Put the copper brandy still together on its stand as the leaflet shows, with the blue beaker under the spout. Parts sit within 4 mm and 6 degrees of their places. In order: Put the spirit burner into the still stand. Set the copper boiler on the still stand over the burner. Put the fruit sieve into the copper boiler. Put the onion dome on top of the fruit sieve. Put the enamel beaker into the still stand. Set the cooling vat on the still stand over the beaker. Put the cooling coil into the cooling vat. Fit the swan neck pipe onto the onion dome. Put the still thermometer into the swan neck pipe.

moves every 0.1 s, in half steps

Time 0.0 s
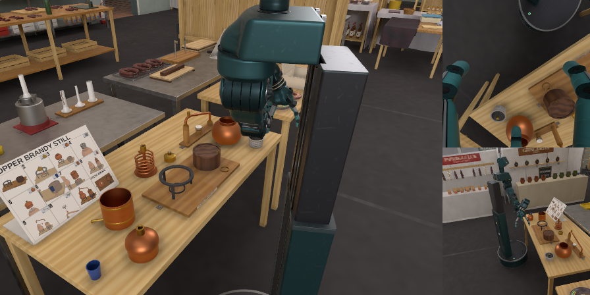C532 R561652546500600500401500513148t500416653i573542653m427542653e530626493

hold
Rt500506500i495497500m505497500
Rt500512500i490494500m510494500
Rt500511500i490494500m510494500
Rt500508500i491495500m509495500
Rt500506500i491495500m509495500
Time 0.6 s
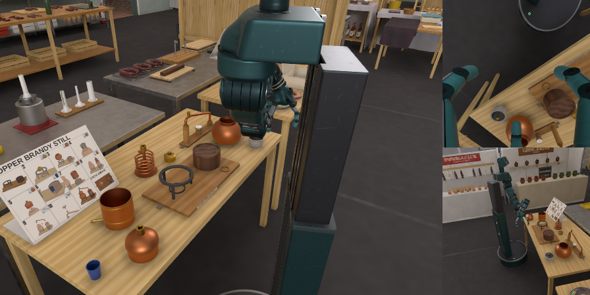C532 R561652546500600500401500513122t500430653i560534653m440534653e530626493

Rt500505500i491495500m509495500
Rt500506500i491495500m509495500
Rt500507500i491495500m509495500
Rt500508500i490494500m510494500
Rt500508500i490494500m510494500
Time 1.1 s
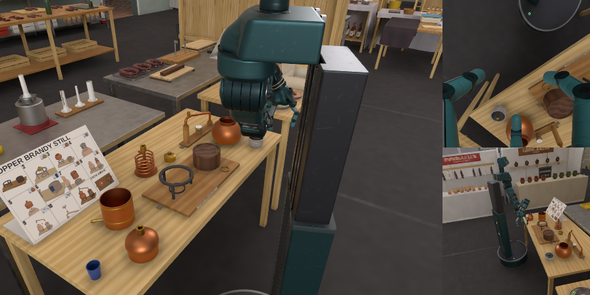C532 R561652546500600500401500513092t500441653i545526653m455526653e530626493

Rt500508500i490494500m510494500
Rt500508500i490494500m510494500
Rt500508500i489494500m511494500
Rt500510500i489494500m511494500
Rt500512500i489493500m511493500
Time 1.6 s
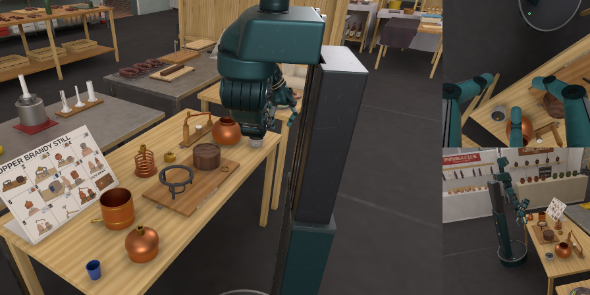C532 R561652546500600500401500513059t500455653i529517653m471517653e530626493

Rt500512500i495497500m505497500
Rt500513499i494497499m506497499
Rt500513499
Rt500504498i492495497m508495497
Rt500512495i480488491m520488491
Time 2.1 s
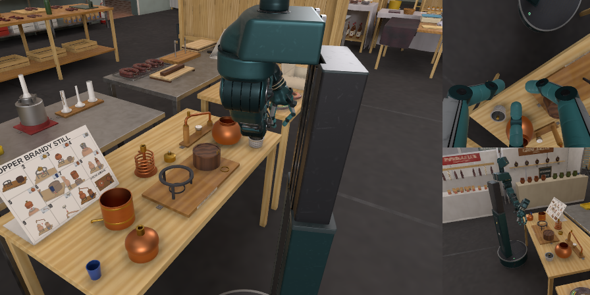C532 R561652546500600500401500513032t500472651i519511651m481511651e530626493

Rt500503501i501500501m499500501
Rt500508499i494497498m506497498
Rt500498502i510506504m490506504
Rt500497501
Rt500496502
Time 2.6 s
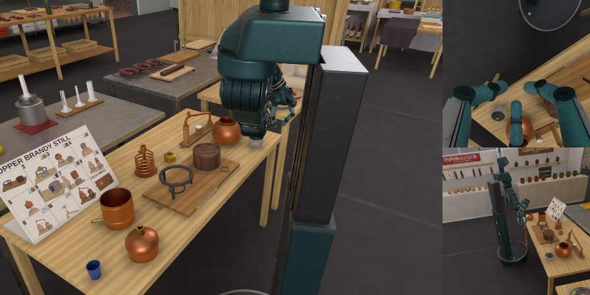C532 R561652546500600500401500513031t500475652i520512652m480512652e530626493

hold
hold
B500500499
B500500495
B500500486
B500500475
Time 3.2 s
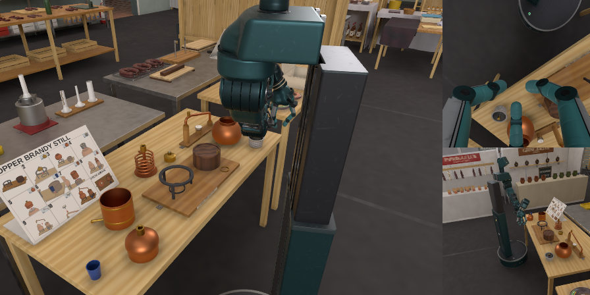C532 R563652546500600500401500515034t500474653i522513652m478513652e531626493

B500500465
R502502498 B500500457
B500500448
R502500498 B500500441
B500500434
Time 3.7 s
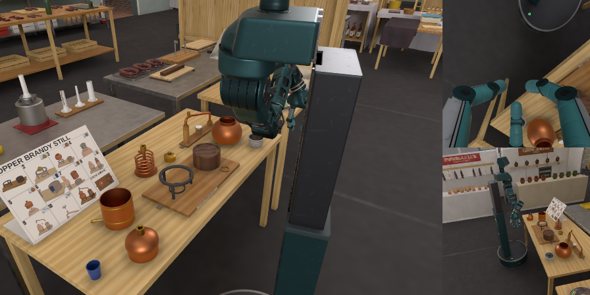C532 R579652540500600500404500528034t500474653i522513652m478513652e542627492

B500500428
R502500500 B500500423
B500500418
B500500416
B500500414
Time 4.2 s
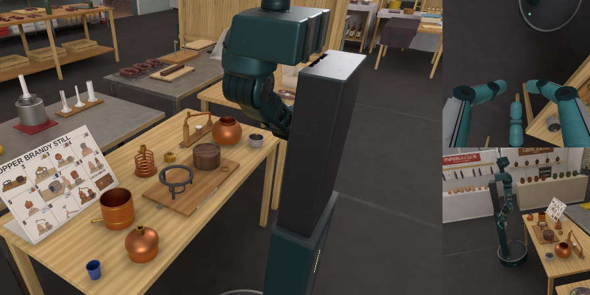C532 R612652522500600500417500555034t500474653i522513652m478513652e560626488

B500500413
B500500414
B500500415
B500500419
B500500423
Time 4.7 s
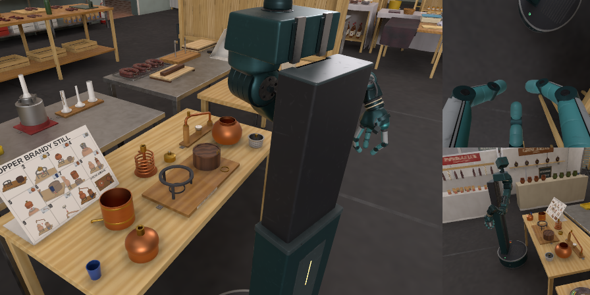C532 R637652495500600500437500578034t500474653i522513652m478513652e577626477

B500500428
B500500434
B500500441
B500500449
R498500502 B500500458
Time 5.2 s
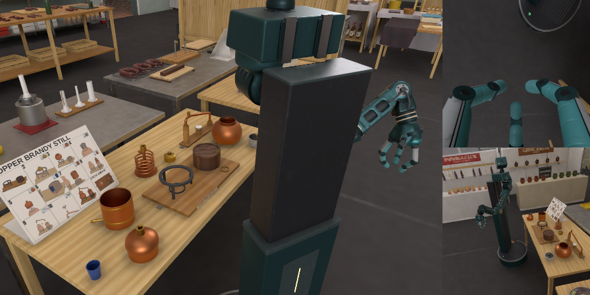C532 R650652469500600500456500590034t500474653i522513652m478513652e588626466

B500500467
B500500476
B500500486
R500498502 B502500494
B510500492
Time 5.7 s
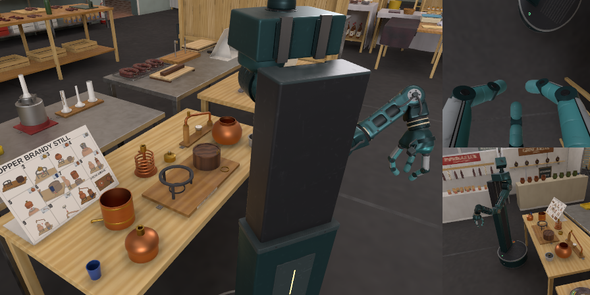C532 R652652461500600500463500593034t500474653i522513652m478513652e590627462

B522500482
R497500504 B536499469
B548498459
B557498452
B563497448
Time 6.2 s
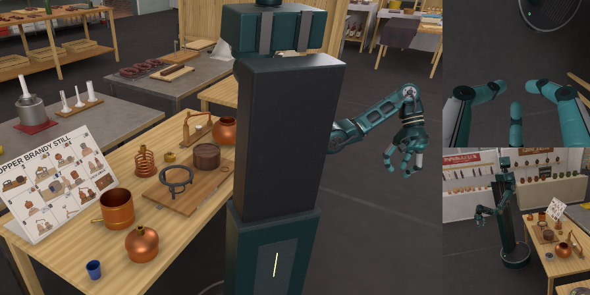C532 R649652466500600500474500597034t500474653i522513652m478513652e588626474

B566497443
B567496442
B564497446
B558497452
B549498460
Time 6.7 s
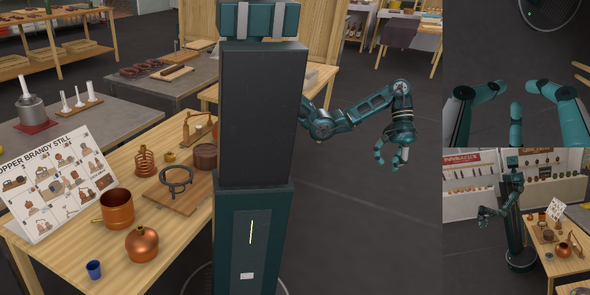C532 R646652475500600500493500600034t500474653i522513652m478513652e587627494

B538499468
B525499480
B512499490
R499500494
R499500496
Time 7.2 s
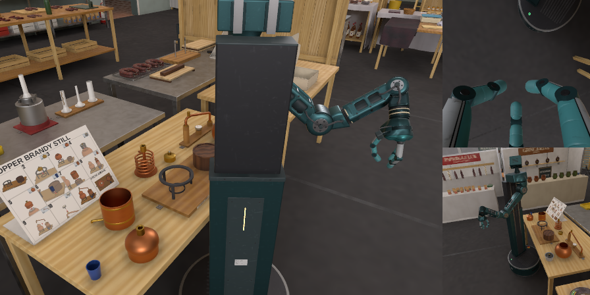C532 R645652478500600500500500600034t500474653i522513652m478513652e588627501

hold
hold
hold
R501518516500502500500 B500500500
R501538529500506500500
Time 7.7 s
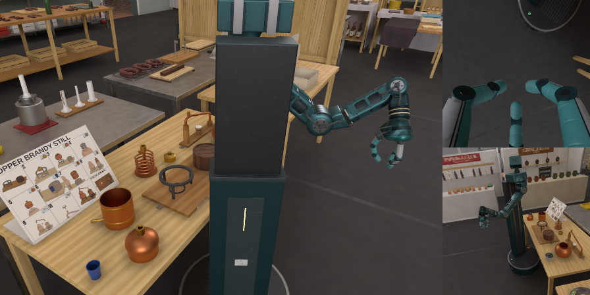C532 R645653479500600500500500600034t500474653i522513652m478513652e588627502

R496564550500510500500
R489582567500514498500
R478594581499516496500
R469594586497514491500
R459592586498514488500
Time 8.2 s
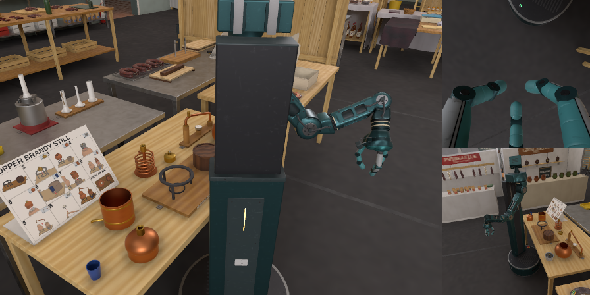C532 R641673496503600499512501599034t500474653i522513652m478513652e579636511

R451590585503514484500
R443586584505514483500
R437582585509514481500
R433576586514516480500
R429572585517520481500
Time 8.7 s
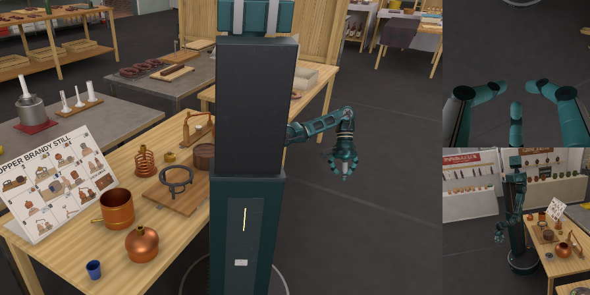C532 R627695518519598503524493597034t500474653i522513652m478513652e557649517

R423568584521524481500
R417562581527526484500
R411556580533530487500
R405548579536536492500
R400540578537542498500
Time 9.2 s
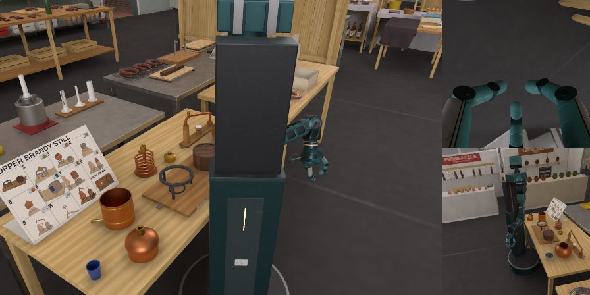C532 R605711540534592518545467583034t500474653i522513652m478513652e535656514

R398530578536546504500
R396520576534548512500
R392512573533550518500
R391500571530550525500
R389490570525548533500
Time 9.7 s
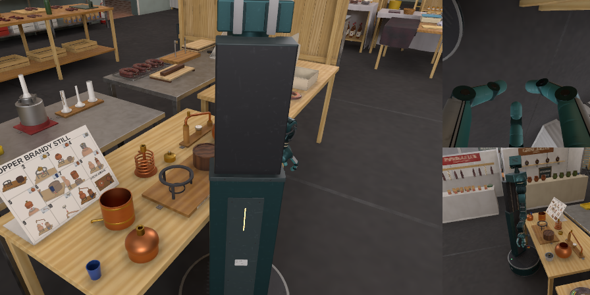C532 R578715559535589528578456545034t500474653i522513652m478513652e521657507

R389480568518544538500
R387474566512538538500
R390466563506530537500
R390462561502524535500
R390458561495516532500
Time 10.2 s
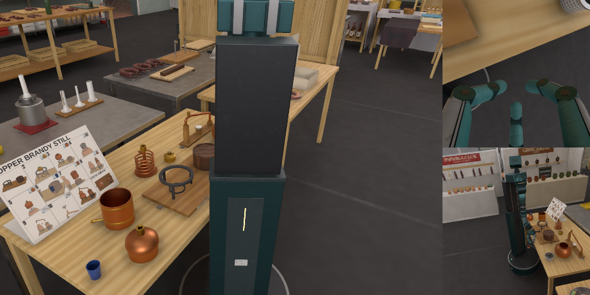C532 R548708574516595526597480513034t500474653i522513652m478513652e521657506

R387458558489508529500
R385458556486502524500
R385462554483498517500
R380466551478492510500
R376470548477490506500
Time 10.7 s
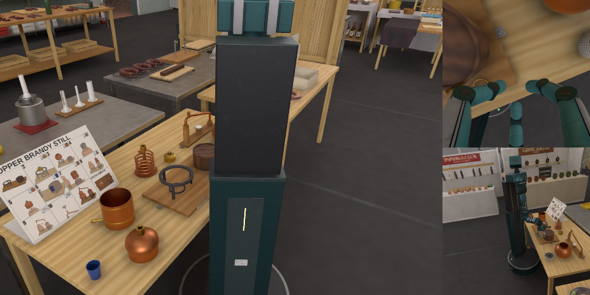C532 R518699587500599510599498512034t500474653i522513652m478513652e524656519

R373474543482492501500
R372480537488494500500
R369486529494498501500
R368492522498502502500
R369502518502504502500
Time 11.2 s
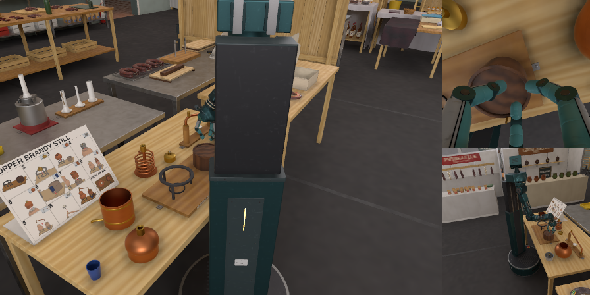C532 R485695594501600499599499516034t500474653i522513652m478513652e516653535

R368510514
R368520510502502502500
R369528504502502500500
R376538501
R385546499504502503500
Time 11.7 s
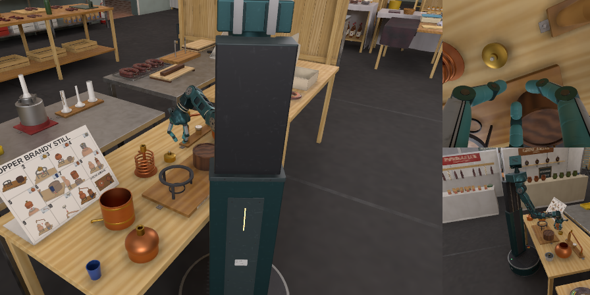C532 R452701594501600499599499514034t500474653i522513652m478513652e503648541

R415546500
R447538501
R475522504
hold
hold
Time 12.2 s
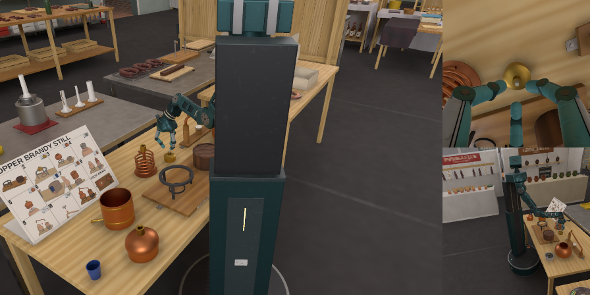C532 R439709594500600500599500513034t500474653i522513652m478513652e496645544

hold
hold
hold
R500500502
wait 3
R502512502
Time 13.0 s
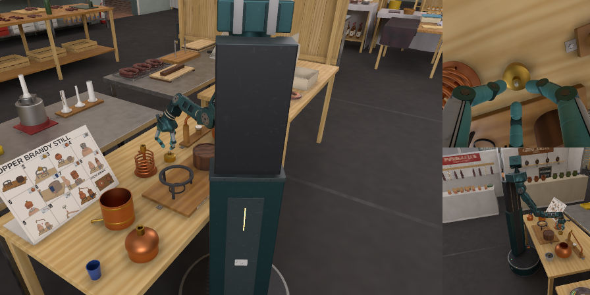C532 R439709594500600500599500513034t500474653i522513652m478513652e496645544

R502524502
R502534500
R500538500
R500534500
R500526500500500500500
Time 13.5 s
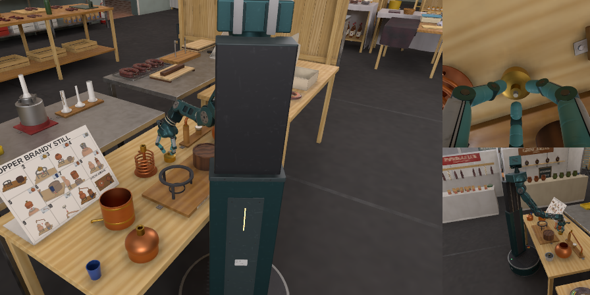C532 R439718594500600500599500513034t500474653i522513652m478513652e495643545

R502514500
hold
R500500500
hold
Rt500503500i498499500m502499500
Rt500505500i496498500m504498500
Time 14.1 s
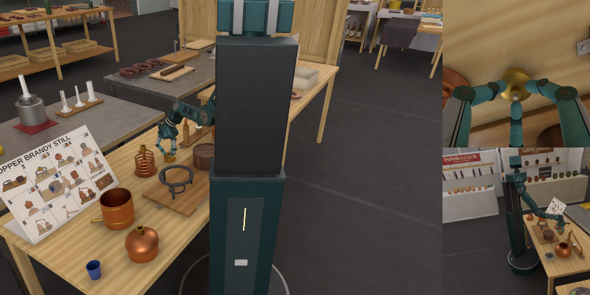C532 R439719594500600500599500513033t500475653i521512652m479512652e495643546

Rt500505500
Rt500505500i496498500m504498500
Rt500505500i496498500m504498500
Rt500505500i496498500m504498500
Rt500505500i496498500m504498500
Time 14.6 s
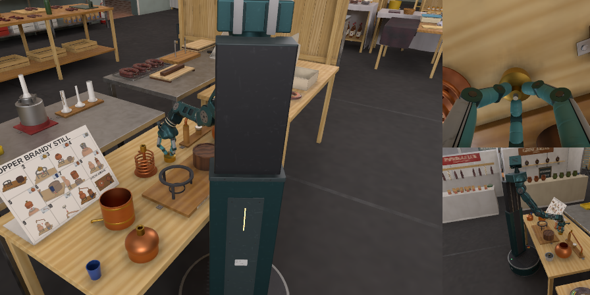C532 R439719594500600500599500513019t500483653i516509652m484509652e495643546

Rt500501500i496498500m504498500
Ri496498500m500500501
Rt500502500i499500500m501499500
Rt500508496i493496496m509495495
Rt500513494i487493492m515491491
Rt500513494i486492492m515491491
hold
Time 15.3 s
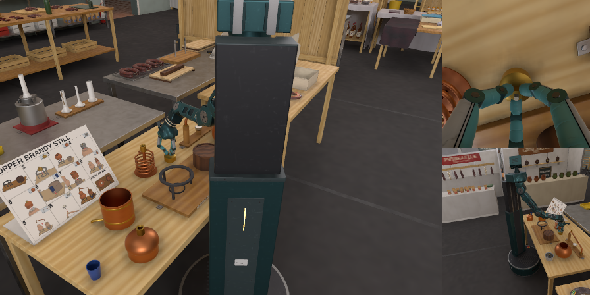C532 R439719594500600500599500513012t500486652i512507652m487508652e495643546

hold
R500482500t500511494
R501466496
R504450474500502500500
R511440447
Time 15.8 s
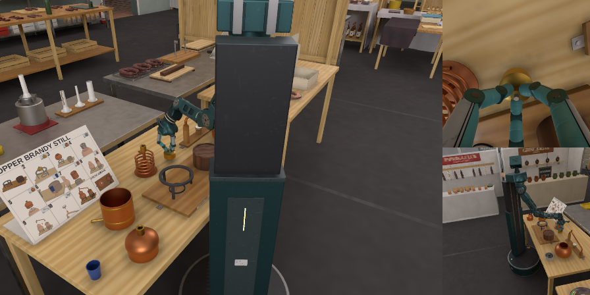C532 R440712591500600500599500512012t500486652i512507652m487508652e497645543

R517430422500504500500t500513494i485492491m516490490
R518424408t500514493i483490490m518489489
R515422399t500516492i481489488m520488487
R511424396498502498500
R508436392498498498500
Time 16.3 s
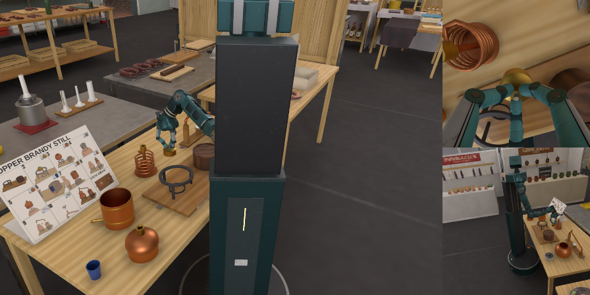C532 R444693567500600501599500510012t500487652i512507652m487508652e506654525

R508450384498494498500
R516470379498490500500
R529488379498486500500
R544506384498486500500
R550520399498486500500
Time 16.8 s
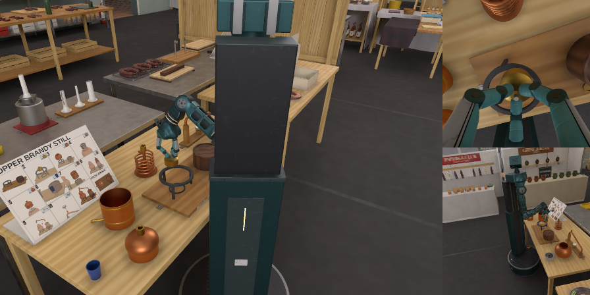C532 R451689537500600501598500520012t500487652i512507652m487508652e518657511

R540540430498490500500
R525558460498494500500
R511572486
R503578496
R500568500
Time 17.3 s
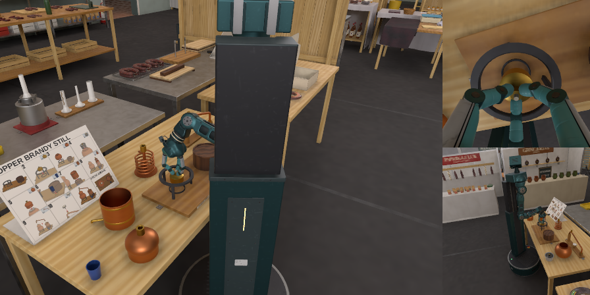C532 R456705530501600500597500524012t500487652i512507652m487508652e531657504

R500550500
R500526500
hold
R500500500
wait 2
R500502500502500502500
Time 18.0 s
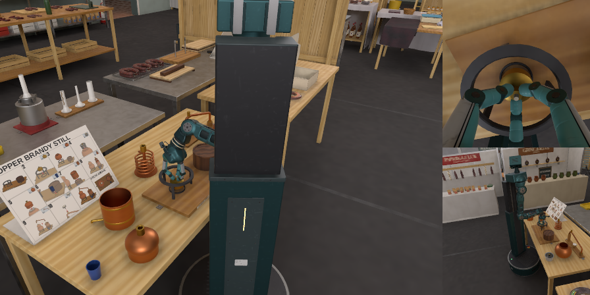C532 R456710530500600500597500524012t500487652i512507652m487508652e531656504

R500506500
R500512498
R500514498500500502500
R500514500
R500510500
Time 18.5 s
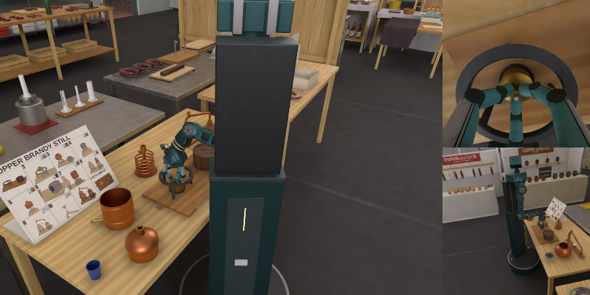C532 R456713529498600500597501524012t500487652i512507652m487508652e532656503

R500508500
R500508500
R500506500
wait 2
Rt500508496i490495494m510494494
Rt500501500i499500500m501500500
Rt500499500i501500500m499500500
Rt500499500i501501500m499501500
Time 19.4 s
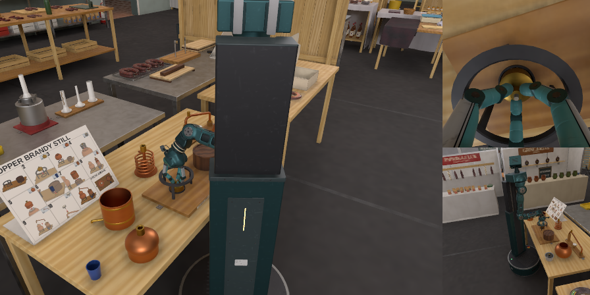C532 R456715529498600500597502524015t500485653i513508652m485508653e532656503

Rt500498499i501501499m499501499
Rt500498500i502501500m498501500
Rt500493500i506503500m495503500
Rt500494500
Ri503502500m498501500
hold
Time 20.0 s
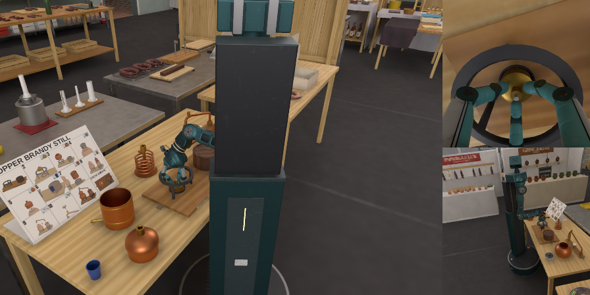C532 R456715529498600500597502524028t500478652i519511652m481511652e532656503

hold
hold
R500484500t500494500i506503500m495503500
R500466500t500488500i510506500m490506500
R500446502t500484500i514508500m486508500
R501436504t500483500i516509500m484509500
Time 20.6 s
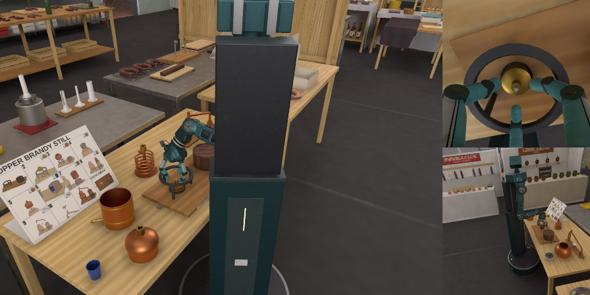C532 R456709529498600500597502524049t500466652i528516652m472516652e532656503

R507440521496506497500t500483500i516509500m484509500
R515452545491514494500t500483500i516509500m484509500
R525466579489524492500t500483500i516509500m484509500
R535474607490532490500t500487500i512507500m487507500
R545482619492536488500
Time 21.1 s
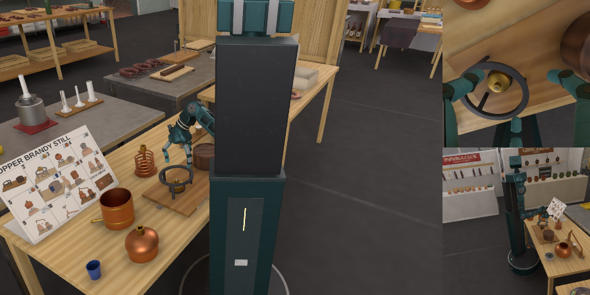C532 R462697547502600493600498505106t500438653i553530652m447531653e524657507

R550486622496536487500
R554488623500534488500
R556490623502532488500
R557490621502532490500
R557492621504534490500
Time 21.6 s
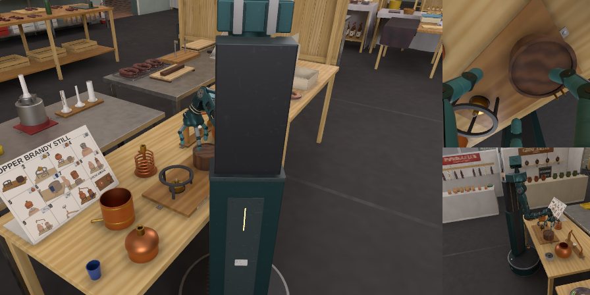C532 R476694578508599489596489476110t500436653i554531652m445532652e516656522

R557492621505532493500
R557492621505532493500
R557492621507532495500
R557492621509530497500
R559492619508530499500
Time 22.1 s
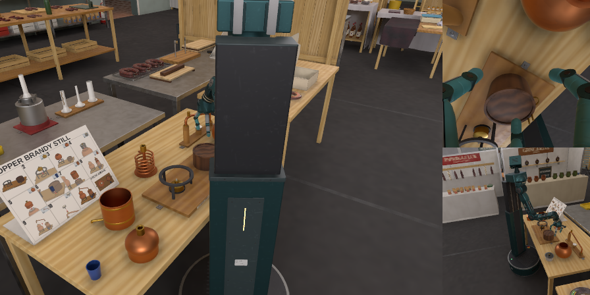C532 R490692609509599491585487449110t500436653i554531652m445532652e514650541

R561490620508530501500
R564490616510530502500
R566490615511530504500
R566492611511530506500
R566492604511528508500
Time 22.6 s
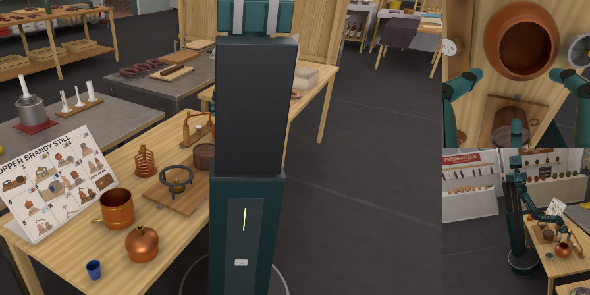C532 R507689639504600496569494428110t500436653i554531652m445532652e519639561

R555498582509524508500
R539502555507518505500
R518504525
R503500509504502501500
R498500500
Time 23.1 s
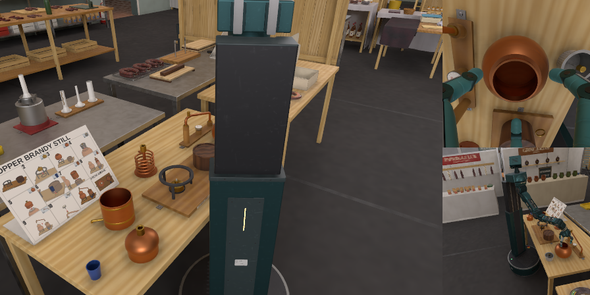C532 R514689649500600499561499421110t500436653i554531652m445532652e523632569

hold
hold
hold
R498514500
R498526500502500500500
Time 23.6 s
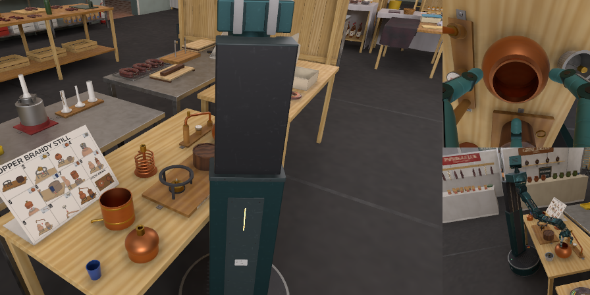C532 R513691649500600500561500421110t500436653i554531652m445532652e523632569

R498536500
R500538500
R500534500500502500500
R500526500
R500514500
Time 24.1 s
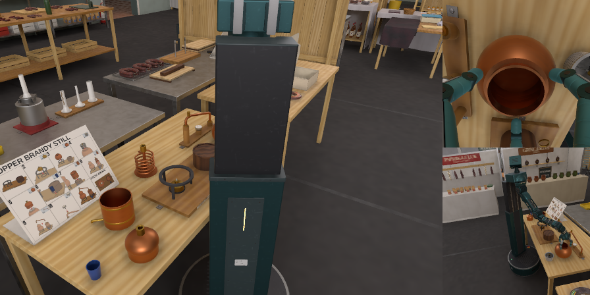C532 R513699649500600500560500420110t500436653i554531652m445532652e523632569

R500506500
hold
hold
R500498500t500506500i497498500m502499500
R500498500t500508500i495497500m504497500
Rt500506500
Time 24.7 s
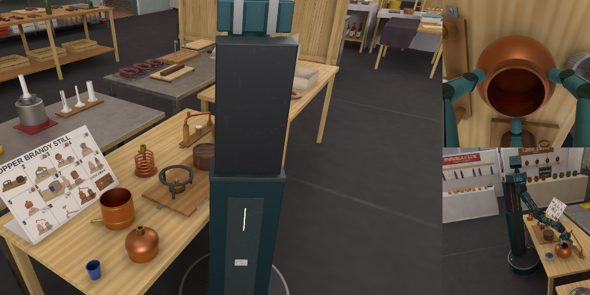C532 R513699649500600500560500420103t500441653i552530652m447531652e523632569

Rt500501500i495497500m504497500
Ri495497500m504497500
Rt500501500i495497500m504497500
Rt500502500i495497500m504497500
Rt500503500i495497500m504497500
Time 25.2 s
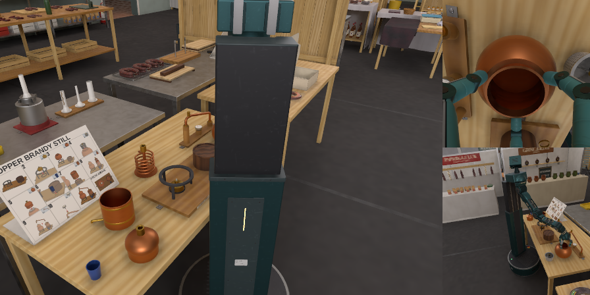C532 R513699649500600500560500420092t500444653i546526652m453527652e523632569

Rt500504500i500500501m501500500
Rt500504500i501500500
R500496500t500501500i497498500m503498500
R500496500t500513498i480489496m519489497
R500496500t500525495i466481490m533481491
Rt500532492i460477485m540477486
Rt500531493
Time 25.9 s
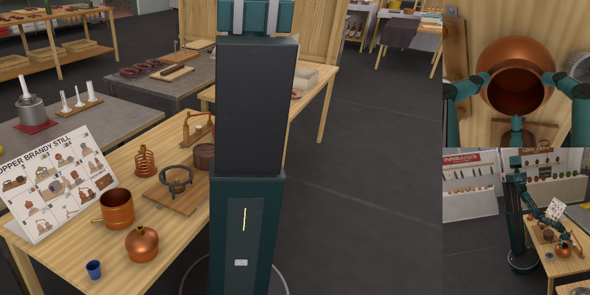C532 R513699649500600500560500420086t500448652i543525652m455526652e523632569

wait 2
R498480500
R496462497500498500500
R487440484502490500500
R473422465502482500500
R457414440500476500500
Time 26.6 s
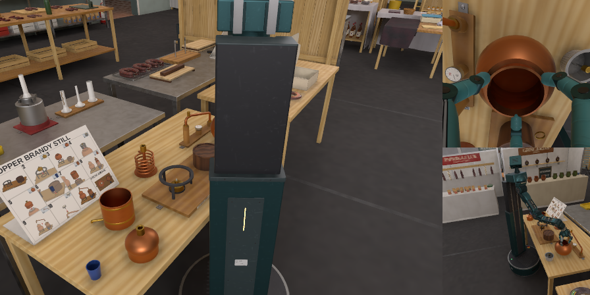C532 R511690646500600501565501424086t500448652i543525652m455526652e522635565

R450410427500470500500
R446418414498468500500
R442422409498468500500
R441432403498468500500
R440440401498468502500
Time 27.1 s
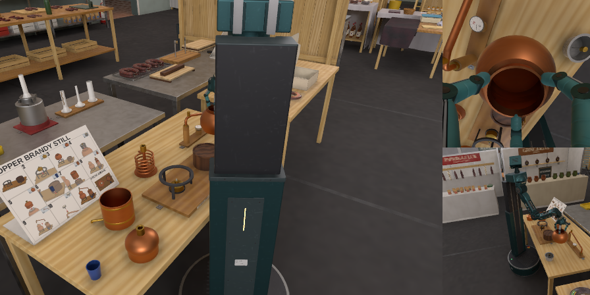C532 R497670624500600502583501445086t500448652i543525652m455526652e518643555

R437452394498470502500
R435460394498470500500
R435470390498472500500
R435478390498472502500
R436488388498472502500
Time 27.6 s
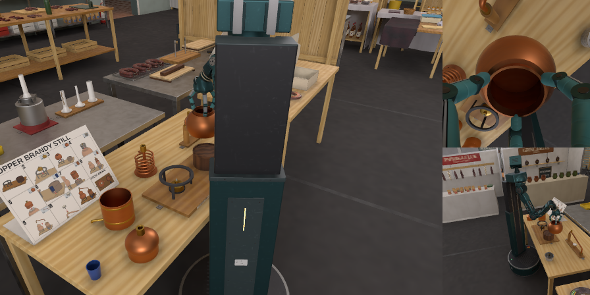C532 R481662597500600501595501468086t500448652i543525652m455526652e512649544

R438492386500472502500
R440498384499474504500i461479485m540478486
R443502383499474504500i461479485m540478486
R447508382498472502500i461479485m540478486
R451512380498470498500i461479485m540478486
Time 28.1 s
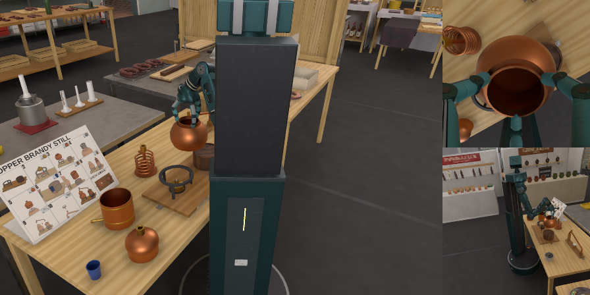C532 R466662568498600502600502491086t500448652i543525652m455526652e510654528

R456516379496470497500i461479485m540478486
R460518380496470497500i461479485m540479486
R467522381498470500500i461479485m540479486
R475524386498472502500i461479485m540479486
R483524410498478502500i461479485m540479486
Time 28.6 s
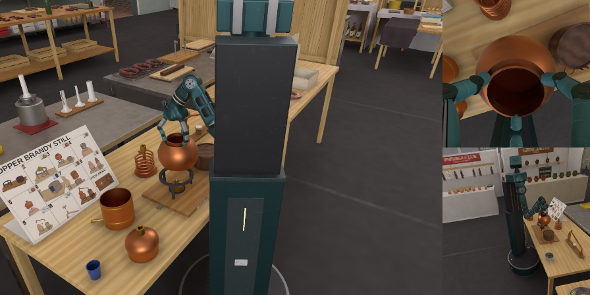C532 R457668537500600501599500517086t500448652i543525652m455526652e514656514

R490520441498484502500i461479485m540479486
R494512473i461479485m540479486
Ri461479485m540479486
Ri461479485m540479486
Ri461480485m540479486
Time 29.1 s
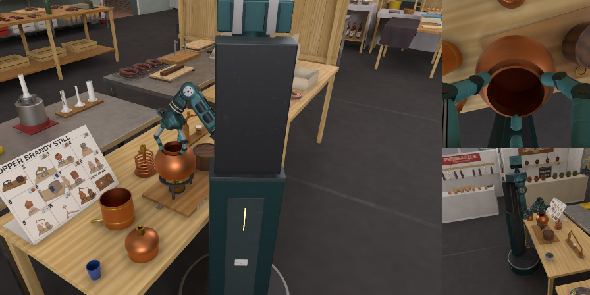C532 R456671530500600500597500524086t500448652i543525652m455526652e518657511

Ri461480485m540479486
Ri461480485m540479486
Ri461480485m540479486
R500496498i461480485m540479486
Ri461480485m540479486
Ri461480485m540479486
Ri461480485m540479486
Ri461480485m540479486
R502498500i461480485m540479486
R502502500i461480485m540479486
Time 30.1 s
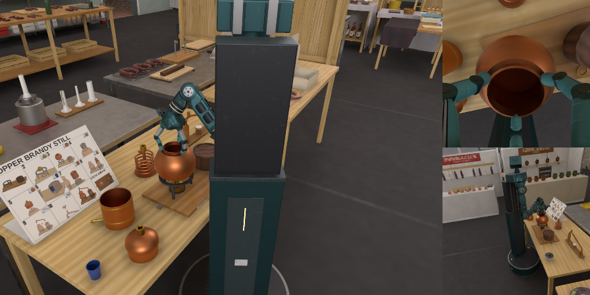C532 R456672529499600500597501524086t500448652i543525652m455526652e518657511

R504506501500500498500i461480485m540479486
R502512500i461480485m540479486
R502514500i460480485m540479486
R500512500i460480485m540479486
R500508500i460480485m540479486
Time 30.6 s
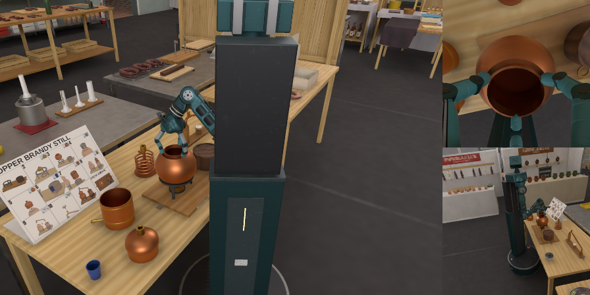C532 R456676530500600500597500524086t500448652i543525652m455526652e520657510

R500508500i460480485m540479486
R502506498i460480485m540479486
Ri460480485m540479486
R500496500i460480485m540479486
Ri460480485m540479486
Ri460481485m540479486
R500500500t500516498i479490496m522489496
Rt500501500i500500501m500500501
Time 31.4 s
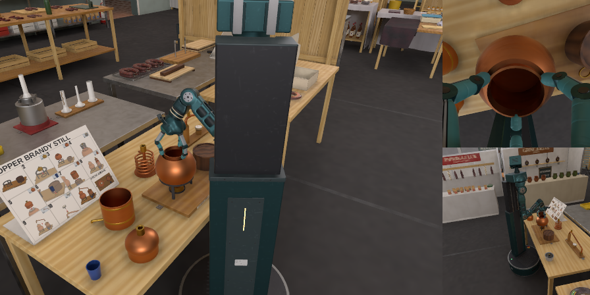C532 R456677530500600500597500524086t500448652i543525652m455526652e521657509

Rt500499500i501500500m499500500
Rt500499500i501500500m499501500
Rt500499500i501501500m499501500
Rt500498500i502501500m498501500
Rt500492500i508505500m493504500
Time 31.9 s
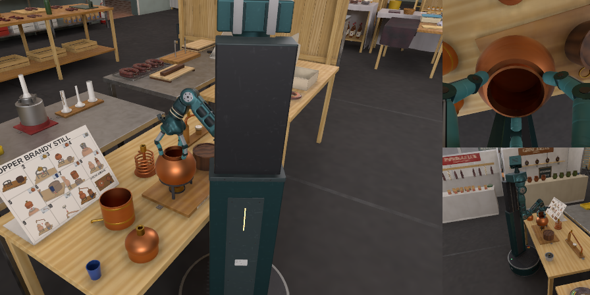C532 R456677530500600500597500524093t500445652i546527653m452528653e521657509

Rm494503500
Rt500496500m497502500
hold
hold
hold
R500482500t500509500i496497500m504497500
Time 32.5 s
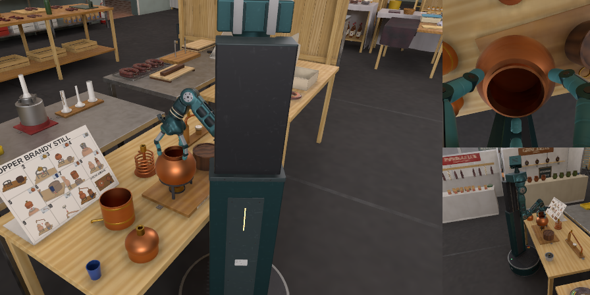C532 R456677530500600500597500524107t500438652i553531653m447531653e521657509

R502466502t500514500i491495500m509495500
R509456520500506500500t500512500i490494500m510494500
R521460544500514500500i490494500m510494500
R540474576500526500500t500504500i490494500m510494500
R556492599500534500500t500509500i490494500m510494500
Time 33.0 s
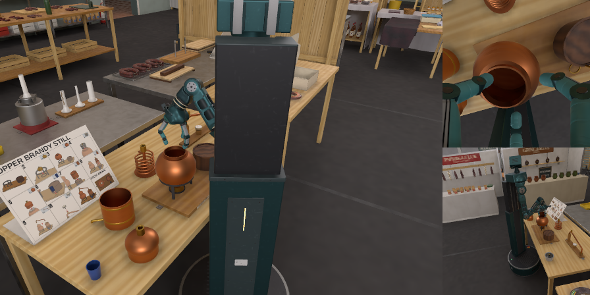C532 R460669538500600500599500515076t500453652i540523653m460523653e517657513

R568506611500538500500t500512500i489494500m511494500
R574516612500540498500t500512500i489494500m511494500
R579526607500540498500t500512500i489494500m511494500
R582534603502540498500t500509500i493496500m507496500
R587540598502540498500t500508497i490494496m510494496
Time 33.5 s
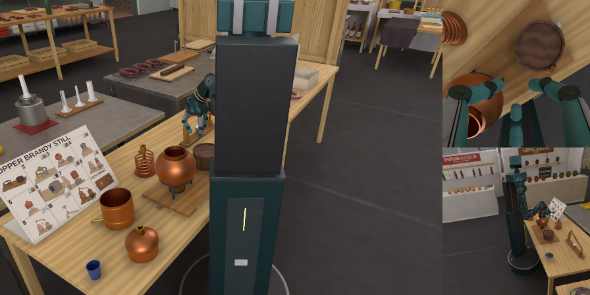C532 R479673566499600499598501480041t500471653i525514653m475514653e519657516

R588542594502538498500t500502500i498499500m502499500
R590546590502536498500t500503500i496497499m504498499
R593548589502536498500t500512496i485491493m515491493
R595550587502536498500t500499500i500500501m500500501
R595550587502536498500t500507498i492495497m508495497
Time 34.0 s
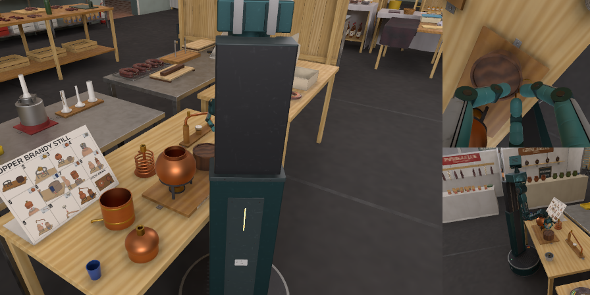C532 R502685589499600499586501449016t500481650i513507649m487507649e522656521

R595550585502536498500t500495503i508505504m492505504
R597548585502534498500
R597544585502534498500
R599540586502534498500
R599536586500534498500
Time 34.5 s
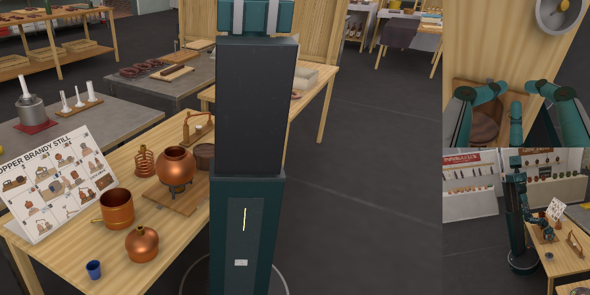C532 R527696611498600500567501426031t500476652i521512652m480512652e527653534

R601532588501536496500
R601524588503536496500
R594520583502534498500
R572520565502528498500
R548520543502518498500
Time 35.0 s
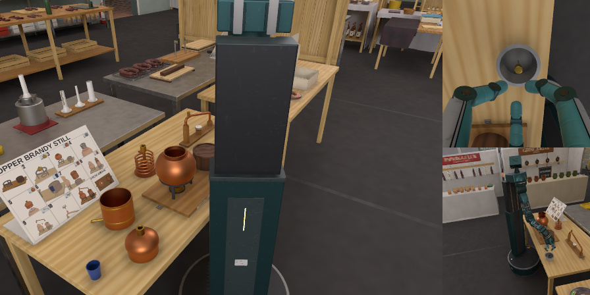C532 R551703631499600499542500409031t500476653i521512652m479512652e537643553

R521514520502510498500
hold
hold
hold
hold
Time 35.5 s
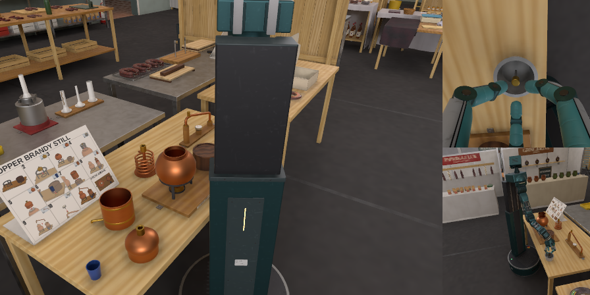C532 R553704634500600500538501408031t500476653i521512652m479512652e539641555

hold
R500502502
R499502504
hold
hold
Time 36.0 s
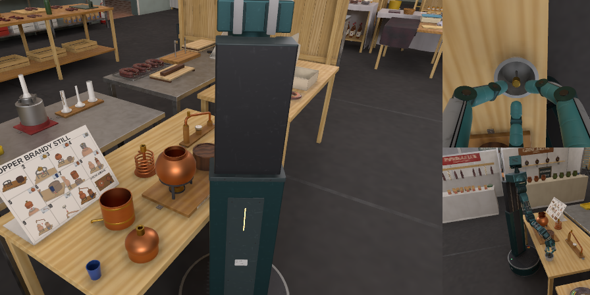C532 R553705634500600500538501408031t500476653i521512652m479512652e539641555

hold
R500512500
R500524500
R500534498498500500500
R502538500
R500534500
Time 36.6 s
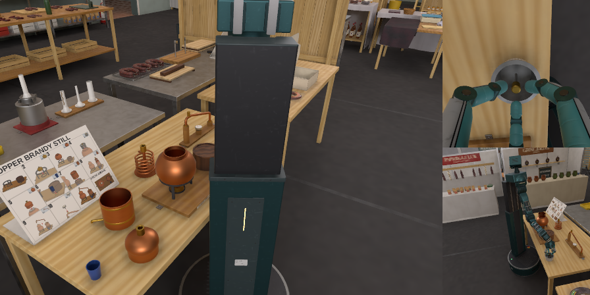C532 R553711634500600500538500408031t500476653i521512652m479512652e539640557

R500526500
R500514500
hold
hold
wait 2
Rt500503500i498499500m502499500
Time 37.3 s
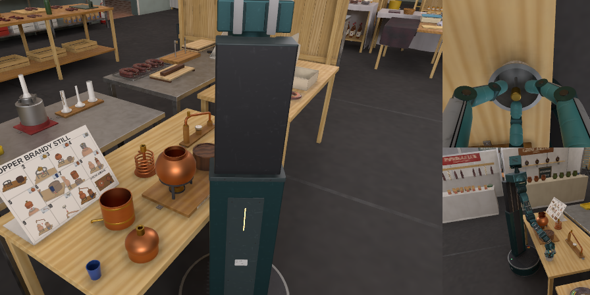C532 R553714634500600500538500408031t500476653i521512652m479512652e539639558

Rt500505500i496498500m504498500
Rt500505500i496497500m504498500
Rt500505500i496497500m504497500
Rt500505500i496497500m504497500
Rt500505500i496497500m504497500
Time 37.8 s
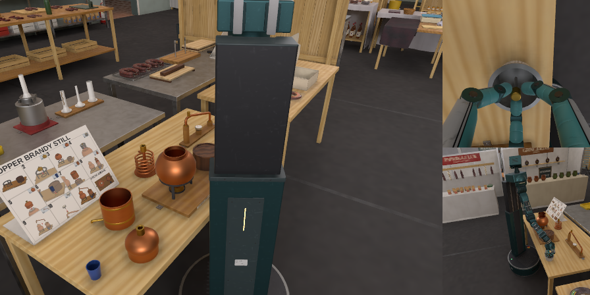C532 R553714634500600500538500408017t500484653i515509653m485509653e539639558

Rt500505500i495497500m505497500
Rt500501500i495497500m502499500
Rt500502499i499499499
Rt500508496i492495495m509495495
Rt500513494i486492491m515491491
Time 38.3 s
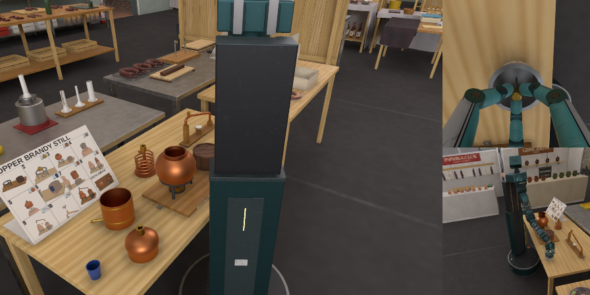C532 R553714634500600500538500408012t500487653i512507652m487508653e539639558

Rm516491491
Ri486492492
Rt500511494
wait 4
R500498500
hold
R500498500
hold
hold
R500496500
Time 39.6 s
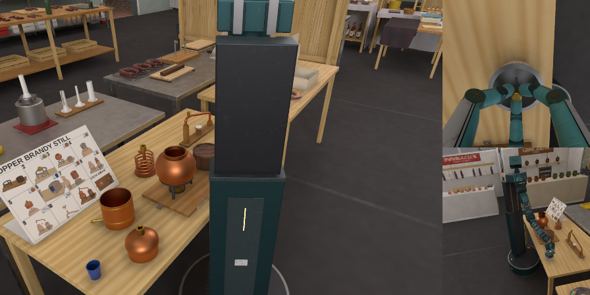C532 R553714634500600500538500408010t500487652i511507652m487507653e539639558

R500484500e500486500
R500468500e500468500
R500452500e498458498
R500446498t500512494i485492491m516490490e499460496
R500450498t500513494i484491491m517490490e498460498
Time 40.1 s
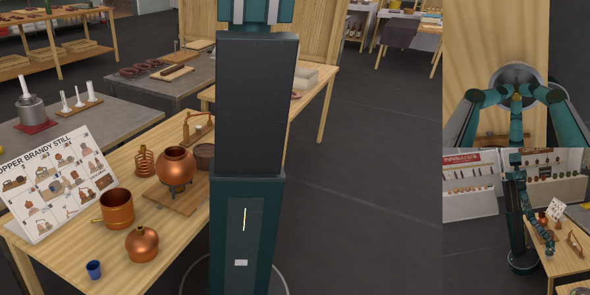C532 R553705634500600500538500408010t500487652i511507652m487507652e539632557

R500454500t500514493i483490489m519489488e498458500
R498460500t500515492i482490488m520488487e500458500
R500458500t500516491i481490487m521487486e500458500
R500458500i481490488e500458500
R500458500e500458500
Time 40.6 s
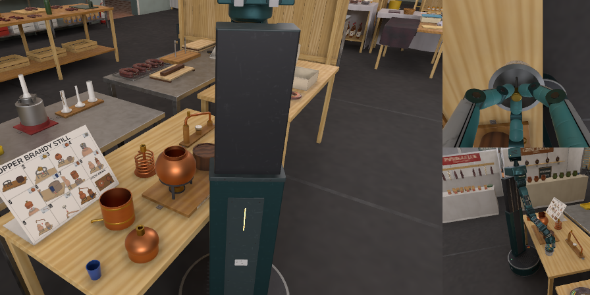C532 R553694634500600500538500408010t500488652i511506652m487507652e539622557

R500464500e500456502
R500476500e501460504
Re500478502
hold
hold
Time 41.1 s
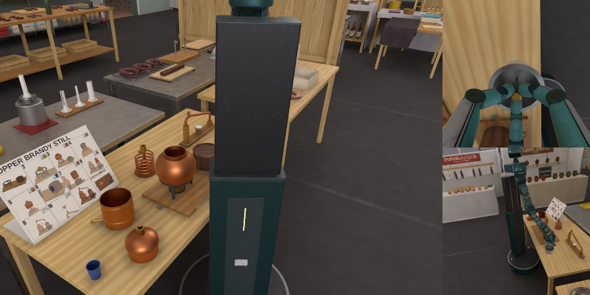C532 R553689634500600500538500408010t500488652i511506652m487507652e539614558

hold
hold
R479494492500492500500
R456490482500482500500
R430482460500466500500
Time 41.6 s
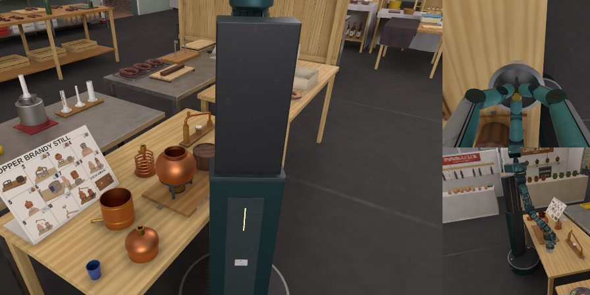C532 R548688632500600500546500411010t500488652i511506652m487507652e537617555

R413472437500452500500
R405464417500444500500
R404460411500444500500
R404458409498448502500
R404456411498452502500
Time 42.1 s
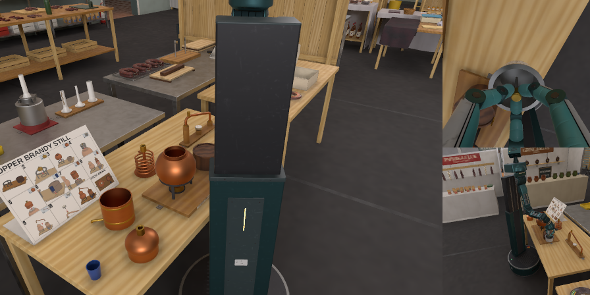C532 R524678611500600501581500441010t500488652i511506652m487507652e528627537

R403456413498454502500
R406456411498456502500
R406456409496458501500
R408456407496460499500
R408456405498460502500
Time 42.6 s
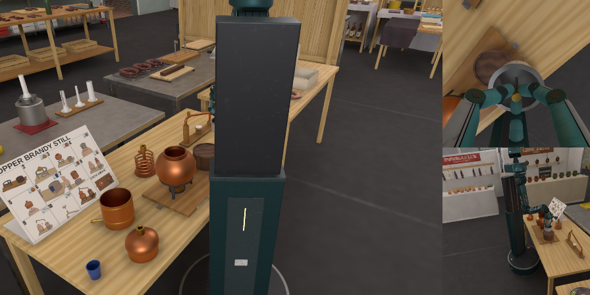C532 R500667587501600500597499475010t500488652i511506652m487507652e522631522

R413456404498462502500i481491489m521487486
R415458401498462502500i481491489m521487486
R416460397498462502500i481491489m521487486
R419464393496462501500i481491488m521487486
R421466391496462501500i481491488m521487486
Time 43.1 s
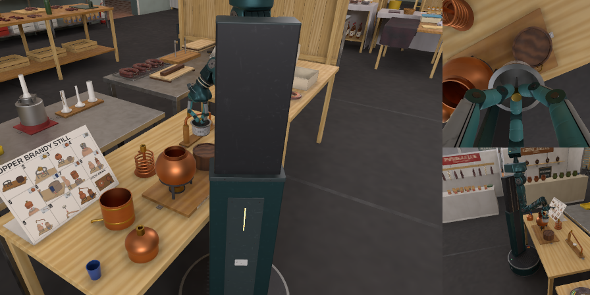C532 R479657561501600500600499509010t500488652i511506652m487507652e521632512

R421474389498462502500i481491488m521487486
R422484387498460502500t499515492i481491488m521487486
R421496389496460501500t499515492i481491488m521487486
R424510398495460503500t499515492i481491489m521487486
R438522423495468503500t499515492i481491489m521487486
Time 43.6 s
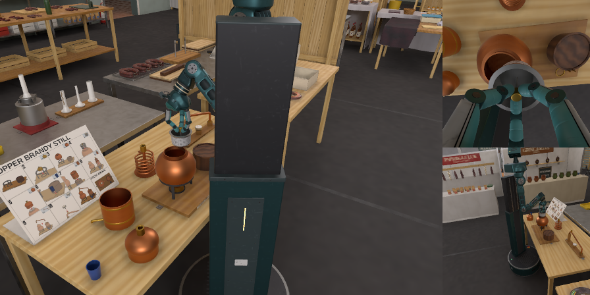C532 R460655534501600499591499543010t500488652i511506652m487507652e521632509

R456526450498478502500t499515492i481491489m521487486
R475516478t499515492i481491488m521487486
R491506494t499515492i481491488m521487486
Rt499515492i481491489m521487486
R500500500498500502500t499515492i481491489m521486486
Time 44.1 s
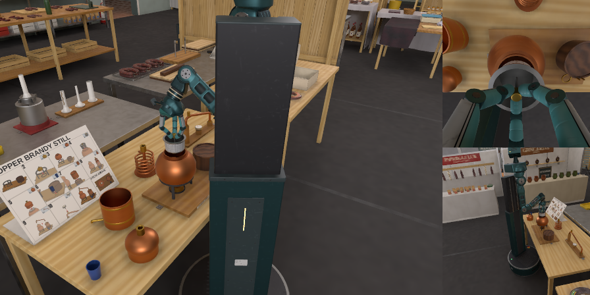C532 R456658529501600499588500548010t500488652i511506652m487507652e521632509

Rt499515492i481491489m521486486
Rt499515492i481491488m521486486
Rt499515492i481491488m521486486
R498504500502500500500t499515492i481491488m521486486
R498508502t499515492i481491489m521486486
R500512500t499515492i481491489m521486486
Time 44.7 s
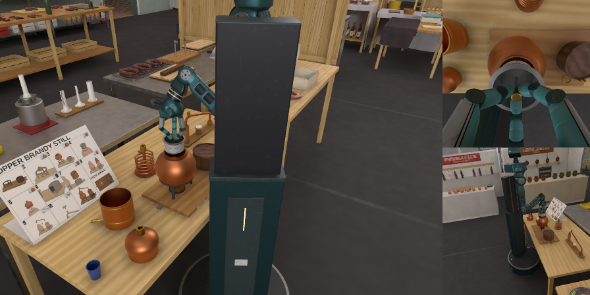C532 R455659529500600499588500548010t500488652i511506652m488507652e521632509

R500514500t499515492i481491489m521486486
R500518500t499515492i481491488m521486486
R500522500t499515492i481491488m521486486
R502530500t499515492i481491488m521486486
R500538500t499515492i481491489m521486486
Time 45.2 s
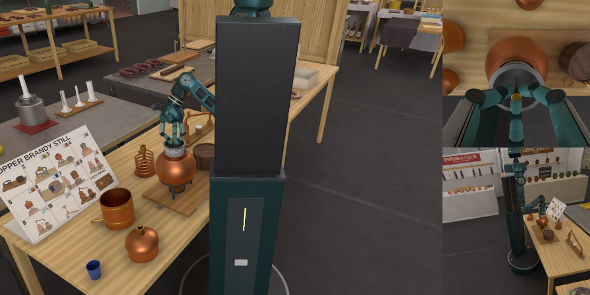C532 R456665529500600499588500548010t500488652i511506652m488507652e523632508

R500542500t499515492i481491489m521486486
R500542500t499515492i481491488m521486485
R500532500t499515492i481491488m521486485
R500522500502500500500t499515492i481491488m521486485
R500510500t499515492i481491489m521486486
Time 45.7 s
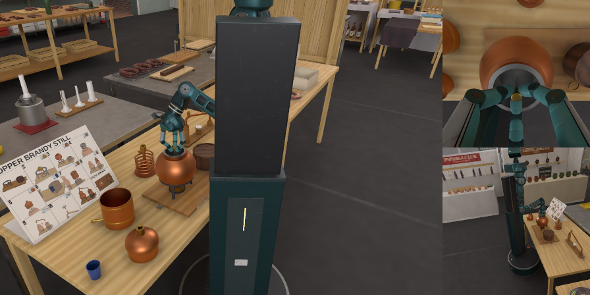C532 R455674530500600500588500548010t500488652i511506652m488507652e526632506

Rt499515492i481491489m520486486
Rt499515492i481491488m520486486
Rt499515492i481491488m520486486
Rt499512494i485493492m516489490
Rt500504498i495498498m506496497
Rt500499500i501500500m499500500
Rt500499500
Rt500499500i501501500m499501500
Rt500498500i502501500m498501500
Rt500494500i505503500m495503500
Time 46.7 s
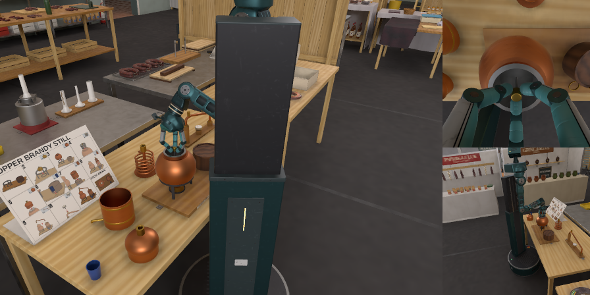C532 R456674529500600500588500548015t500485653i514508653m485508653e526632506

Rt500493500i505503500
R500500500t500495500
hold
hold
hold
R500482500t500495500i505503500m496503500
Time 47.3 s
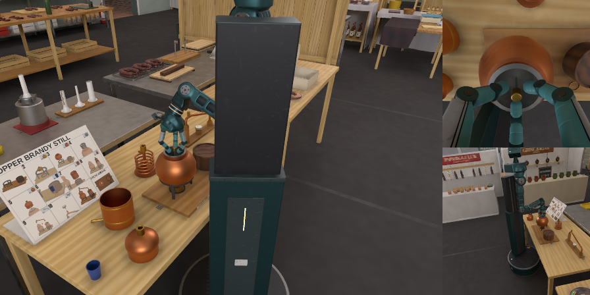C532 R456674529500600500588500548027t500478653i519511653m481511653e526632506

R498464498500498500500t500492500i508504500m493504500
R489452484498494500500
R478454462498488500500
R467474430496478501500
R460500400491472505500
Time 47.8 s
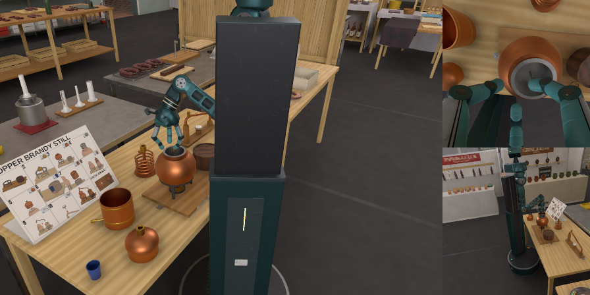C532 R451665519500600498582501558043t500470653i526515653m474515653e523632508

R463528384489470506500
R468544379487472508500
R474554380486474510500
R475558382484476509500
R475560382486476510500
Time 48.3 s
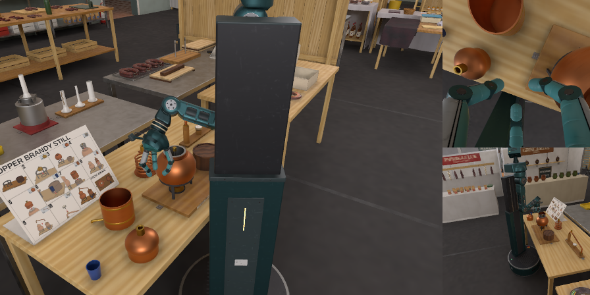C532 R443677488496599487565513575044t500470653i526515653m474515653e523632508

R473558382488476510500
R476554380490476510500
R474550378490474510500
R476546378492474509500
R479540383496474510500
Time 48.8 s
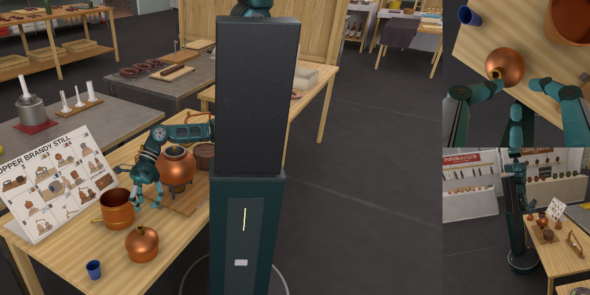C532 R437690457492598479546522586044t500470653i526515653m474515653e513632506

R485532408497480508500
R490526439497486506500
R495516471
hold
hold
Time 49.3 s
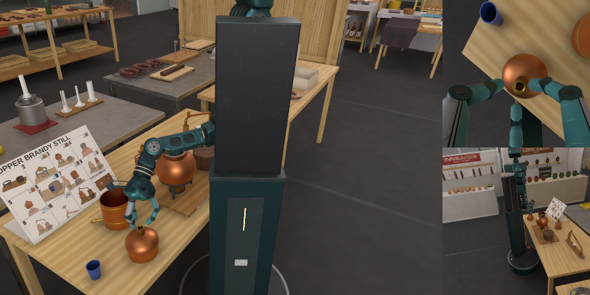C532 R435694446491597478537524590044t500470653i526515653m474515653e506630501

hold
R500512500
R500526500
R502536500502498502500
R500538502
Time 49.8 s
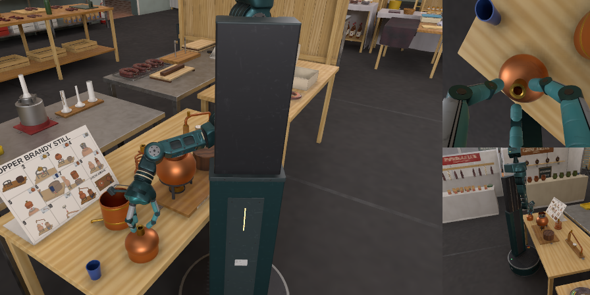C532 R435700446490597478537524590044t500470653i526515653m474515653e505630501

R502534502500500500500
R500526500
R500514500
hold
hold
Rt500503500i497498500m503498500
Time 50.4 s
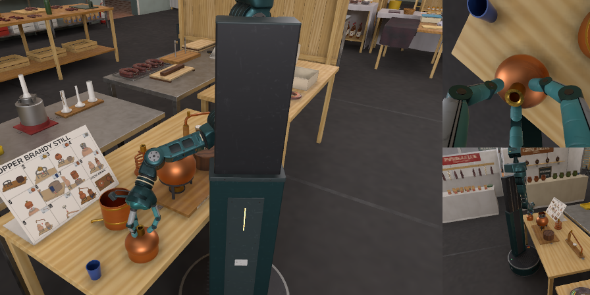C532 R435704446491597478537524590044t500470653i526515653m474515653e504630500

Rt500505500i495497500m505497500
Rt500505500m505497500
Rt500505500i495497500m505497500
Rt500505500i495497500m505497500
Rt500505500i495497500m505497500
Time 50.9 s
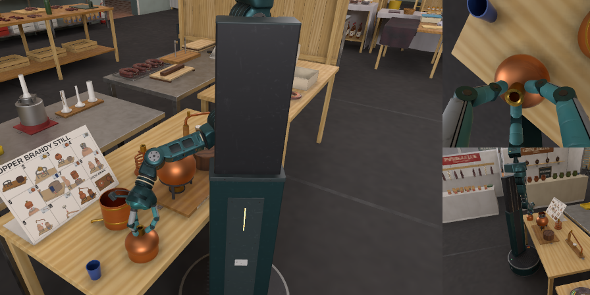C532 R435704446491597478537524590028t500477653i520511653m481511653e504630500

Rt500505500i495497500m503498500
Rt500501499i499499499m502499499
Rt500511495i487493493m515492492
Rt500519490i478487486m524486485
Rt500520490i477487485m525486484
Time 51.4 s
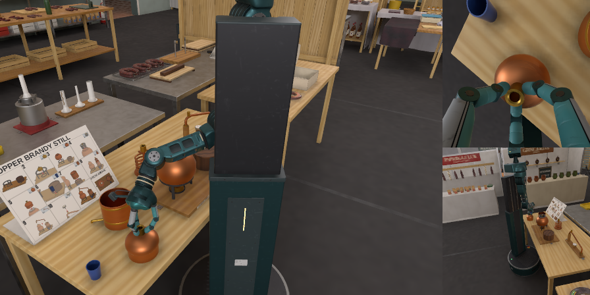C532 R435704446491597478537524590022t500480652i516509652m483510652e504630500

Rt500520490i476486485m525485484
Rt500519491i478487487m523486486
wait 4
R498498498
hold
hold
hold
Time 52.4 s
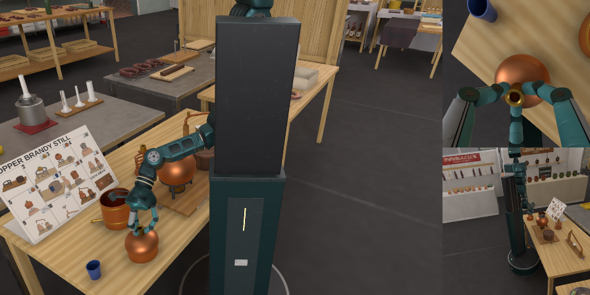C532 R435704446491597478537524590022t500480652i516509652m483510652e503630500

R500482502
R501462504
R503440519500506500500t500519490i476486485m525485484
R505426539498514498500t500518491i477487486m523486486
R509414564499520496500t500521489i475485483m526485483
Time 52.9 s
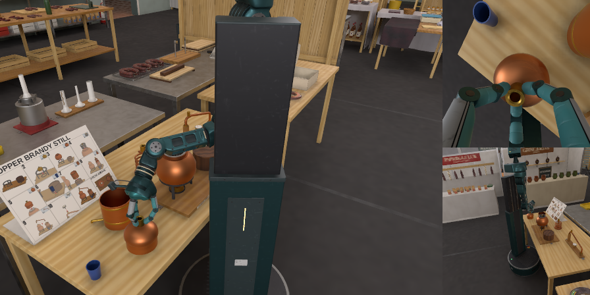C532 R435694450490597478541524588022t500481652i516509652m483510652e509631503

R511406581499524496500t500523487i472484480m529483480
R512404587501524496500t500525485i469482477m532482477
R510402587503522496500
R510402585504520499500
R508402585506516499500t500524486
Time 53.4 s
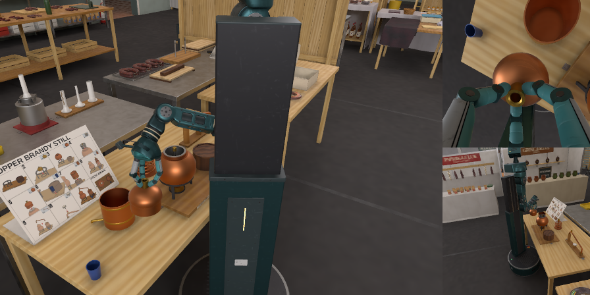C532 R438669471488597480558523578021t500482651i516509652m483510652e518632508

R510402587506514499500
R509404589506514501500
R513410593504514501500
R516418600504514501500
R522430609504516499500
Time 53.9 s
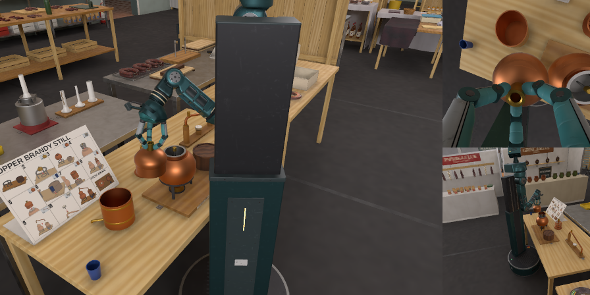C532 R440648492485598485566521572021t500482651i516509652m483510652e515632509

R530444613504520499500
R541464616504524499500
R550486614502528498500
R558512601498528498500
R557530583498528498500
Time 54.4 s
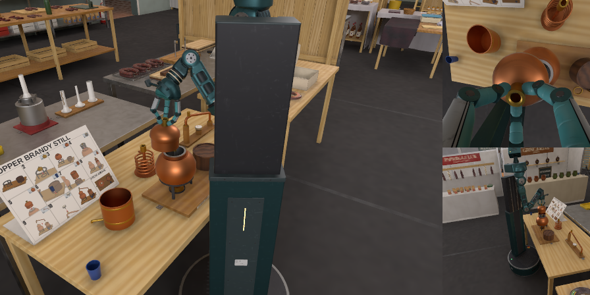C532 R451639523482598489581520555021t500482651i516509652m484510652e516632513

R538542549500518498500
R517542521500508498500
R502528502
hold
hold
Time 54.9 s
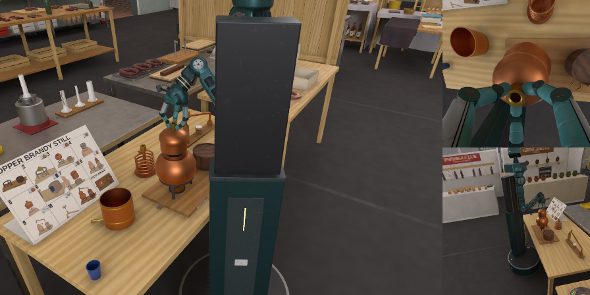C532 R456647529483598490586520547021t500482651i516509652m484510652e522632508

hold
hold
hold
R500502500503500496500
R498506500503500492500
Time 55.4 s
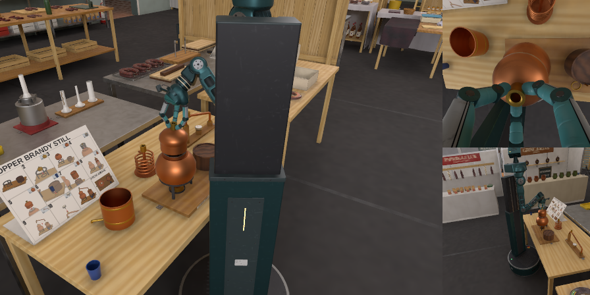C532 R456648530484598491586519548021t500482651i516509652m484510652e522632509

R498512500503500492500
R500514498
R502514498
R502512498
R502512500
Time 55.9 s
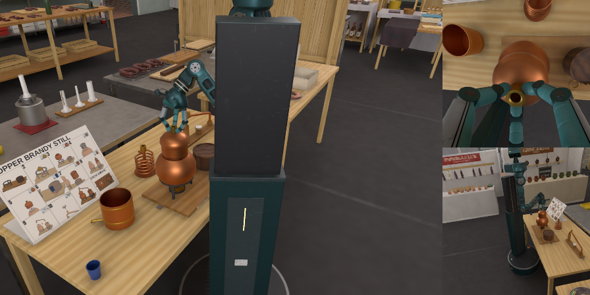C532 R456651529487599492587515548021t500482651i516509652m484510652e523632508

R500512500t500524487i468483477m532483477
R498512500i468483477m532483477
R500510500i468483477m532483477
R502506500i468483477m532483477
Ri468483477m532483477
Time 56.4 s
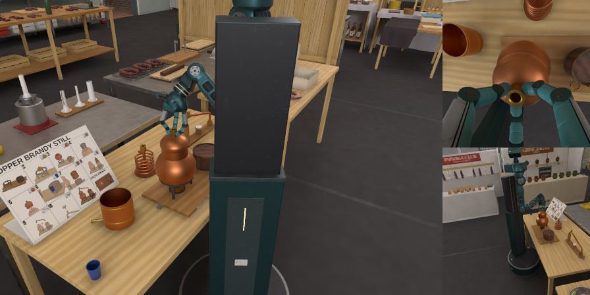C532 R456654530487599492586515548021t500482651i516509652m484510652e524632507

Ri468483476m532483477
Ri468483476m532483477
R500502500t500518491i475487484m525487485
Rt500506497i491495496m509495496
Rt500499500i501500500m499500500
Rt500499500
Rt500499500i501501500m499501500
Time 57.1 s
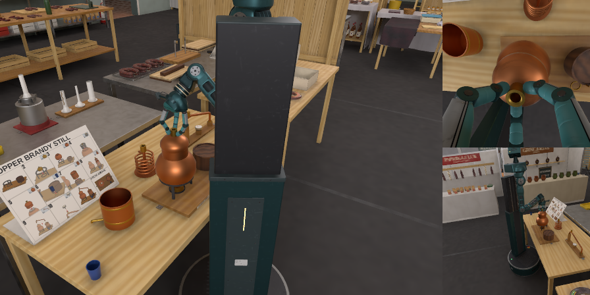C532 R456654530487599492587515548025t500479652i518510652m482511652e524632507

Rt500498500i501501500m499501500
Rt500495500i505503500m495503500
Rt500494500i506503500m494503500
Rm496502500
Ri502501500
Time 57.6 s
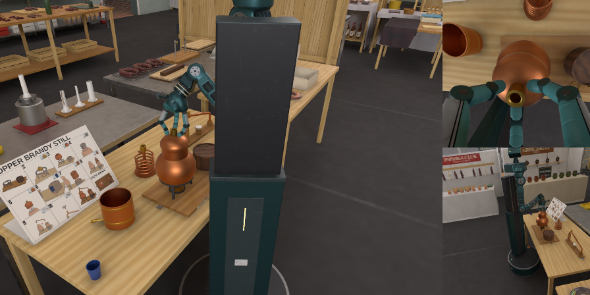C532 R456655529487599492587515548038t500473652i524514652m476514653e525632507

hold
hold
R500484500t500494501i505503500m495503500
R498468498500498500500t500490501i508505500m491505500
R485456491500494500500
R467458478500488500500
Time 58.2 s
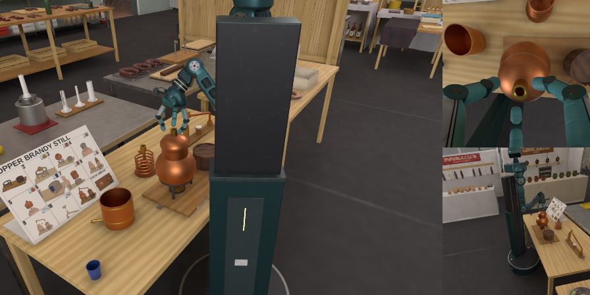C532 R454648528487599492585515550056t500463653i531518652m468518653e521632509

R443470454502480500500
R424488432504472499500
R417502413506472499500
R421510402505476497500
R429514395505480497500
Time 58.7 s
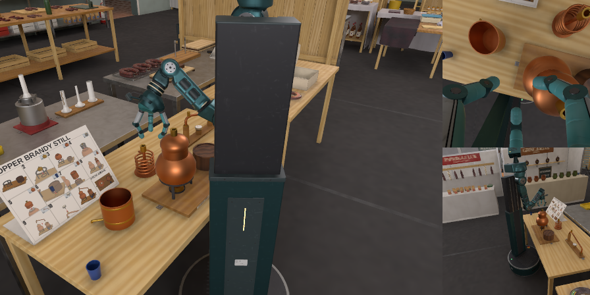C532 R436647508491599494573511568058t500463653i532519652m467519653e507631512

R435518392505482497500
R440522388503486496500
R444524387503490496500
R446524385503492496500
R448524386503494496500
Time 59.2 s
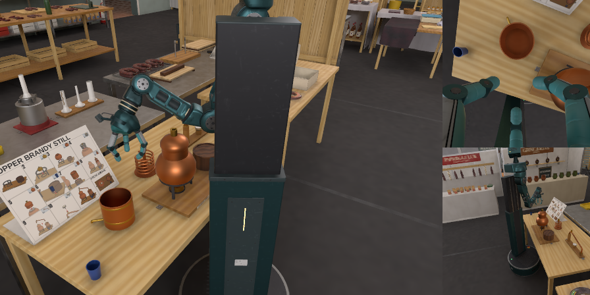C532 R421652479496600497565505576058t500463653i532519652m467519653e494627505

R451522384501496496500
R451522384501498496500
R451520384500498498500
R451516384500498498500
R453514383
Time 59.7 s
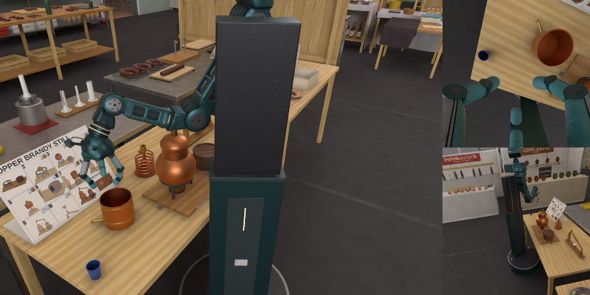C532 R409657449500600499563500577058t500463653i532519652m467519653e480619491

R455512381500498500500
R461512382
R466508387500496502500
R479506409500496502500
R490504438500496502500
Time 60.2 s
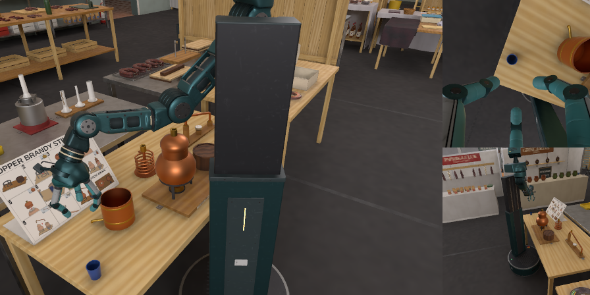C532 R401659422501600500561499579058t500463653i532519652m467519653e468602473

R497504469
R499502492
hold
hold
hold
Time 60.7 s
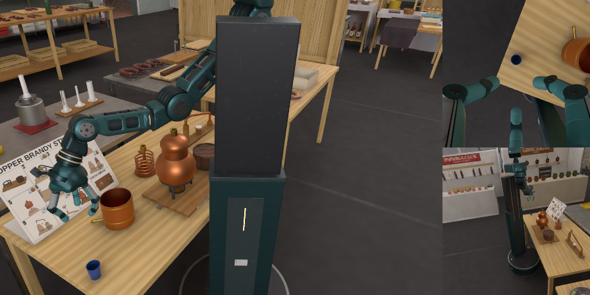C532 R401660420500600500561500580058t500463653i532519652m467519653e467600471

hold
R498502500
hold
hold
hold
R502502500
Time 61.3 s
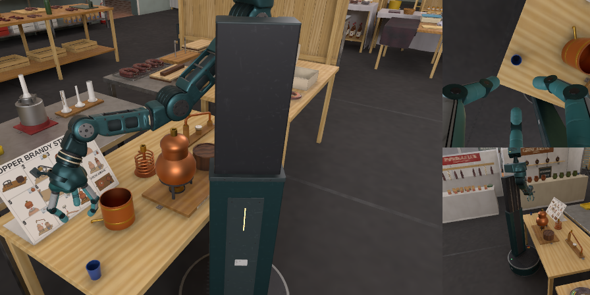C532 R401660420500600500561500579058t500463653i532519652m467519653e466599471

R502510500e500510500
R500522500e500522500
R500532500e498534500
R500542500e500540500
R500550500e500542500
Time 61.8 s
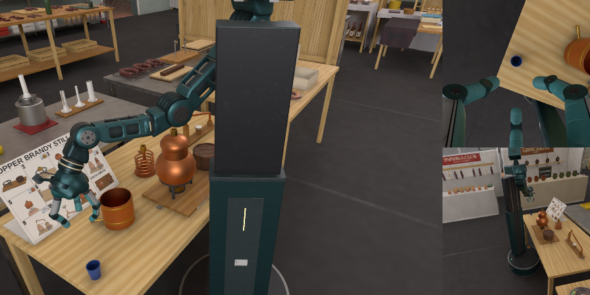C532 R401666420500600500561500579058t500463653i532519652m467519653e467605471

R500554500e498542500
R500548500e498542500
R500544500e500542500
R500540500e500542500
R500542500e500542500
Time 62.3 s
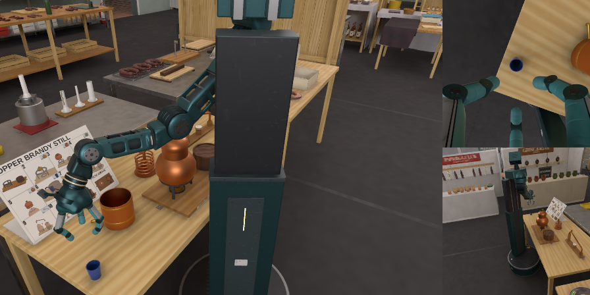C532 R401679420500600500561500579058t500463653i532519652m467519653e466616471

R500540500e500544500
R500542500e500544500
R500544500e500544500
R500542500e500544500
R500540500e500544500
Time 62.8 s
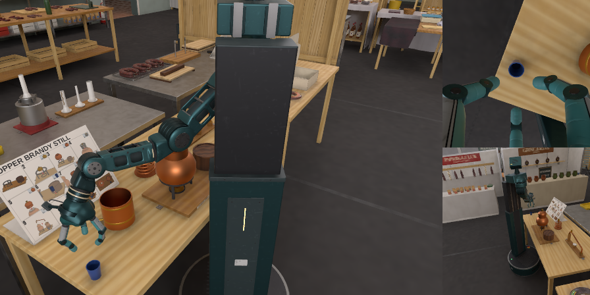C532 R401690420500600500561500579058t500463653i532519652m467519653e466627471

R500542500e500544500
R502546500e500544500
R502544500e500544500
R500540500e500542500
R500540500e500542500
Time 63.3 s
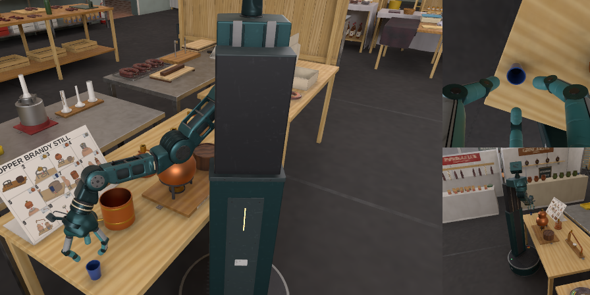C532 R401701420500600500561500579058t500463653i532519652m467519653e466638471

R500540500e500542500
R500538500e500542500
R500532500e500544500
R500520500e500534500
R500510500
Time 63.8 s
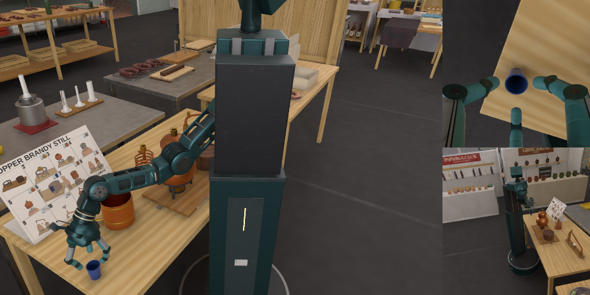C532 R401710420500600500561500580058t500463653i532519652m467519653e467649471

R500502500
hold
hold
hold
R500512500
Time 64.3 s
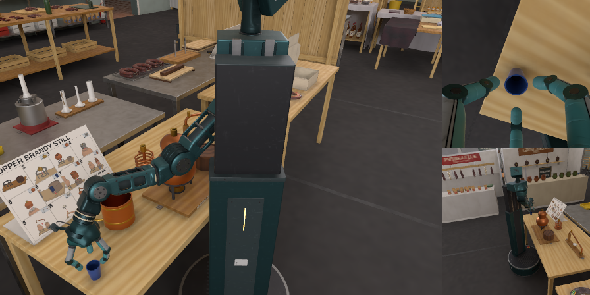C532 R401710420500600500561500579058t500463653i532519652m467519653e467649471

R502526500
R502534500
R502538500
R500534500
R500526500
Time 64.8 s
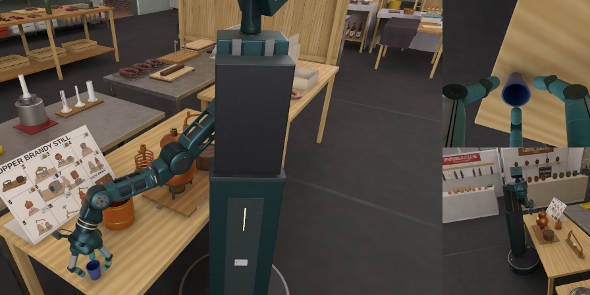C532 R401719420500600500561500579058t500463653i532519652m467519653e466648470

R500514500
hold
hold
hold
Rt500504500i498499500m503498500
Rt500506500i496498500m505497500
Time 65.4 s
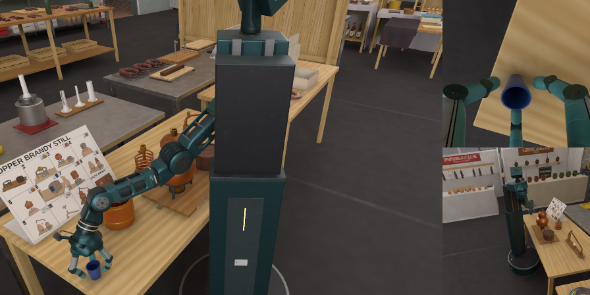C532 R401720420500600500561500579055t500465653i531518652m469518653e465647470

Rt500506500i496498500
Rt500506500i496498500m505497500
Rt500506500i496498500m505497500
Rt500506500i496498500m505497500
Rt500506500i496498500m505497500
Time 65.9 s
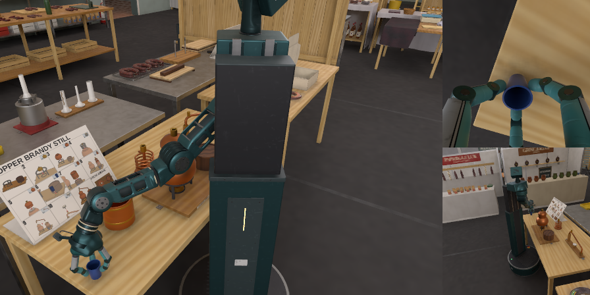C532 R401720420500600500561500579039t500474653i526515653m476514653e465647470

Rt500506500i496498500m505497500
Rt500503498i497498499m504498498
Rt500506497i493496497m508495496
Rt500509495i488493495m512493494
Rt500510496
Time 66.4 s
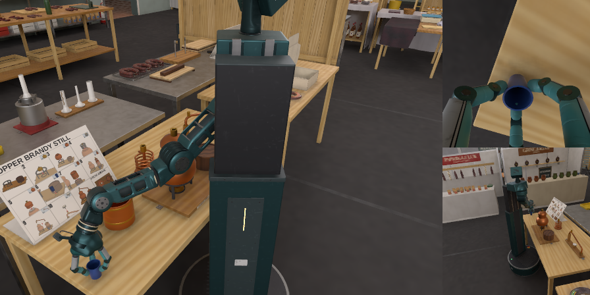C532 R401720420500600500561500579036t500476652i524514652m477513652e465647470

hold
Rt500509497
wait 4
R500498500
hold
hold
hold
R500498500
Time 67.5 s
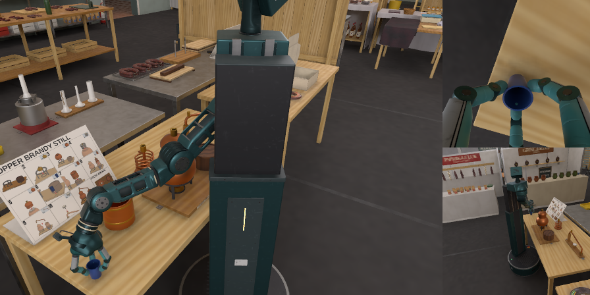C532 R401720420500600500561500579036t500476652i524514652m477513652e465647470

R500490500e500490498
R500478500e500476498
R500464500e500464498
R502456500e500458500
R502446500e502456500
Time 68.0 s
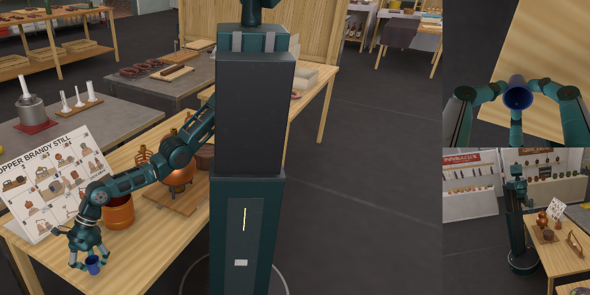C532 R401713420500600500561500579036t500476652i524514652m477513652e465641470

R502440500e504456501
R500446500e502454500
R500450500e500454500
R500454500e500454500
R500456500e500454500
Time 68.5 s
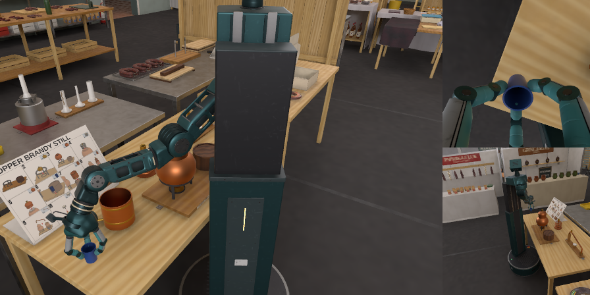C532 R401700420500600500561500579036t500476652i524514652m477513652e466630470

R502458500e498454498
R500454500e500454500
R500454500e500454500
R500454500e500454500
R500452500e500454500
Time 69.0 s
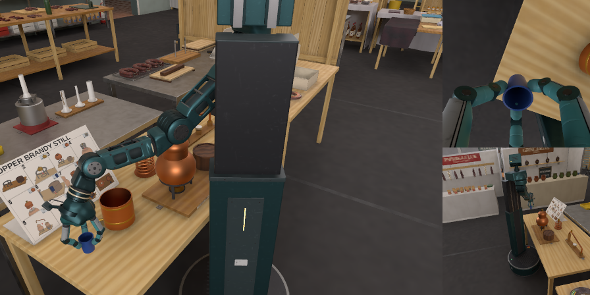C532 R401688420500600500561500579036t500476652i524514652m477513652e466618470

R500454500e500454500
R500456500e500454500
R502456500e500456500
R500456500e500456500
R500456500e500456500
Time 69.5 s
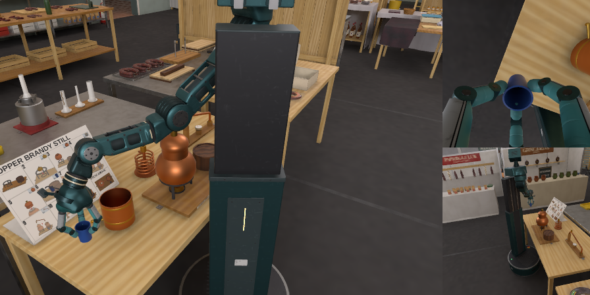C532 R401676420500600500561500579036t500476652i524514652m477513652e466606470

R500462500e498454500
R500470500e496452497
R502482500e498468498
Re500488500
hold
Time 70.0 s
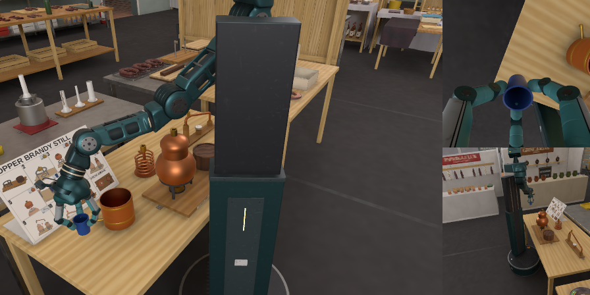C532 R401670420500600500561500580036t500476652i524514652m477513652e466597470

hold
hold
R495484517
R489468539i488494495m511495496
R487446567
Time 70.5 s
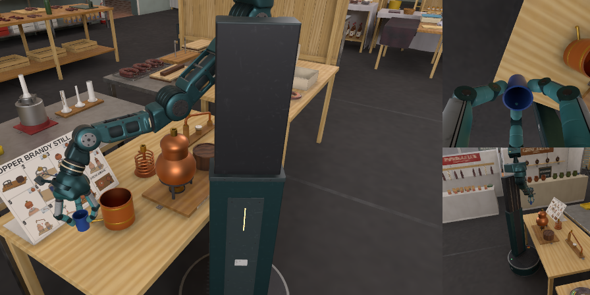C532 R400667423500600500561500580036t500476652i524514652m477513652e466600472

R487432589500498500500
R490426606m511495496
R493430614502496498500m512495496
R498436621
R503444626i489494495m512495495
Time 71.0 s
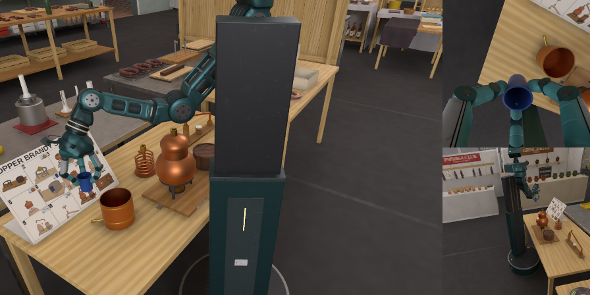C532 R398650449499600500559501581036t500476652i524514652m477513652e468609487

R511454630500502498500
R514460630500504498500
R520468633500506498500
R528474633502506498500
R535480632502508498500m511495496
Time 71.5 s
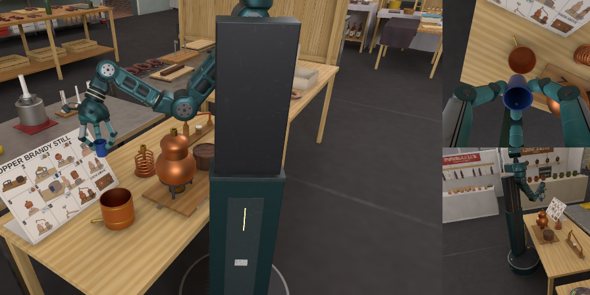C532 R402640483499600500562501579036t500476652i524514652m477513652e471615503

R541484629502510498500m511495496
R549490628500510498500m511495496
R556494625500512498500m512495496
R564498622500514498500m512495496
R571502618502514498500i489494496m512495495
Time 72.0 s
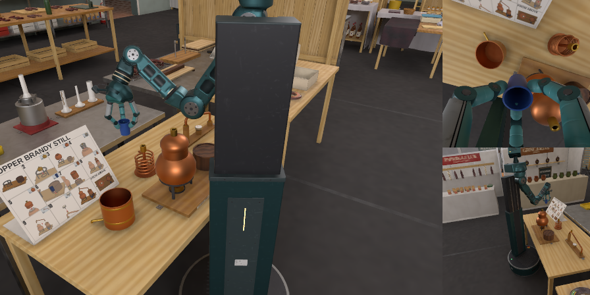C532 R415637515499600500569501572036t500476652i524514652m477513653e479620517

R579506611502516500500
R584510605501518504500
R593514599501520508500m512495496
R600520594501522508500m512495496
R607524585501524508500m512495496
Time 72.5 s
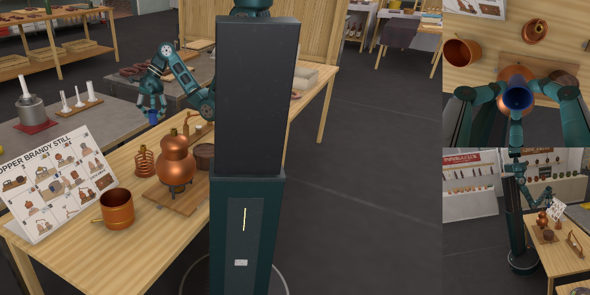C532 R437640541494600500580505560036t500476652i524514652m477513653e497627525

R609528575503526507500t500508497i489494496m512495495
R613534564503526505500m512495495
R616540556504524503500i489494496m512495495
R620546547504524501500m512495496
R620550536505524497500m512495496
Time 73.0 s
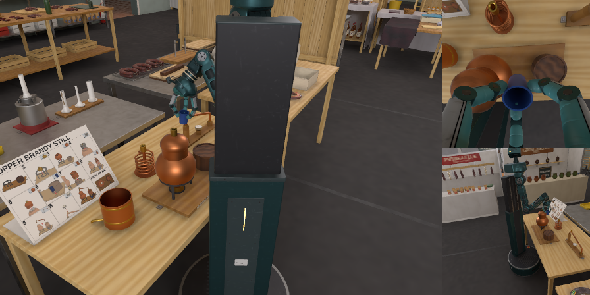C532 R467649558489599504591508541036t500476652i524514652m477513652e517631517

R620558524505522495500m512495496
R617566514503520492500i489494496m512495495
R613576505502516490500i489494496m512495495
R606584498500512490500i489494496m512495495
R596596494496506489500i489494496m512495495
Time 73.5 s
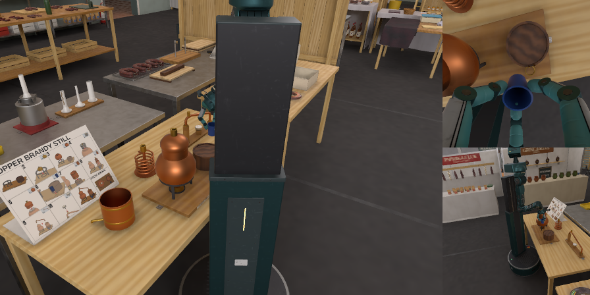C532 R496667561495600507596503526036t500476652i524514652m477513652e524632500

R584606494491500490500m512495495
R569618498491494492500m512495495
R550624504495488495500m512495495
R523626518499478496500m512495495
R501618533501470496500m512495496
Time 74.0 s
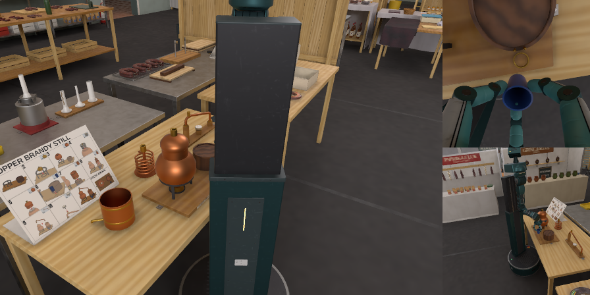C532 R511697562499600501594501534036t500476652i524514652m477513652e522632502

R486592532500472498500m512495496
R482560525500478500500m512495495
R488528512i489494496m512495495
R495508503i489494496m512495495
Ri489494496m512495495
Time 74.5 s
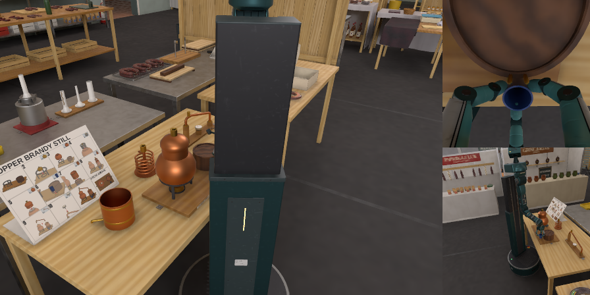C532 R509711567500600501588500548036t500476652i524514652m477513652e523632512

Ri489494496m512495495
Ri489494496m512495495
R500504502i489494496m512495495
R499508504i489494496m512495495
R500512502i489494496m512495495
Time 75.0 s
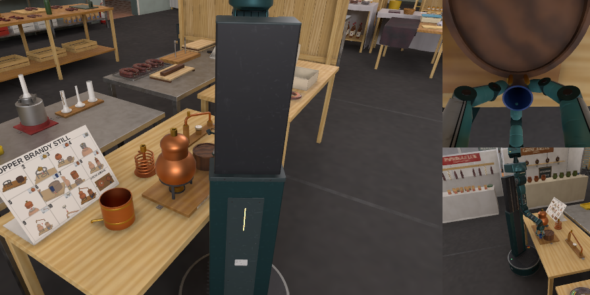C532 R509712567499600501588500548036t500476652i524514652m477513652e523632513

R500514500i489494496m512495495
R500512500i489494496m512495495
R500510502i489494496m512495495
R500510500i489494496m512495495
R500508500i489494496m512495495
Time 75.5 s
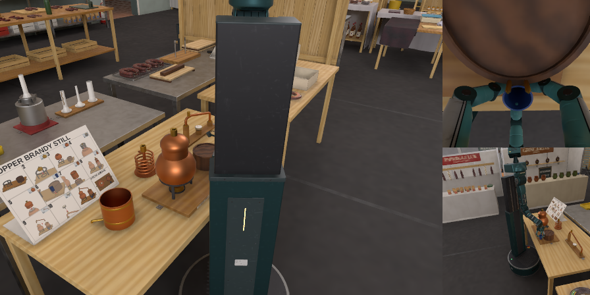C532 R509715567499600501588500548036t500476652i524514652m477513652e523632514

R500504500i489494496m512495496
Ri489494496m512495496
Ri489494496m512495496
Ri489494496m512495495
Rt500506498i491496497m509496497
Rt500502499i497499499m503499499
Rt500499500i501500500m499500500
Rt500499500i501501500m499501500
Rt500498500i501501500m499501500
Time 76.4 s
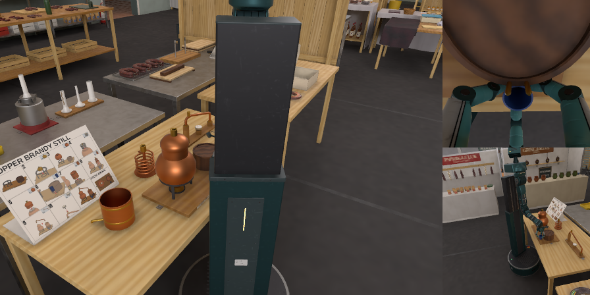C532 R509715567499600501588500548040t500474653i526515652m475514653e523632514

Rt500498500i502501500m498501500
Rt500493500i505503500m496503500
Rt500492500i506503500m494503500
Ri504502500
Ri501500500
hold
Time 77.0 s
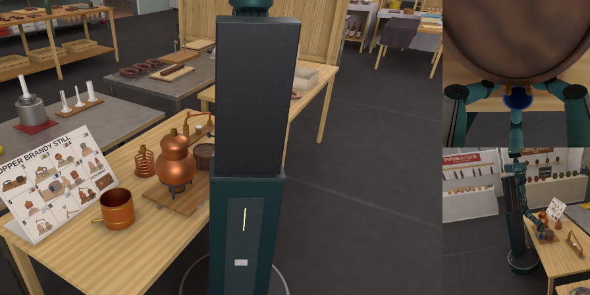C532 R509715567499600501588500548054t500465653i531518652m469518653e523632514

hold
R500486500t500494500i504502500m496503500
R500468500t500489500i509505500m491505500
R500450500t500485500i513507500m487508500
R495438505500496498500t500484500i515509500m485509500
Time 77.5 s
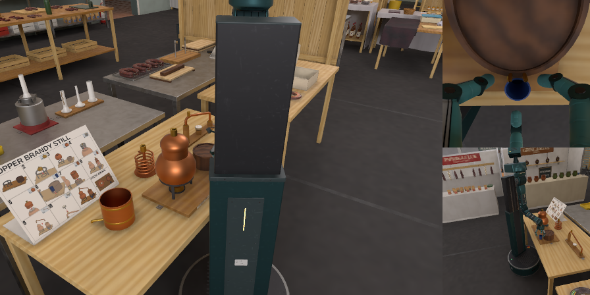C532 R508708567499600501588500548079t500452653i541524652m459524653e523632512

R479430515500488498500t500483500i516509500m484509500
R457426527500476500500t500483500i516509500m484509500
R427436536502466500500t500482500i516509500m484509500
R404448539506458501500t500485499i513507499m487507499
R387464534506456503500
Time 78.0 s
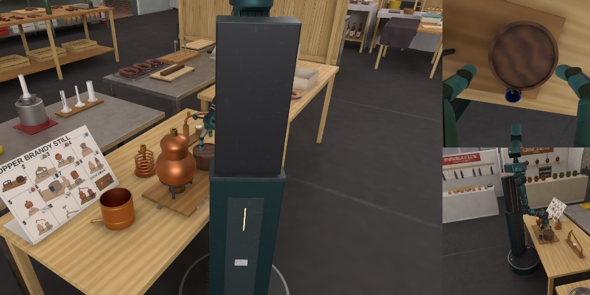C532 R492692575500600504572497570133t500425653i564537652m436537653e521631519

R380474526506454503500i503502500
R377482520504454503500t500499500
R378484516500456500500
R382482516498460500500t500501500
R389478518496466499500
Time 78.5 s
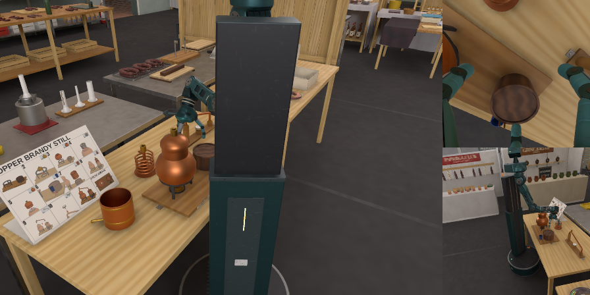C532 R464688579498600505544496590137t500423652i566538653m434538652e506626535

R414478516498476500500
R443480513498486500500
R473488506
R492494501500498502500
hold
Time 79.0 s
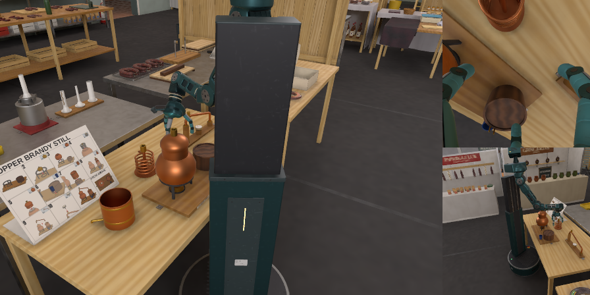C532 R450684581498600503532497595136t500424652i566538653m434538652e496620543

hold
R500500502500500500500
hold
B501500502
B502500508
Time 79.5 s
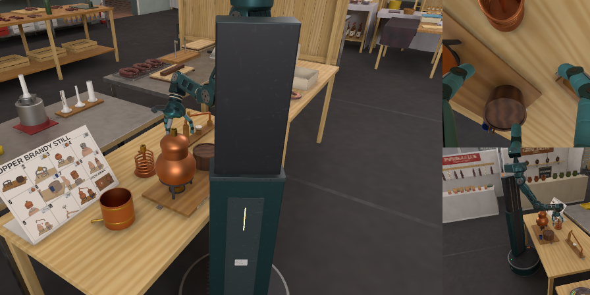C532 R450684581498600503532497595136t500424652i566538653m434538652e496620543

B503500518
B505500529
B508500538
R498502500 B510500547
R498502500 B511501555
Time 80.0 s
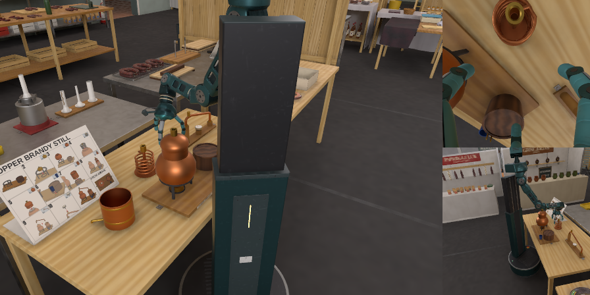C532 R439684575498600503520497598136t500424652i566538653m434538652e491620543

B512501563
B513501569
B514501574
R498500498 B516501579
B517501582
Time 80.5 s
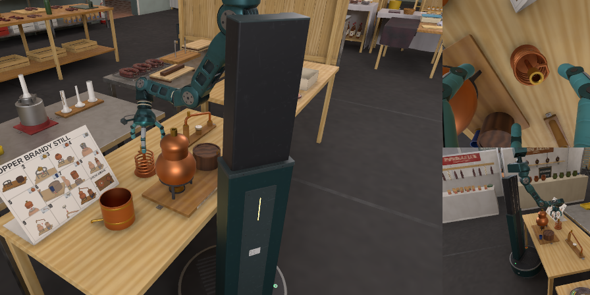C532 R419684558497600503494497600136t500424652i566538653m434538652e477620541

B517501585
B517501586
B517502587
B517502586
B516502583
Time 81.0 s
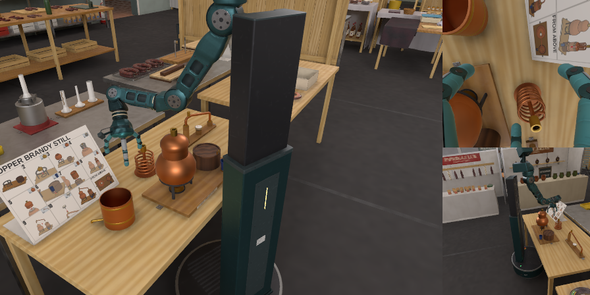C532 R401684531496600501464497593136t500424652i566538653m434538652e462620533

B516501579
B515501574
B514501569
B512501563
R500498500 B511501555
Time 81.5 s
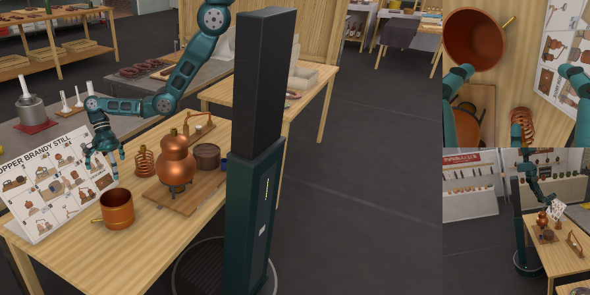C532 R393684507496600501442497581136t500424652i566538653m434538652e452620523

B509501546
B507501537
R502500502 B505501528
B504501519
R502500502 B502501509
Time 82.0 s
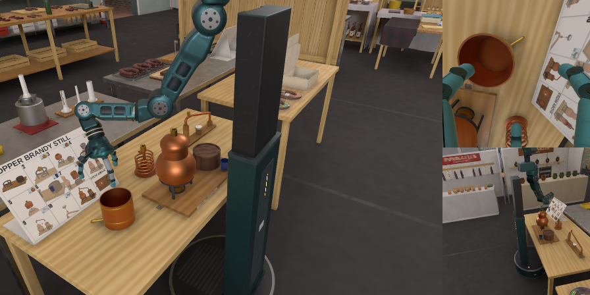C532 R392684496496600500433497574136t500424652i566538653m434538652e448620518

R500500502
hold
hold
R510510490500494500500 B500500500
R520522477500486498500
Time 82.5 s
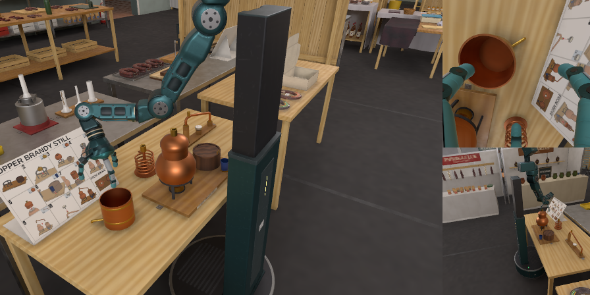C532 R393685495496600500431497573136t500424652i566538653m434538652e448620517

R539538460501472496500
R553546448501460494500
R553544452501464494500
R536530466501476496500
R519516485500488500500
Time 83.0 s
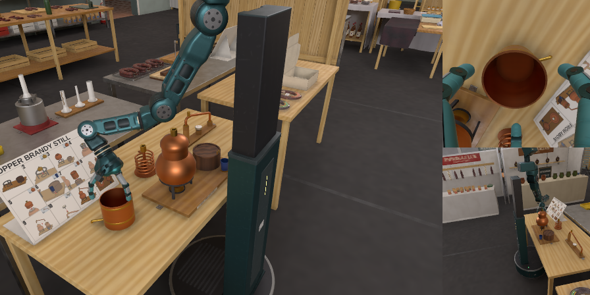C532 R404695485500600501415500553136t500424652i566538653m434538652e450621512

hold
R500500500498500500500
hold
hold
R500514500
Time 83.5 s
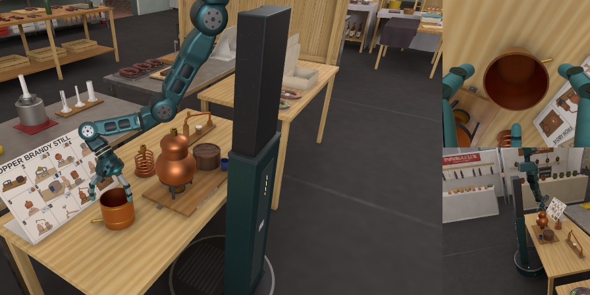C532 R404695484500600500415500552136t500424652i566538653m434538652e450621511

R500526500
R500536500500502500500
R498538500
R498534500
R500526500
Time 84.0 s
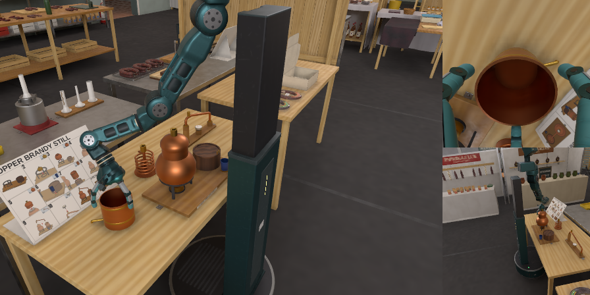C532 R404704484500600500415500553136t500424652i566538653m434538652e447619510

R500514500
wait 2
Rt500503500i498499500m503498500
Rt500505500i496498500m505497500
Ri496498500
Rt500503500i496498500m504497500
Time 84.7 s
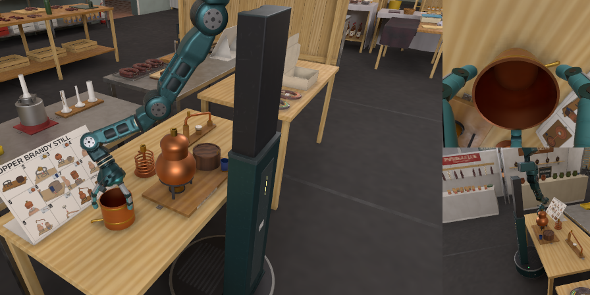C532 R404705484500600500415500553126t500429652i562536653m439535652e446618510

Rt500502500i496498500m505497500
Rt500502500i496498500m505497500
Rt500503500i496498500m505497500
Rt500503500i496498500m500500501
Rt500503500i496498500
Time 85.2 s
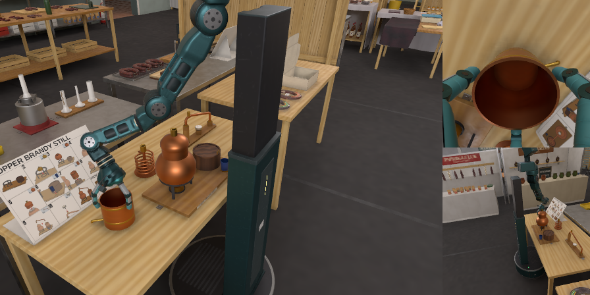C532 R404705485500600500415500553118t500432652i558533653m442533652e446618510

Rt500504500i501500500
Rt500500501i499499500m501499500
Rt500510501i484491501m516491501
Rt500522500i469482498m531482498
Rt500531497i460477493m540477494
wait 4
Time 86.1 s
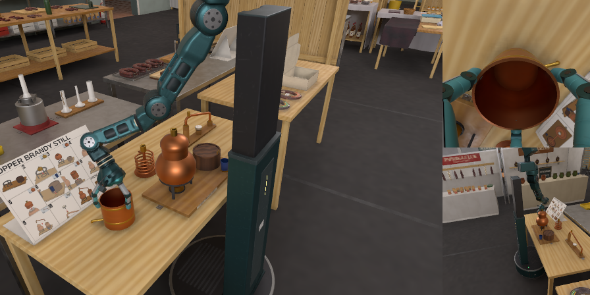C532 R404705484500600500415500553112t500436653i555532653m444533653e446618510

R502484500
R501466506500504500500
R498444524500526500500
R500428549500550500500
R504420572500570500500
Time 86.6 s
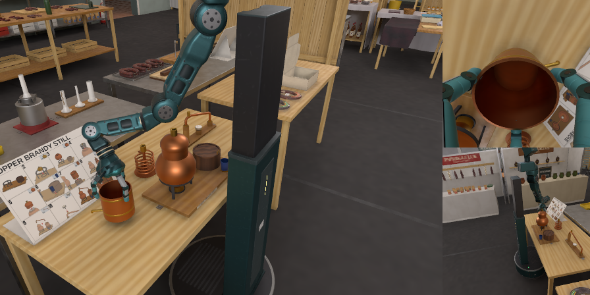C532 R404695489500600500426500567112t500436653i555532653m444533653e454623515

R504418584500580500500
R503418592502584500500
R504420596502582500500
R507424601500582500500
R513430606500584500500
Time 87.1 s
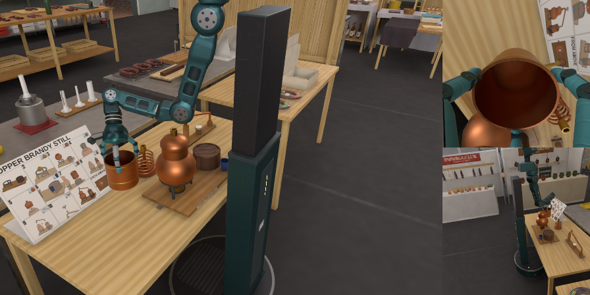C532 R405675513500600499489501599112t500436653i555532653m444533653e468629525

R518436611502584498500
R525442614502582498500
R533450615502582500500
R541458615502582500500
R550466612502582500500
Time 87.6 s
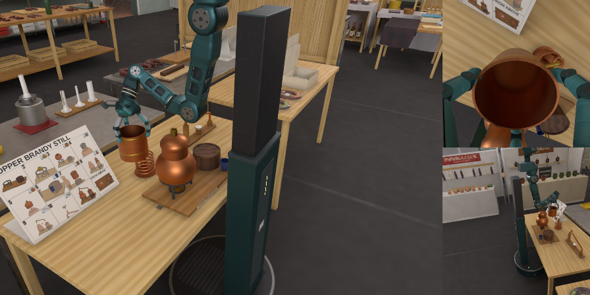C532 R412662542500600499559501581112t500436653i555532653m444533653e477631530

R560474612502582498500
R571482605502580498500
R580488601504582499500
R592496593504582499500
R599502584502582498500
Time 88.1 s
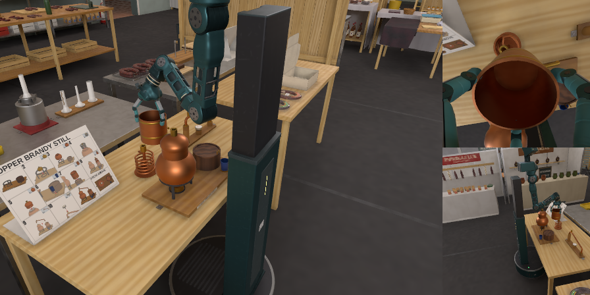C532 R431658568500600499598501520112t500436653i555532653m444533653e486632528

R606510571502582498500
R610516559502584498500
R612522545502584498500
R614524535503584496500
R614530521503584496500
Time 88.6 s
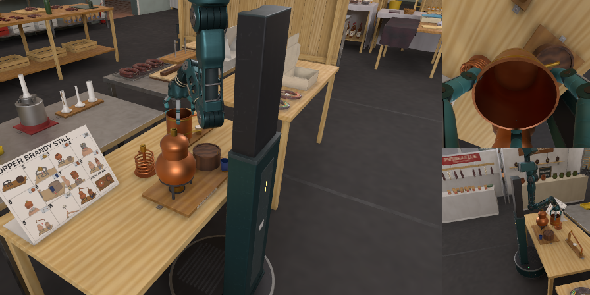C532 R459663582498600499586501449112t500436653i555532653m444533653e493632516

R612534509503584496500
R608540496501582496500
R599544488501578496500
R578542485501562496500
R551534486501542496500
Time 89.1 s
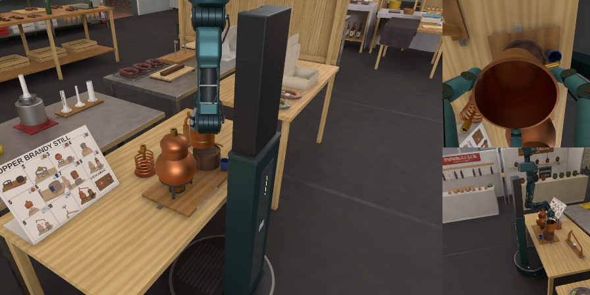C532 R484673582498600499533500406112t500436653i555532653m444533653e491629501

R526520492501522496500
hold
hold
hold
R500502500502498498500
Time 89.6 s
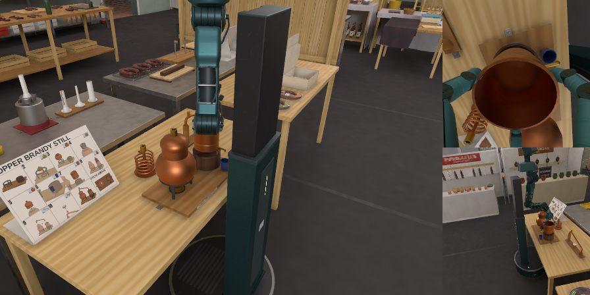C532 R487676581500600500524500403112t500436653i555532653m444533653e490629498

R500504500
R500508500
R500510500
R500512500i462477493m539478494
R500512498i462476493m539478494
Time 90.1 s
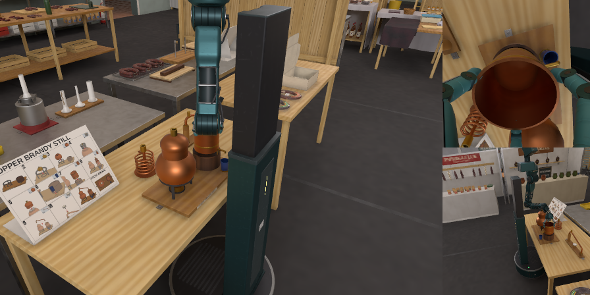C532 R487679581500600501525501403112t500436653i555532653m444533653e491628498

R500512500i462476493m539478494
R500512498i462476493m539478494
R500512500i462476493m539478494
R500510500i462476493m539478494
R500504500i462476493m539478494
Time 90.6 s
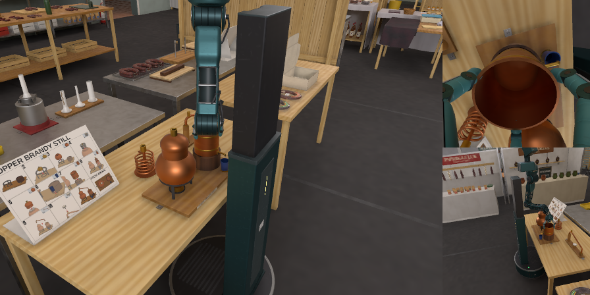C532 R487682581500600501525500403112t500436653i555532653m444533653e491628497

R500500500i462476493m539478494
Ri462476493m539478494
Ri462476493m539478494
R500502498t500522499i471482497m530483498
Rt500508501i490494501m510494501
Rt500499500i501500500m499500500
Rt500499500
R500502500t500499500i501501500m499501500
Rt500499500i502501500m498501500
Rt500494500i505503500m495503500
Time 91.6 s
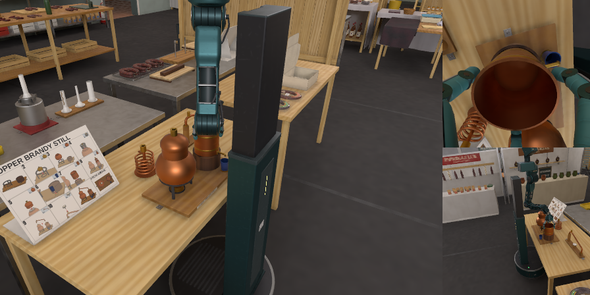C532 R487683581500600501525501403118t500432653i558533653m441534653e490628497

Rt500491500i507504500m492504500
Rt500494500m495503500
Rt500498500m499501500
Rt500501500
hold
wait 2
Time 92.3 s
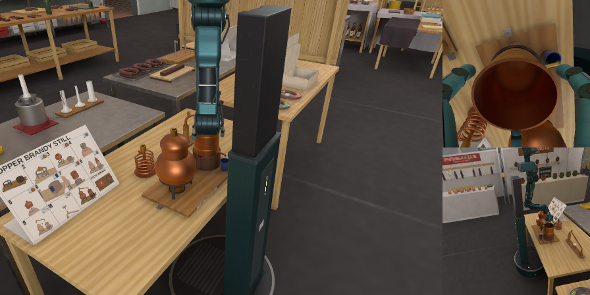C532 R487683581500600501525501403132t500425653i564537653m435537653e490628497

R500484500t500503500i498499500m501499500
R496466499500496500500t500508500i493496500m506496500
R481454503500482500500t500511500i490494500m509495500
R462454508500466500500t500509500i490494500m509495500
R436460509498444500500t500506500i501501500m509495500
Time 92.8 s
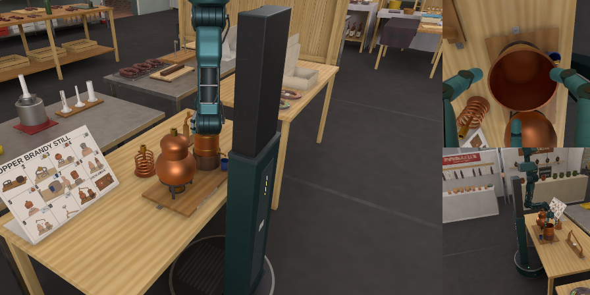C532 R482674582500600501540501408109t500437653i554531653m445532653e492629499

R414468508498426500500t500504500m509495500
R400478501500418500500t500505500m509495500
R396486493500416500500t500507500m510494500
R392494482498416502500t500508500m510494500
R389502475498416502500t500507500m510494500
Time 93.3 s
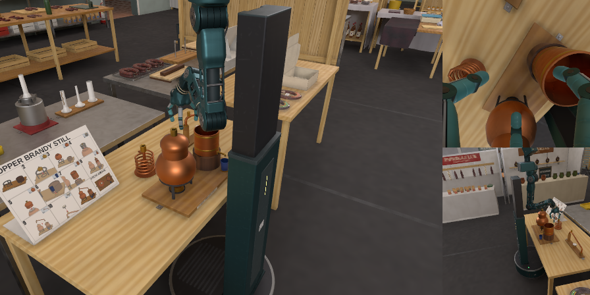C532 R456669580501600501591499458096t500447653i560535653m460523653e495631512

R388518467498416502500t500505500m511494500
R389532463498416502500t500504500m511494500
R389546463498416502500t500507500m510494500
R390554465498416502500t500511500m505497500
R397556472498416502500t500512500m503498500
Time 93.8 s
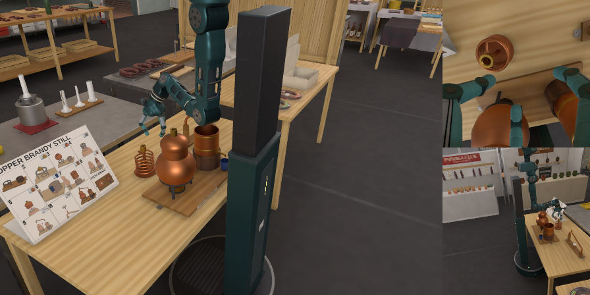C532 R431678571502600501597498524080t500456653i560535653m472516653e489632526

R404550480497420504500t500512500
R425536485497434504500t500503499i494497500m505497498
R447526489498452502500t500510496i480489500m515491493
R475514494498474502500t500504500i497498500m499500500
Rt500502501i499499500
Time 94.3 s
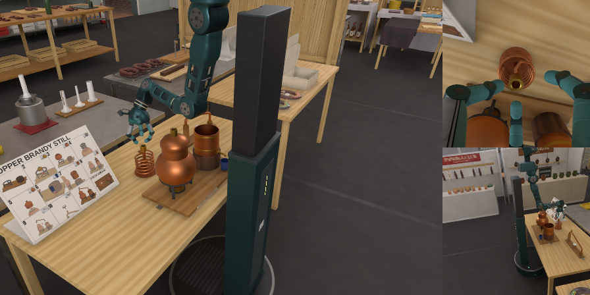C532 R413687568500600500572500569058t500471651i550529653m479512651e476630536

Ri498499499
Ri491495500
R500500500i490494499
Ri490494500
Ri490494500
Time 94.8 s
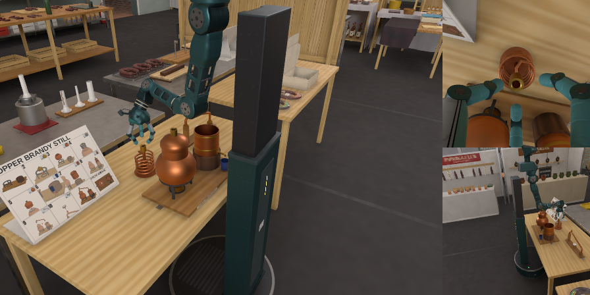C532 R414687568500600500573500569054t500469652i539523652m474515652e476630536

R500502500i490494500
Ri490494500
R500500502t500505499i494497499m506496498
Rt500515495i485491494m518490492
Rt500499500i497498500m499501500
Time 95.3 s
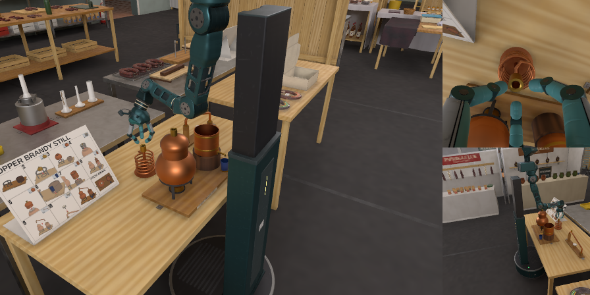C532 R414687568500600500573500569028t500479649i523513649m484509648e476630536

R500506500t500494502
R500518500502502498500
R500530500502504498500
R498538500500504500500
R500536500
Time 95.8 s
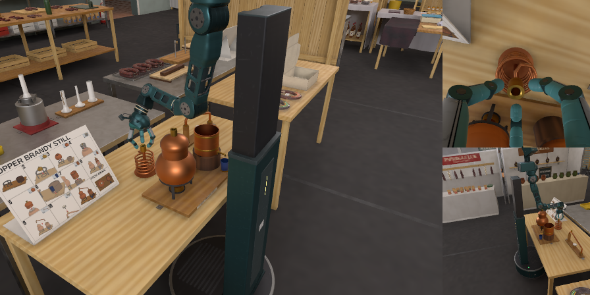C532 R413693568501600500574499567043t500470652i526515652m474515652e476630536

R500530500
R500518500
R500508500
hold
hold
hold
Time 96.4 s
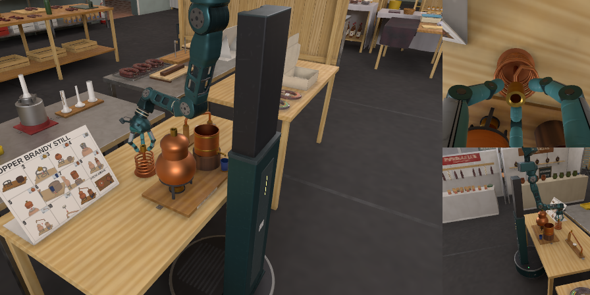C532 R414697568500600500574500567043t500470652i526515652m474515652e476630536

Rt500503500i498499500m502499500
Rt500505500i496498500m503498500
Rt500505500
Rt500505500i496498500m503498500
Rt500505500i496498500m503498500
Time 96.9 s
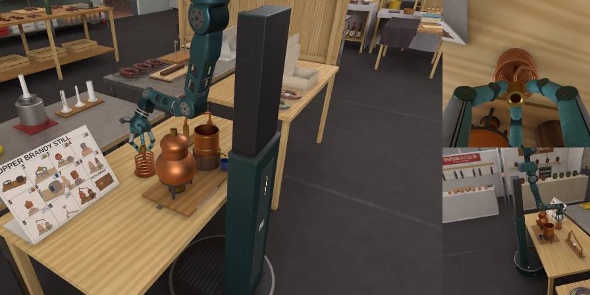C532 R414697568500600500574500567033t500477652i522513652m478513652e476630536

Rt500505500i496498500m503498500
Rt500505500i496498500m503498500
Rt500500499i496498500m503498500
Rt500499499i496498500m503498500
Rt500499500i496498500m499500500
Rt500510496i489494494m511494494
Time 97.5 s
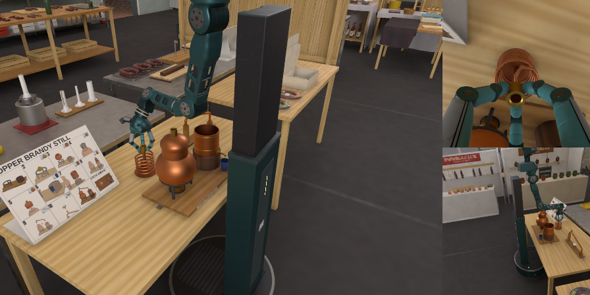C532 R414697568500600500574500567025t500479652i517510653m481511652e476630536

Rt500520491i478487486m523487487
Rt500521490i476486484m524486485
Rt500518491i479488486m522488487
Rt500518491i478488486
Ri478487485m523487486
Rt500519490i477487485
Rm524487486
Rt500520490i476486484m524486485
Rt500521489m525486484
Ri475486483m525486484
R500498500i474486482m526486483
Rt500522488i474485482m527485483
Ri473485481m527485482
Rt500523488m528485482
R500488500t500524487i472484480m528484481
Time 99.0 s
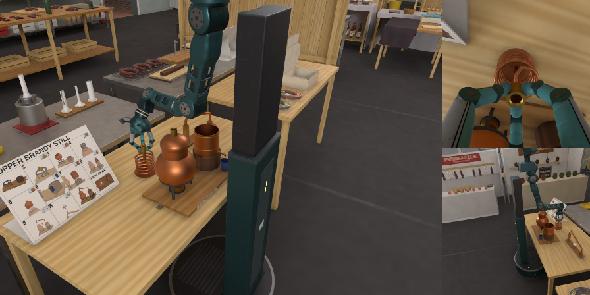C532 R414697568500600500574500567021t500482652i515509652m483510651e476630536

R500470500t500524486i471484479m529484480
R495444495m530484480
R490416486i471484478m530484479
R480396472
R471384457502502498500
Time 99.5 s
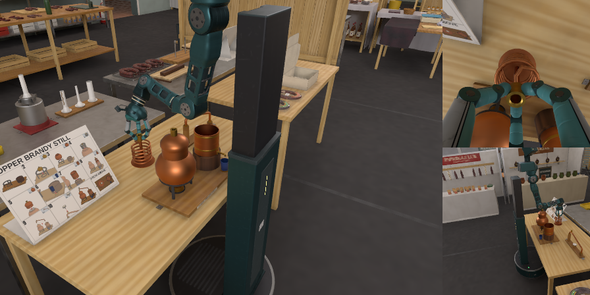C532 R411678564500600501574500567020t500482652i515509651m483510651e476630535

R461382445
R454384437503504496500t500525486i471484479m530484480
R448388436503504496500i471484479m530484480
R442390435503504496500i471484479m530484480
R437392439500504498500i471484479m530484480
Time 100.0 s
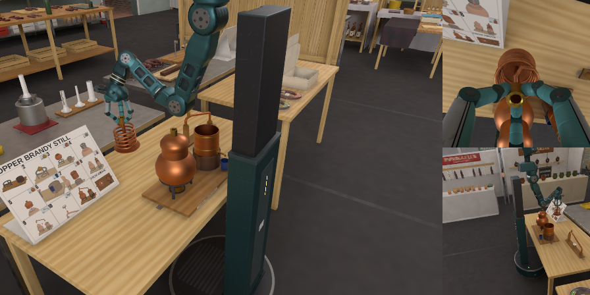C532 R398649548503600504576495565020t500482652i515509651m483510651e464627535

R431394442500502498500i471484479m530484479
R423396452i471484479m530484479
R415400465502500502500i471484479m530484479
R406404482501498504500i471484479m530485479
R397412499500492500500i471484479m530485479
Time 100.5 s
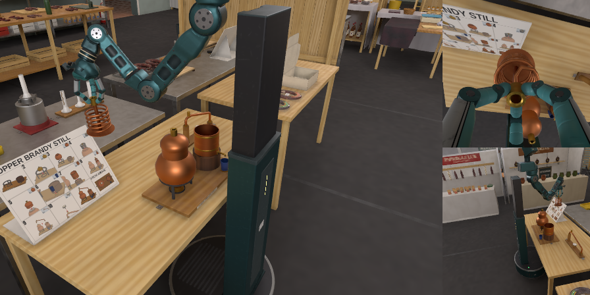C532 R376624539502600505576495565020t500482652i515509651m483510651e438613536

R407426509501490496500i471484479m530485479
R430444508501492496500t500525485i471485479m530485479
R459466505500494498500i471485479m530485479
R486484502i471485479m530485479
R500494500i471485479m530485479
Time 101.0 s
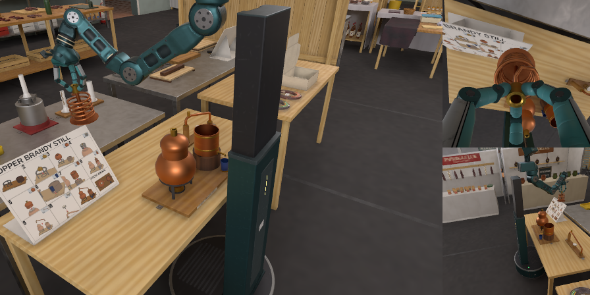C532 R363614540505600505572493569020t500482651i515509651m483510651e423597538

Ri471485479m530485479
Ri471485479m530485479
Ri471485479m530485479
Ri471485479m531485479
R500500502i471485479m531485479
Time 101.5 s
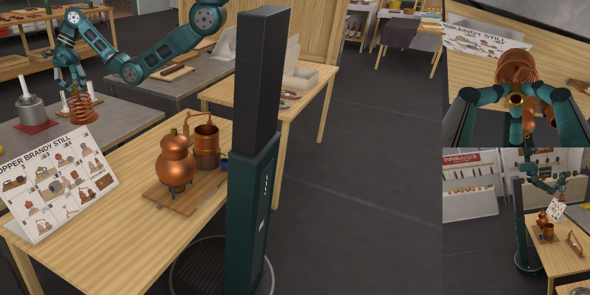C532 R363614540505600505572493569020t500482651i515509651m483510651e423597538

Ri471485479m531485479
Ri471485479m531485479
Ri471485479m531485479
Ri471485479m531485479
Ri471485479m531485479
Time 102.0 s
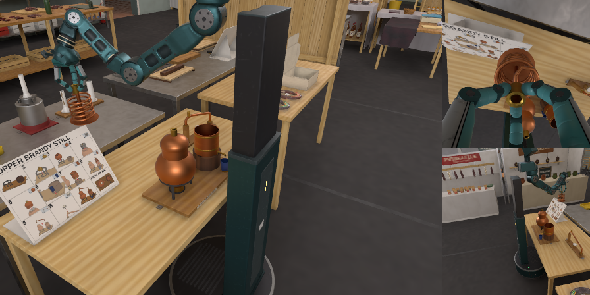C532 R363615540505600505572493569020t500482651i515509651m483510651e423597538

Ri471485479m531486479 B497500495
Ri471485479m531486479 B491500486
Ri471485479m531486479 B484500475
Ri471485479m531486479 B478501465
R508494499i471485479m531486479 B471501455
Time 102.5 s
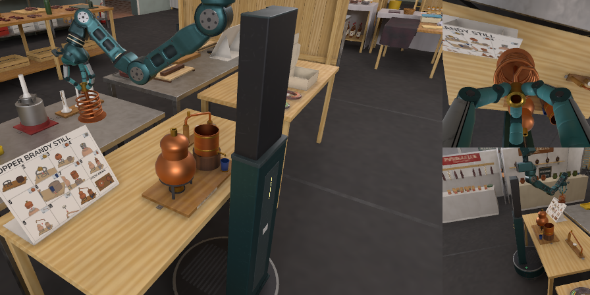C532 R371615548505600505577493563020t500482651i515509651m483510651e430597540

R508494501502502500500i471485479m531486479 B465502447
Ri471486479m531486479 B461502440
Ri471486479m531486479 B457503432
Ri471486479m531486479 B452503426
R502496498i471486479m531486479 B449504422
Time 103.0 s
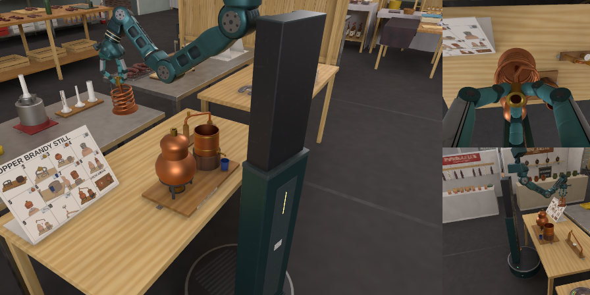C532 R401615566507600504590492543020t500482651i515509651m483510651e455597545

Ri471486480m531486479 B447504419
R502496498i471486480m531486479 B446504416
Ri471486480m531486479 B445504416
Ri471486480m531486479 B445505415
Ri471486480m531486479 B446504416
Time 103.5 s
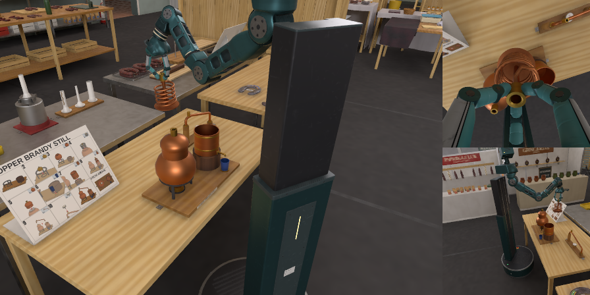C532 R445615579507600502599493514020t500482651i515509651m483510651e489597543

Ri471486480m531486479 B448504420
Ri471486480m531487479 B451504425
Ri471486480m531487479 B454504429
R498498500i471486480m532487479 B458503437
Ri471486480m532487479 B463502445
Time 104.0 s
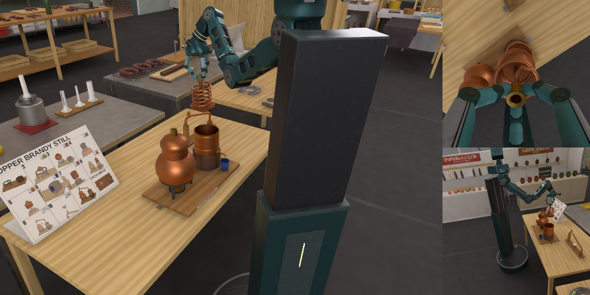C532 R483614578507600500599493488020t500482651i515509651m483510651e517597532

Ri470486480m532487479 B469502453
Ri470486480m532487479 B475502461
R498500502i470486480m532487479 B481501471
Ri470486480m532487479 B487501481
R496498501i470486480m532487479
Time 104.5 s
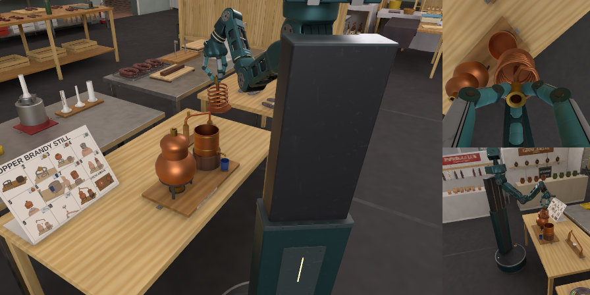C532 R499614574507600499597493477020t500482651i515509651m483510651e529597523

R496498501500498500500i470486479m532487479
Ri470486479m532487479
Ri470486479m532487479
Ri470486479m532487479
Ri470486479m532487479
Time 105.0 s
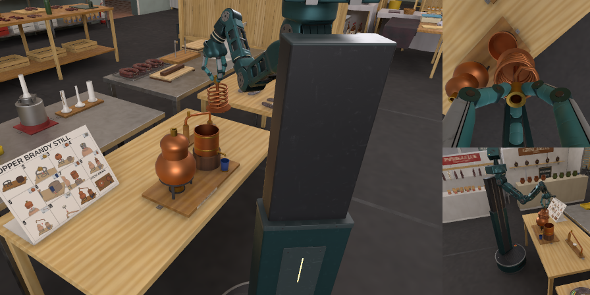C532 R498615575507600499597493478020t500482651i515509651m483510651e529597523

Ri470486479m532487479
Ri470486479m532487479
Ri470486479m532487479
Ri470486479m532487479
Ri470486479m532487479
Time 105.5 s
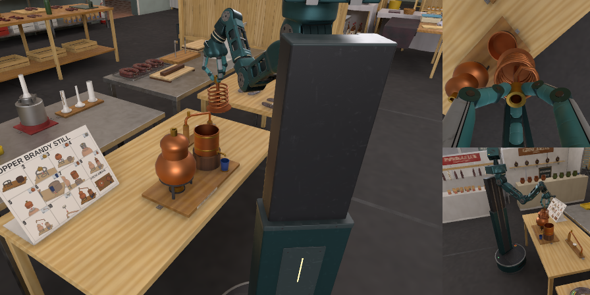C532 R498615575507600499597493478020t500482651i515509651m483510651e529597523

R496500499i470486479m532487479
R485512506500502500500i470486479m532487479
R467530515i470486479m532487479
R445552525500504498500i470486479m532487479
R438562530501506496500i470486479m532487479
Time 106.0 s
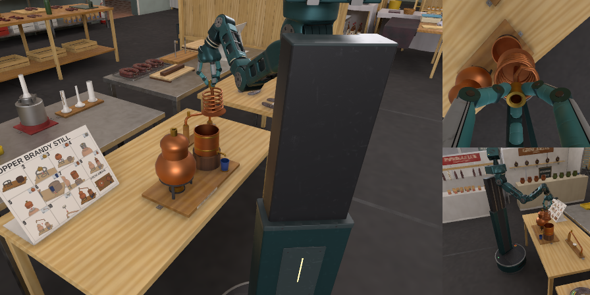C532 R490623579508600498597492476020t500482651i515509651m483510651e527597523

R449556524501506496500i470486479m532487479
R469538515i470486479m532487479
R487516506i470486479m532487479
Ri470486479m532487479
Ri470486479m532487479
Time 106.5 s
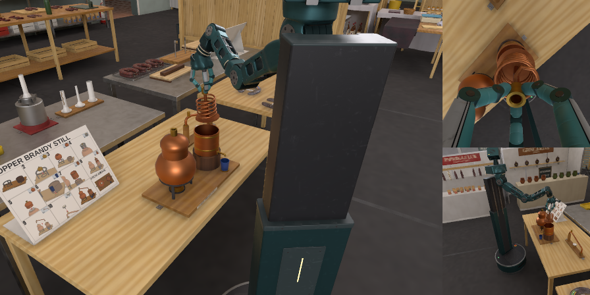C532 R485630581510600498596490474020t500482651i515509651m483510651e523595522

Ri470486479m532487479
Ri469486479m532488479
Ri469486479m532488479
R498496498i469486479m532488479
Ri469486479m532488479
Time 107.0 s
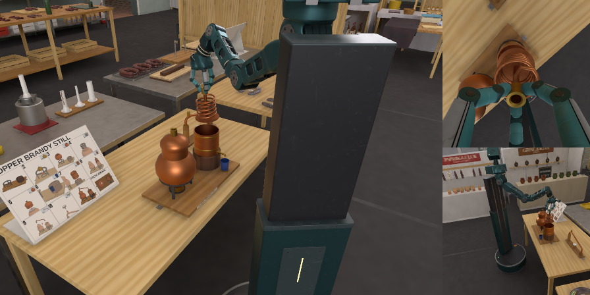C532 R484630581509600499596491474020t500482651i515509651m483510651e523595522

Ri469486479m532488479
R500496500i469486479m532488479
Ri469486479m533488479
Ri469486479m533488479
R500506498i469486479m533488479e500508500
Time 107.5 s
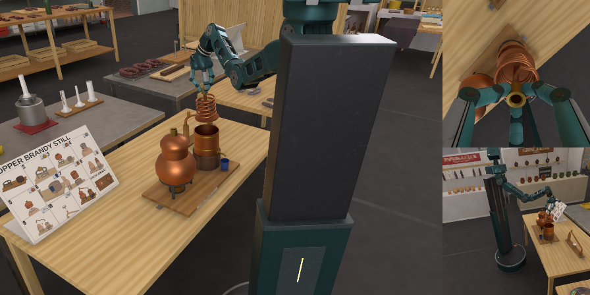C532 R484630581509600499596491474020t500482651i515509651m483510651e523595522

R500520498i469487479m533488479e500522500
R500536498i469487479m533488479e500536500
R500546500i469487479m533488479e500544500
R500546500i469487479m533488479e500546500
R500536500i469487479m533488479e500542502
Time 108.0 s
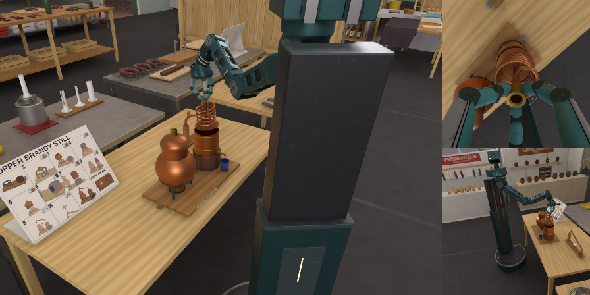C532 R484641581510600499596490474020t500482651i515509651m483510651e523604522

R502518500i469487479m533488479e500528502
Ri469487479m533488479
R500496498i469487479m533488479
Ri469487479m533488479
Ri469487479m533488479
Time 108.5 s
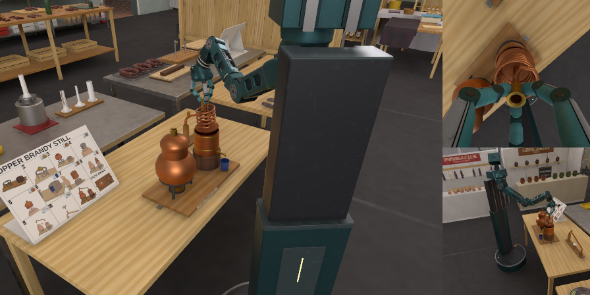C532 R484642581509600499596491474020t500482651i515509651m483510651e523608522

Rt500524486i469487479m533488479
R502506500i469487479m533488479
R502516500498500500500i469487479m533488479
R502518500i469487479m533488479
R498512500i469487479m533488479
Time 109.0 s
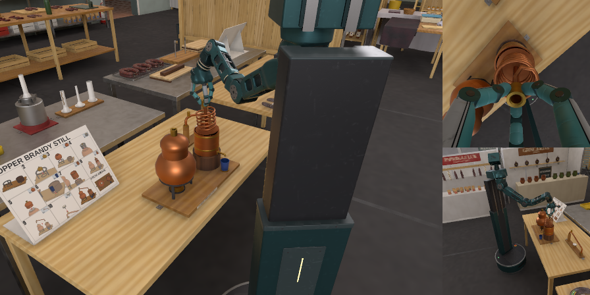C532 R484645581510600498596490474020t500482651i515509651m483510651e523608522

R496506499i469487479m533488479
R494504499i469487479m533488479
R496502499i469487479m533488479
R500504500502500502500i469487479m533488479
R504508499i469487479m533488479
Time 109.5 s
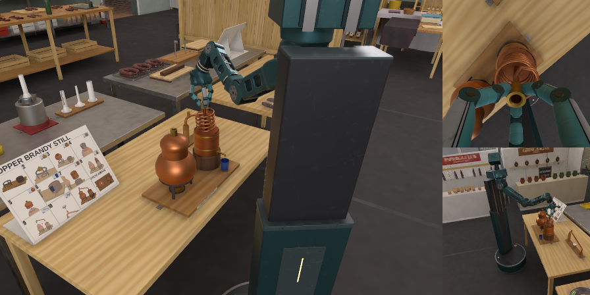C532 R484647582509600498596491474020t500482651i515509651m483510651e523608522

R508512499501500504500i469487479m533488479
R508510499i469487479m533488479
R504504499i468487479m533488479
Ri468487479m533488479
Ri468487479m533488479
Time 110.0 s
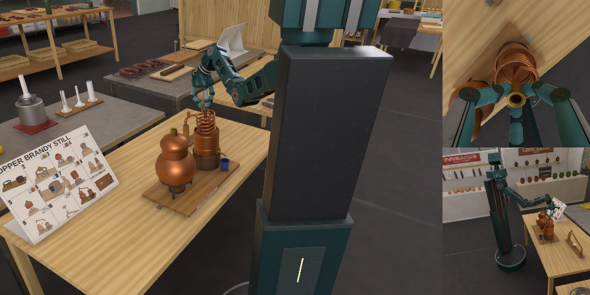C532 R485649581507600499596493474020t500482651i515509651m483510651e524610521

Ri468487479m533488479
R502506498500500502500i468487479m533489479
R508522499499500506500i468487478m533489478
R511540498501500508500i468487478m533489478
R511554498501500508500i468487478m533489478
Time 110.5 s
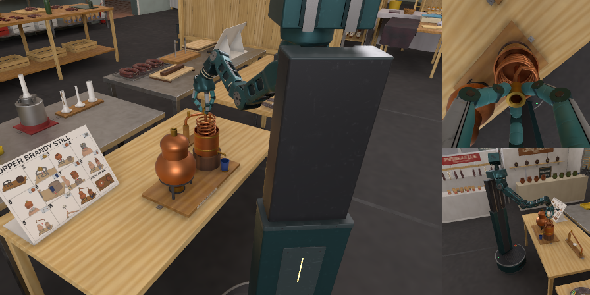C532 R486655581503600499596497474020t500482651i515509651m483510651e526613519

R509562497501500506500i468487479m533489479
R506566499501500504500i468487478m533489478
R504560499i468487478m533489478
R502550498i468487478m533489478
R500536498500500502500i468487478m533489478
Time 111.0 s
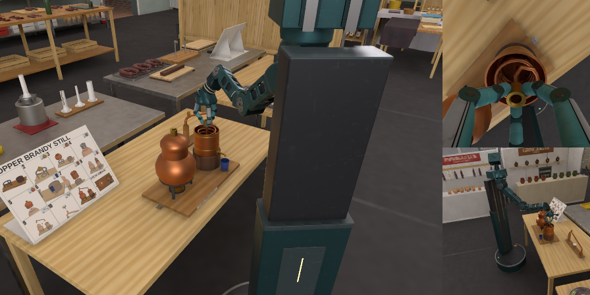C532 R487671581501600499596499474020t500482651i515509651m483510651e529617516

R500524498i468487478m533489478
R500512500i468487478m533489478
R500504500i468487478m533489478
Ri468487478m533489478
Ri468487478m533489478
Rt500523487i470486480m532487479
R500500498t500511494i484494492m516494492
Rt500499500i499500500m501500500
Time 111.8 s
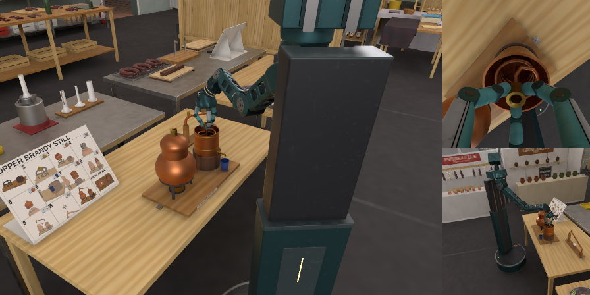C532 R487673581500600499596500474021t500481651i516509652m483510651e530618516

Ri501500500m499500500
Rt500499500i501501500m499501500
R500502500t500499500i501501500m499501500
Rt500498500i502501500m498501500
Rt500494500i506504500m495503500
hold
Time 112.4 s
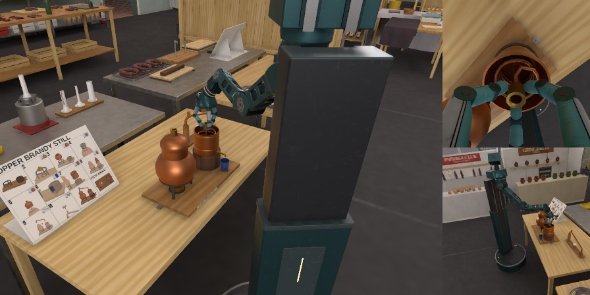C532 R487673581500600499596500474033t500475652i521512652m478513652e529618516

hold
Rt500498500
hold
Rm500500501
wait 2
R500482500t500496500i504502500m497502500
R498464498500498500500t500490501i509505500m492505500
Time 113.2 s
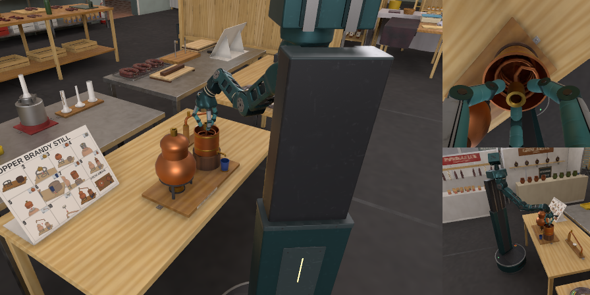C532 R487672581500600499596500474041t500471652i525514652m475514653e529618516

R490446486500492502500t500489501i509505500m491505500
R477440468497486506500t500493500m493504500
R458434446496476511500
R447432432497468516500
R451444439497470516500
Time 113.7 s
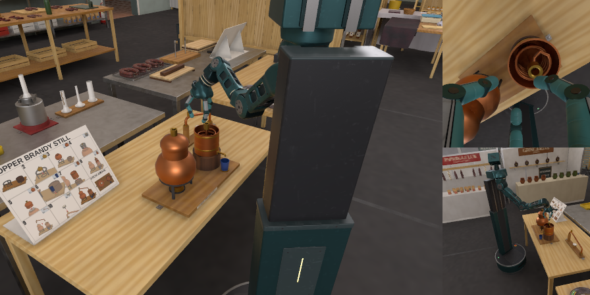C532 R479657571493600497599507489061t500461652i534519652m466520653e528619514

R465462456496478511500
R484480477
hold
hold
hold
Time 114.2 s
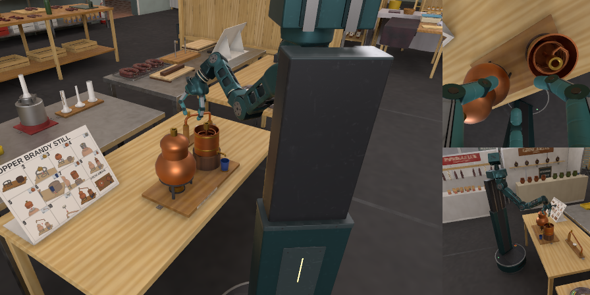C532 R475652565489599495599511499062t500461652i534519652m466520653e527620513

B501500499
B506500489
B514500471
R501502504 B523499450
B528498435
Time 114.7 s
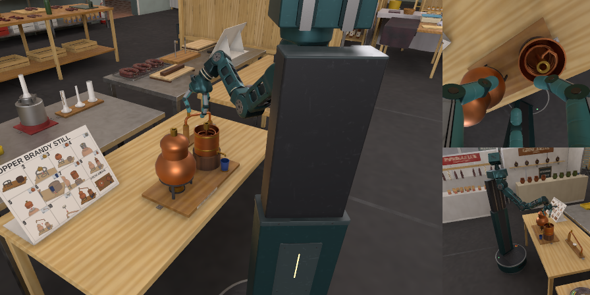C532 R480651573488599496599511494062t500461652i534519652m466520653e530620519

R506504511 B527498434
B521498445
R501496496 B512499466
R496494487502500500500 B508499486
R492496487 B511499499
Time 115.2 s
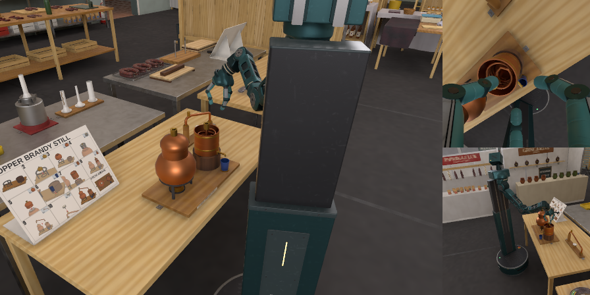C532 R502652593487599497597512479062t500461652i534519652m466520653e542620531

R493500495 B521499502
B532499501
B542499499
B550499498
B557499499
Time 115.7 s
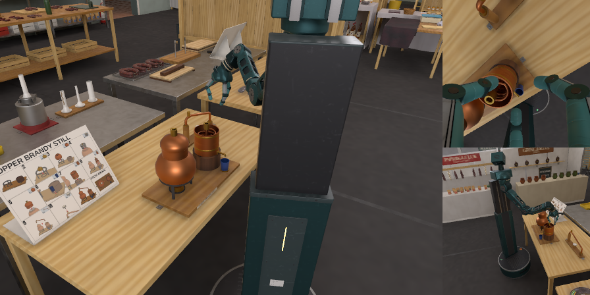C532 R501652609487599497597512480062t500461652i534519652m466520653e543620548

B562499500
B567499501
B571499502
B572499503
B572499504
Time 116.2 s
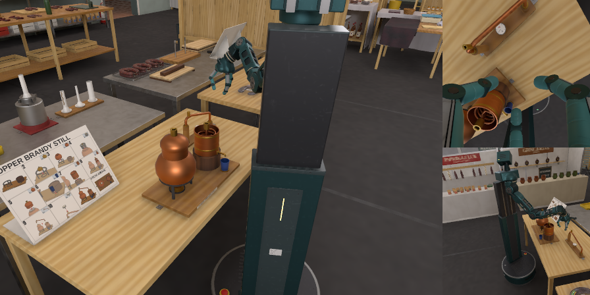C532 R505652643487599497597512481062t500461652i534519652m466520653e547620582

B571499504
B568499505
B563499505
B557499505
B549499504
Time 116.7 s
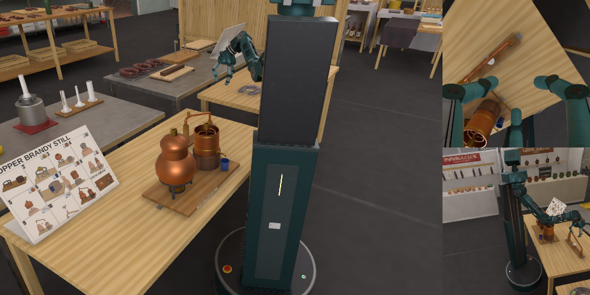C532 R508652677487599497598512481062t500461652i534519652m466520653e550620615

B541499504
B532499503
B522500503
B512499502
hold
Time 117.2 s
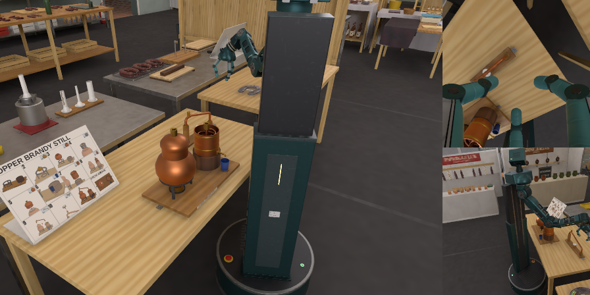C532 R508652691487599497598512482062t500461652i534519652m466520653e551620630

hold
hold
hold
hold
hold
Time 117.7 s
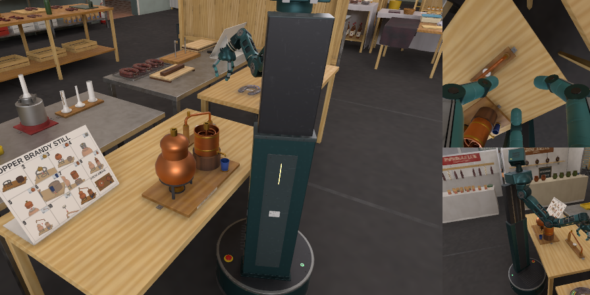C532 R508652691487599497598512482062t500461652i534519652m466520653e551620630

hold
hold
R498500498 B500500500
R490510490500496502500
R477524482499488504500
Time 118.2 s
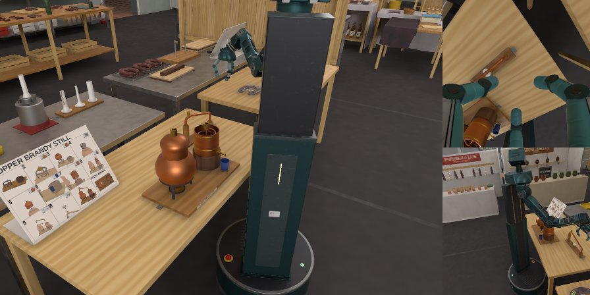C532 R508652690487599497598512483062t500461652i534519652m466520653e551620630

R457544466502478511500
R441560452505470517500
R431572440505464519500
R427576437507460521500
R428576433507460521500
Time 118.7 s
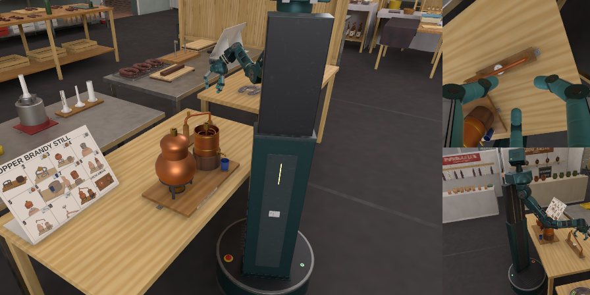C532 R492667678475597495596525510062t500461652i534519652m466520653e549626622

R430574431507462521500
R428570431507464521500
R432564432509466520500
R448550449509476516500
R465534468506486511500
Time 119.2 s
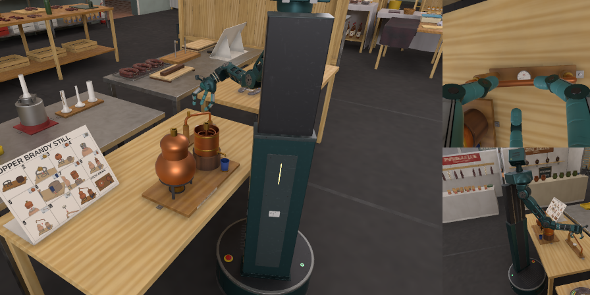C532 R475684661461592492583539540062t500461652i534519652m466520653e545629616

R484518487503494507500
R495506495502498502500
hold
hold
R500512502
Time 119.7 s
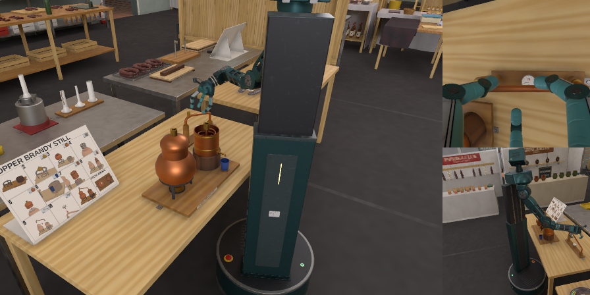C532 R473687659459591492581540543062t500461652i534519652m466520653e544629615

R499524504
R501534504
R502536502
R500534500
R500526500
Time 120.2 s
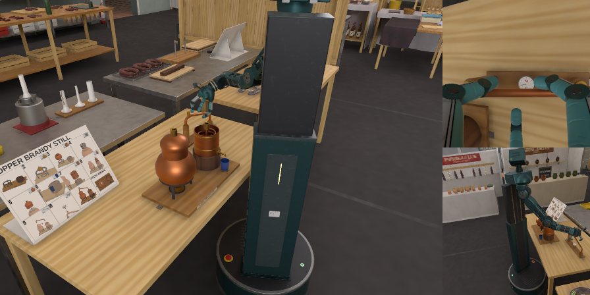C532 R473695660459591492581540542062t500461652i534519652m466520653e542627618

R500514500
hold
hold
R500500500
Rt500509500i494497500m507496500
Rt500508501i495497501m504498502
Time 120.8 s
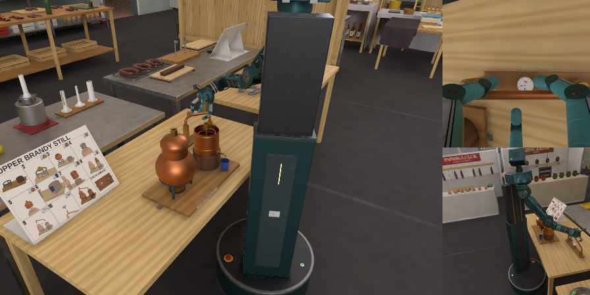C532 R473697660459591492581540543058t500463652i533519652m467519653e542626619

Rt500509501i495497501m506496500
Rt500507500i494497500m507496499
Ri493496499m508495498
Rm507496499
Rm507496499
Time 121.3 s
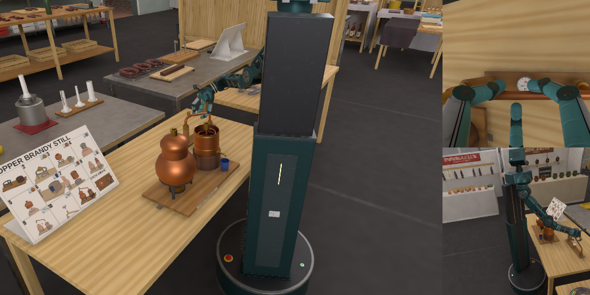C532 R473696660459591492581540543036t500474653i523514652m478513652e542626619

Rt500502499m507496499
Rt500501499m507496498
Rm507496498
Rm507496498
Rt500500501m507496498
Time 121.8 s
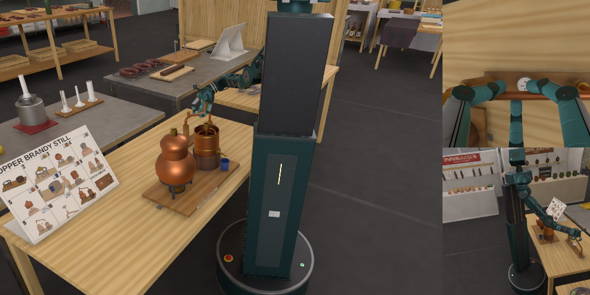C532 R473697660459591492581540543028t500475652i523513652m487508650e542626619

Rm507496497
R500498500i499499500m507496497
R500492500i498499501
R500486500t500501500i497498501
R500478500t500502499
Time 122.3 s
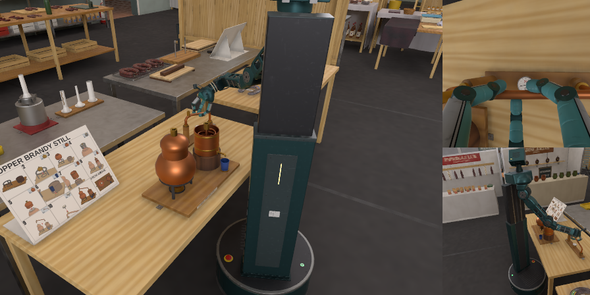C532 R473695660459591493581540543027t500474653i523513654m488507651e542627618

R500474500i496498499
R502472500
R502474498
R500484498
hold
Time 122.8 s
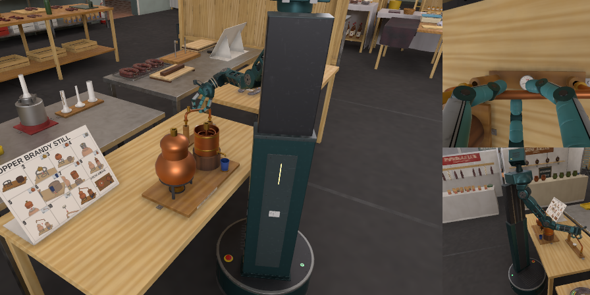C532 R473690659459591493581540543027t500474653i522513654m488507651e543628616

hold
hold
R499488496
R496476485
R490464464
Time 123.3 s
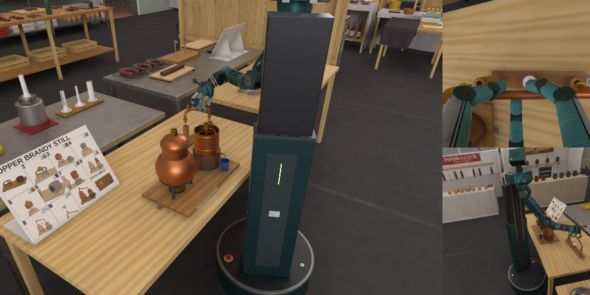C532 R472687658459591493581540543027t500474653i522513654m488507651e544629614

R484458440
R478450417
R474442402
R476438392
R476436390
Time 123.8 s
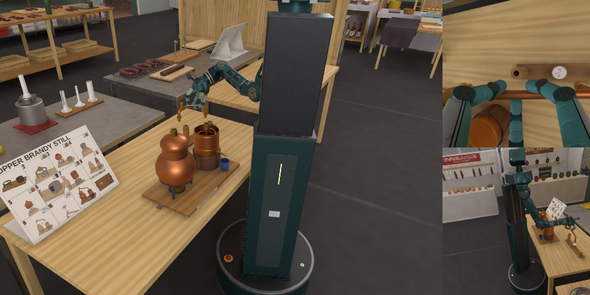C532 R467673634459591493581540543027t500474653i522513654m488507651e547638599

R478434391
R478432391
R480432391
R480430391500500500500
R482430391
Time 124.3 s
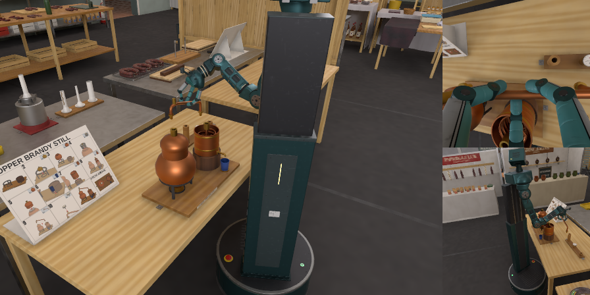C532 R461655606459591494581539543027t500474653i522513654m488507651e548641587

R486432390502500502500
R493438387
R501442385
R514448383
R526456383500500500500
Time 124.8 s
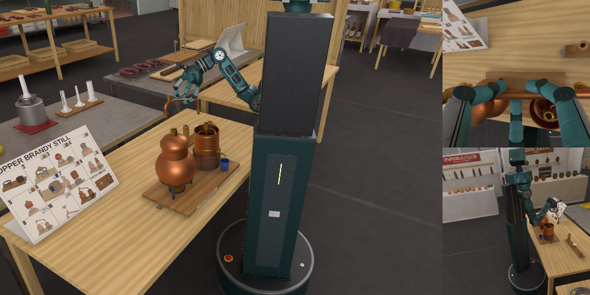C532 R461642580459591495581540543027t500474653i522513654m488507651e546641578

R538466385
R547476392
R544490418500498500500
R535500449
R520502477
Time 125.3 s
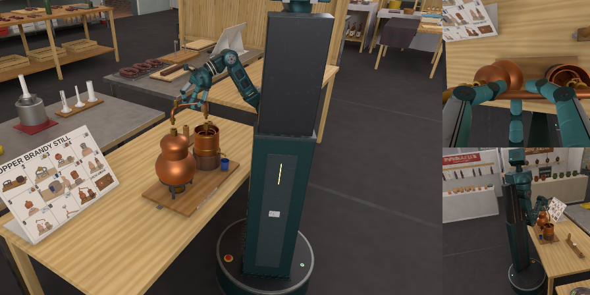C532 R472637556459591495581539544027t500474653i522513654m488507651e551643571

hold
hold
hold
R498506500
R498512498
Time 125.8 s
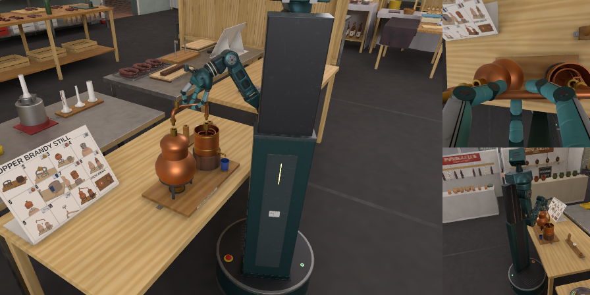C532 R472638556459591495581539544027t500474653i522513654m488507651e552643571

R500518498500502502500
R500522500
R500522500
R500518500
R500516500
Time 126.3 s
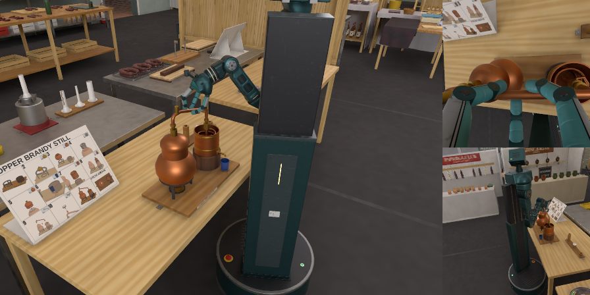C532 R471643555458591495581540543027t500474653i522513654m488507651e557644571

R500516500
R502516500
R500514500
R500508500
hold
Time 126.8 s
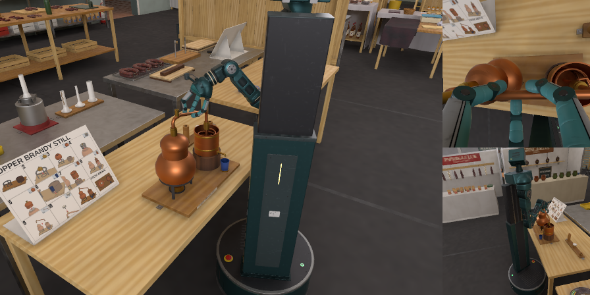C532 R471646555458590495581540543026t500474653i522512654m488507651e560644571

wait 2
R500502500t500500499i500500499m503498498
Rt500499500i500500501m501500500
Ri501500500m499500500
Rt500498500i501501500m498501500
Rt500498500i502501500m498501500
Rt500497500i503502500m498501500
Rt500492500i507504499m488507501
Rt500488500i510506499m483510501
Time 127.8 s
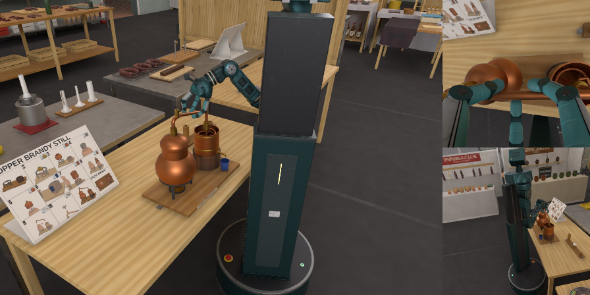C532 R471647555458591495581540543037t500469653i526515654m483510651e560644571

Rt500491500m485509501
Rt500497500
Ri501501499m496502500
Rm498501500
hold
hold
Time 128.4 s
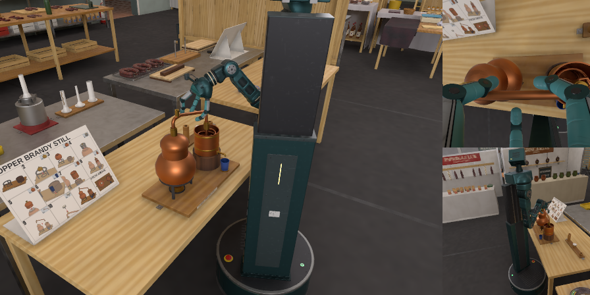C532 R471647555458591495581540543060t500461653i533519652m467519652e560644571

R500484500t500503500i498499500m503499500
R500466502t500506499i493496499m507496499
R496448511500498498500t500501500i499500500m500500501
R493444527501496494500m498501500
R487458563504490490500
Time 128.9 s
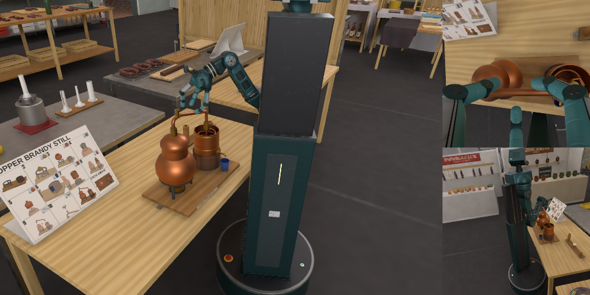C532 R471638558459591495581539544055t500464652i531518652m469518653e551643571

R483480599507486485500
R486500621509482483500t500499500
R489514628509482485500
R493524627506484487500
R493530623506486487500
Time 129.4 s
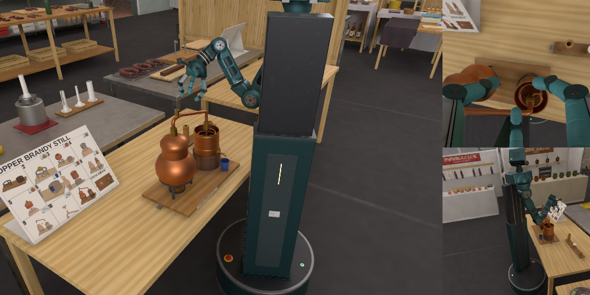C532 R468638587472596495578526557058t500463653i532518652m468519652e538638584

R496536621504486489500
R498542621504488489500
R498548619502490488500
R498552617502492490500
R499558613502494490500
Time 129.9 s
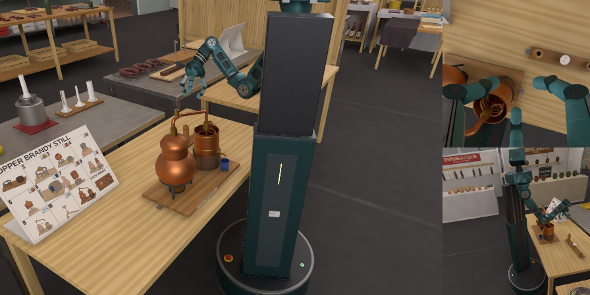C532 R467650618482598495573517566058t500462653i532518652m468519652e534633599

R501562612504496489500
R504564608504498487500
R506564609507498485500
R510558609509498483500
R517548606509498483500
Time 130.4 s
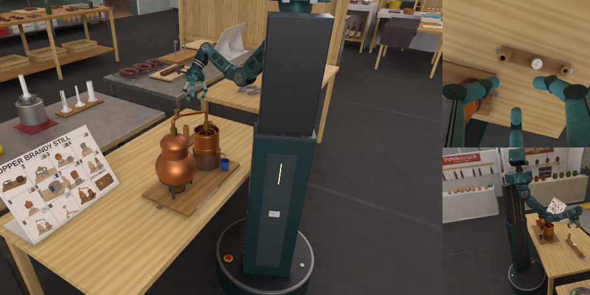C532 R469666646495600497573506569058t500462653i532518652m468519652e530623613

R520528585506498489500
R521512556503498494500
R514502527
R507500509
hold
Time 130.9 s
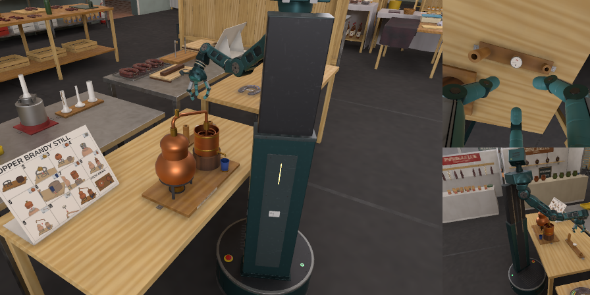C532 R473670659500600499572500570058t500462653i532518652m468519652e528616621

hold
hold
R500508500e500508498
R500518498e500520498
R500532498e500534500
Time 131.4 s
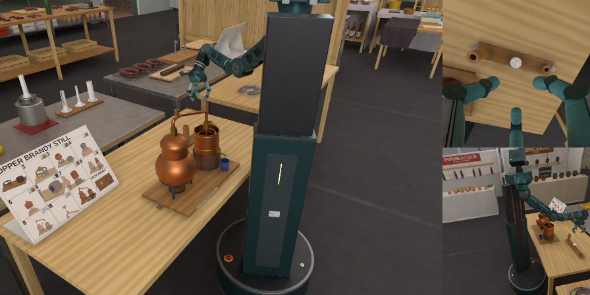C532 R473671659500600500572500570058t500462653i532518652m468519652e528618621

R500544500e500542500
R500556500e500544500
R500552500e500542500
R500544500e500540500
R500536500e500540500
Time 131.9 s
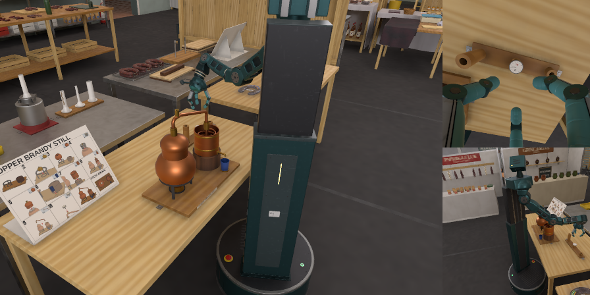C532 R473684659500600500572500570058t500462653i532518652m468519652e528628621

R500538500e500542500
R500542500e500544500
R500544500e500544500
R500542500e500544500
R500542500e500544500
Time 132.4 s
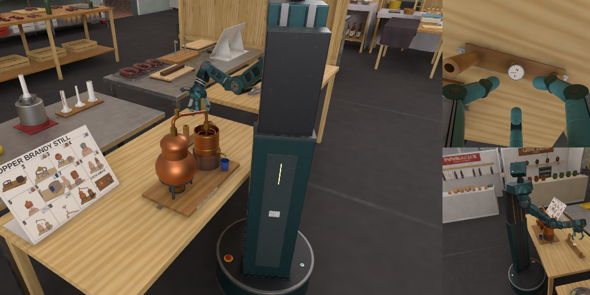C532 R473695659500600500572500570058t500462653i532518652m468519652e528640621

R500544500e500544500
R500544500e500544500
R500542500e500544500
R500536500e500544500
R500526500e500538500
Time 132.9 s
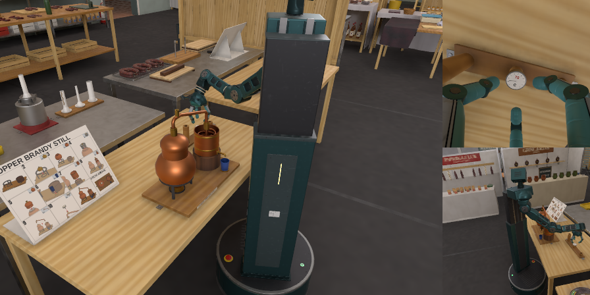C532 R473705659500600500572500570058t500462653i532518652m468519652e528651621

hold
hold
hold
hold
hold
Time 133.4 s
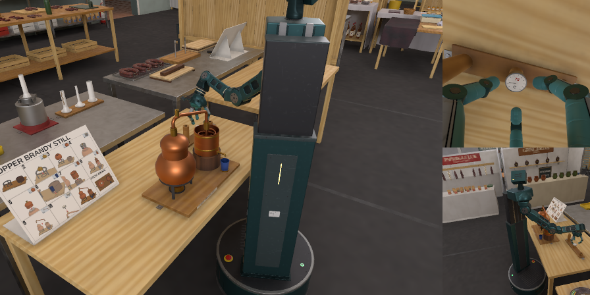C532 R473707659500600500572500570058t500462653i532518652m468519652e528653621

R500514500
R500528500
R500538500
R500540500500502500500
R500534500
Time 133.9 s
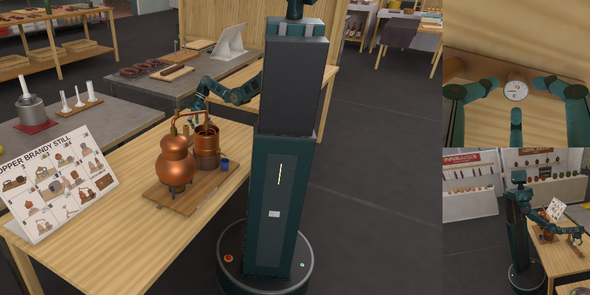C532 R473715659500600500572500569058t500462653i532518652m468519652e528653621

R500526500
R500514500
hold
hold
hold
Rt500505500i496498500m504498500
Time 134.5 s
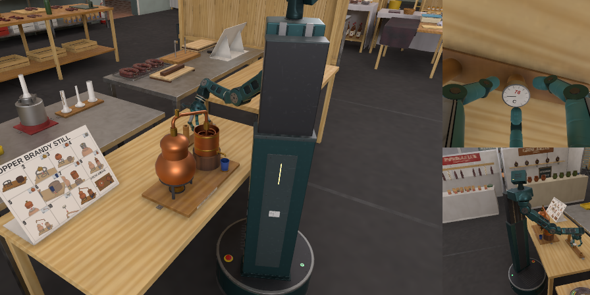C532 R473717659500600500572500569057t500463653i532518652m468518652e528653621

hold
Rt500505500m504498500
Rt500505500i497498500m504498500
Rt500505500i497498500m504498500
Rt500505500i497498500m504498500
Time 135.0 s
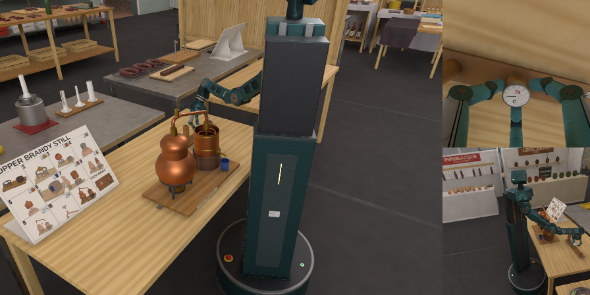C532 R473717659500600500572500569043t500472653i526515652m474515652e528653621

Rt500505500i497498500m504498500
Rt500505500i497498500m504498500
Rt500500499i499500501m499500500
Rt500505498i495497498m506497498
Rt500510496i488493495m513493495
Rt500512496i486492494m515491494
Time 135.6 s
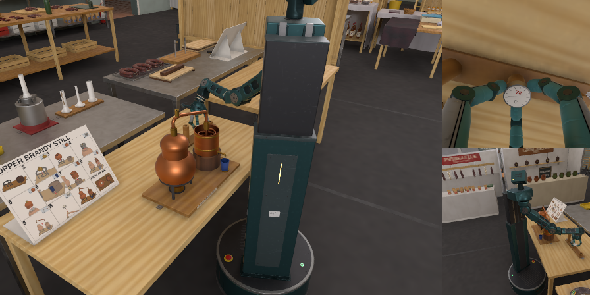C532 R473717659500600500572500569037t500475652i524514652m476514652e528653621

Rt500509497i489494496m512493495
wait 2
R500498500
R500490500e500492500
R500478500e500478500
R500466500e500464500
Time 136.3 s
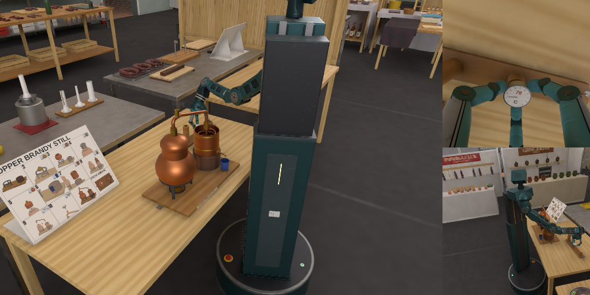C532 R473715659500600500572500569036t500475652i524514652m477514652e528652621

R502456500e500458500
R502448500e500458498
R500446500e500458498
R500452498e500458500
R500456500e500456500
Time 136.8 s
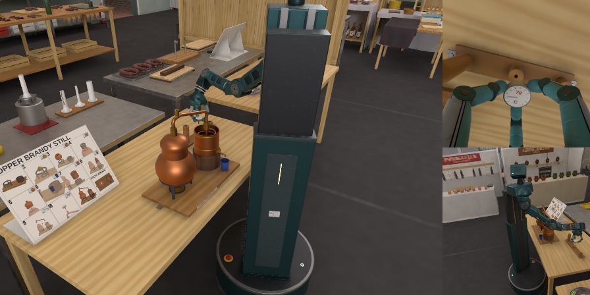C532 R473702659500600500572500569036t500475652i524514652m477514652e528641621

R500460500e500456500
R500458500e500456500
R500454500e500456500
R500456500e500456500
R500456500e500456500
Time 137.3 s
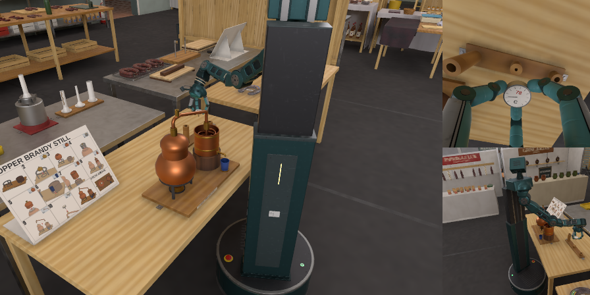C532 R473691659500600500572500569036t500475652i524514652m477514652e528630621

R500456500e500456500
R500456500e500458500
R500460500e500458500
R500458500e500458500
R500458500e500458500
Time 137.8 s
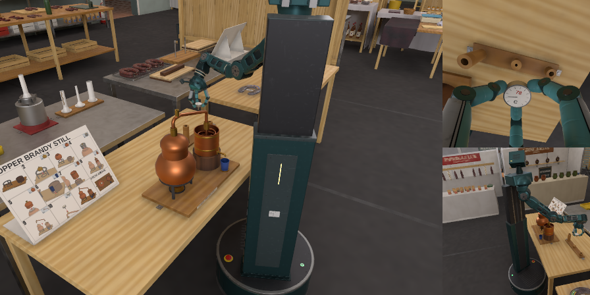C532 R473680659500600500572500569036t500475652i524514652m477514652e528619621

R500458500e500458500
R502458500e500458500
R500458500e500458500
R500462500e500458500
R500470498e500458500
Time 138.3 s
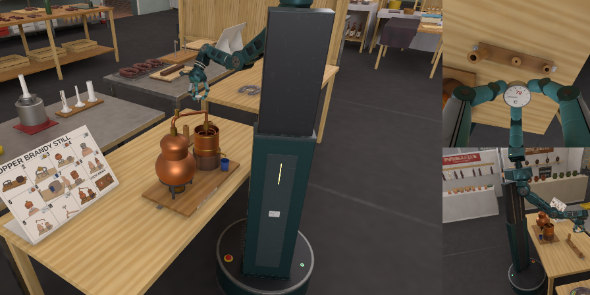C532 R473670659500600500572500569036t500475652i524514652m477514652e528608621

R500480500e500468500
Re500484500
R500496500
hold
hold
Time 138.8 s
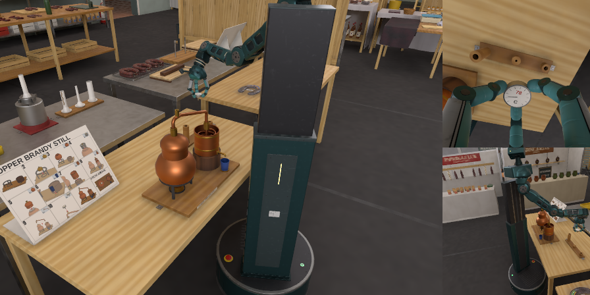C532 R473667659500600500572500569036t500475652i524514652m477514652e528604621

R500498498
R496494489
R488490478
R481480456
R476474435
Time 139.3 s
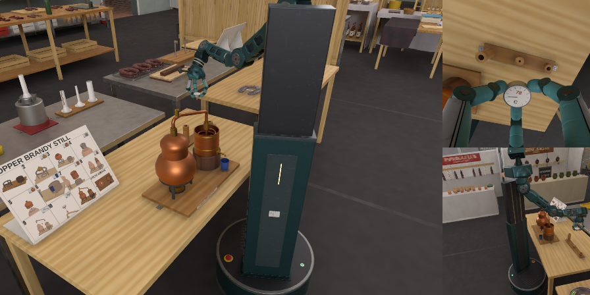C532 R470665655500600500572500569036t500475652i524514652m477514652e528606618

R474464414500502500500
R475458396
R479456385i488494495m513494495
R484456382t500510496i486493494m514493493
R485454382500498500500t500511495i485492493m516492492
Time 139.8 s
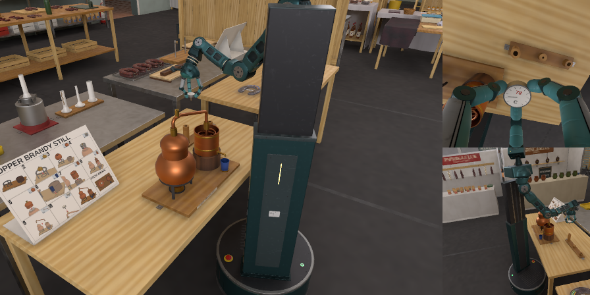C532 R465655628500600500573500568036t500475652i524514652m477513652e528616603

R487454382500496500500t500512495i484492493m517491492
R489454383498494500500i484492493m516491493
R491454383498494498500i484492493
R492454381498494498500
R494454381498494500500
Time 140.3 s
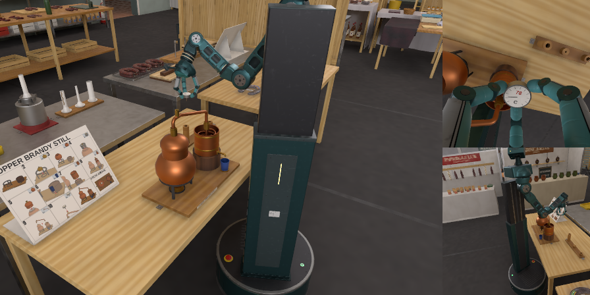C532 R462643598501600501570499572036t500475652i524514652m477513652e527619589

R494454381t500510496i486493494m515492494
R494454381498496500500t500512496i484492493m516491493
R492454381t500510496i486494494m514493494
R491456383t500508497i489495495m512494495
R492458381i489495495m512494495
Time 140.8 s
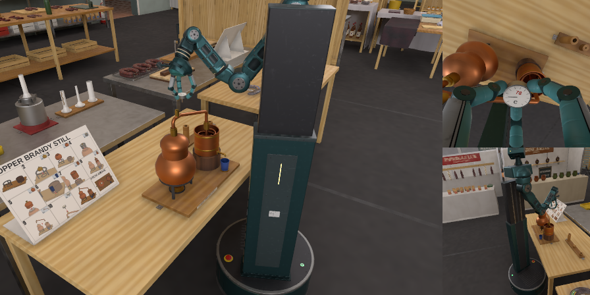C532 R461632567501600500568500574036t500475652i524514652m477513652e521618576

R492460379i489495495m512494495
R494462379500504500500i489495496m512494495
R497468388500506500500i489495496m512494495
R499480413500508500500i489495496m512494495
R500492441i489495496m512494495
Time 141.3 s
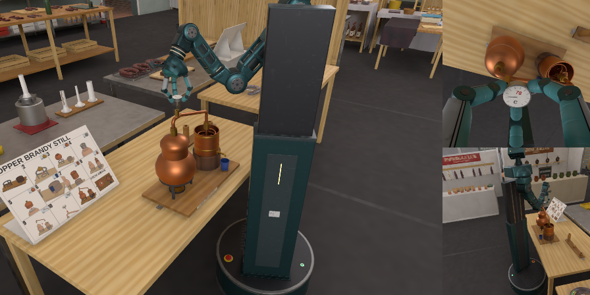C532 R459623539501600501570499571036t500475652i524514651m477513652e516613561

R499498471i489495496m512494495
Ri489495496m512494495
Ri488495496m512494495
Ri488495496m512494495
Ri488495496m512494495
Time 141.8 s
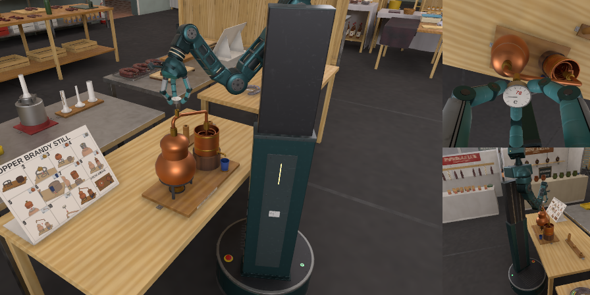C532 R459623535501600500571499570036t500475652i524514652m477513652e516612559

R502500498500502500500i488495496m512494495
R500500498498502500500i488495496m512494495
R500502500i488495495m512494495
R500506502498500502500i488495495m512495495
R500510500i488495495m512495495
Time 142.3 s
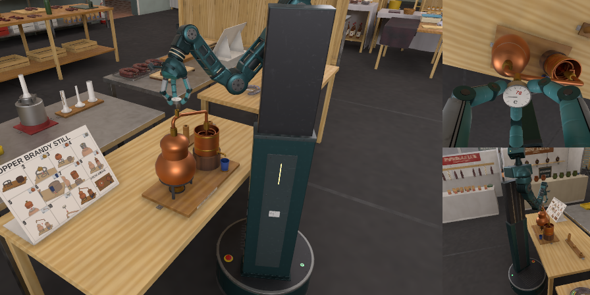C532 R459624535501600499572500570036t500475652i524514651m477513652e517613559

R500512500i489495496m512494495
R500514500i489495496m512494495
R500516500i489495496m512494495
R500518500i488495496m512494495
R502518500i488495496m512494495
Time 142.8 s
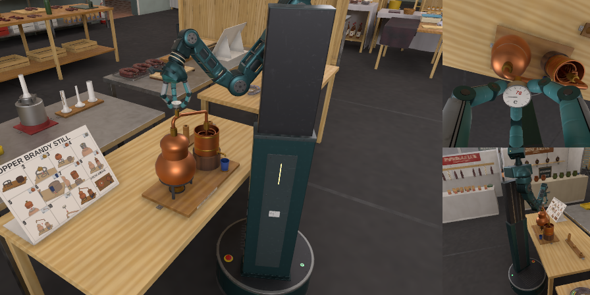C532 R459628535500600499572501570036t500475652i524514652m477514652e519615560

R502518500i488495496m512495495
R500514500i488495495m512495495
Ri488495495m512495495
Ri488496495m512495495
Ri489496496m512495495
Ri488496496m512495495
Rt500504499i494498498m506497498
Rt500499500i499500500m500500501
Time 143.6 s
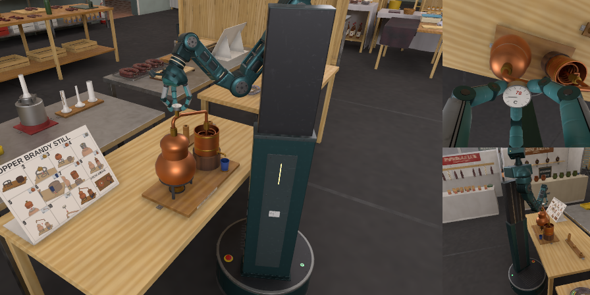C532 R459630535500600499572501570038t500474652i524514652m476514652e520616560

Ri501500500m499500500
Rt500499500i501501500m499501500
Rt500498500i502501500m498501500
Rt500497500i502501500m498501500
Rt500492500i506504500m494503500
Ri505503501m495503500
Rt500495500i503502501
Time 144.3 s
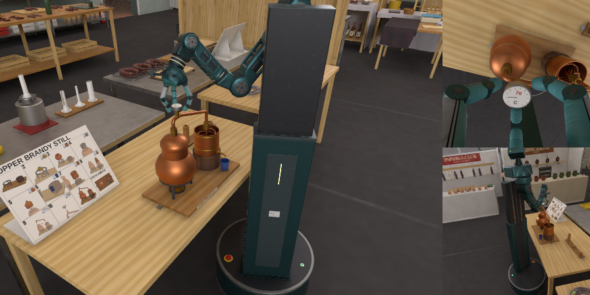C532 R459630535500600499572501570053t500466653i531518652m470518652e520616560

hold
hold
hold
R500482500
R504466503
R511458520498496502500
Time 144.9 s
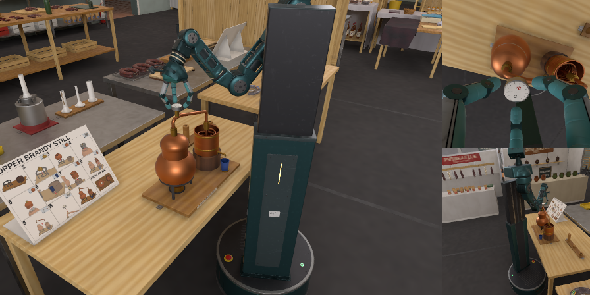C532 R460626535500600499571501570055t500464653i531518653m469518652e519615560

R525462545497490506500
R542470578491486517500
R560480603485488528500
R574484612481502527500
R582484605482518521500
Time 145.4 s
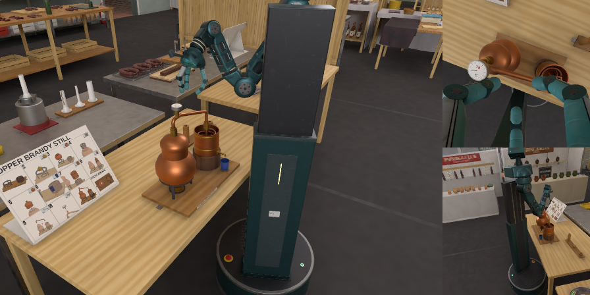C532 R472619557482597487566522572055t500464653i531518653m469518652e528622573

R568486576488522510500
R549490547493516503500
R523494520498508498500
hold
hold
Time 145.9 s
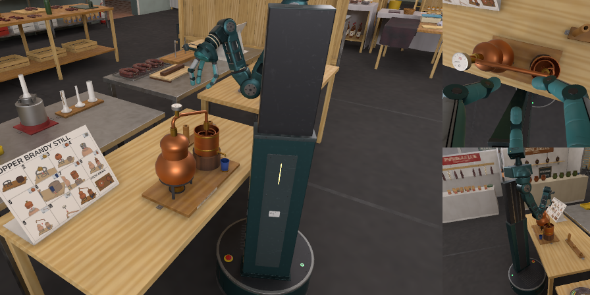C532 R481617566477596485572527564055t500464653i531518653m469518652e536625580

hold
hold
hold
hold
R500500500
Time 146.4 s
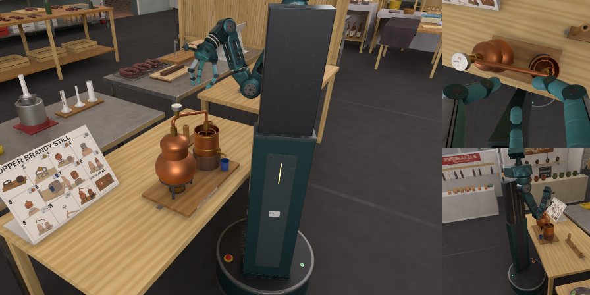C532 R481617566478596485572526564055t500464653i531518653m469518652e536625580

hold
hold
R502500500
hold
hold
hold
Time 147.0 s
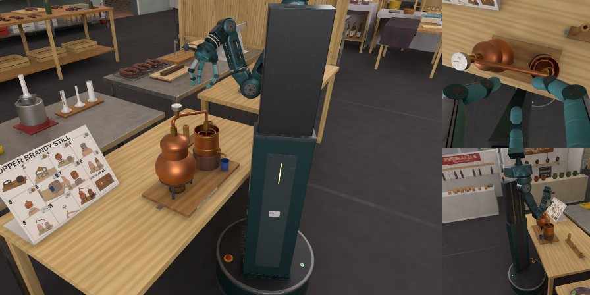C532 R481617566478596485572526564055t500464653i531518653m469518652e536625580

hold
hold
hold
hold
hold
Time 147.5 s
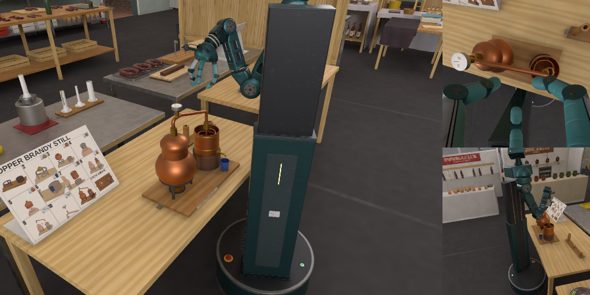C532 R481617566478596485572526564055t500464653i531518653m469518652e536625580

hold
hold
hold
hold
hold
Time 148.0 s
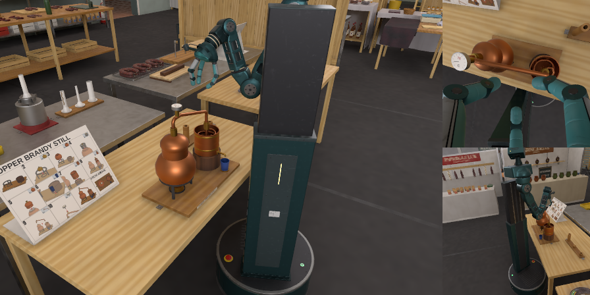C532 R481617566478596485572526564055t500464653i531518653m469518652e536625580

done
